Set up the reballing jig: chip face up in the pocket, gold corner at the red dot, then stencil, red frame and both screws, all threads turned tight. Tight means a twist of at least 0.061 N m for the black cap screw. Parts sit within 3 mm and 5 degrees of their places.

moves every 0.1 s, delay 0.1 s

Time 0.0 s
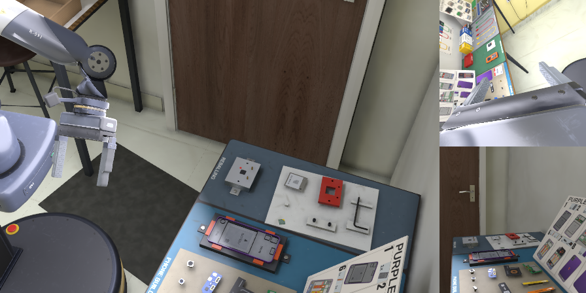C547 R436691406486565425412527540110e375606460

hold
B503501500
B513504500
B525508500
B537513500
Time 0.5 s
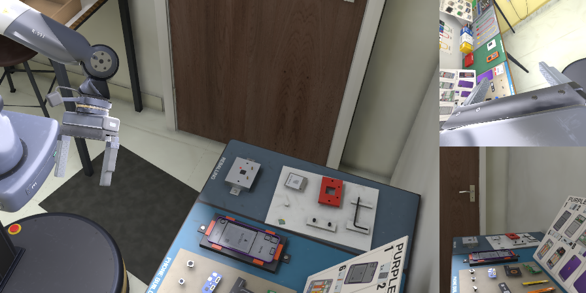C547 R439691406486565425413528540110e377606460

B546516500
B553518500
B558519501
B561521501
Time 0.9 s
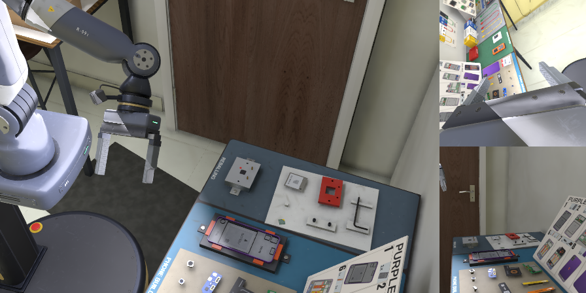C547 R462690406487565426413528540110e404606462

B559523501
R508503507 B557521500
B549516500
B540512500
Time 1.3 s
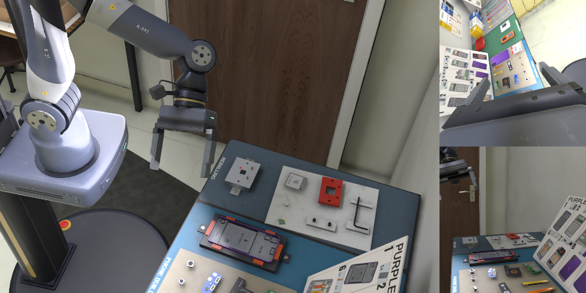C547 R488691412486565425412527540110e426606466

B530509500
B517505500
hold
hold
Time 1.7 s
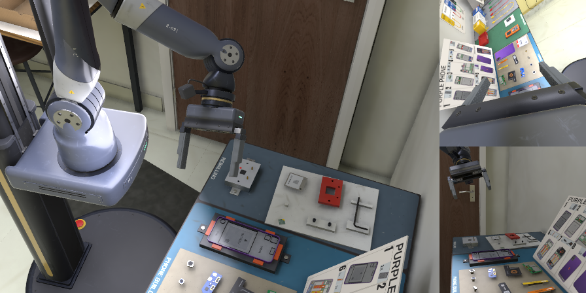C547 R499691412486565425412527540110e440606467

hold
hold
hold
hold
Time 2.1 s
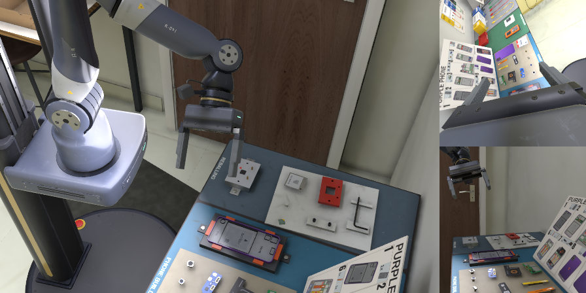C547 R498691412486565425412527540110e440606467

R509507503503501496460
R517514506507502491460
R527522510513504485460
R534528512518506479460
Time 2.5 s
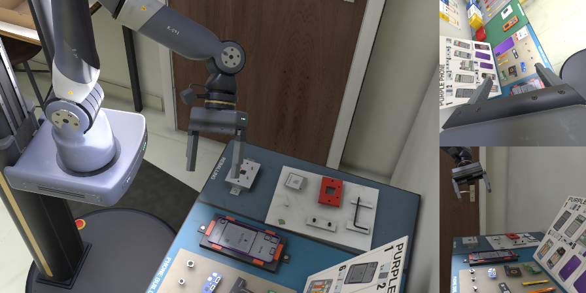C547 R503695414491571431416532544091e441606466

R539532513521508477460
R541534515523510478460
R540535515523513481465
R539537515524515483500
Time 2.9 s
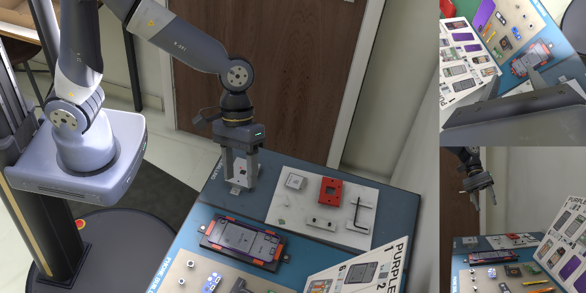C547 R519708420509589456436539566055e447608463

R537539514523517488500
R535542513522519493500
R532547512519520498500
R528549511516519502500
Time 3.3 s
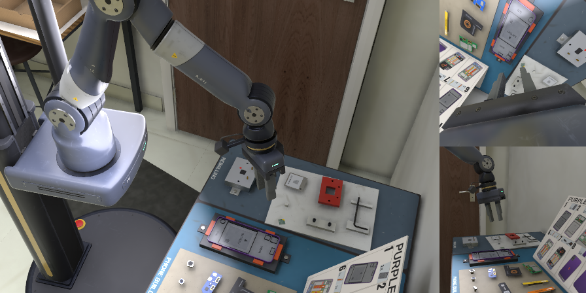C547 R534726425515598484462521590034e463615457

R521551510513518506500
R515551507510516509500
R509541504506511508500
R504530503503507505500
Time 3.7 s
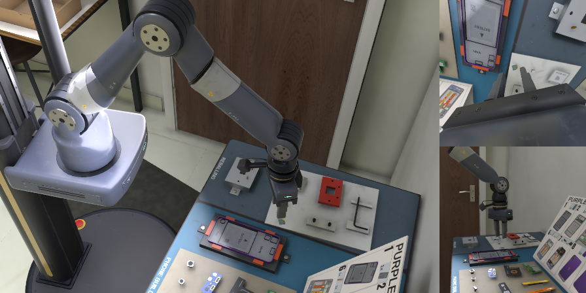C547 R542748429502600499487501599034e485632449

R501515502
R501506501
hold
hold
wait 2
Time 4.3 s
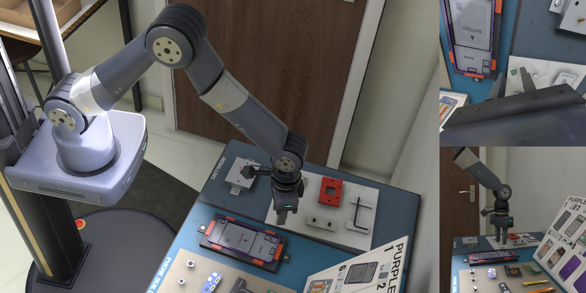C547 R542752429500600500489500599034e487634448

hold
hold
hold
hold
hold
R503503501
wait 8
R505507501500500501486
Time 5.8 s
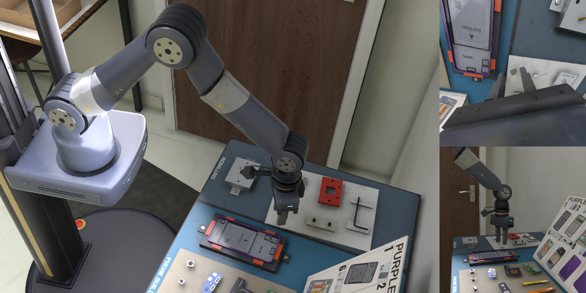C547 R543752429500600500489500599034e487635448

R507512501
R507513501500499500500
R505512501
R503511501
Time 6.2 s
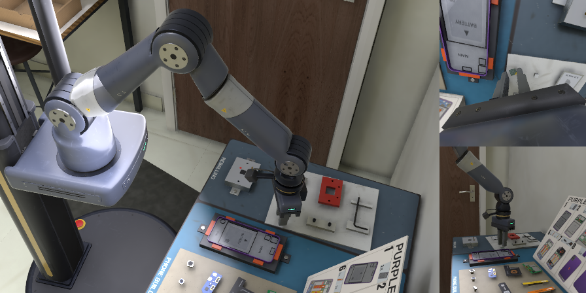C547 R544755429500600500489500599020e490638448

R502509501
R501506501
R501503501
hold
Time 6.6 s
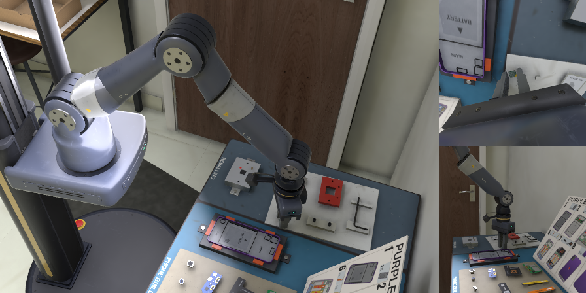C547 R545758429500600500488500599020e491639448

R501503501500500501500
hold
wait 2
R501502501500500500497
hold
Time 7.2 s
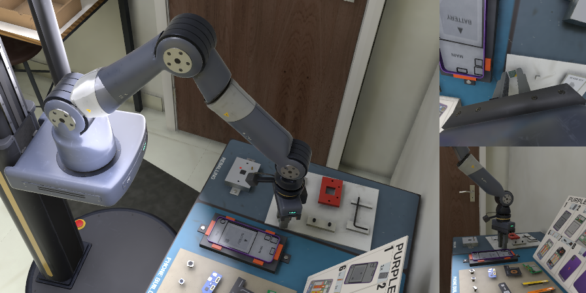C547 R545758429500600500488500599020e491640448

R501502501500498500500
R501502500500492501500
R501502500500485501500
R502502500500478500500
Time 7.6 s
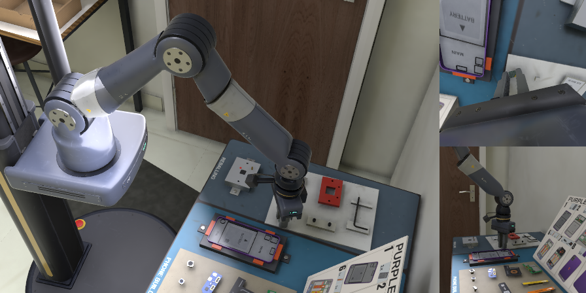C547 R545758429499600500477500597017e491640448

R502502501500473500500
R502502501500472500500
R502502501500472500500
R501502501500472500500
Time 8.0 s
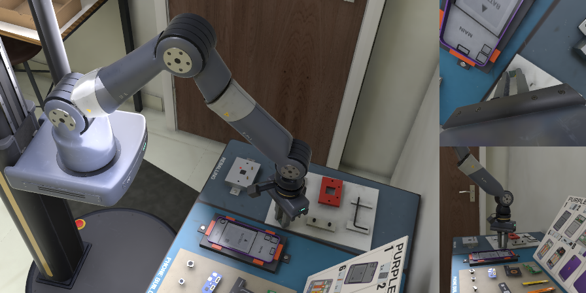C547 R545758429500600500445500583017e491640448

R501502501500471500500
R501502501500472501500
R501502500500473501500
R501502500500476500500
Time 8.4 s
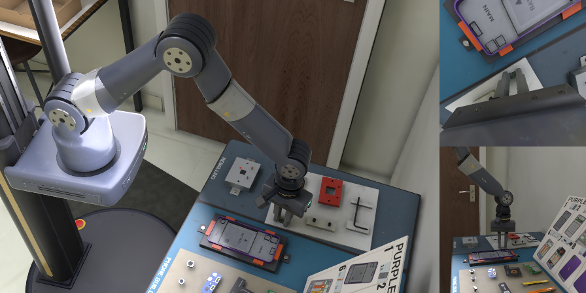C547 R545758429499600499415500553017e491639448

R501503501501481500500
R499502502501488501500
R497502503
R496502503
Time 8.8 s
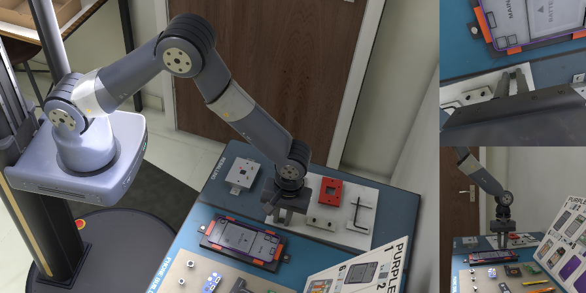C547 R544758429499600500405499531017e491639448

R495502503
R495502503500500501500
R495502503
R495502503
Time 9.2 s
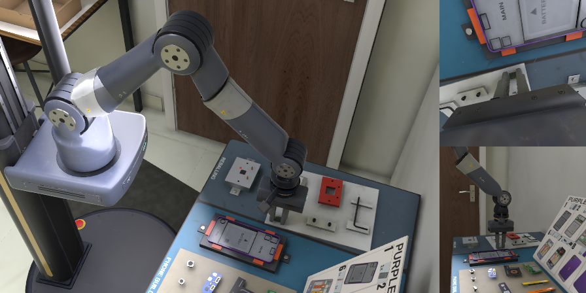C547 R542758430499600500405499531017e490638448

R494503503
R495503502
R495503502
R494503503
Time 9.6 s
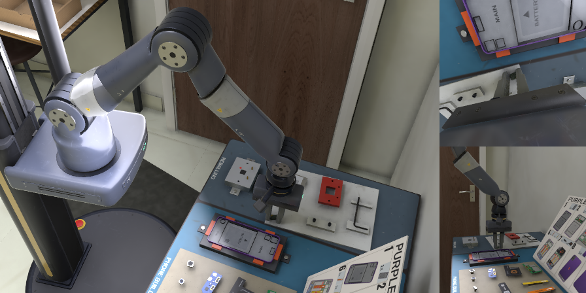C547 R539758431499600500405499531017e489637448

R494503503
hold
hold
hold
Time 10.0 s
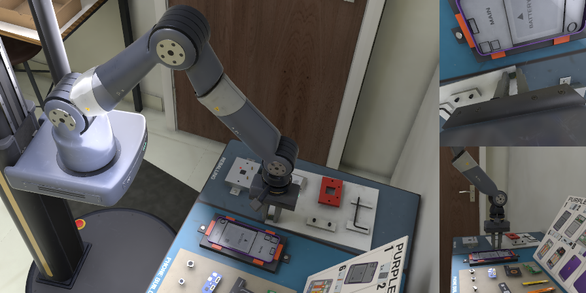C547 R538758432499600500405499531017e488636449

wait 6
R499502501
R498502501
R498503502
R498503502
R498502502
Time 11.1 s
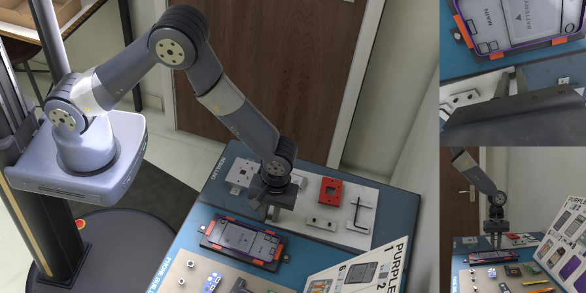C547 R537758432499600500405499531017e488635449

R498502502
R498502501
hold
R500502501
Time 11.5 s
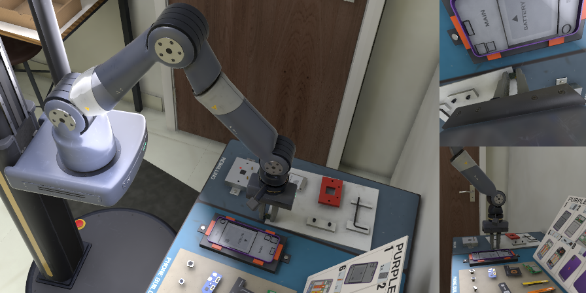C547 R536758432499600500405499531017e488635449

R501502501500500500503
hold
R502501500
R503497500500502500500
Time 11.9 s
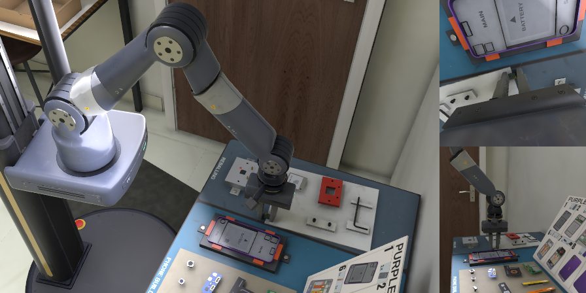C547 R535758432499600500405499531020e487635449

R502493501500506500500
R501493501499517500500
R501497501499528500500
R500500502500535500500
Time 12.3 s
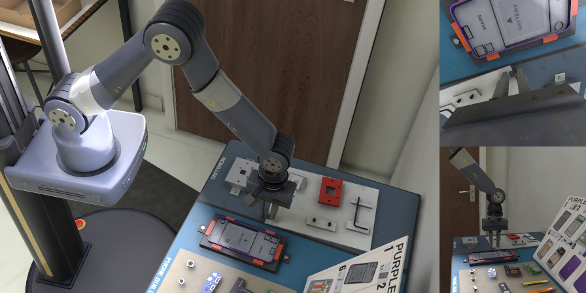C547 R535756432499600500409499542020e486633449

R500500502500538500500
R500500502499540500500
R499501502499540500500
R499502502500539500500
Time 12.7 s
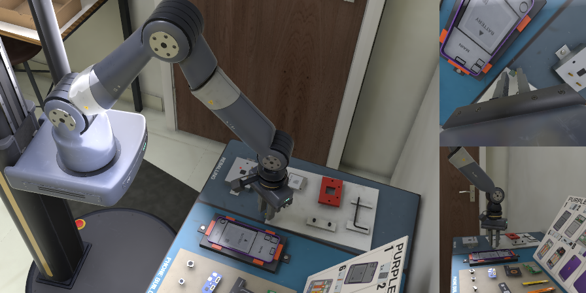C547 R535755433500600500445500584020e485632450

R499502502500539500500
R499502503500538500500
R499502503500536500500
R499502502500528500500
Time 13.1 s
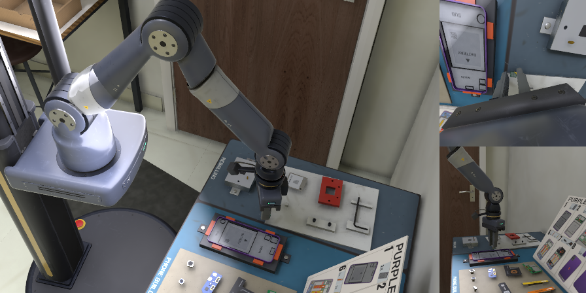C547 R534755433500600500500500600020e485632450

R500502502500520500500
R501502501500510500500
R501502501
hold
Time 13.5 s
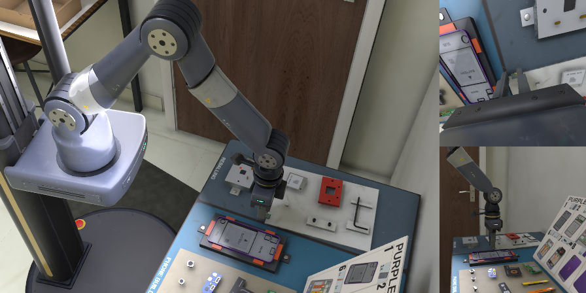C547 R533755434500600500531500595020e485632450

hold
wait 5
R500505501
R499508502
R500510502
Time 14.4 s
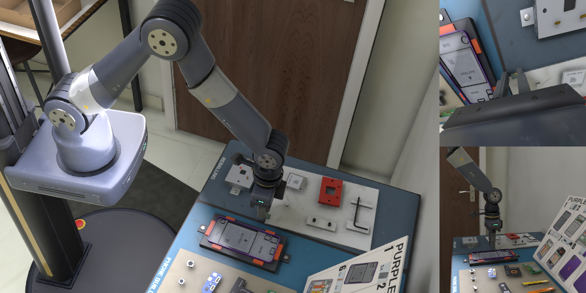C547 R533756434500600500531500595020e485632450

R501509501
hold
hold
R503502501
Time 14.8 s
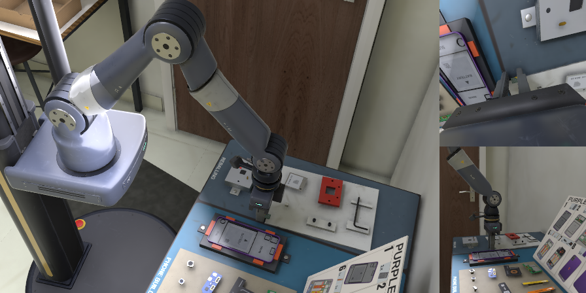C547 R532759434500600500531500595020e486633450

R503502500499500500497
R503502500
R502501501500500500497
hold
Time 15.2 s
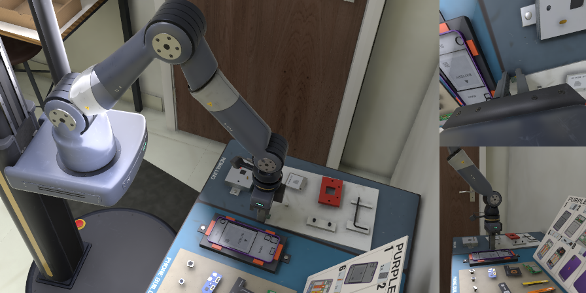C547 R533759434500600500531500595017e487633450

R501502500500500500497
R501502500
hold
hold
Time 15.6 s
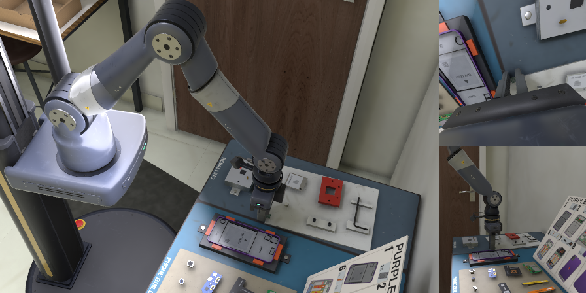C547 R533759434500600500531500595014e487633450

R501494501
R500486504
R495479516500502501500
R489477530500503501500
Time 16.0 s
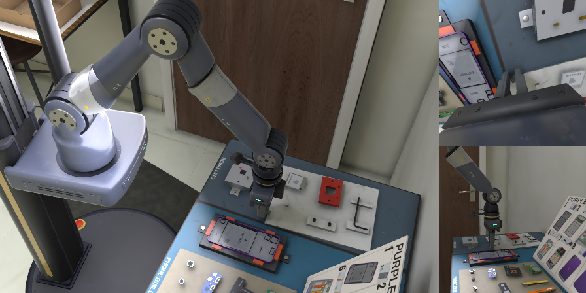C547 R532754436500600500531500595014e485631451

R484482542500504500500
R480490549500504500500
R480497551500504500500
R481502547500504501500
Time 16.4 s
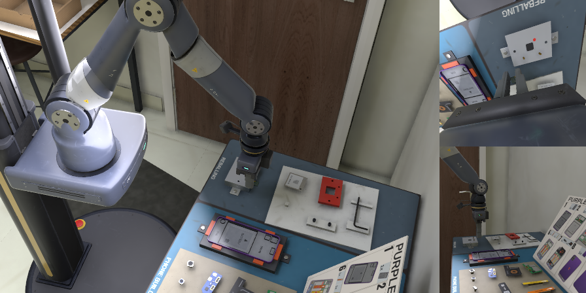C547 R525747454500600499537500593014e477623461

R486506536500503501500
R491508524501503500500
R497506512501502500500
hold
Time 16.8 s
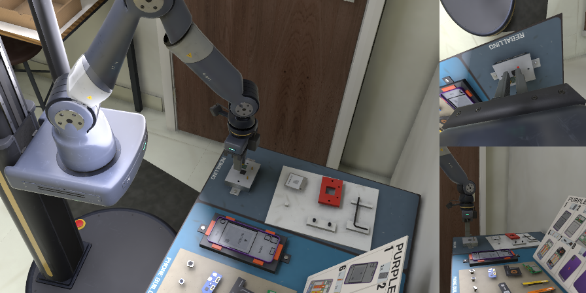C547 R519749468500600500541500591014e475621469

hold
hold
hold
R501502501
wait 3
R501507500500499500500
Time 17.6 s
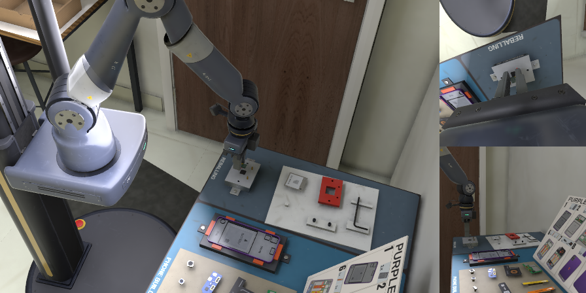C547 R519749468500600500541500591014e475621469

R502513500
R502516501
R501514501
R501508501
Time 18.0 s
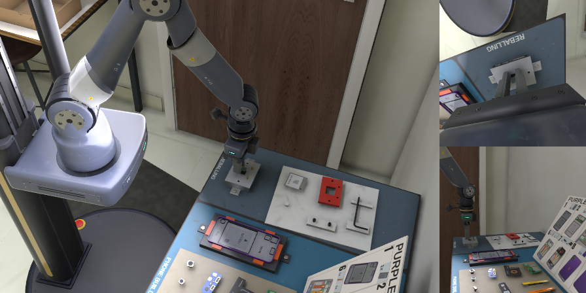C547 R519753468500600500540500591014e478623469

hold
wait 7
R501503501500500500506
hold
hold
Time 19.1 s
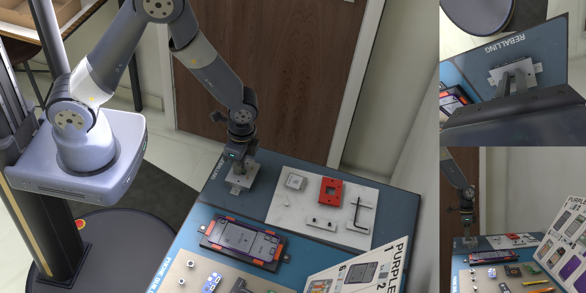C547 R519755468500600500540500591018e479624469

hold
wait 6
R502496500500500500540
R505489500499500497500
R519487498499500488500
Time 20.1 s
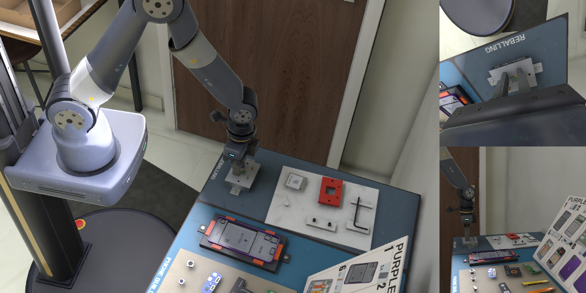C547 R519753468501600500540500591028e477622469

R536488495498500481500
R551493490497500480500
R561496488496501482500
R562501487495501489500
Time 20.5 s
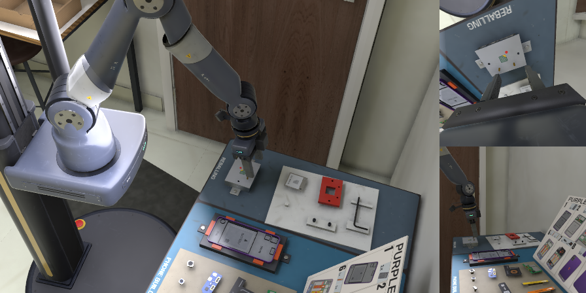C547 R532748465524597497540493592059e475621468

R559505488494501495500
R544508490493502500500
R527509494494502503500
R513507498
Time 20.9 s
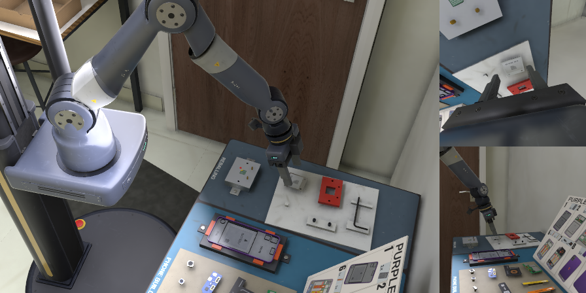C547 R555749460532594489541497591060e485630468

R505504500499500501500
R501501500
hold
hold
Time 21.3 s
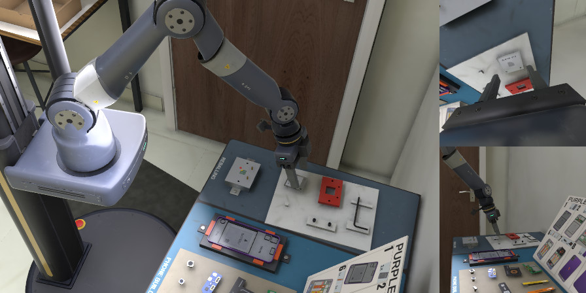C547 R558751459530594486542500591060e488632469

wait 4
R501509502500499500500
R501515502
R501516502
R501512501
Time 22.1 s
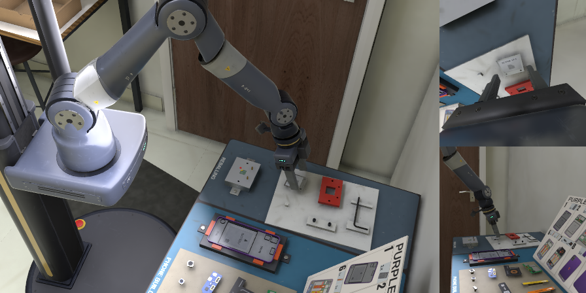C547 R558753459530594486541500591060e489634469

R501507501
hold
hold
R501502501500499500497
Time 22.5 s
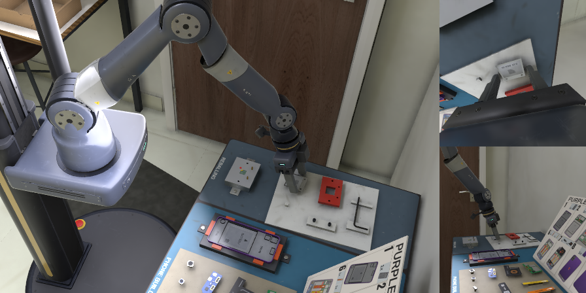C547 R558756459530594486541500591060e491635469

hold
R502502500500500500497
hold
R501502501500500501497
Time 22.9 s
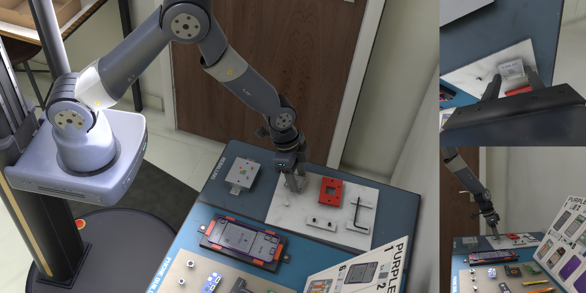C547 R558756459531594487540500592055e491635469

hold
R501502501500500500497
hold
R502502501500500500497
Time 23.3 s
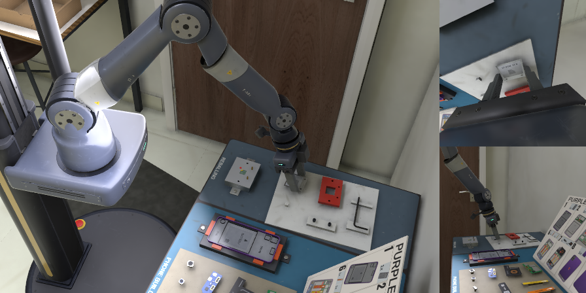C547 R558756459530594487540500592050e491635469

hold
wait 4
R500495501
R497488501
R484484504
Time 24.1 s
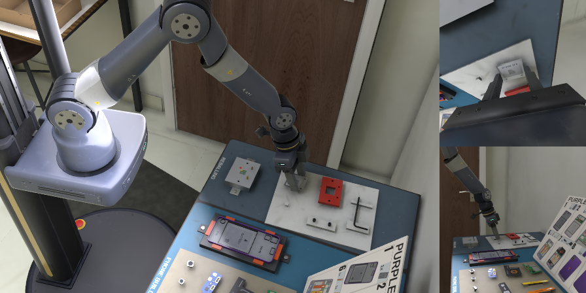C547 R558755459530594487540500592049e490634469

R470484507500499500500
R458488509
R451495510500499501500
R450501510500498501500
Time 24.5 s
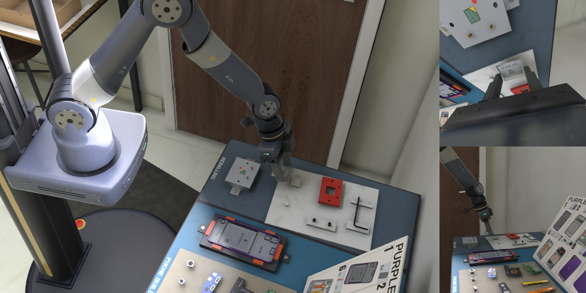C547 R546748462531594487539500592049e481625470

R454504510
R466507507500499500500
R478508505
R491506503
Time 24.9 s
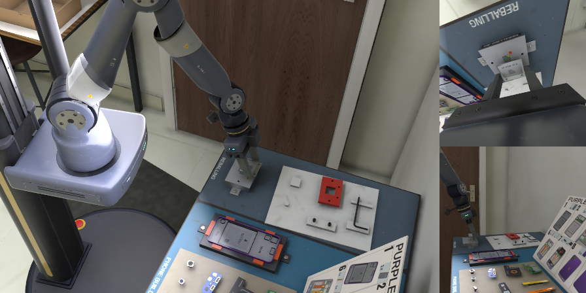C547 R525749465531594488537500593049e472619472

R498504502500500501500
R501502501
hold
hold
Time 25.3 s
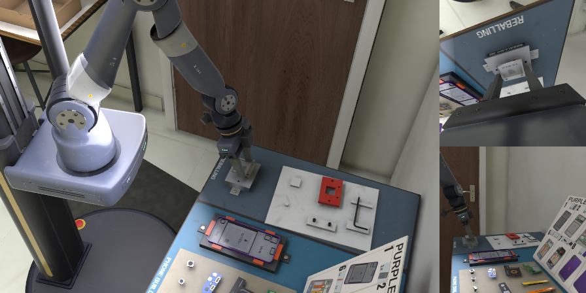C547 R523750466531594488537500593049e472619472

hold
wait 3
R501505501
R501508501500499500500
R501508501
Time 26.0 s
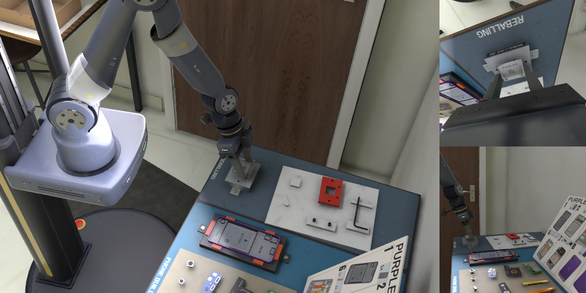C547 R523750466531594488537500593049e472619472

R501508500
R501508500
R502507501
R502504501
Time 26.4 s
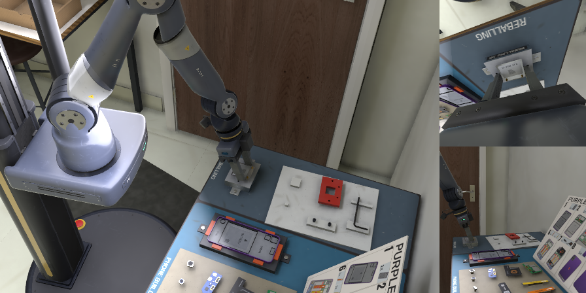C547 R523753466531594488536500593049e475621472

R502503501500500500509
hold
hold
hold
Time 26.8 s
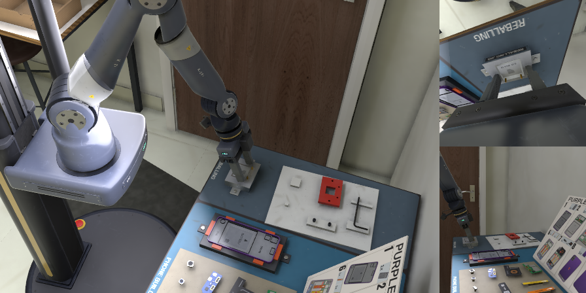C547 R523754466531594488536500593058e475621472

hold
hold
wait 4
R501496499500500500540
R503490498
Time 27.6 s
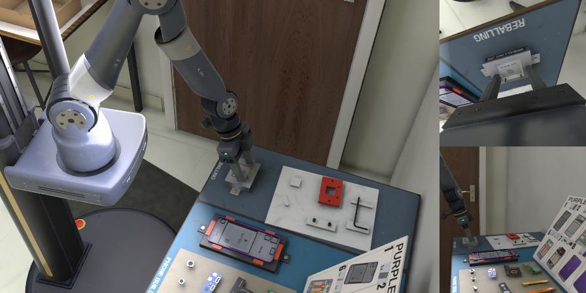C547 R523754466531594488536500593058e475621472

R516487496501499497500
R530489494502497495500
R544492490502497495500
R552495488501497496500
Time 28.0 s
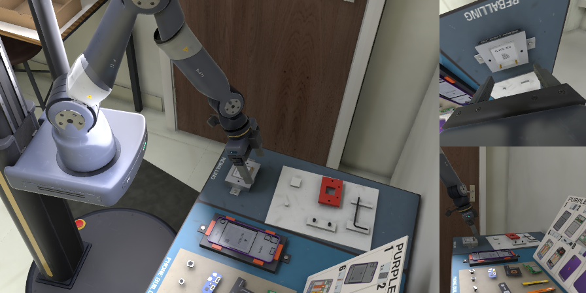C547 R534748463537593491534495594097e474620469

R555498486500497497500
R555499486500497498500
R554500487500498499500
R554502487499498501500
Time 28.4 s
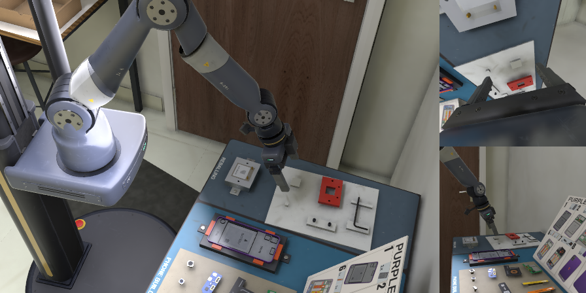C547 R555746458539592493530494595098e481626466

R552504486498498502500
R548505487498498503500
R536507491497498503500
R522507495497499503500
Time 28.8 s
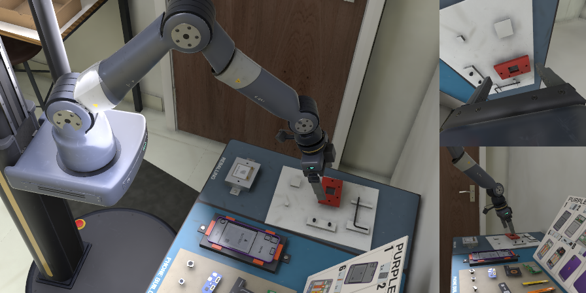C547 R575747452536593492527498596098e492637463

R512505498
hold
R502502500500500500500
hold
R501502501
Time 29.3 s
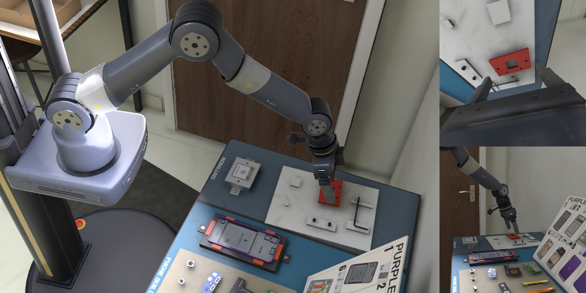C547 R579749451534594491526500596098e496642463

hold
hold
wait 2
R501507501
R501512502
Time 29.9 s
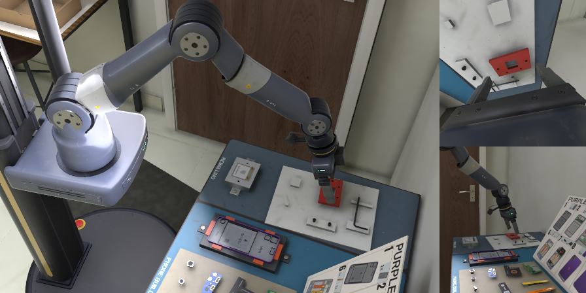C547 R579749451534593491527500596098e496642463

R501514502500499500500
R502512502
R502511501
R501510501
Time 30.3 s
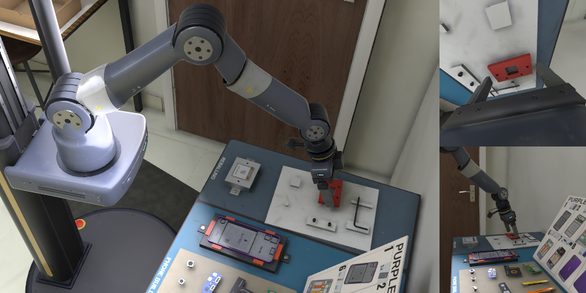C547 R579754451534593491526500597098e497644463

R501507501
hold
hold
R502501500500500501494
hold
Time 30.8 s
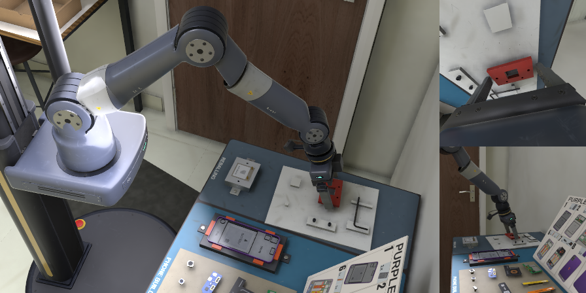C547 R579756451534593491526500597098e498645463

R501502501500500500494
R501502501
R502502501500500500494
hold
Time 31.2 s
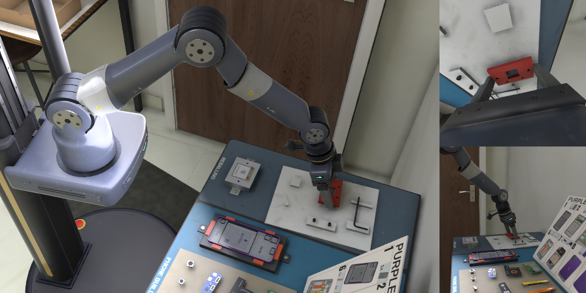C547 R579755451534594491526500597086e498645463

hold
hold
R501502501500500500494
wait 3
R499494501
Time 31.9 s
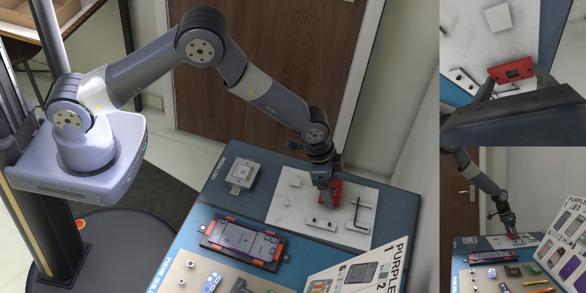C547 R579755451534594491526500597085e498645463

R493486503500501500500
R476483507500502500500
R458486512500503501500
R447490516500503501500
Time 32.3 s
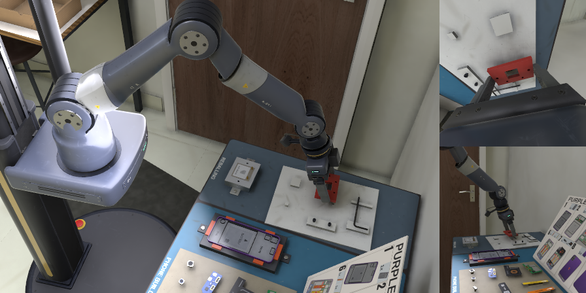C547 R574750452534593491527500596085e494639464

R441495518500503500500
R439499517500503500500
R441501517500503501500
R443503517500504501500
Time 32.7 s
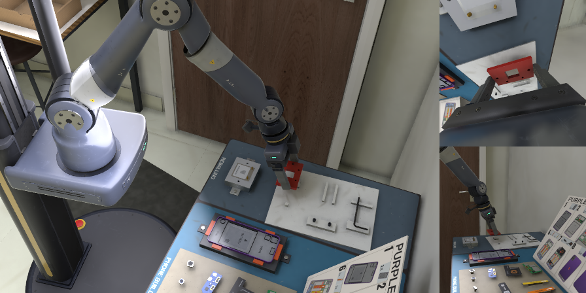C547 R549747459534593489531500595085e481625468

R445505517500504501500
R457507513
R473508508500502501500
R487507505
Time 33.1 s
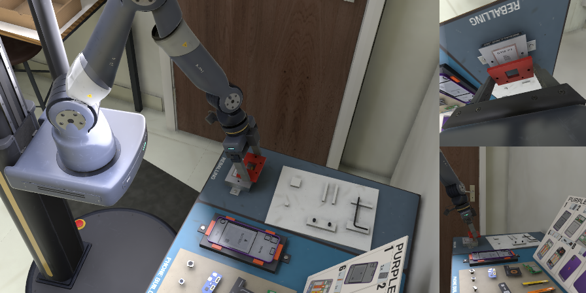C547 R526748465533593487536500593085e471618472

hold
hold
hold
hold
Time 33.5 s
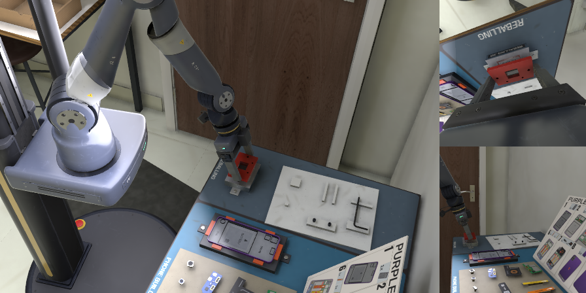C547 R522749466533594487537500593085e471618473

hold
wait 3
R501504500
R501507500
R502508500
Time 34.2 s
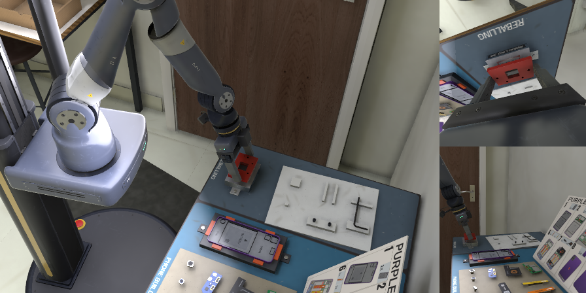C547 R522750466533594487537500593085e471619473

R502507500
R502507500
R501507501
hold
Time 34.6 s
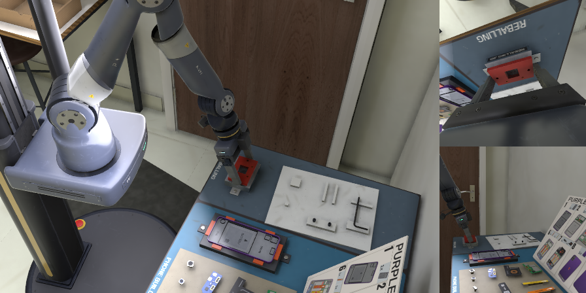C547 R522753466533594487537500593085e475621473

R502502501500500500511
hold
hold
hold
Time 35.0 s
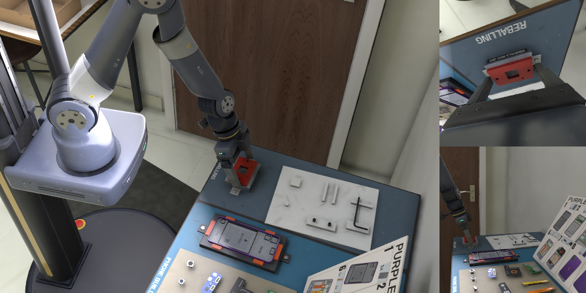C547 R522754466533594487537500593096e475621473

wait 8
R502500500
hold
hold
hold
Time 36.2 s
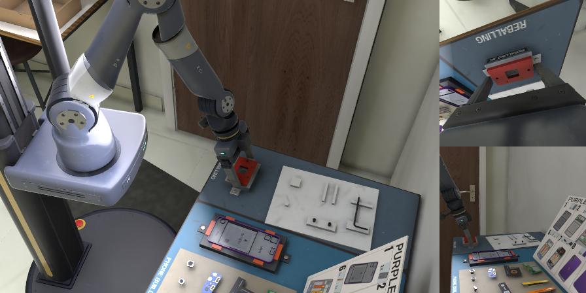C547 R522753466533594487537500593096e475621473

R502494500499499500500
R504488498499497500460
R514487490497489500460
R526489482495480500460
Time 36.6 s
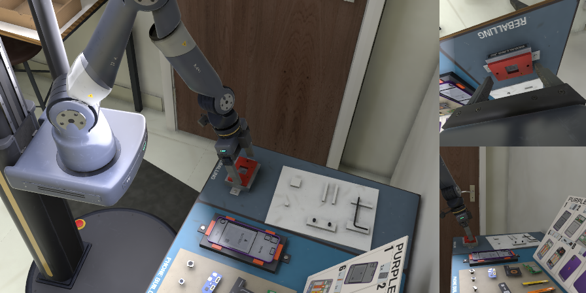C547 R523750465533593487534501594089e472619472

R531493477495478501460
R530497476495481502460
R531498475495481503460
R536499471495479505460
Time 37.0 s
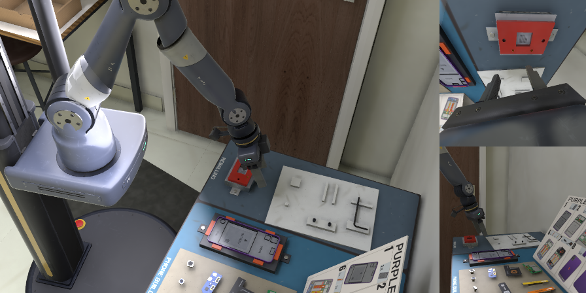C547 R535747455535593491505508600053e473620466

R540501466495476508500
R542503464495474511500
R541503465496474512500
R538504467497474515500
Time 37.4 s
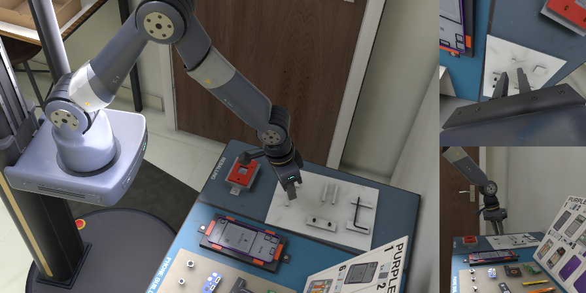C547 R552746440525597495468513594018e482627457

R535506469499474517500
R524507479500479515500
R513507488501485511500
R506504496500492506500
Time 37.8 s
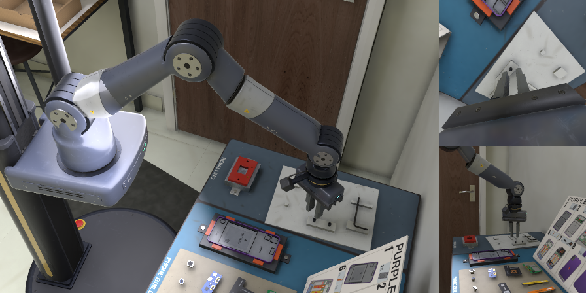C547 R564748429503600500437502577018e495643449

R503502498500497502500
hold
hold
R502502501
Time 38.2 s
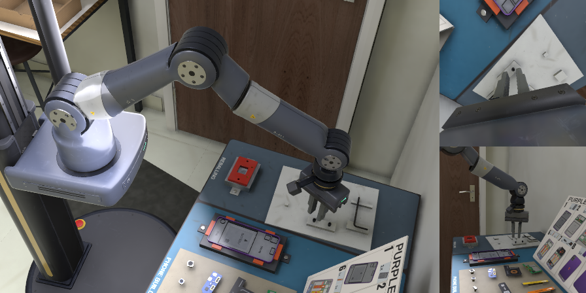C547 R564749428500600500433500574018e497647448

hold
hold
hold
hold
hold
hold
R502502501
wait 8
R501509500
R501516501
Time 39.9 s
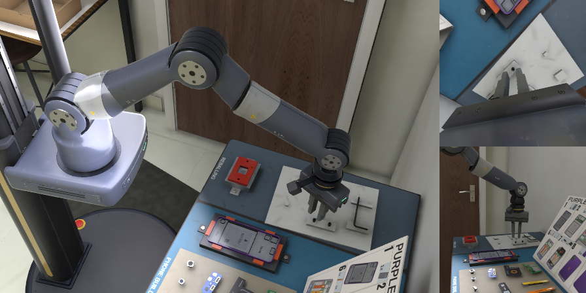C547 R565749428500600500433500574018e497647448

R501517501
R501513501
R501508500
hold
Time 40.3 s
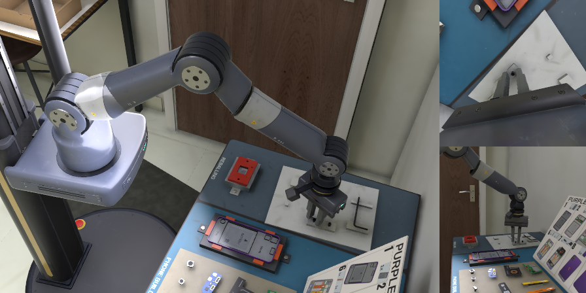C547 R564755428500600500433500574018e499650448

hold
R502502501500500500482
hold
hold
hold
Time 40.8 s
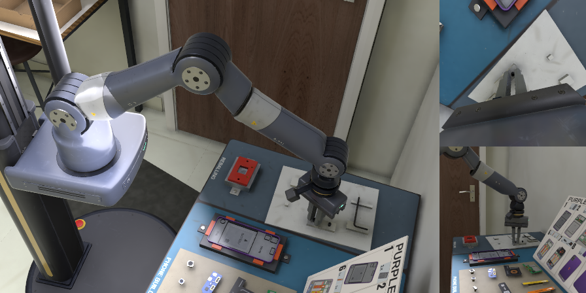C547 R564755428500600500433500574008e499650448

hold
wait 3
R501495500
R501488501500497500500
R497486506500487500500
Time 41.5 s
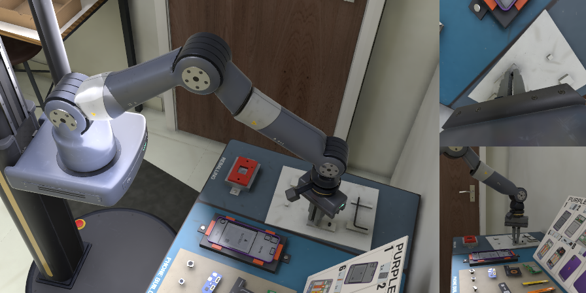C547 R564754428500600500433500574007e499650448

R491489513500475501500
R484490521500465500500
R478492528500459500500
R473493533500457501500
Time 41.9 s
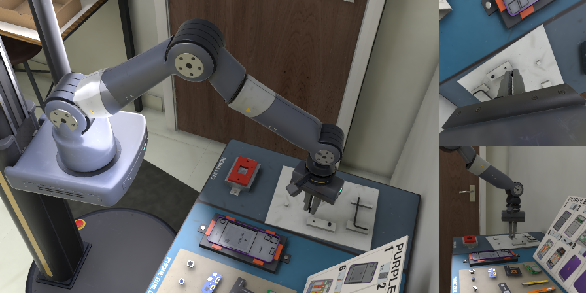C547 R560748433500600500412500548007e495643451

R472495535500457501500
R472497535500458500500
R472498535500459500500
R471499536500459501500
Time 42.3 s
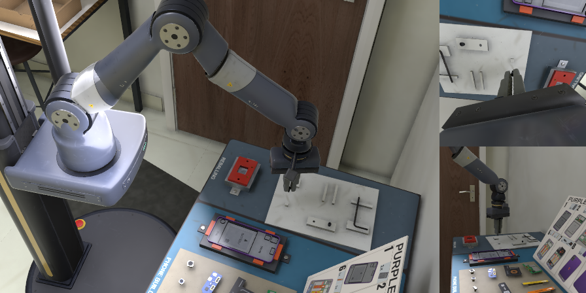C547 R548745447500600500401500487007e487632459

R472500535501459501500
R472501535501458501500
R473502533500459501500
R475504530500459501500
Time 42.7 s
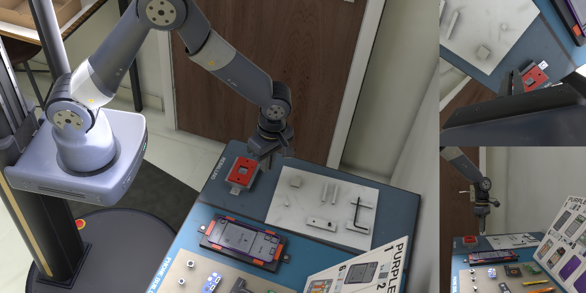C547 R535745463500600500428500431007e480625466

R479504527501460500500
R487504518501469500500
R493504510500479500500
R499504504500489501500
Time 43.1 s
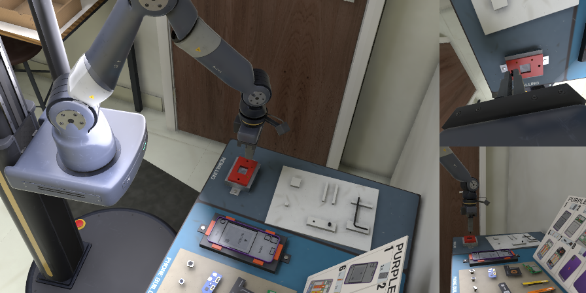C547 R525746473500600500475500403007e476621472

hold
hold
hold
hold
hold
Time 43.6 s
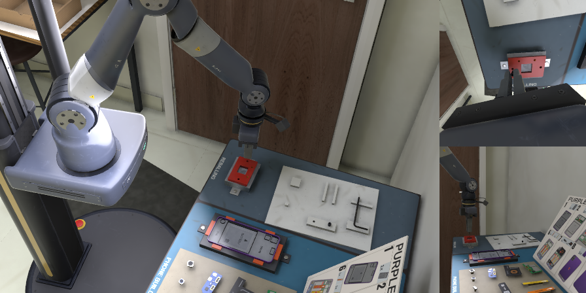C547 R525746474500600500485500401007e476622472

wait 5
R501506501
R502511501
R502512501
R502510501
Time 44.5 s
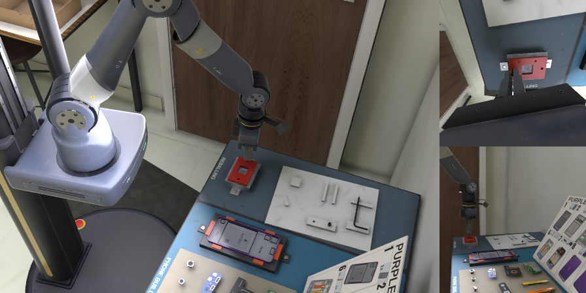C547 R525749474499600500485500401007e477623472

hold
hold
hold
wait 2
R502504501
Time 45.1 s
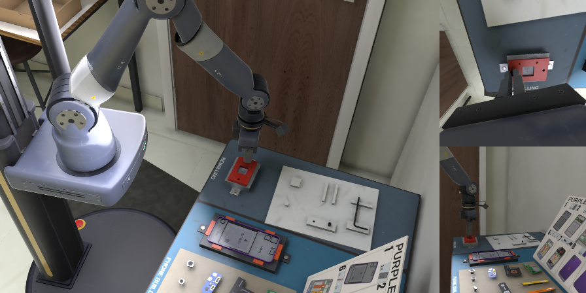C547 R525750474500600500485500401007e479624473

R502506501
R501506501
R502504501500502499500
R502503501500514499500
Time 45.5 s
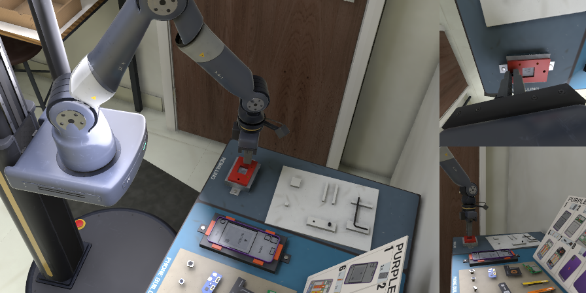C547 R525752474500600500485500401007e480624473

R502504501500528500500
R502504501500542500500
R502503501500551500500
R502503501500555500500
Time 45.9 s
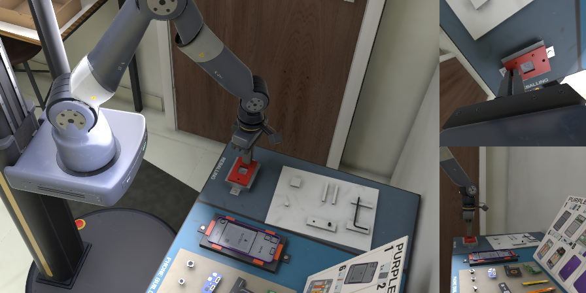C547 R525752474500600500434500425007e480624473

R502503501500557500500
R502503501499557500500
R502503501499557500500
R502503501500557500500
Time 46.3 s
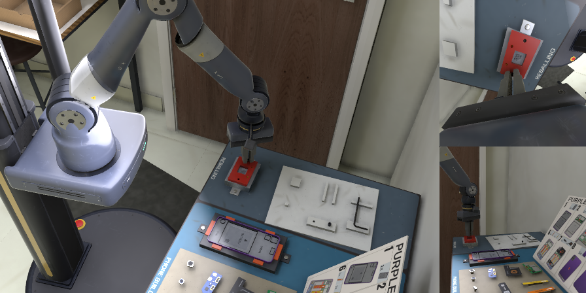C547 R525752474500600500401500488007e480624473

R502503501500557500500
R502503501500557500500
R502503501500556500500
R502503501499557500500
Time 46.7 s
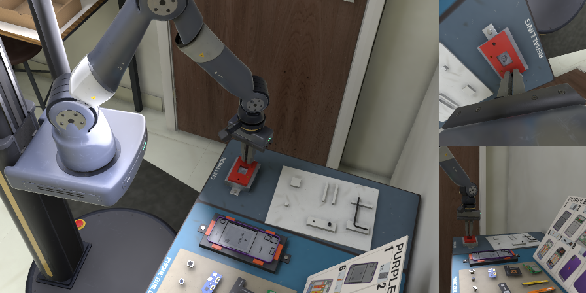C547 R525752474500600500424500565007e480625473

R502503501499557500500
R502503501500556499500
R502503501500557499500
R502503501500556500500
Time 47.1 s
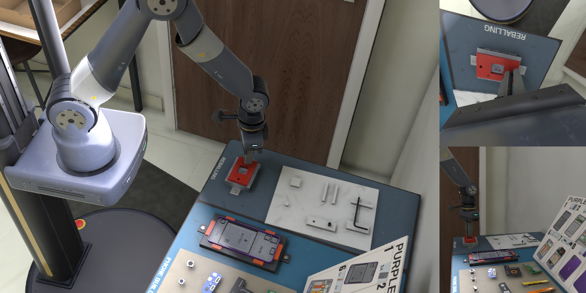C547 R525752474500600500507500600007e480624473

R502503501500557500500
R502503501499557500500
R502503501499556500500
R502503501500556500500
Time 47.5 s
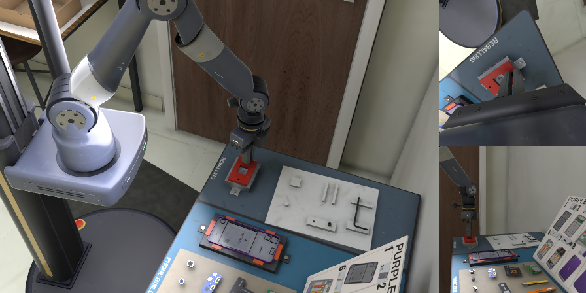C547 R525752474500600500573501569007e480625473

R502503501500556499500
R502503501500556499500
R502503501500557500500
R502503501500558500500
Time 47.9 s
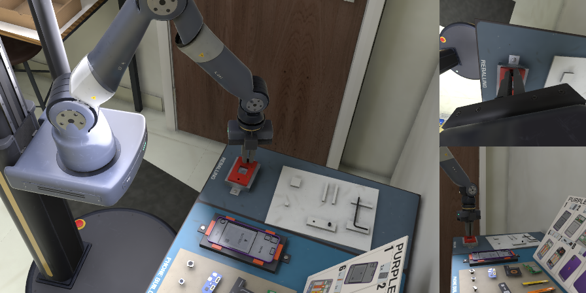C547 R525752474500600500600500494007e480624473

R502503501499557500500
R502503501499557500500
R502503501500554500500
R502503501500543499500
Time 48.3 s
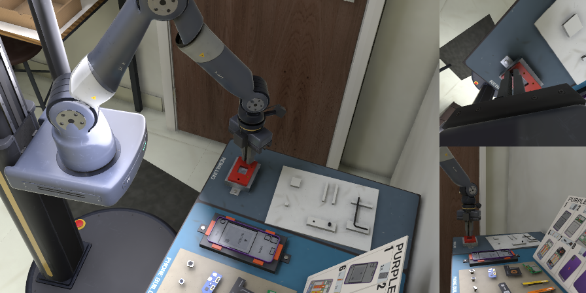C547 R525752474500600500562500422007e480625473

R502503501500529499500
R502503501500515500500
R502503501500506500510
R502503501500501500507
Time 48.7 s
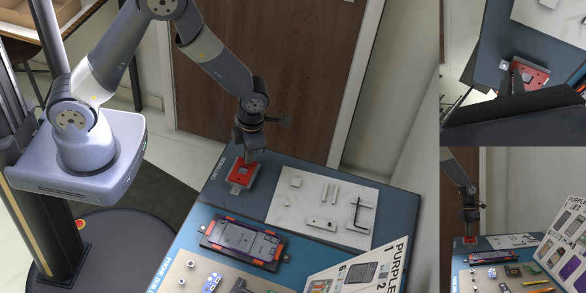C547 R525752474500600500530500405008e480625472

hold
hold
R501501501500498500500
R501501501500487500500
R501502501500473500500
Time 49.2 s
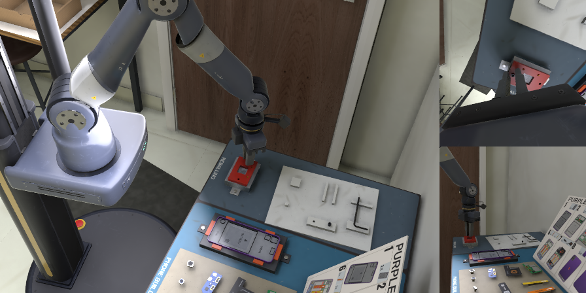C547 R525752474500600500533500406014e480625473

R501502500500459500500
R501502500500449500500
R502501501500445500500
R502501501500445501500
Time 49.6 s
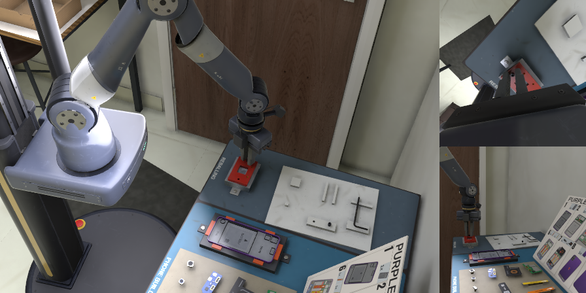C547 R525752474500600500583500444014e480625473

R502501501500444501500
R501502501500445500500
R501502501500445500500
R501502500500445500500
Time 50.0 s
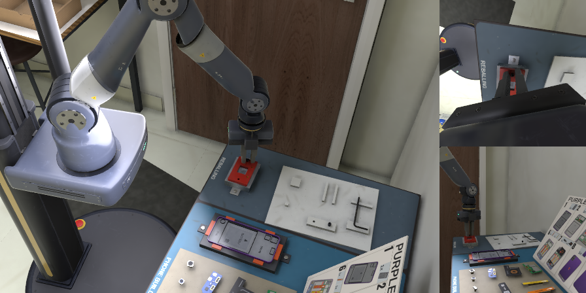C547 R525752475500600500597500524014e480625473

R502502500500444500500
R501501501500444501500
R501501501500444501500
R501502501500444500500
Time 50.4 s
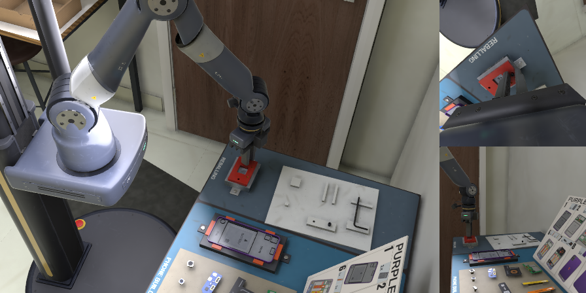C547 R525752474500600500557500582014e480625473

R502502500500445500500
R502502501500443501500
R501502501500443501500
R501502501500444500500
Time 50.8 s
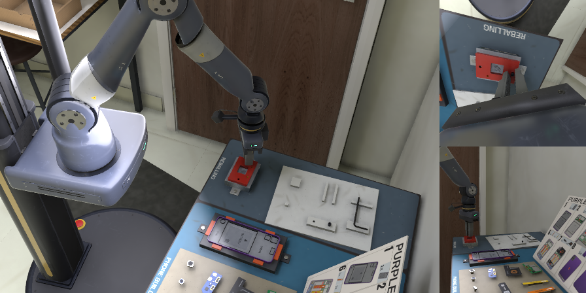C547 R525752474500600500477500597014e480625473

R501501500500445500500
R501501500500445501500
R502501501500444501500
R502502501500445500500
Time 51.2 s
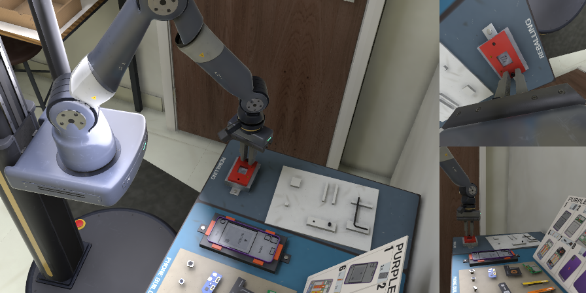C547 R525752474500600500408500540014e480625473

R501502501501444500500
R501502501500444500500
R502501500500443500500
R501501501500444501500
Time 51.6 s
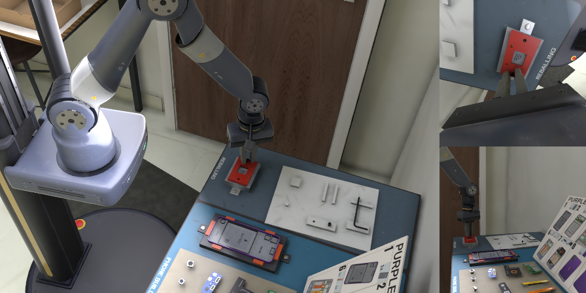C547 R525752474500600500405500468014e480625473

R501501501500444501500
R502502501500446500500
R502502500500458500500
R501502500500472500500
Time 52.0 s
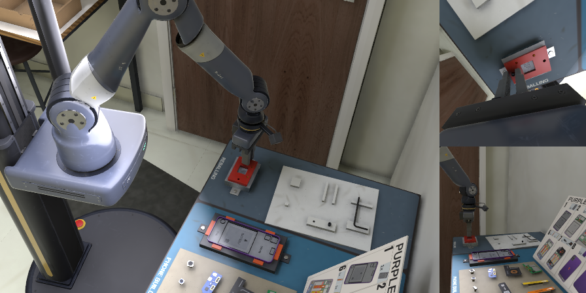C547 R525752475500600500459500409014e480625473

R501501501500486500500
hold
R502501500
R502502500500500500486
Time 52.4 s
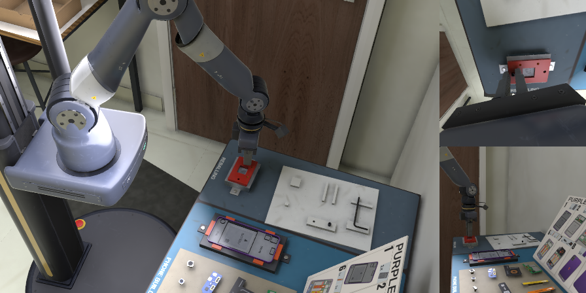C547 R525752474500600499485500401014e480625473

hold
hold
hold
hold
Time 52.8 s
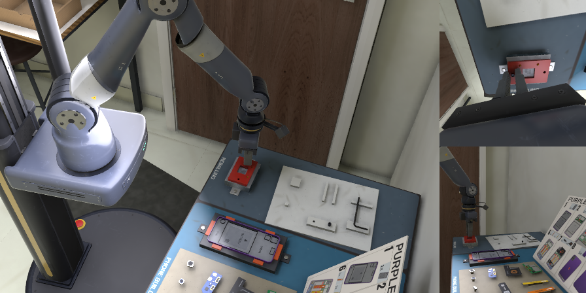C547 R525752474500600500485500401008e480625473

hold
hold
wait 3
R501501501500514500500
R501501501500529500500
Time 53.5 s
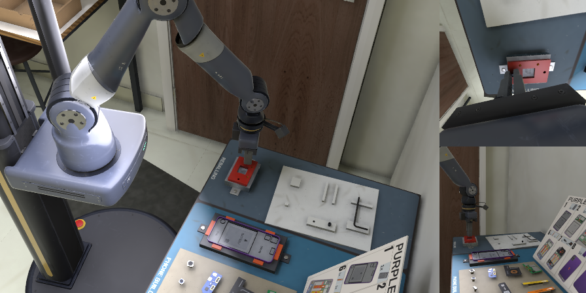C547 R525752474500600500483500401007e480625473

R501501501500542500500
R501501501500550500500
R501501501500554500500
R501501501500555500500
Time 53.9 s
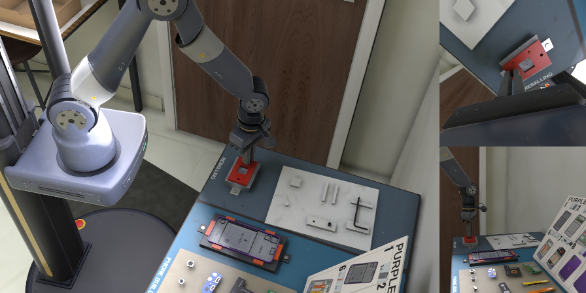C547 R525752474500600500419500441007e480625473

R502501501500555500500
R502501501500555500500
R502501501500556500500
R502501501500557500500
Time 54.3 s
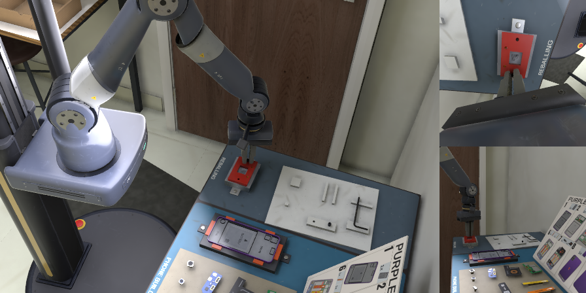C547 R525752474500600500402500519007e480625472

R502501501500557500500
R503501501500556500500
R503501501499555500500
R503501501499555499500
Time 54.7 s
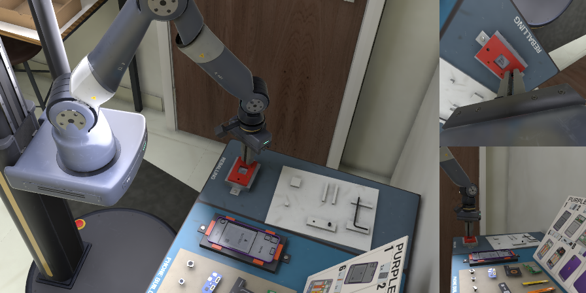C547 R525752474499600500449500586007e480625473

R503501501500555499500
R503501501500556499500
R503501501500556499500
R503501500499556499500
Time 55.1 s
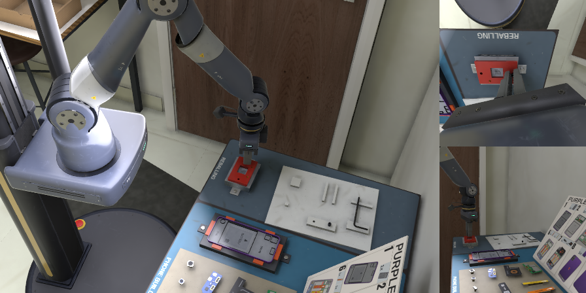C547 R524752474500600500519500598007e480625473

R503501500499555500500
R503501500500555500500
R503501500499557499500
R503501500499555499500
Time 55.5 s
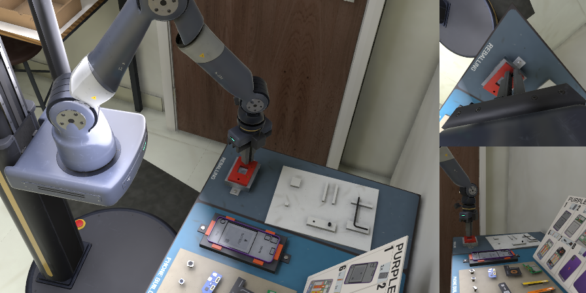C547 R525752475500600500590500543007e480625473

R503501500499556500500
R502501500500555500500
R502501500499555499500
R502501500499556499500
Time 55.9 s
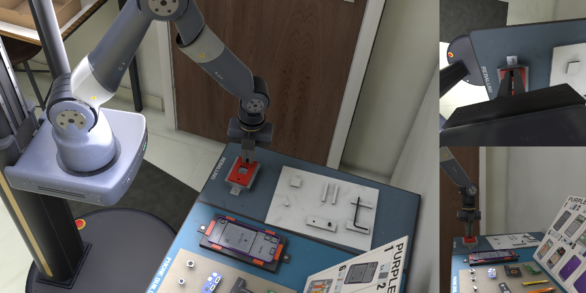C547 R525752475500600500596500472007e480625473

R502501500499556500500
R502501500500553500500
R502501500500542500500
R501501500499528500500
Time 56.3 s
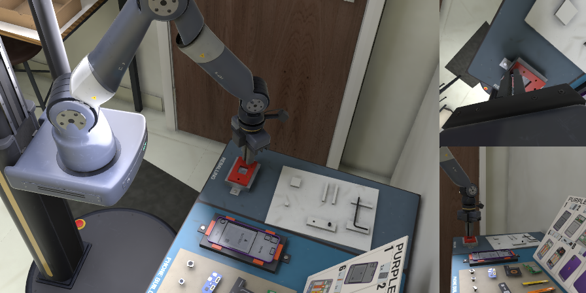C547 R525752474500600500548500412007e480625473

R501501500499515500500
R501501500500505500510
R501501500500501500507
hold
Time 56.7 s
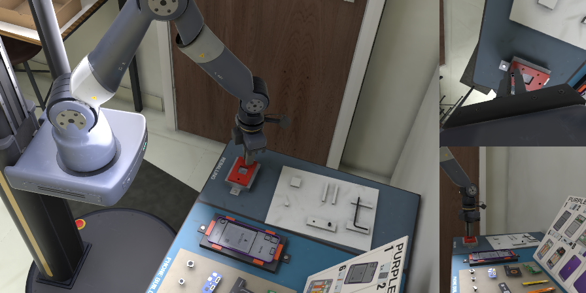C547 R525752474500600500529500404014e480625472

hold
R502501501500497501500
R502501501500486501500
R501502501500473500500
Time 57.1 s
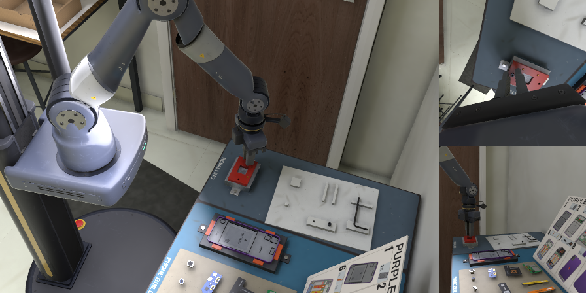C547 R525752474500600500533500406014e480625472

R501502501500458500500
R501502501500449500500
R502502501500445500500
R502501500500445500500
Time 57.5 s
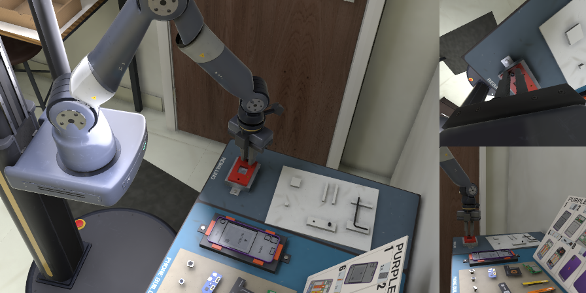C547 R525752474500600500583500445014e480625473

R501501500500445500500
R501502501500445501500
R501502501500444501500
R502501501501444500500
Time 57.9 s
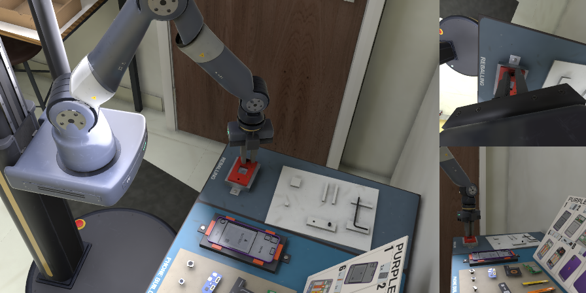C547 R525752474500600500594500534014e480625473

R501501500501444500500
R501502500500445500500
R501502501500444500500
R501501501500445501500
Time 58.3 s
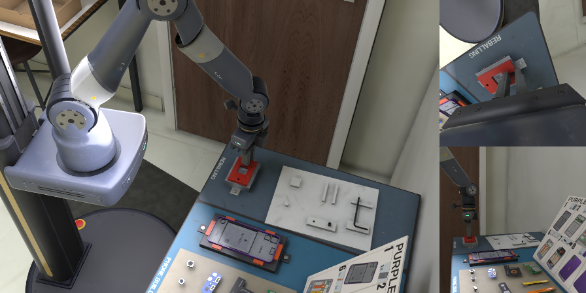C547 R525752474500600500537500593014e480625472

R502501501500445501500
R502502501500444500500
R501502501500445500500
R501501501500443500500
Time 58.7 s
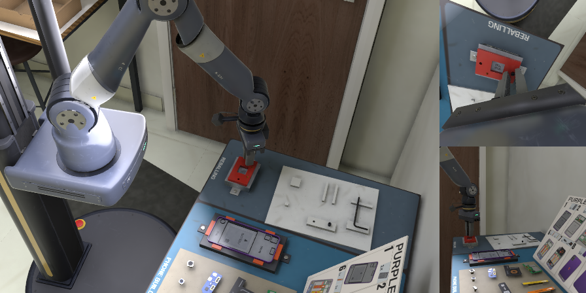C547 R525752474500600500458500591014e480625473

R502501501500443500500
R502502500500444500500
R501502500500444500500
R501502501500444501500
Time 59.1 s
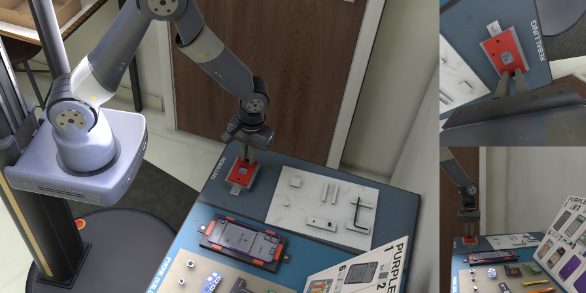C547 R525752474500600500408500539014e480625472

R501501501500444501500
R502502501500445500500
R502502500500445500500
R501502501500445500500
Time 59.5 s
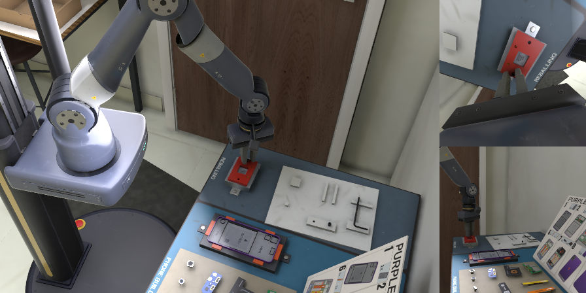C547 R525752474500600500409500458014e480625473

R501501501500444500500
R501501501500446500500
R501501500500458500500
R501502500500472500500
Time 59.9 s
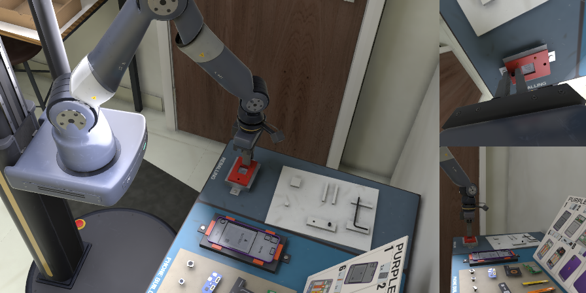C547 R525752474500600500467500406014e480625473

R502502501500485501500
R502502501
hold
hold
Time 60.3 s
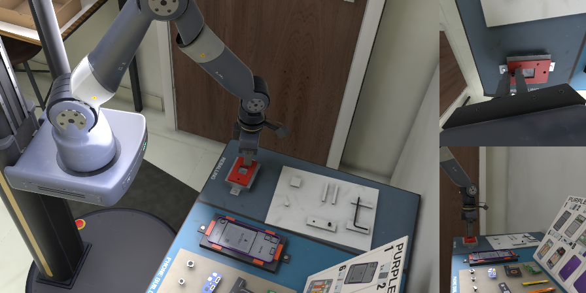C547 R525752474500600500486500401014e480625473

R501502500500500500486
hold
hold
hold
hold
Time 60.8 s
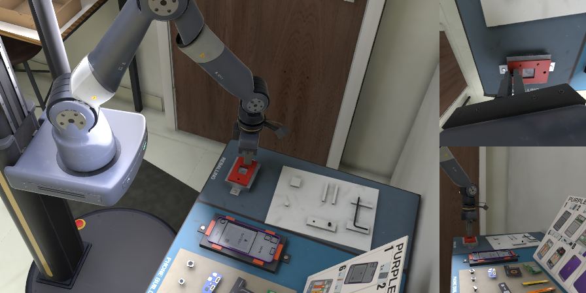C547 R525752474500600500486500401007e480625473

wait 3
R501501500500514500500
R501501500500529500500
R501501501500542500500
R502501501499551500500
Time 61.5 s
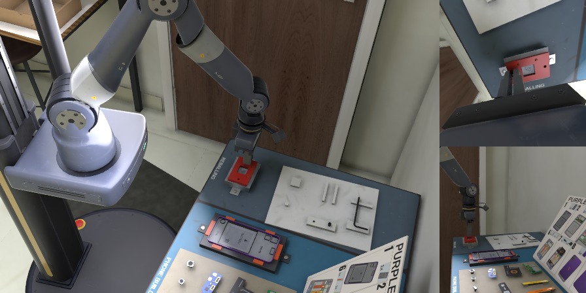C547 R525752474500600500459500409007e480625472

R502501501499556500500
R502501501500556500500
R502501501500555500500
R502501501500556500500
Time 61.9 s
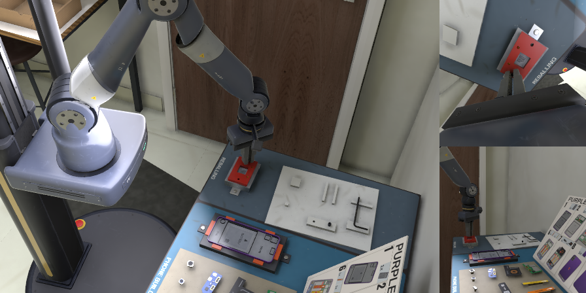C547 R525752474500600500405500468007e480625472

R502501501500557500500
R502501501499557500500
R502501501499557500500
R503501501500556500500
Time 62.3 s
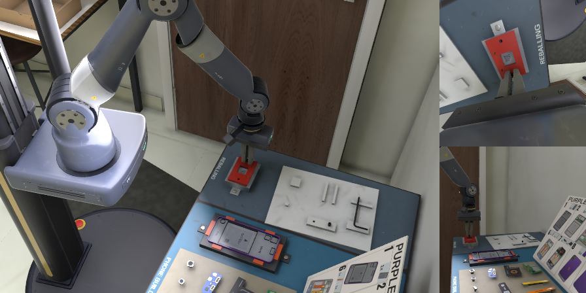C547 R525752474500600500418500557007e480625473

R503501501500556499500
R503501501500555499500
R503501501499556499500
R503501501499556500500
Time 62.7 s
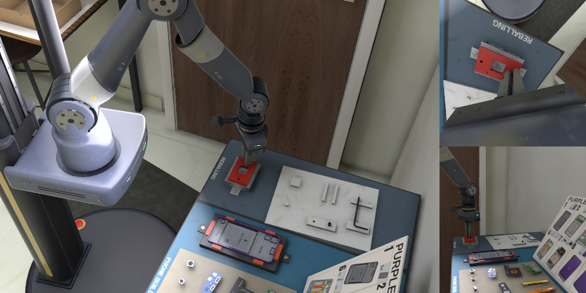C547 R525752474500600500477500597007e480625472

R503501500500556500500
R503501500500555499500
R503501500499556499500
R503501500499556499500
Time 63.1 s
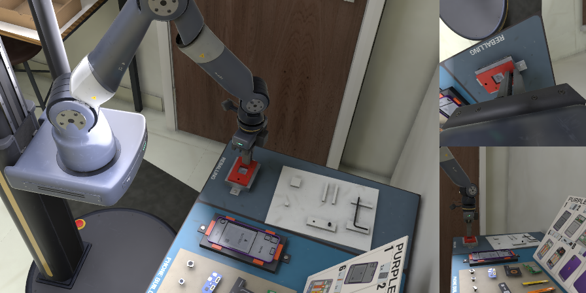C547 R525752474499600500566500575007e480625473

R503501500499555499500
R503501500499555500500
R503501500499556500500
R503501500499557499500
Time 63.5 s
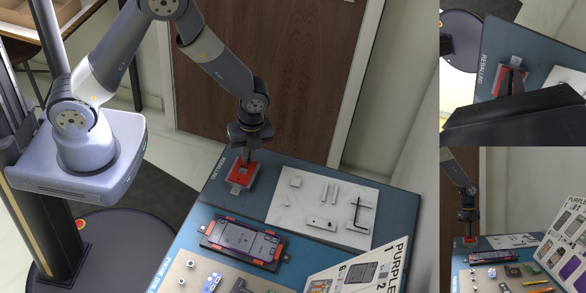C547 R525752475499600500599501514007e480625473

R502501499499556499500
R502501499499556499500
R502501499499556500500
R502501500499554500500
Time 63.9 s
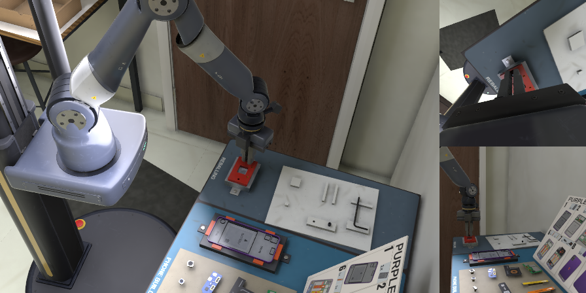C547 R525752475500600500577500436007e480625473

R502501500499543500500
R502501500499528500500
R502501500500515500500
R502501500500505500510
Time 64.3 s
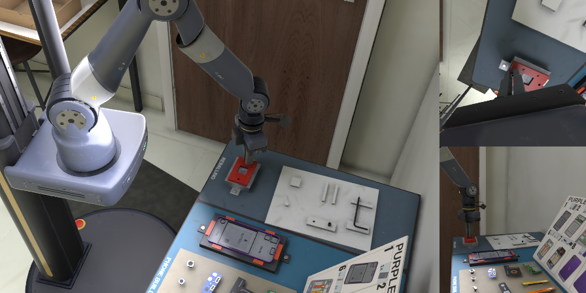C547 R525752474500600500531500405007e480625473

R502501500500501500507
hold
hold
R501501501500498500500
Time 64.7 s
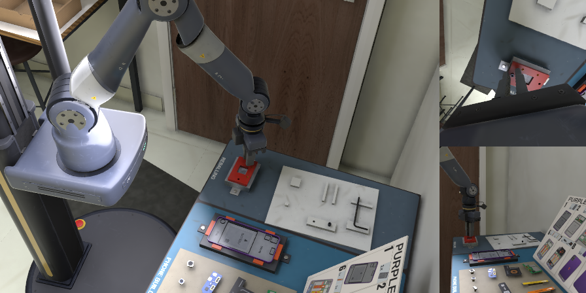C547 R525752474500600500529500404014e480625472

R501501501500486500500
R501502501500472500500
R501502501500458500500
R501502501500450500500
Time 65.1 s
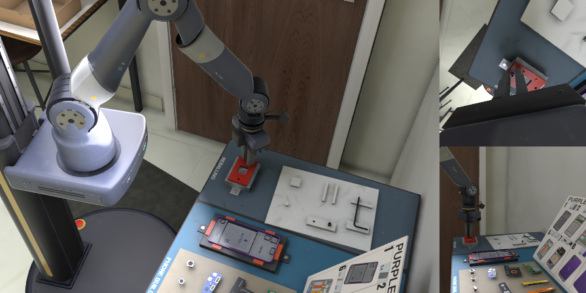C547 R525752474500600500555500417014e480625472

R501501501500446500500
R501501500500445500500
R501502500500444501500
R502502501500445501500
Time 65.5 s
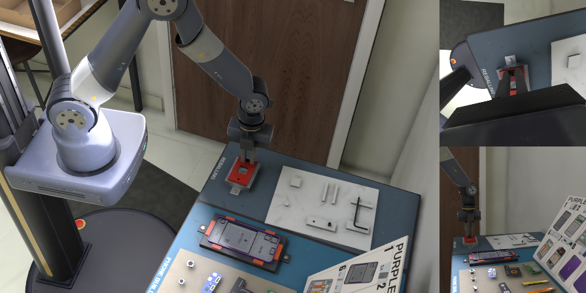C547 R525752474500600500598500483014e480625472

R502502501500445500500
R501501501500445500500
R501501500500444500500
R501502500500444500500
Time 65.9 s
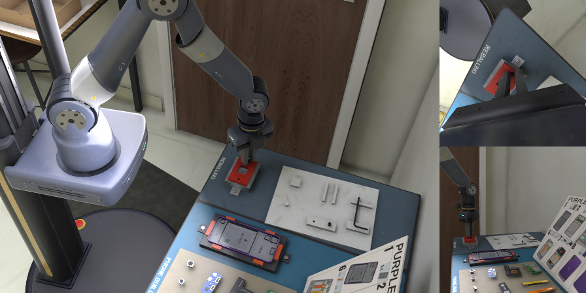C547 R525752474500600500580500560014e480625473

R501502501500444501500
R502502501500444501500
R502501501500444500500
R501501500500444500500
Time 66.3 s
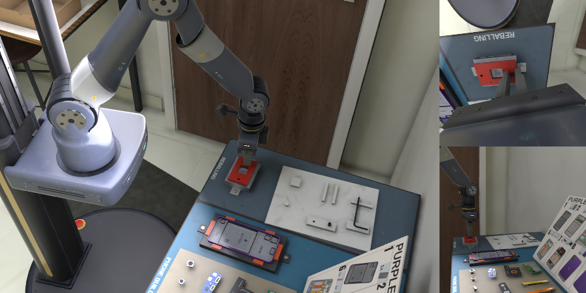C547 R525752474500600500508500600014e480625473

R501502501500445501500
R502502501500445501500
R502502501500444500500
R501501500500443500500
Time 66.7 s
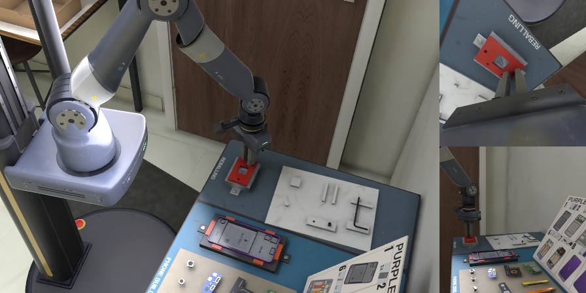C547 R525752474500600500433500574014e480625473

R501501500500443501500
R501502501500445501500
R501502501500444500500
R501502501501444500500
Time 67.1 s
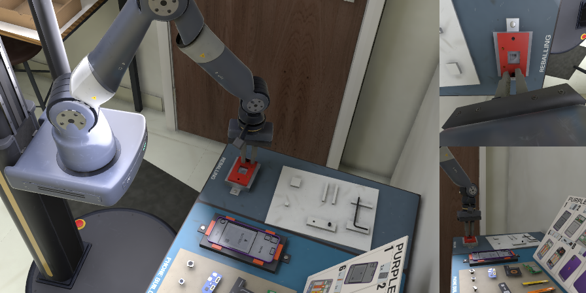C547 R525752474500600500400500499014e480625473

R502501501501444500500
R502501501500444500500
R501501501500444500500
R501502501500446500500
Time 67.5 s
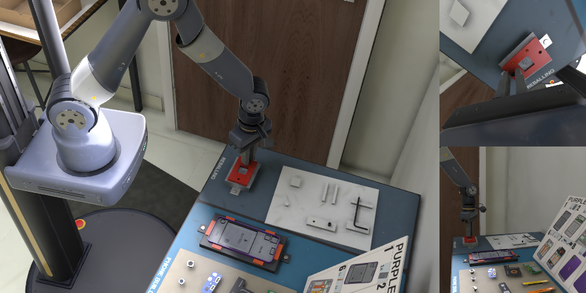C547 R525752474500600500433500426014e480625472

R502502500500457500500
R501502500500471500500
R501502501500485500500
hold
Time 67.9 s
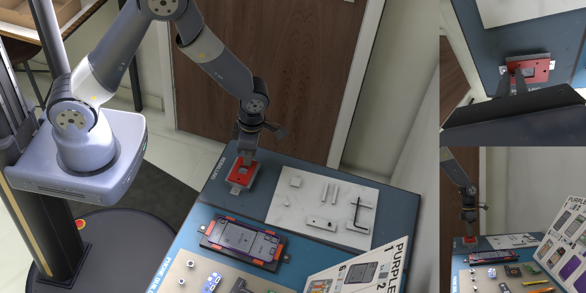C547 R525752474500600500484500401014e480625472

hold
R502502500500501501486
hold
R501502501500500500500
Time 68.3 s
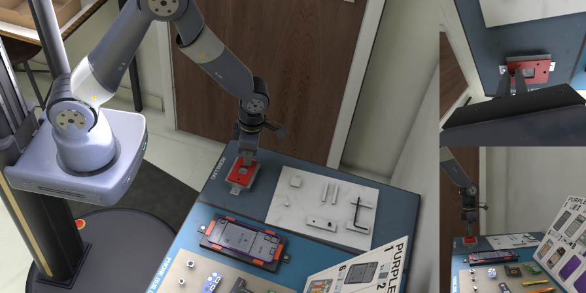C547 R525752474500600500484500401009e480625472

hold
hold
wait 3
R501501500500514500500
R501501500500529500500
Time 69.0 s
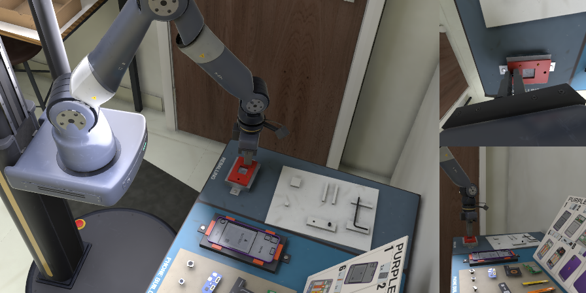C547 R525752474500600500484500401007e480625473

R501501500500542501500
R501501501500550501500
R501501501499555500500
R501501501499556500500
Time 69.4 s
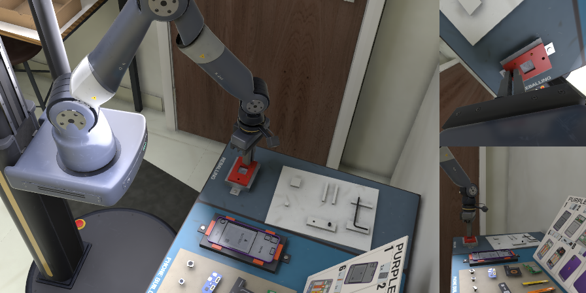C547 R525752474500600500433500426007e480625472

R501501501500555500500
R502501501500556500500
R502501501500557500500
R502501502500555500500
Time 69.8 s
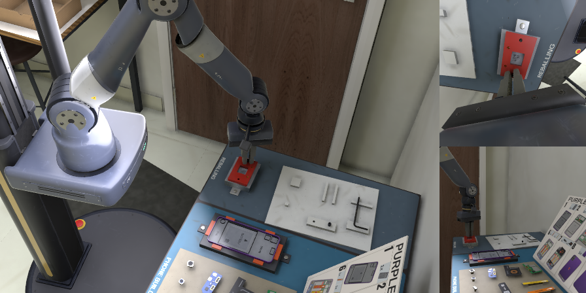C547 R525752474500600500400500501007e480625472

R503501501500555500500
R503501501500556500500
R503501501500555500500
R503501501500556499500
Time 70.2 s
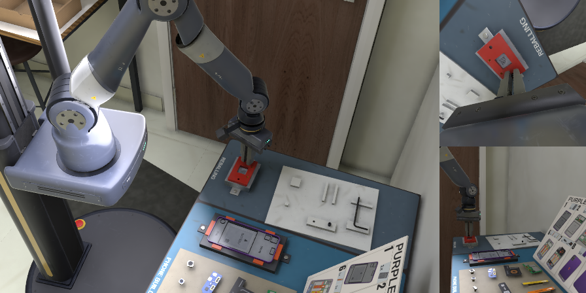C547 R524752474500600500432500573007e480625472

R504501501499555499500
R504501501499555500500
R504501500500556499500
R504501500500557499500
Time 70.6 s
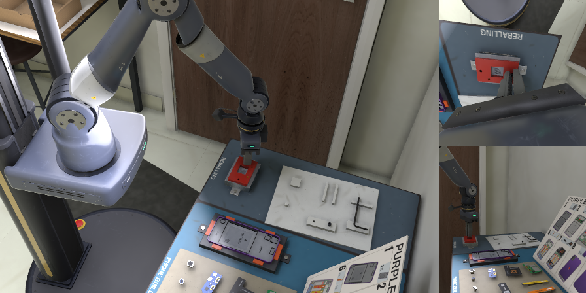C547 R524752474499600500508500600007e480625473

R504501500499556499500
R504501500499555499500
R503501499499556499500
R503501499499557499500
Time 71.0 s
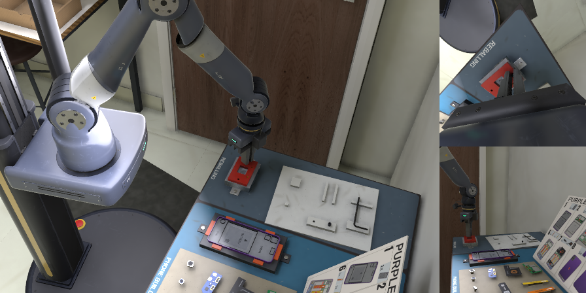C547 R525752475499600500579500561007e480625473

R503501499499556500500
R503501499499555500500
R502501499499556500500
R502501499499557500500
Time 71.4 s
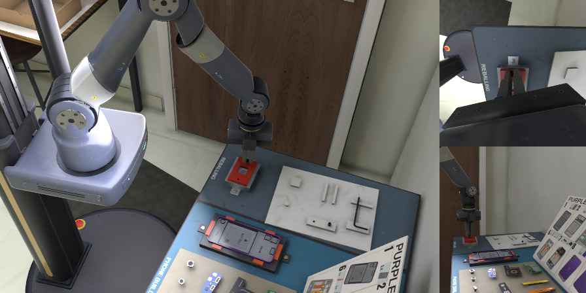C547 R525752475500600500598501482007e480625473

R502501499499556500500
R502501499499553500500
R501501499499543500500
R501501499499528500500
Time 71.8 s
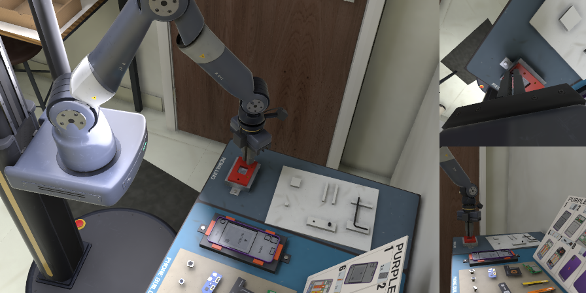C547 R525752475500600501553501415007e480625472

R501501499499514500500
hold
hold
R501501500499500500511
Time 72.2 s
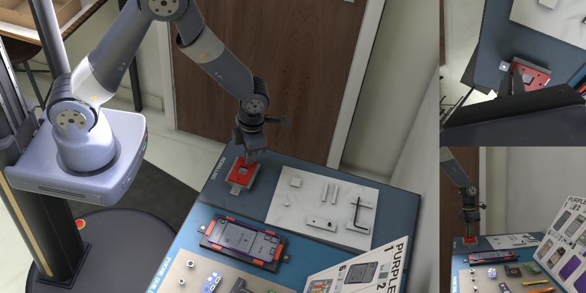C547 R525752474500600500529500404007e480625472

hold
hold
hold
R501501501
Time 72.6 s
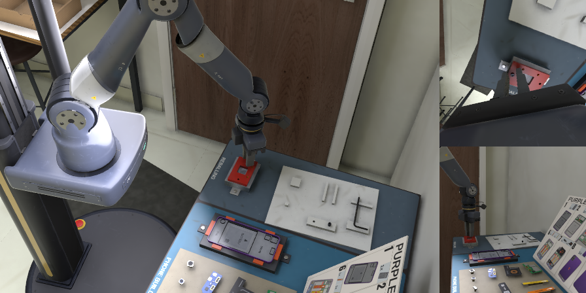C547 R525752474500600500529500404018e480625473

R502495500500499500500
R503490499500495499500
R507490496499483496500
R512493491497470493500
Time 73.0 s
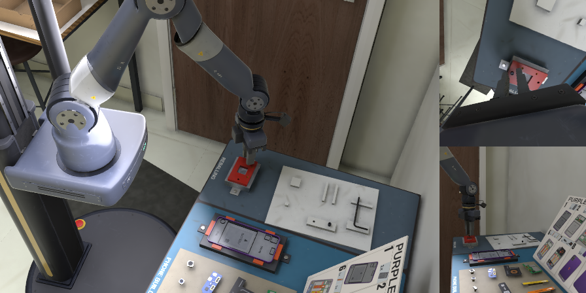C547 R525750474501600500532500405018e478623472

R520495485496460491500
R526496479494455491500
R529498475492454493500
R530499474491453494500
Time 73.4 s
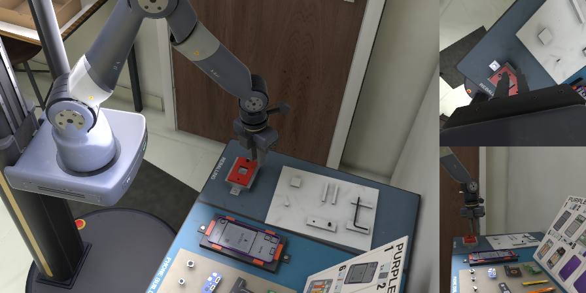C547 R534746466515599498581486443018e477622468

R530500473491454496500
R530500472490454497500
R531501472489454499500
R531501472489455500500
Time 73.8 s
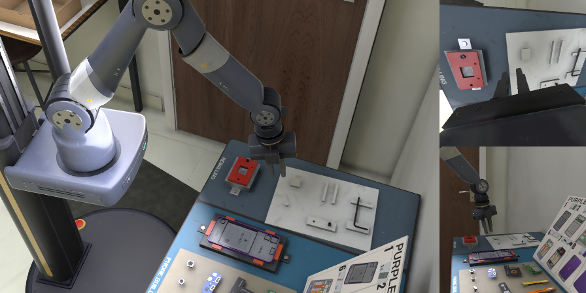C547 R547746454523597497597477510018e481626462

R530502472489455502500
R529503472490455503500
R529504472490453505500
R529504472491453506500
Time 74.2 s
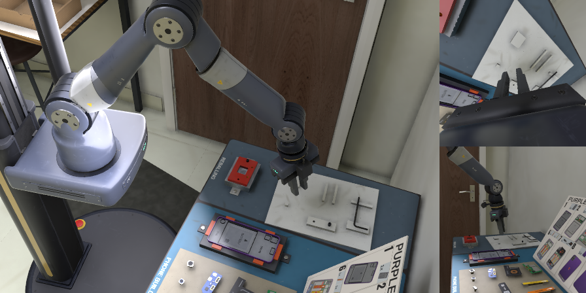C547 R557746443522597497575485564018e486632457

R527504474492454507500
R525505475494454509500
R522506478496454510500
R518507481497457510500
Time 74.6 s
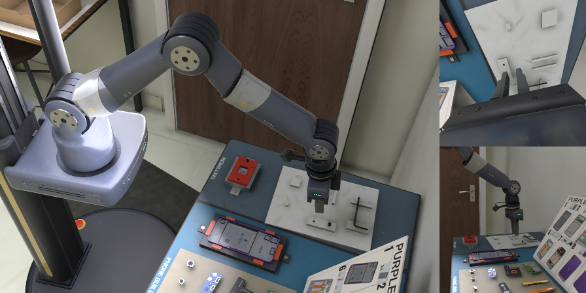C547 R569747431513599498516499599018e495643451

R512506489499467508500
R506505495500477506500
R503504498500488503500
hold
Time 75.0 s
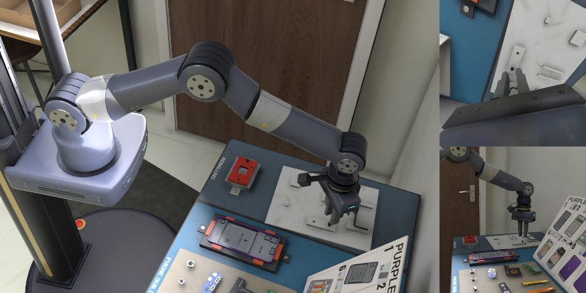C547 R573749426501600500466500594018e501655447

hold
R502501501
hold
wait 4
R501509501
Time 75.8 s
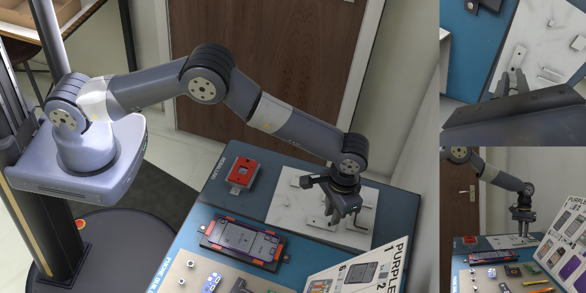C547 R573749425500600500463500593018e502656447

R501515501
R502517501
R502514500
R502508500
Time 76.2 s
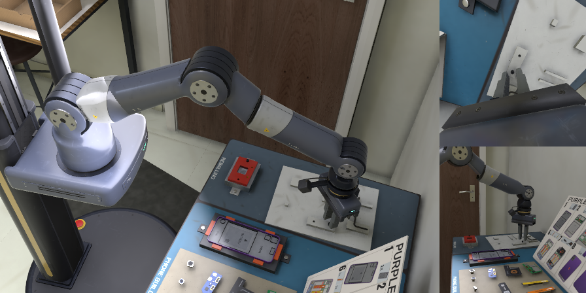C547 R573753426500600500463500593018e503658447

hold
R501502501500500500482
hold
hold
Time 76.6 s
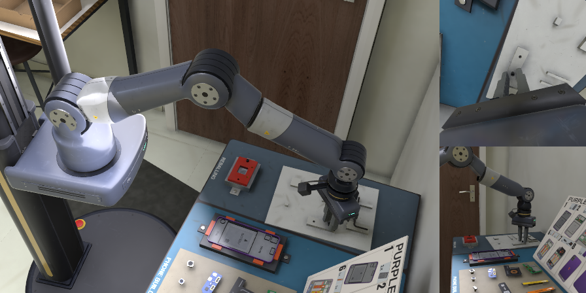C547 R573755425500600500463500593016e503659447

hold
hold
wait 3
R502495500
R501489501500497500500
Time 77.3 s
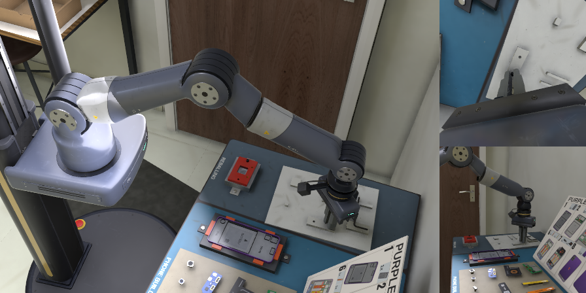C547 R573755426500600500463500593007e503659447

R496486504500487500500
R488488509500476501500
R477490515500467501500
R468492521500462500500
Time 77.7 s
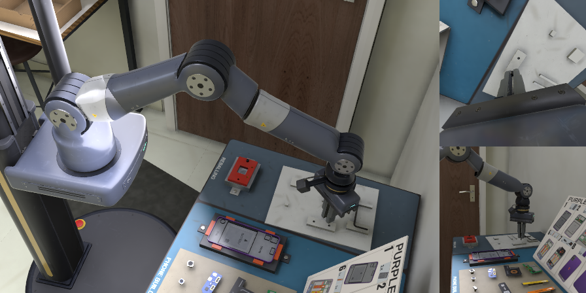C547 R570749427500600500446500584007e500653448

R463493524500460500500
R461495525500461501500
R460497525500461501500
R460498525500462501500
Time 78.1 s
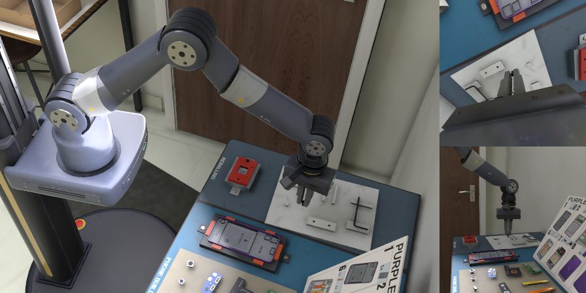C547 R555746437500600500409500541007e491637453

R460499525500463501500
R460500526500462501500
R461501525500461501500
R462502524501461501500
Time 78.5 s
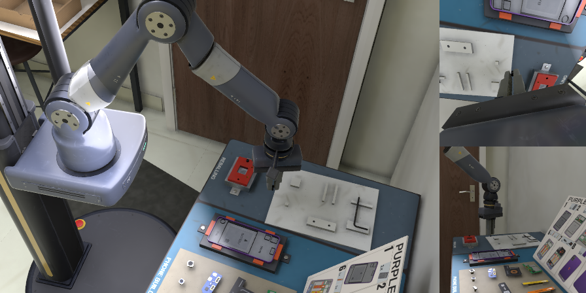C547 R537745447500600499401500485007e481626459

R464503523501461501500
R469504520500462500500
R480504513500470500500
R491504507500480501500
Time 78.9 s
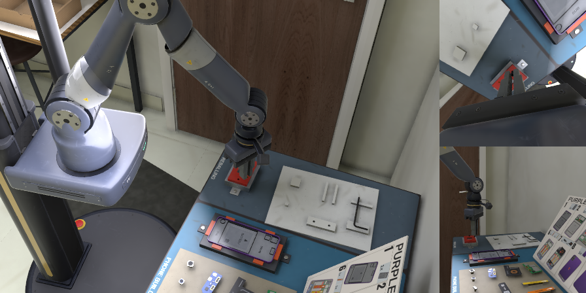C547 R520746457500600499429500429007e472619464

R498504503500490501500
hold
R501501501
hold
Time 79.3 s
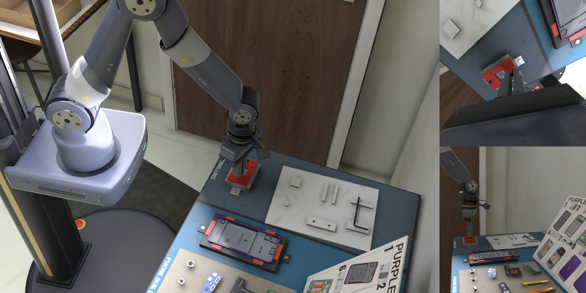C547 R518746458500600499439499420007e472619464

hold
hold
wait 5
R502506500
R502511500
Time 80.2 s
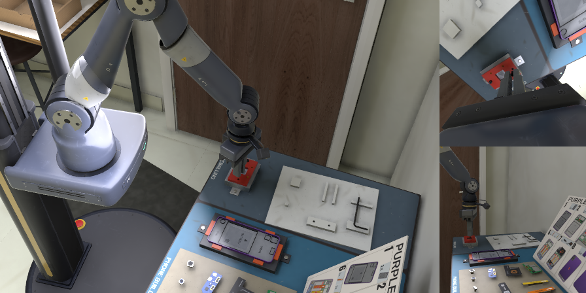C547 R518746458500600500439500421007e472619464

R502512500
R501510501
R501506501
R501503501
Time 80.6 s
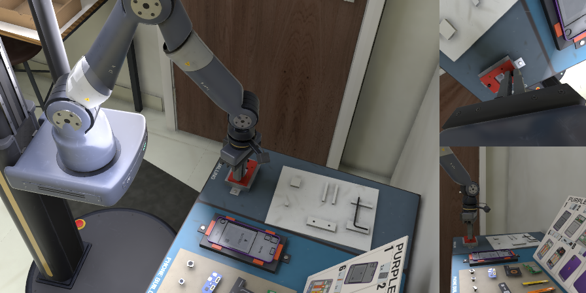C547 R518750458500600500439499421007e475621464

hold
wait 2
R501504501
R501506501
R502505501
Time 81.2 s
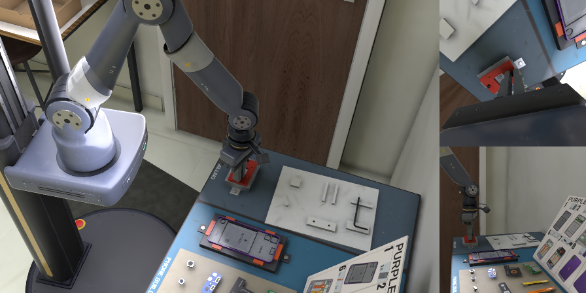C547 R518751458500600499439500421007e476622464

R501504500500502500500
R501503500500513500500
R501503500500527500500
R501503500500540500500
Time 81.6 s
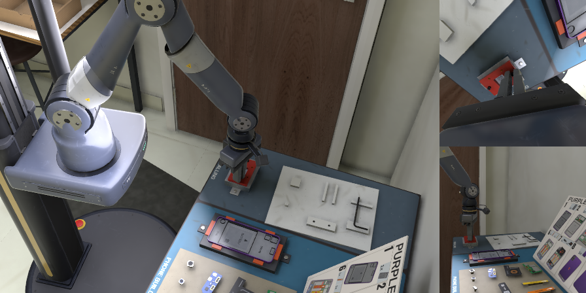C547 R518752458500600500433500426007e476622464

R501503500500548500500
R501503500500551500500
R501503500499552500500
R501503500499553500500
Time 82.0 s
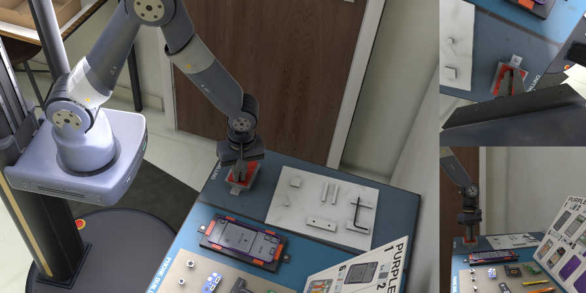C547 R518752458500600500400500492007e476622464

R501503500500553500500
R501503500500552500500
R501503500500553501500
R501503500500552501500
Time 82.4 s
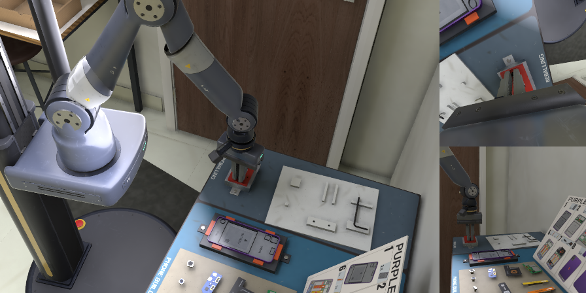C547 R518752458501600500418500557007e476622464

R501503500499553500500
R501503500499552500500
R501503500499553500500
R501503500500553500500
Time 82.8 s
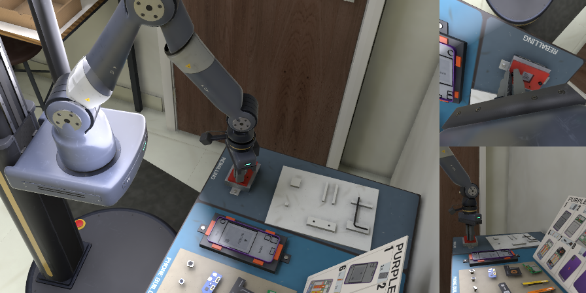C547 R518752458500600500480500598007e476622464

R501503500500554500500
R501503500500553501500
R501503500499552501500
R501503500499553500500
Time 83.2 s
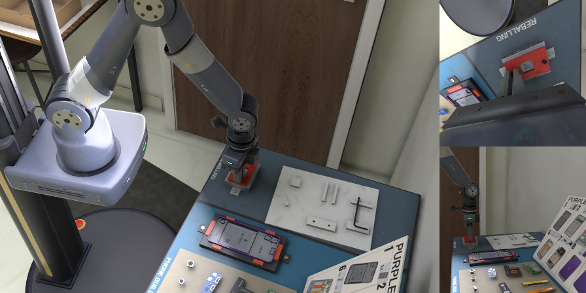C547 R518752458500600500555500583007e476622464

R501503500499553500500
R501503500500552500500
R501503500500553500500
R501503499499553500500
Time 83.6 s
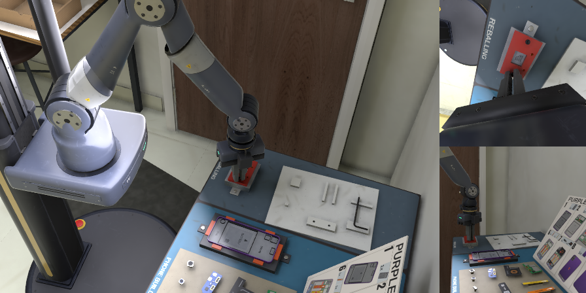C547 R518752459500600500598500520007e476622464

R501503499499553500500
R501503500499553500500
R501503500499553500500
R501503500499553500500
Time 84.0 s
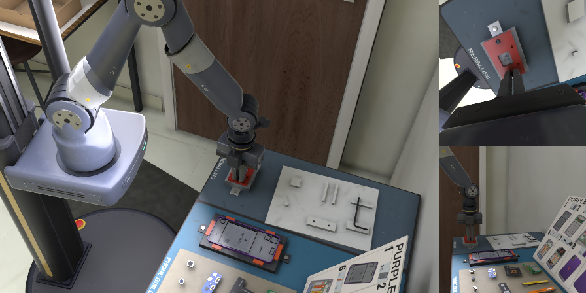C547 R518752459500600500579500438007e476622464

R501503500500552500500
R501502500500540500500
R501502500499529501500
R501502500499515501500
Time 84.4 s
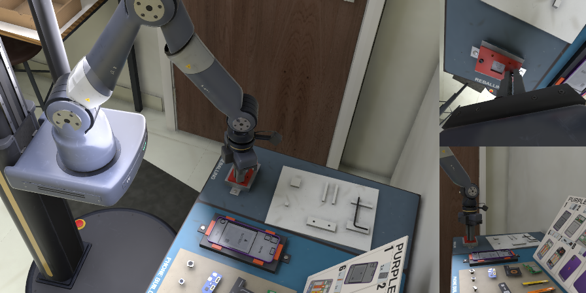C547 R518752458501600500529500404007e476622464

R501502500500505500510
R501502500500501500507
hold
hold
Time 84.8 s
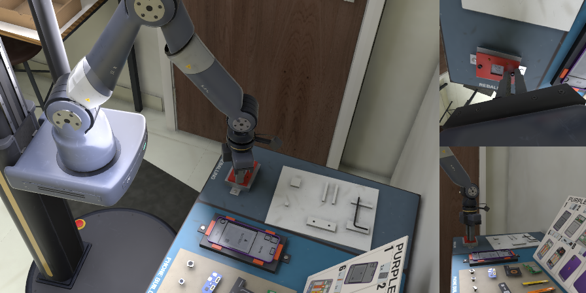C547 R518752458500600500516500401014e476622464

R501502501500498500500
R501502501500486500500
R501502500500473500500
R502501500500459500500
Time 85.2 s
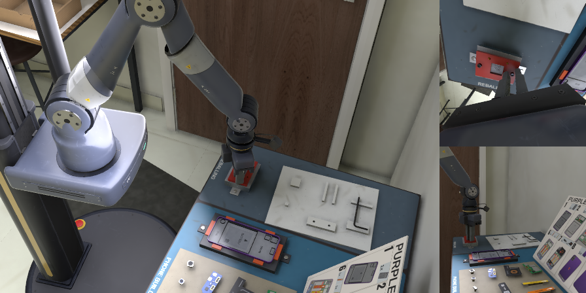C547 R518752458500600500524500403014e477622464

R502501501500449500500
R502501501500446500500
R501502501500445501500
R501502501500444501500
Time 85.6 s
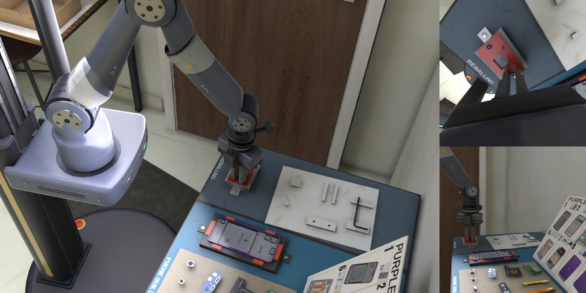C547 R518752458500600500581500441014e477622464

R501502501500445500500
R501501500500444500500
R501501500500443500500
R502502501501444501500
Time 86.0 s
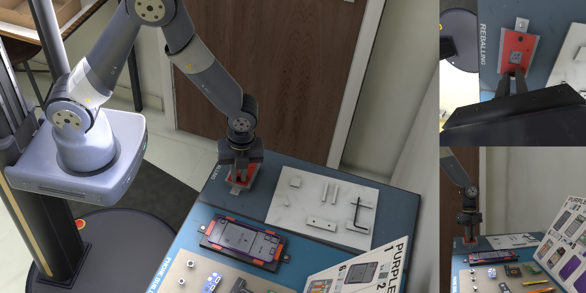C547 R518752458500600499598500520014e477622464

R502502501501445501500
R502502501500445500500
R501501501500444500500
R501501501500443500500
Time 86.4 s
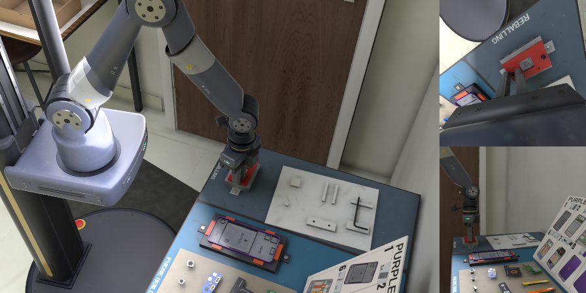C547 R518752458500600500552500585014e477622464

R501501500500444500500
R501502500500445500500
R501502501500444501500
R501502501500445501500
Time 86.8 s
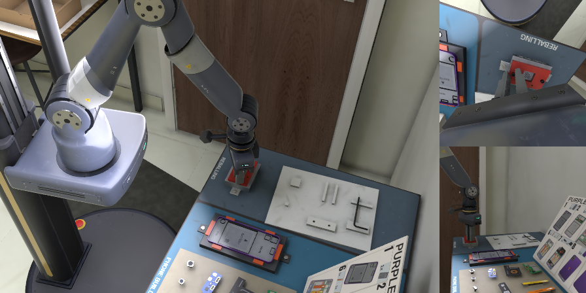C547 R518752458500600500461500592014e477622464

R502501501500444500500
R502501500500444500500
R501501501500444500500
R501502501500444500500
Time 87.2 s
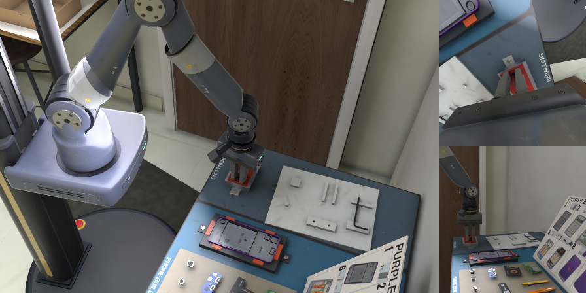C547 R518752458500600500410500543014e477622464

R501502501500444500500
R502502500500445501500
R502501500500444501500
R501501501500444500500
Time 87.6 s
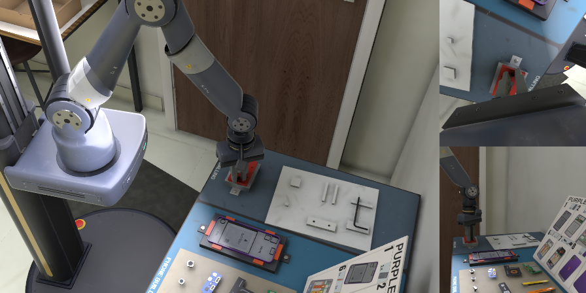C547 R518752458500600500412500453014e477622464

R501501501500446500500
R501502501500457500500
R502502501500471500500
R502501501500486500500
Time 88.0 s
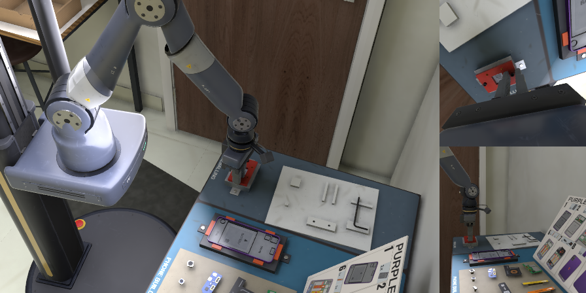C547 R518752458500600499459500409014e477622464

hold
hold
R502501500500500501486
hold
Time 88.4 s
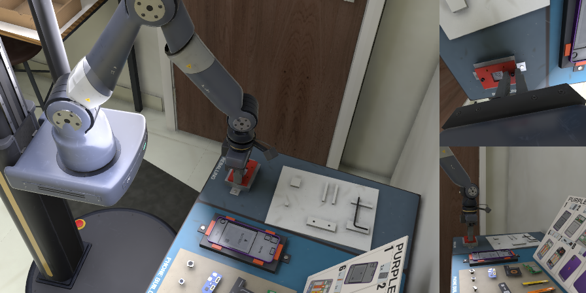C547 R518752458500600499470500404014e477622464

R501502501500500500500
hold
hold
hold
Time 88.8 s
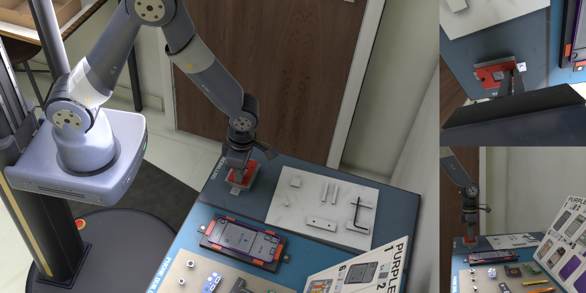C547 R519752458500600500471500404007e477622464

hold
hold
R501502500500513500500
R501502500500529500500
R501502500500543500500
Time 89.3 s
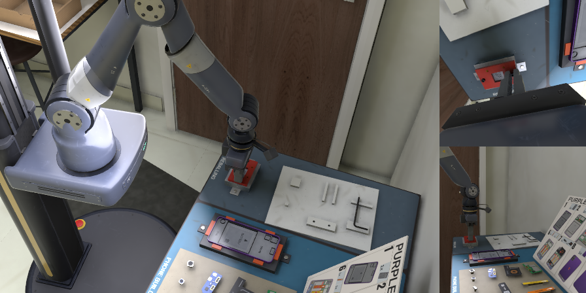C547 R519752458500600500464500407007e476622464

R501502500500551501500
R501502501500554501500
R501502501500556500500
R501502501499555500500
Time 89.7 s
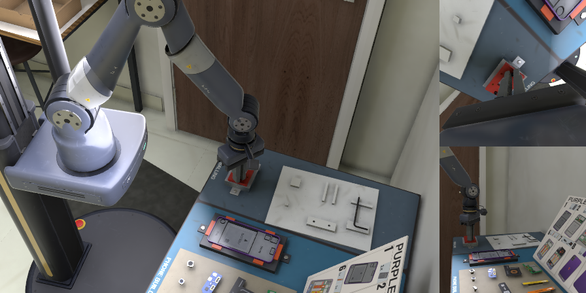C547 R518752458500600500412500453007e477622464

R501502501499556500500
R502502501500556500500
R502502501500556500500
R502502501500556500500
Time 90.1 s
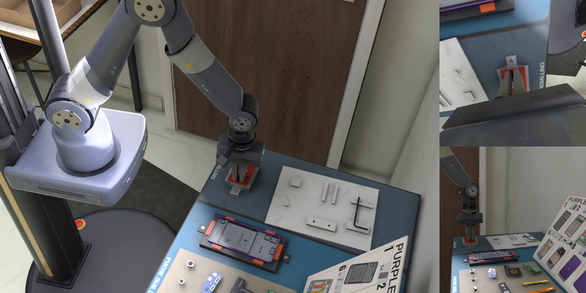C547 R518752458500600500406500534007e476622464

R502502501500557500500
R502502501500557500500
R503502500500555500500
R503502500499555500500
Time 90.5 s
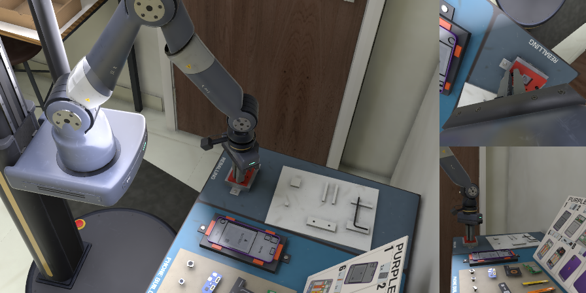C547 R518752458500600500462500593007e477622464

R503502500499556500500
R503502500499555499500
R503502500499555499500
R503502500499557499500
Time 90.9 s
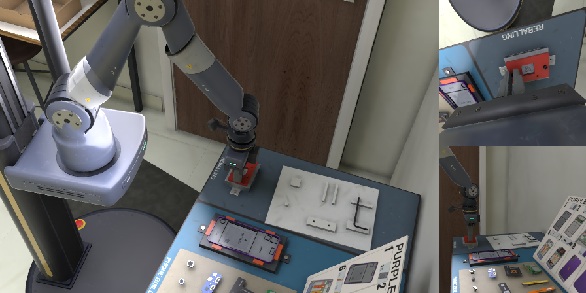C547 R518752459499600500542500591007e477622464

R503502499499555500500
R502501499499556500500
R502501499499556499500
R502501499499555499500
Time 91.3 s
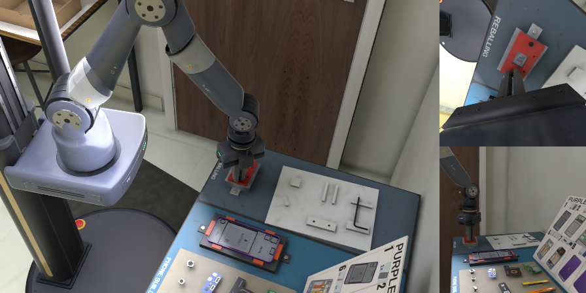C547 R518752459499600500596501529007e477622464

R502501499499556500500
R502501499499557500500
R502501499499556500500
R501501499499555500500
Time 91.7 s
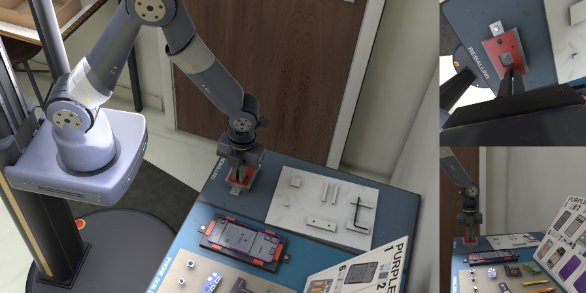C547 R518752459500600500586500448007e477622464

R501501499499554500500
R501501499499542500500
R501501499499530500500
R501501500499515500500
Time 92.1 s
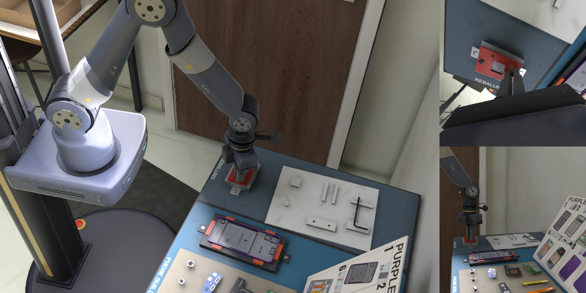C547 R519752459500600500528500404007e477622464

R501501500499505500510
R501501500500501500507
hold
hold
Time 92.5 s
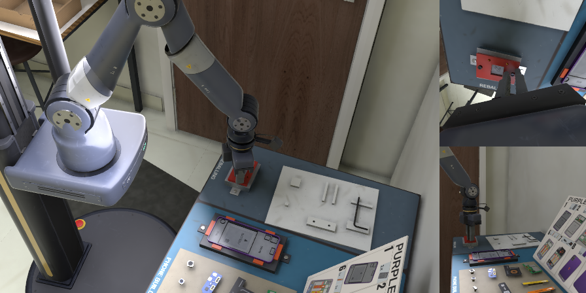C547 R518752458500600500514500401017e476622464

R501502501499497501500
R501502501499486501500
R502502501500472500500
R502501500501458500500
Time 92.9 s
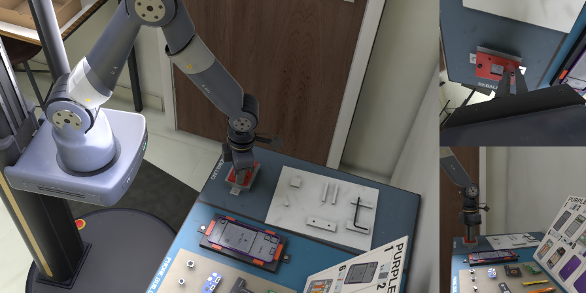C547 R518752458500600500523500403014e477622464

R501501500500449500500
R501501501500445500500
R501502501500445500500
R502502500500444501500
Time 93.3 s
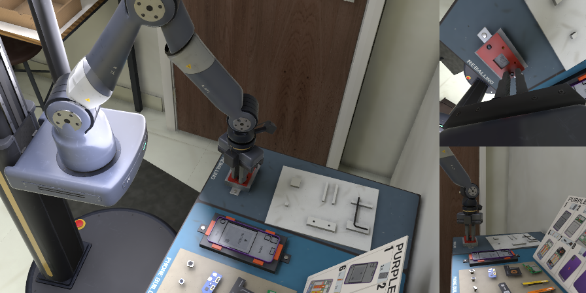C547 R518752458500600500580500441014e476622464

R501502500500445501500
R501501501501444500500
R501501501501444500500
R502501501500445500500
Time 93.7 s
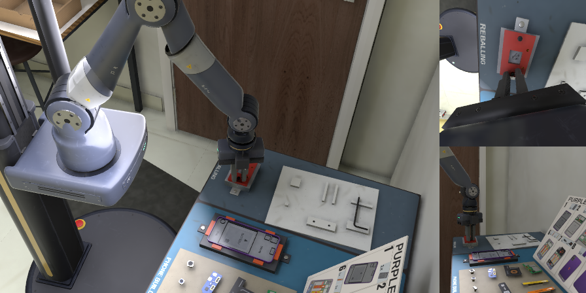C547 R518752458500600500598500520014e477622464

R502502501500444500500
R501502501500444500500
R501502500500445501500
R502501501500445501500
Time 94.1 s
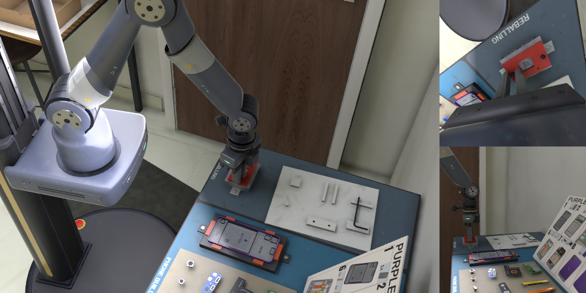C547 R518752458500600500551500586014e477622464

R502501501500445500500
R501501501500444500500
R501502500500444500500
R501502500500445500500
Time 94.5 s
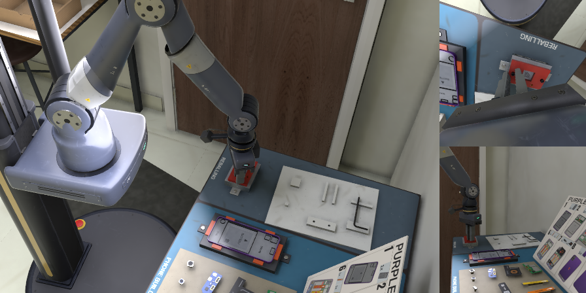C547 R518752458500600500471500596014e477622464

R501502501500444500500
R501501501500444501500
R502501501500443501500
R502501501500444500500
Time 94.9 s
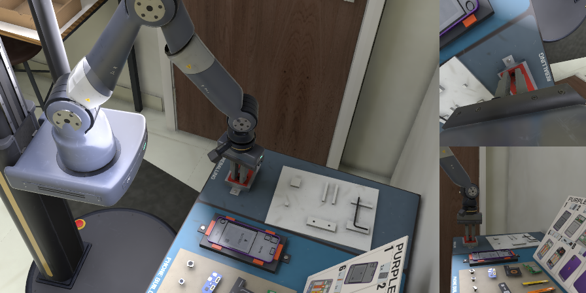C547 R518752458500600500410500543014e477622464

R501502501500445500500
R501502500500444500500
R501502500500444500500
R501501501500445500500
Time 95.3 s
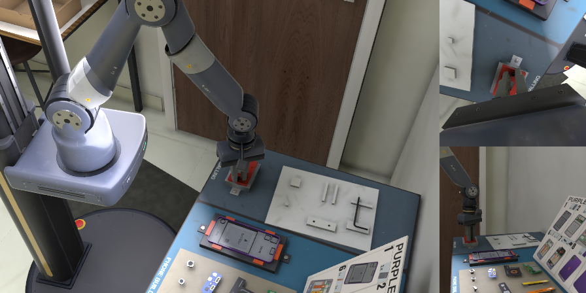C547 R518752458500600500408500462014e477622464

R502501501500446501500
R502501501500457501500
R501502501500472500500
R501502501500486500500
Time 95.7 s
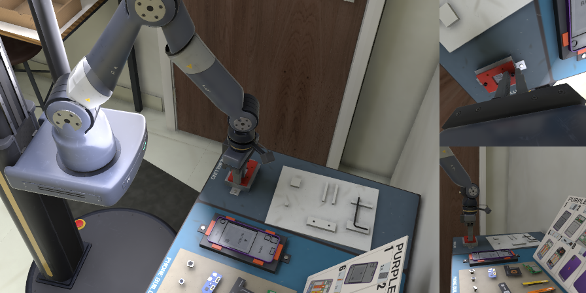C547 R519752458500600499463499407014e477622464

hold
hold
R502502500500500500486
hold
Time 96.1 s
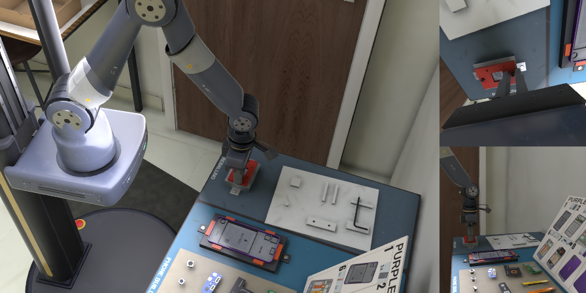C547 R519752458500600499470499404014e477622464

hold
hold
hold
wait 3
R501501500500514500500
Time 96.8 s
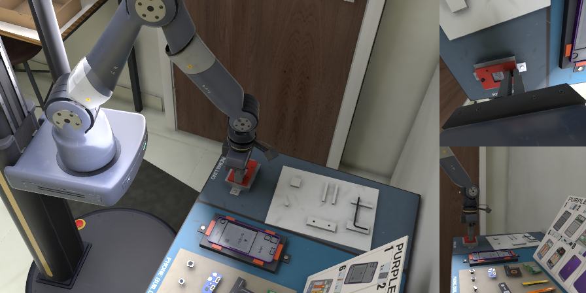C547 R519752458500600500471500404007e477622464

R501501500500529500500
R501501501500542500500
R501501501500551500500
R501501501500555500500
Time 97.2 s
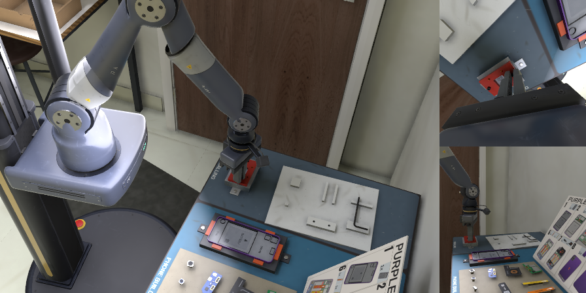C547 R519752458500600500430500429007e477622464

R501501501500555500500
R502501501500556500500
R502501501500557500500
R502501501500556500500
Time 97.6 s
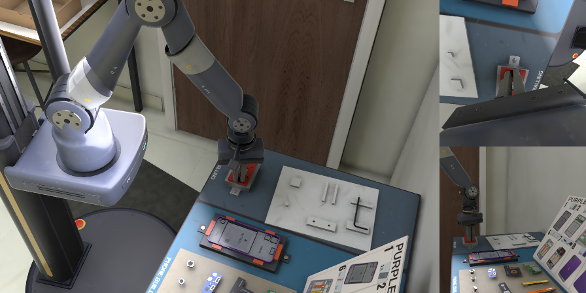C547 R518752458500600500400500503007e477622464

R502501501500556500500
R503501501500556500500
R503501501500556500500
R503501501499555500500
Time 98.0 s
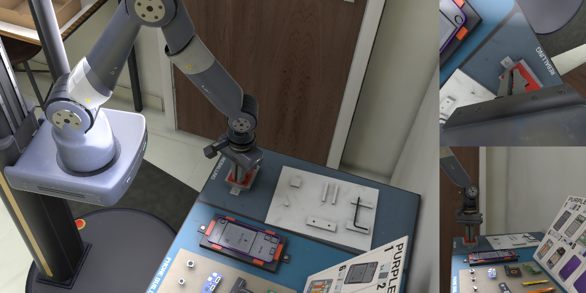C547 R518752458500600500436500577007e477622464

R503501501499556500500
R503501500500557500500
R503501500500556499500
R503501500499556499500
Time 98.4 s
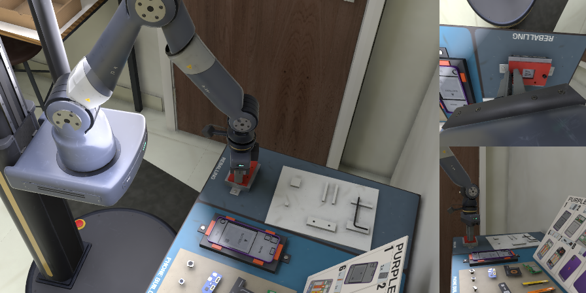C547 R518752458499600500513500599007e477623464

R503501500499556499500
R503501500499556500500
R503501499499557500500
R503501499499556499500
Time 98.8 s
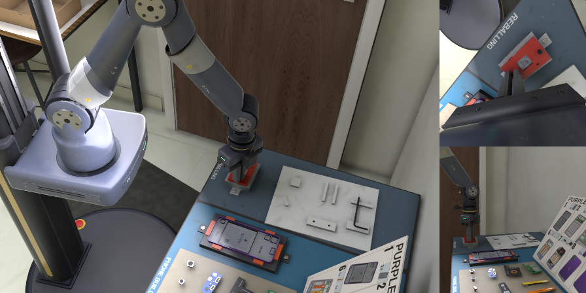C547 R518752459499600500583501556007e477623464

R503501499499555499500
R503501499499557500500
R502501499499555500500
R502501499499555500500
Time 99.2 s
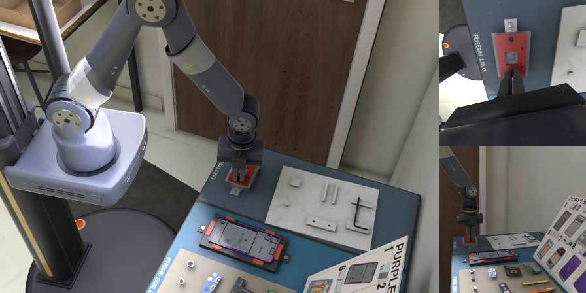C547 R518752459500600501597501478007e477623464

R502501499499557500500
R502501499499555500500
R502501499499553500500
R501501499499543500500
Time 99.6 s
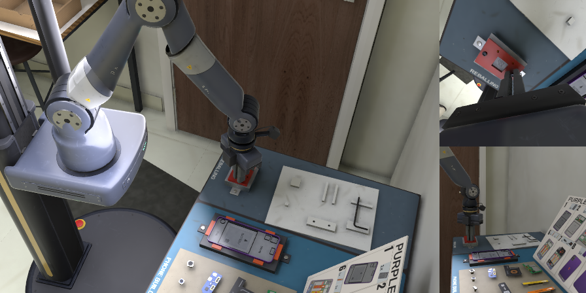C547 R519752459500600501549501413007e477623464

R501501499499529500500
R501500500499515500500
R501500500499505500510
R501500500499500501507
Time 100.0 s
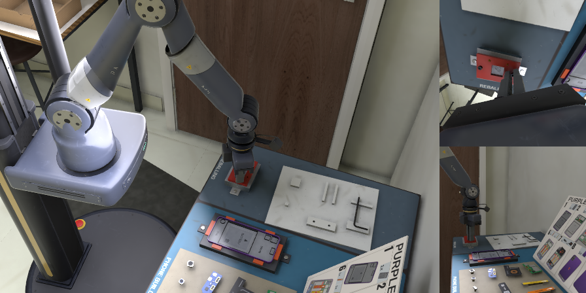C547 R519752459500600500514500401007e477622464

hold
hold
R501502501500497500500
R501502501500486500500
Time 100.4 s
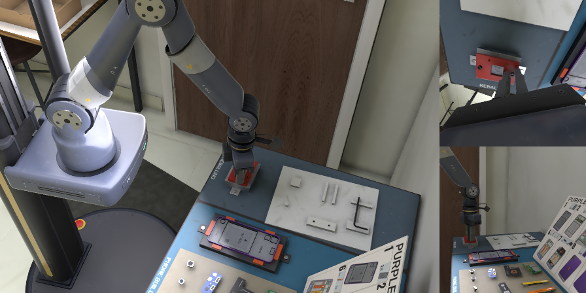C547 R519752458500600500515500401014e477622464

R502502500500473500500
R502502500500459500500
R501502500500449500500
R501501501500446500500
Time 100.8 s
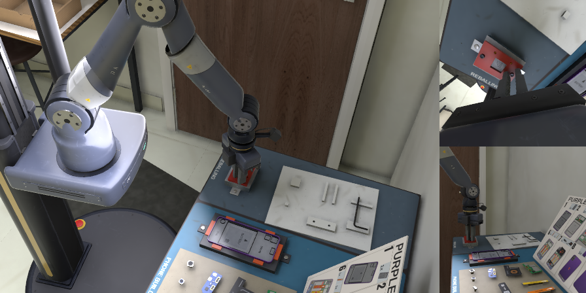C547 R519752458500600500558500419014e477622464

R502501501500444500500
R502501501500444501500
R501502501500445501500
R501502501501444500500
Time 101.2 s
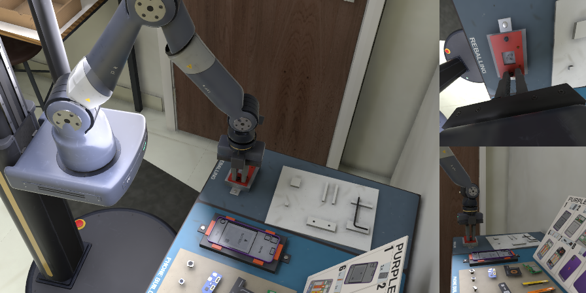C547 R519752458500600499599500488014e477622464

R501502501501444500500
R501501500500444500500
R501501501500444501500
R502501501500444501500
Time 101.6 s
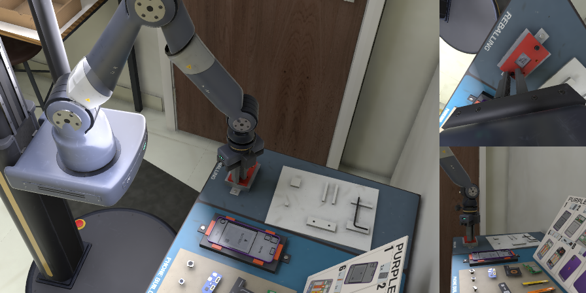C547 R518752458500600500569500573014e477622464

R502502501500444500500
R501502500500445500500
R501501500500445500500
R501501501500445500500
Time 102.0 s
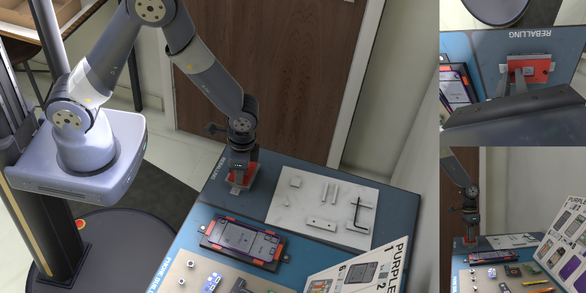C547 R519752458500600500503500600014e477622464

R501502501500444501500
R502502501500444501500
R502501501500444500500
R501501501500444500500
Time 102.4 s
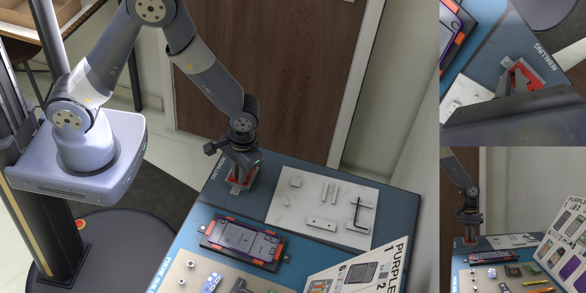C547 R519752458500600500428500569014e477623464

R501502500500445500500
R501502500500444501500
R501501501500444501500
R502501501500444500500
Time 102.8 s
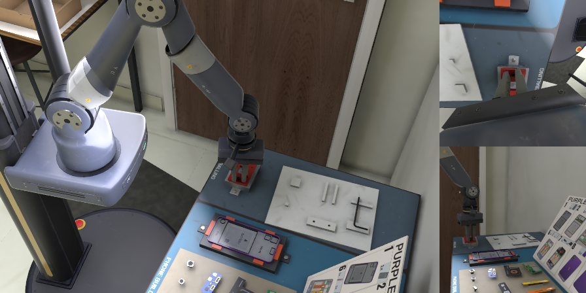C547 R519752458500600500400500493014e477622464

R502502501501444500500
R501502500501445500500
R501501500500447500500
R501501501500458500500
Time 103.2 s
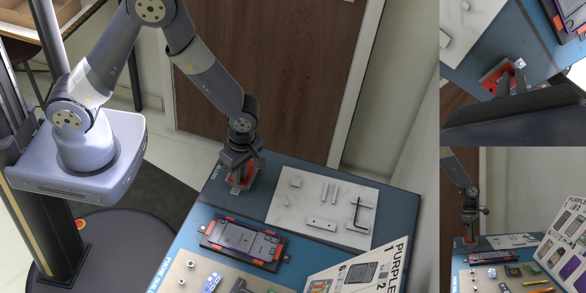C547 R519752458500600500446500416014e477622464

R502502501500472500500
R502502501500485500500
hold
hold
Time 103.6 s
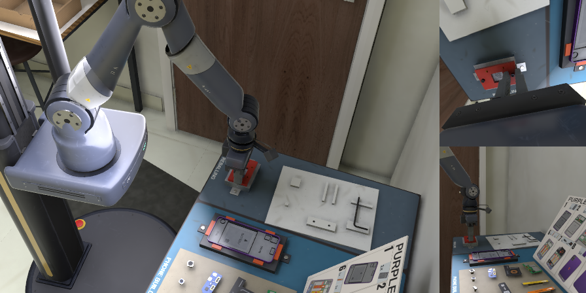C547 R519752458500600500470500405014e477622464

R501502500500500500486
hold
hold
hold
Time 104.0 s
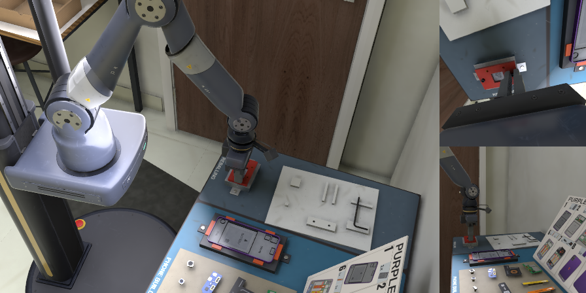C547 R519752458500600500470500405007e477622464

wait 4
R501502500500514501500
R501502500500529501500
R501502500499541500500
R501502501499551500500
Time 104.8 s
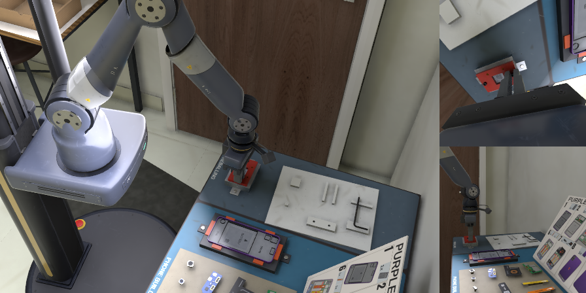C547 R519752458500600500451500413007e477623464

R501502501499556500500
R502502501500555500500
R502502501500555500500
R502501501500556500500
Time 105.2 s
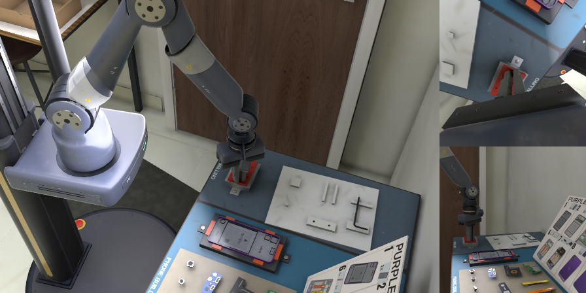C547 R518752458500600500401500483007e477622464

R502501501500556500500
R503501501500556500500
R503501501500556500500
R503501501499556500500
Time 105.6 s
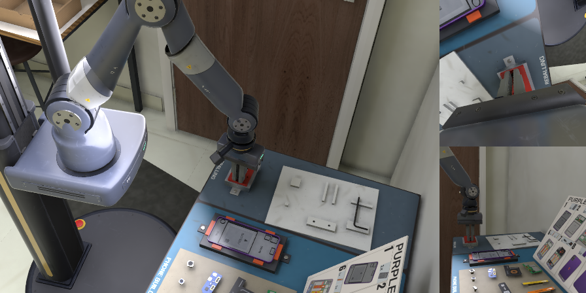C547 R518752458500600500421500561007e477623464

R503501501499557500500
R504501501500556499500
R504501500500555499500
R504501500499556499500
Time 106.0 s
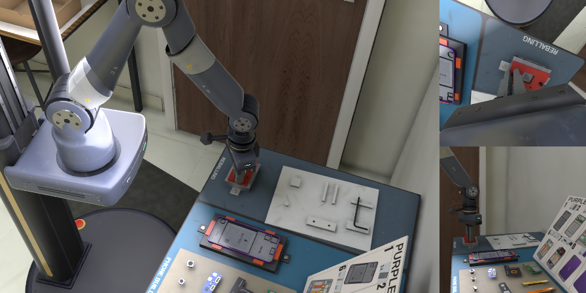C547 R518752458499600500483500598007e477623464

R504501500499555499500
R504501500499556499500
R504501500499556499500
R504501499499555499500
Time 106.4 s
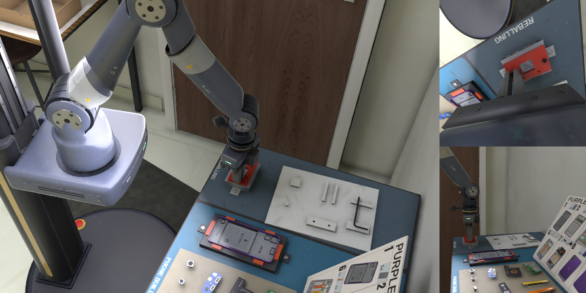C547 R518752459499600500570500572007e477623464

R503501499499555499500
R503501499499555499500
R503501499499556500500
R503501499499556500500
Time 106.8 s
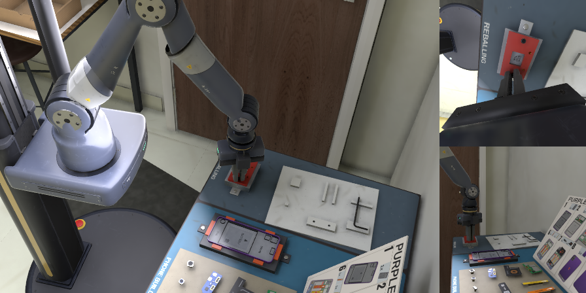C547 R518752459500600500600500508007e477623464

R502501499499557500500
R502501499499556500500
R502501499499556500500
R502501499499554500500
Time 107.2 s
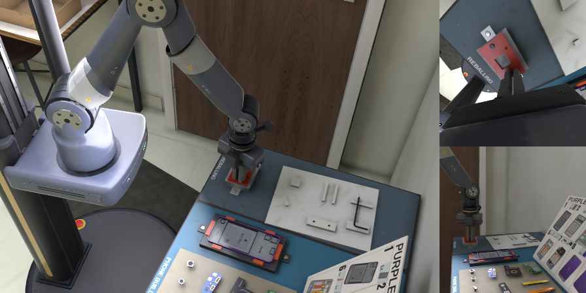C547 R519752459500600501573501431007e477623464

R502501499499543500500
R501501499499529500500
R501501500499515500500
R501501500499505500510
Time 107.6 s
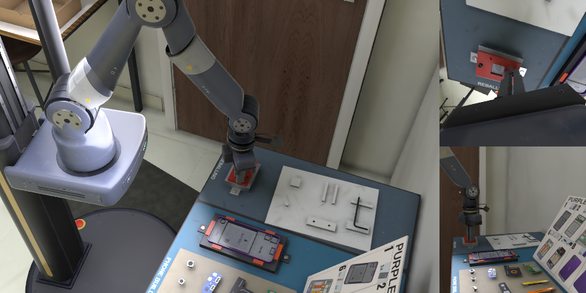C547 R519752459500600501518501402007e477623464

R501501500499500500507
R502501500
hold
R501502501500498501500
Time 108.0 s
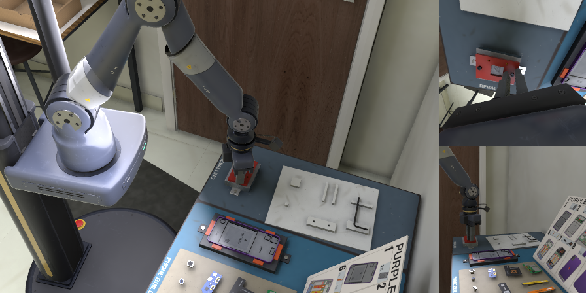C547 R519752458500600500514500401014e477622464

R501502501500487501500
R502501501500473500500
R502501500500459500500
R501501500500449500500
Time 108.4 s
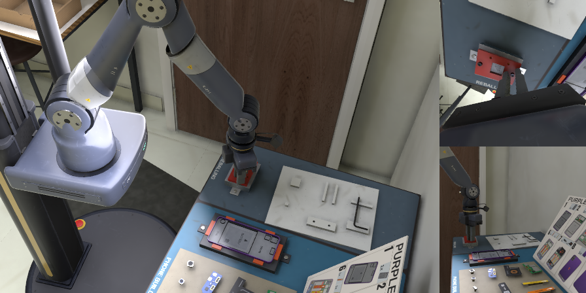C547 R519752458500600500541500409014e477623464

R501502501500445500500
R501502501500444500500
R501502501500445501500
R501501500500444501500
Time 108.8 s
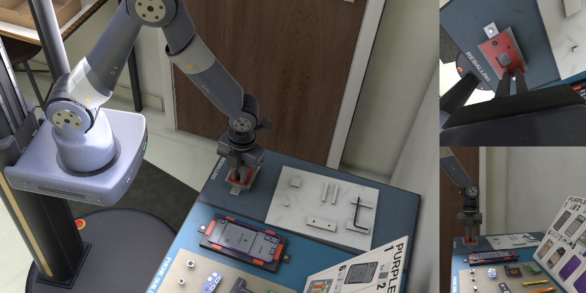C547 R519752458500600500594500466014e477623464

R502501501501443500500
R502501501501445500500
R501502501500445500500
R501502501500443500500
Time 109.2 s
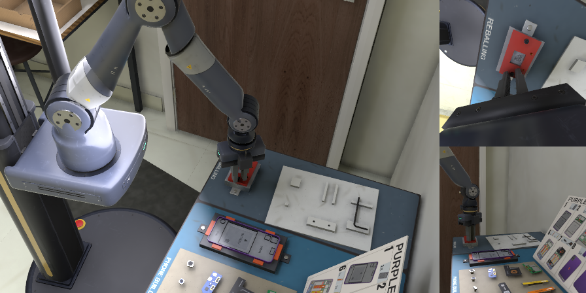C547 R519752458500600500593500538014e477622464

R501501500500444501500
R502501500500445501500
R502502501500445500500
R501502501500444500500
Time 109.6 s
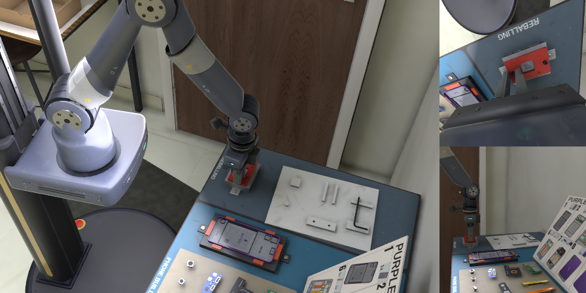C547 R519752458500600500534500594014e477623464

R501501501500444500500
R501501501500444500500
R501502500500445501500
R501502500500445501500
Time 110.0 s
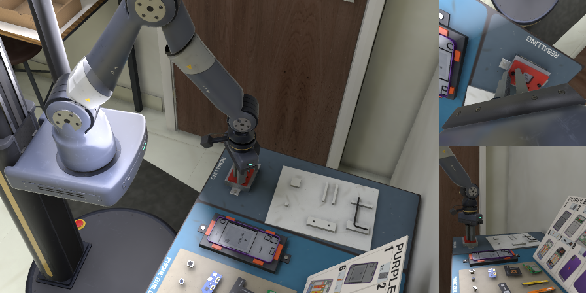C547 R519752458500600500444500583014e477622464

R502501501500444500500
R502501501500444500500
R501502501500444500500
R501502501500444500500
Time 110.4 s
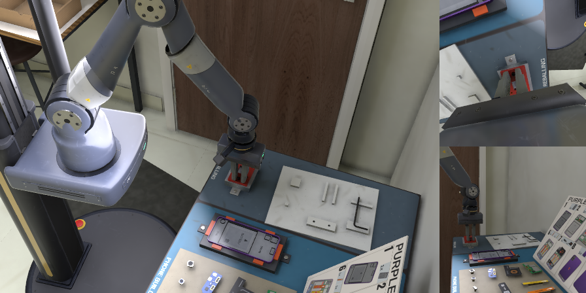C547 R519752458500600500403500525014e477622464

R501501501500445500500
R502501500500445501500
R502502500500445501500
R501502501500447500500
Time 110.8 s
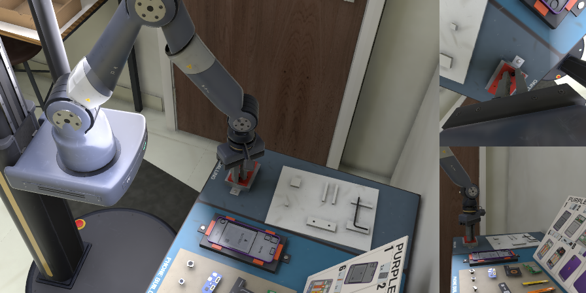C547 R519752458500600500417500445014e477622464

R501501501500458500500
R501501501500471500500
R502502501500486500500
hold
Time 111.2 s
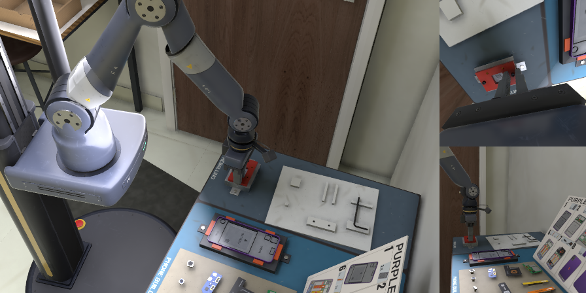C547 R519752458500600499465500406014e477622464

hold
R501502500500500500486
hold
hold
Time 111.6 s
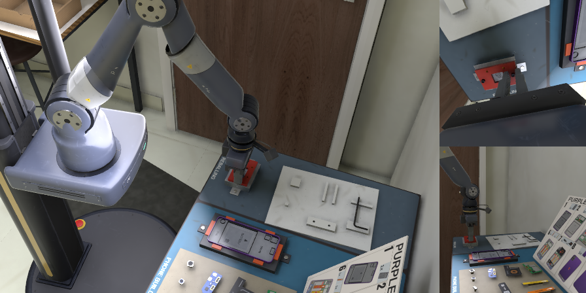C547 R519752458500600499469500405011e477623464

hold
hold
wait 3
R501501500500514501500
R501501500500529501500
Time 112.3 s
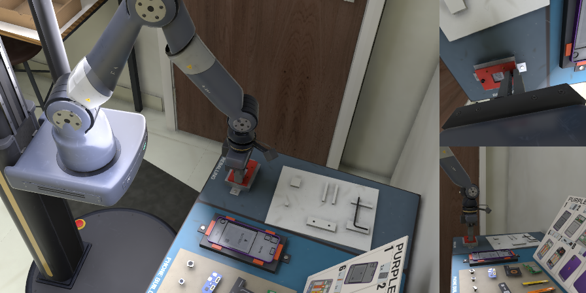C547 R519752458500600500469500405007e477623464

R501501501500541500500
R501501501499550500500
R502501501499554500500
R502501501500553500500
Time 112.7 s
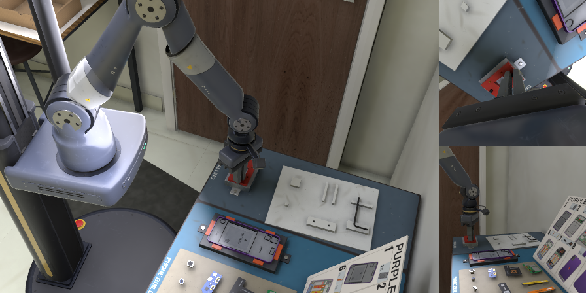C547 R519752458500600500422500437007e477623464

R502501501500554500500
R502501501500555500500
R503501501500555500500
R503501501500555500500
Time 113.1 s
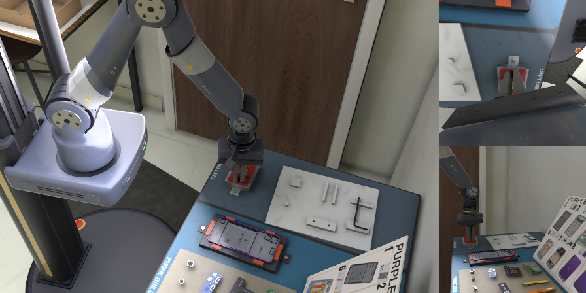C547 R518752458500600500401500512007e477623464

R503501501499555499500
R503501501499555499500
R504501501500555499500
R504501501500555499500
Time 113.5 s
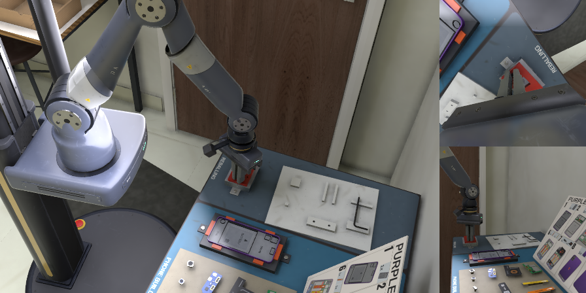C547 R518752458500600500441500581007e477623464

R504501500500554499500
R504501500499554499500
R504501500499554499500
R504501500499556499500
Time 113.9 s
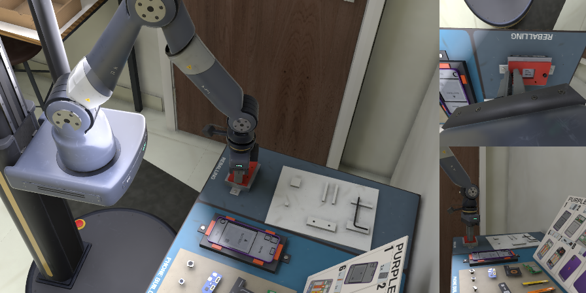C547 R518752459499600500517500599007e477623464

R503501500500555499500
R502501500500554500500
R502501501500555500500
R502501501500554500500
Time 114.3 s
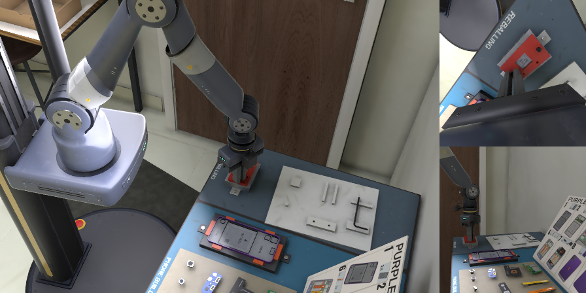C547 R519752458500600500584500554007e477623464

R502501501500554500500
R502501501499556500500
R503501501499555499500
R503501501499552499500
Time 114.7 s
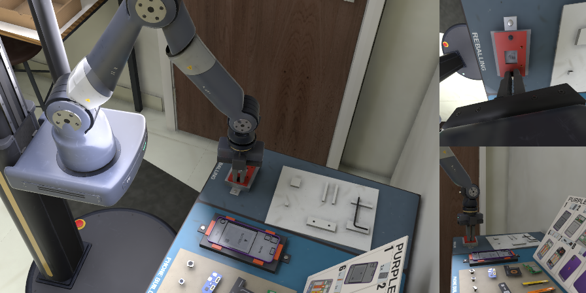C547 R518752458499600500597501477007e477623464

R503501501500541499500
R503501501500529499500
R503501500500516500500
R503501500
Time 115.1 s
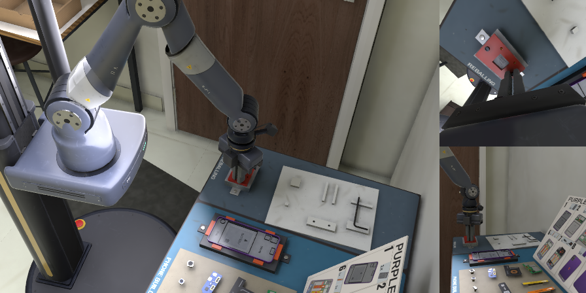C547 R518752458500600500564500423007e477623464

hold
hold
hold
R503501500499515499500
R503501500499530499500
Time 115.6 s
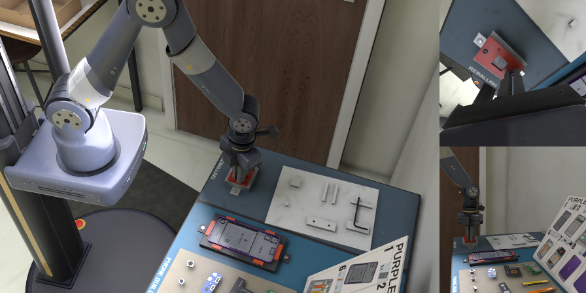C547 R518752458499600500562501421007e477623464

R503501500500535499500
R503501500500534500500
R503501500499522500500
R503501500499508500500
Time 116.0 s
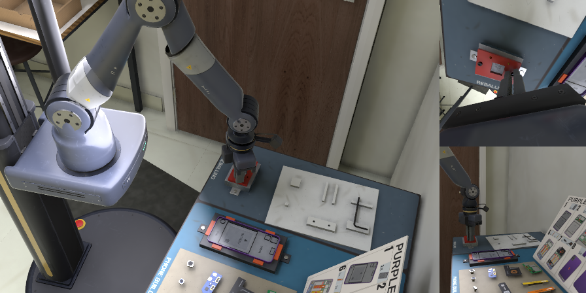C547 R518752458500600501520501402007e477623464

hold
hold
hold
R502501500500500499510
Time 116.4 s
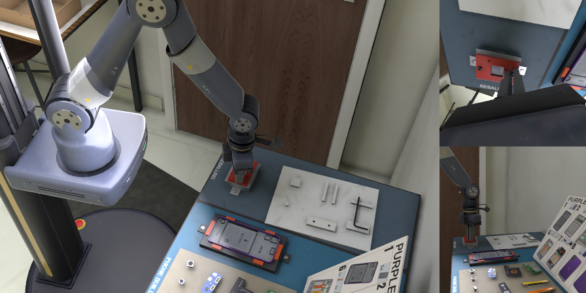C547 R518752458499600500512500401007e477623464

R502501500500500499508
hold
hold
R502499501500498500500
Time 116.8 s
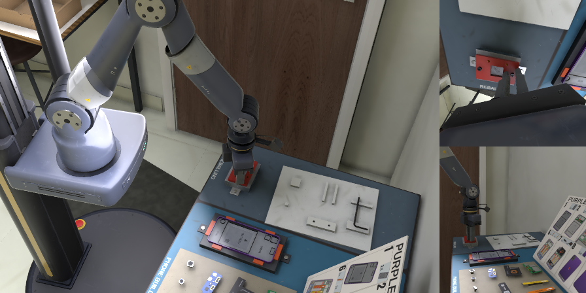C547 R519752458500600500512500401015e477623464

R502495501500495501500
R501493501500485501500
R502496502500470500500
R502499504500458500500
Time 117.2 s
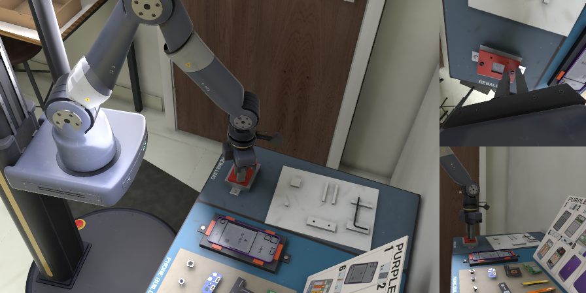C547 R519750458500600500529500404015e475621464

R503499505500453500500
R503499505500449500500
R504500505500449500500
R504500506500448500500
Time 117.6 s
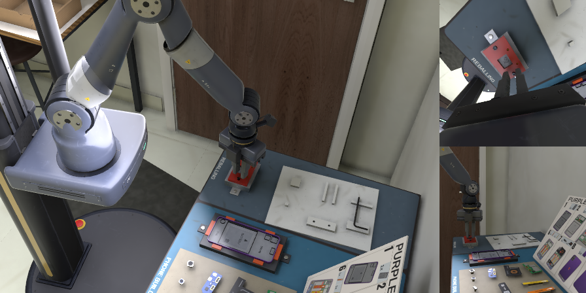C547 R520749460500600500589500454015e475621465

R504501507500448501500
R503501507500449501500
R503501507500448500500
R504501507501448500500
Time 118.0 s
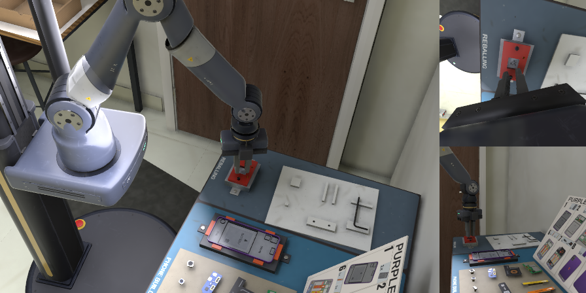C547 R520748463500600500598500520015e475621466

R504501507500448501500
R504501507500448501500
R504501507500448500500
R504502507501448500500
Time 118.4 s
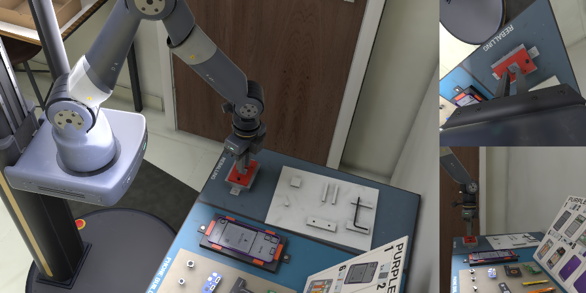C547 R522748466500600500556500583015e475621468

R504502507501448500500
R504502507500447500500
R504502507500449500500
R504502507500448501500
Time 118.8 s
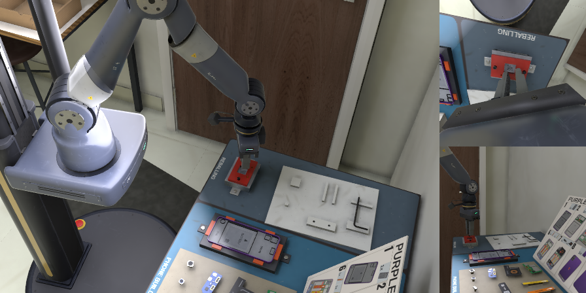C547 R523748468500600500481500598015e476622469

R504502507500449501500
R503502507500449500500
R503502507500449500500
R504503506500449500500
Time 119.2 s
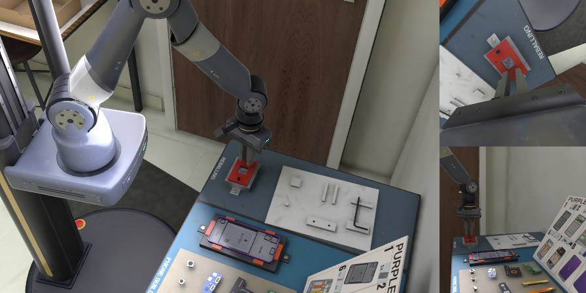C547 R524748471500600500418500557015e477622471

R504503506500449500500
R504503506500448500500
R503503505500448500500
R503504504500453501500
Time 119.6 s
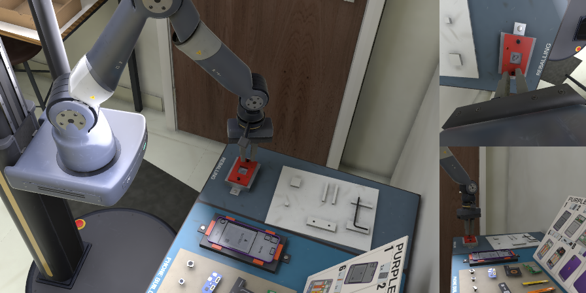C547 R525749474500600500403500475015e478623472

R502504503500460501500
R502506502500472500500
R501509501500486500500
R501509501
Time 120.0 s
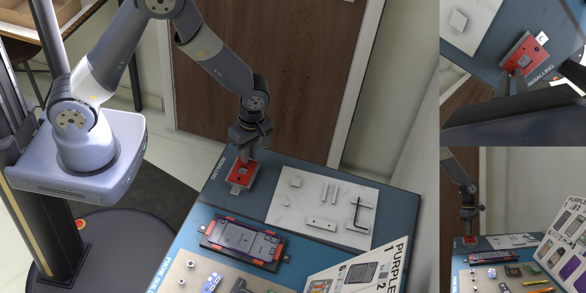C547 R525751474500600500422500437015e479624473

hold
R501502501500500500485
R501502501
hold
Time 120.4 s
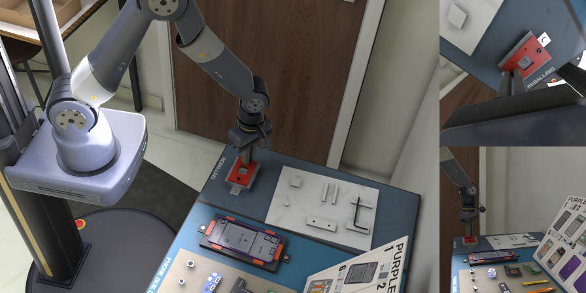C547 R525752474500600500423500436008e480625473

hold
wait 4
R502502501500514500500
R502502501500529500500
R502502501500542500500
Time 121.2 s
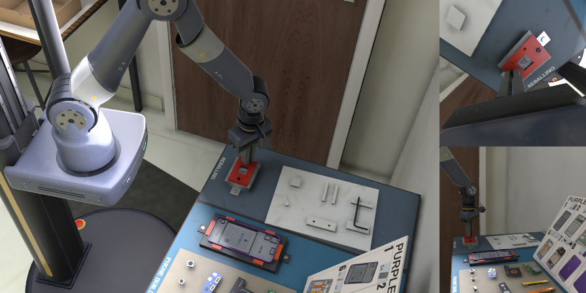C547 R525752474500600500418500442007e480625473

R502502501500550500500
R502502501500554500500
R502502501500557500500
R502502501499556500500
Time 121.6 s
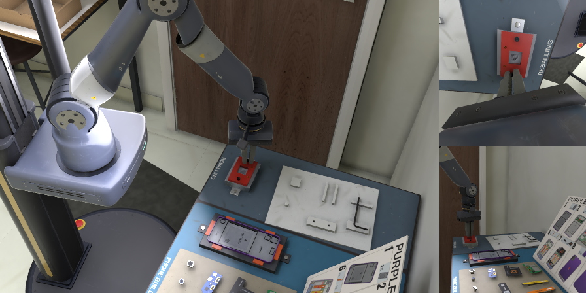C547 R525752474500600500400500509007e480625473

R502502501499555500500
R502502501500556499500
R502502501500556499500
R502502501500556500500
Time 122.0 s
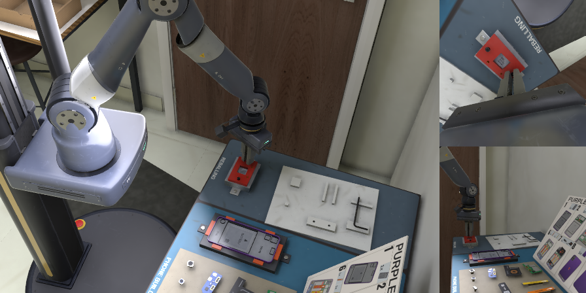C547 R525752474500600500440500580007e480625473

R502502500499555500500
R502502500499556500500
R502502500500556500500
R502502500500556500500
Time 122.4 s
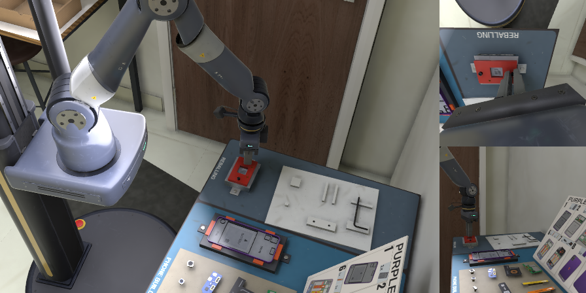C547 R525752474500600500518500598007e480625473

R501502501499555500500
R501502501499556500500
R501502501500557499500
R502502501500556499500
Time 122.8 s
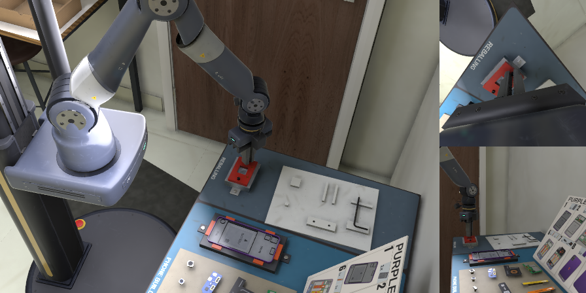C547 R525752474500600500585501553007e480625473

R502502501500555500500
R502502501500555500500
R502502501500554500500
R502502501500543500500
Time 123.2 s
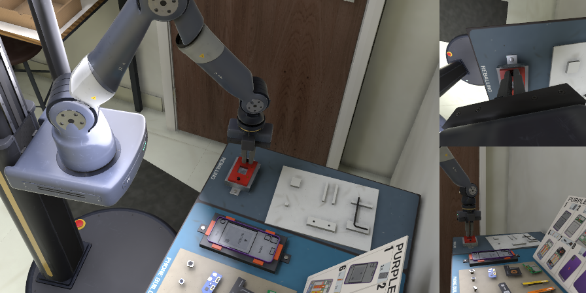C547 R525752474500600500596500474007e480625472

R502502501499530500500
R502502501499516500500
hold
hold
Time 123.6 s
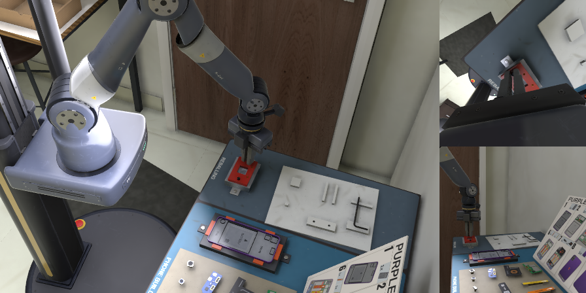C547 R525752474499600500574500432007e480625473

hold
hold
R502501501500515499500
R502501501500530499500
R502501500500536500500
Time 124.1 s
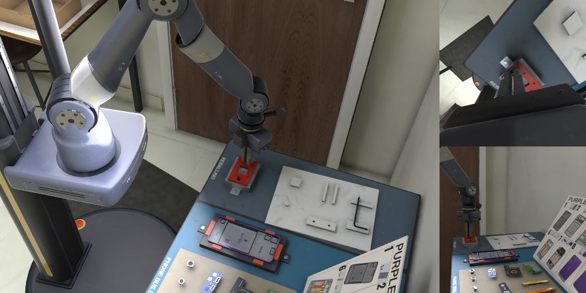C547 R525752474500600500563500422007e480625473

R502501500500534500500
R502501500500521500500
hold
hold
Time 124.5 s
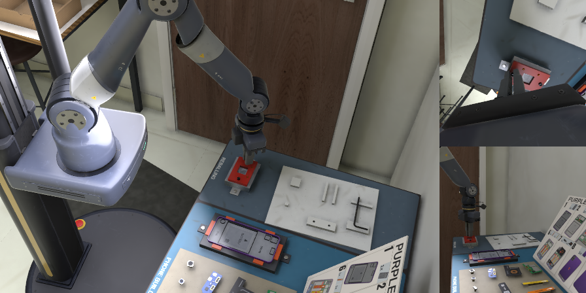C547 R525752474500600500529500404007e480625472

hold
R502502500499500500500
hold
hold
R502501500500500500511
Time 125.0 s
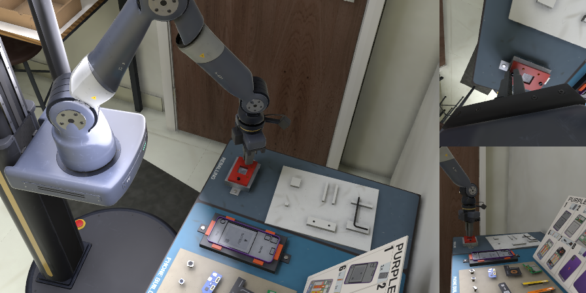C547 R525752474500600500528500404007e480625473

hold
hold
R501502501
R501501501
R501496501
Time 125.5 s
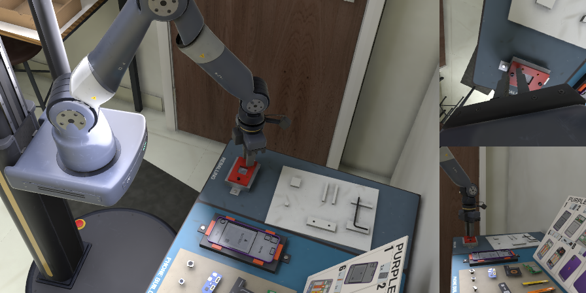C547 R525752474500600500528500404018e480625472

R501489501500498499540
R500481501500491497540
R498476501499484494540
R495473500499477491538
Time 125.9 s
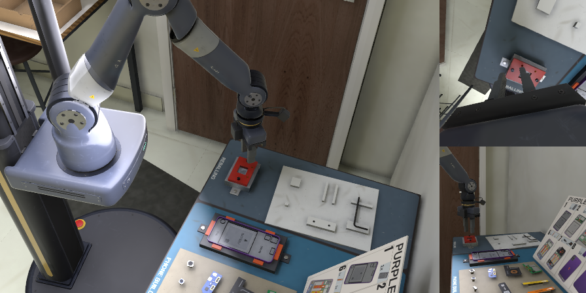C547 R525746474503600500536499407037e476622472

R491473500498473489500
R489475499497472489500
R488476500495470488500
R487478500494472489500
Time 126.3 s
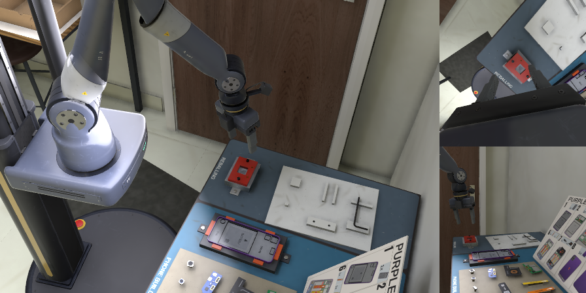C547 R520733474520598501569487428070e460612471

R486480500494474490500
R488485500495481492500
R492490500496488495500
R497495501498494498500
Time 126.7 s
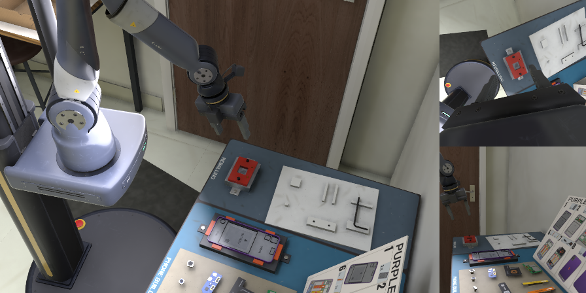C547 R514725473533594502585471457070e443607470

hold
hold
hold
hold
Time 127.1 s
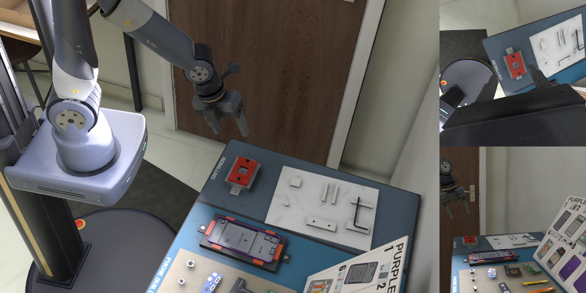C547 R513724473534594502586470460070e440606470

hold
hold
hold
hold
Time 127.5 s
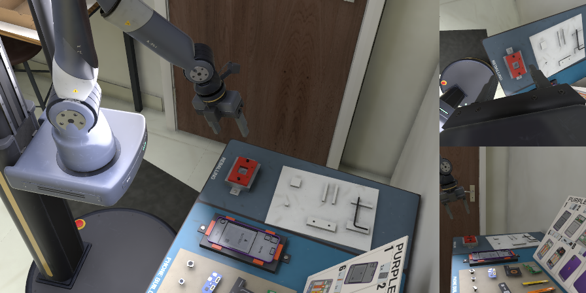C547 R513724473534594502586470460070e440606470

hold
hold
hold
hold
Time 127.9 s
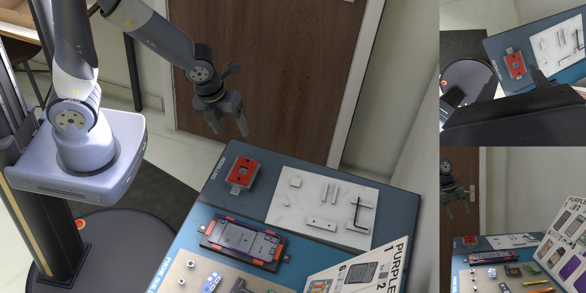C547 R513724473534594502586470460070e440606470

done
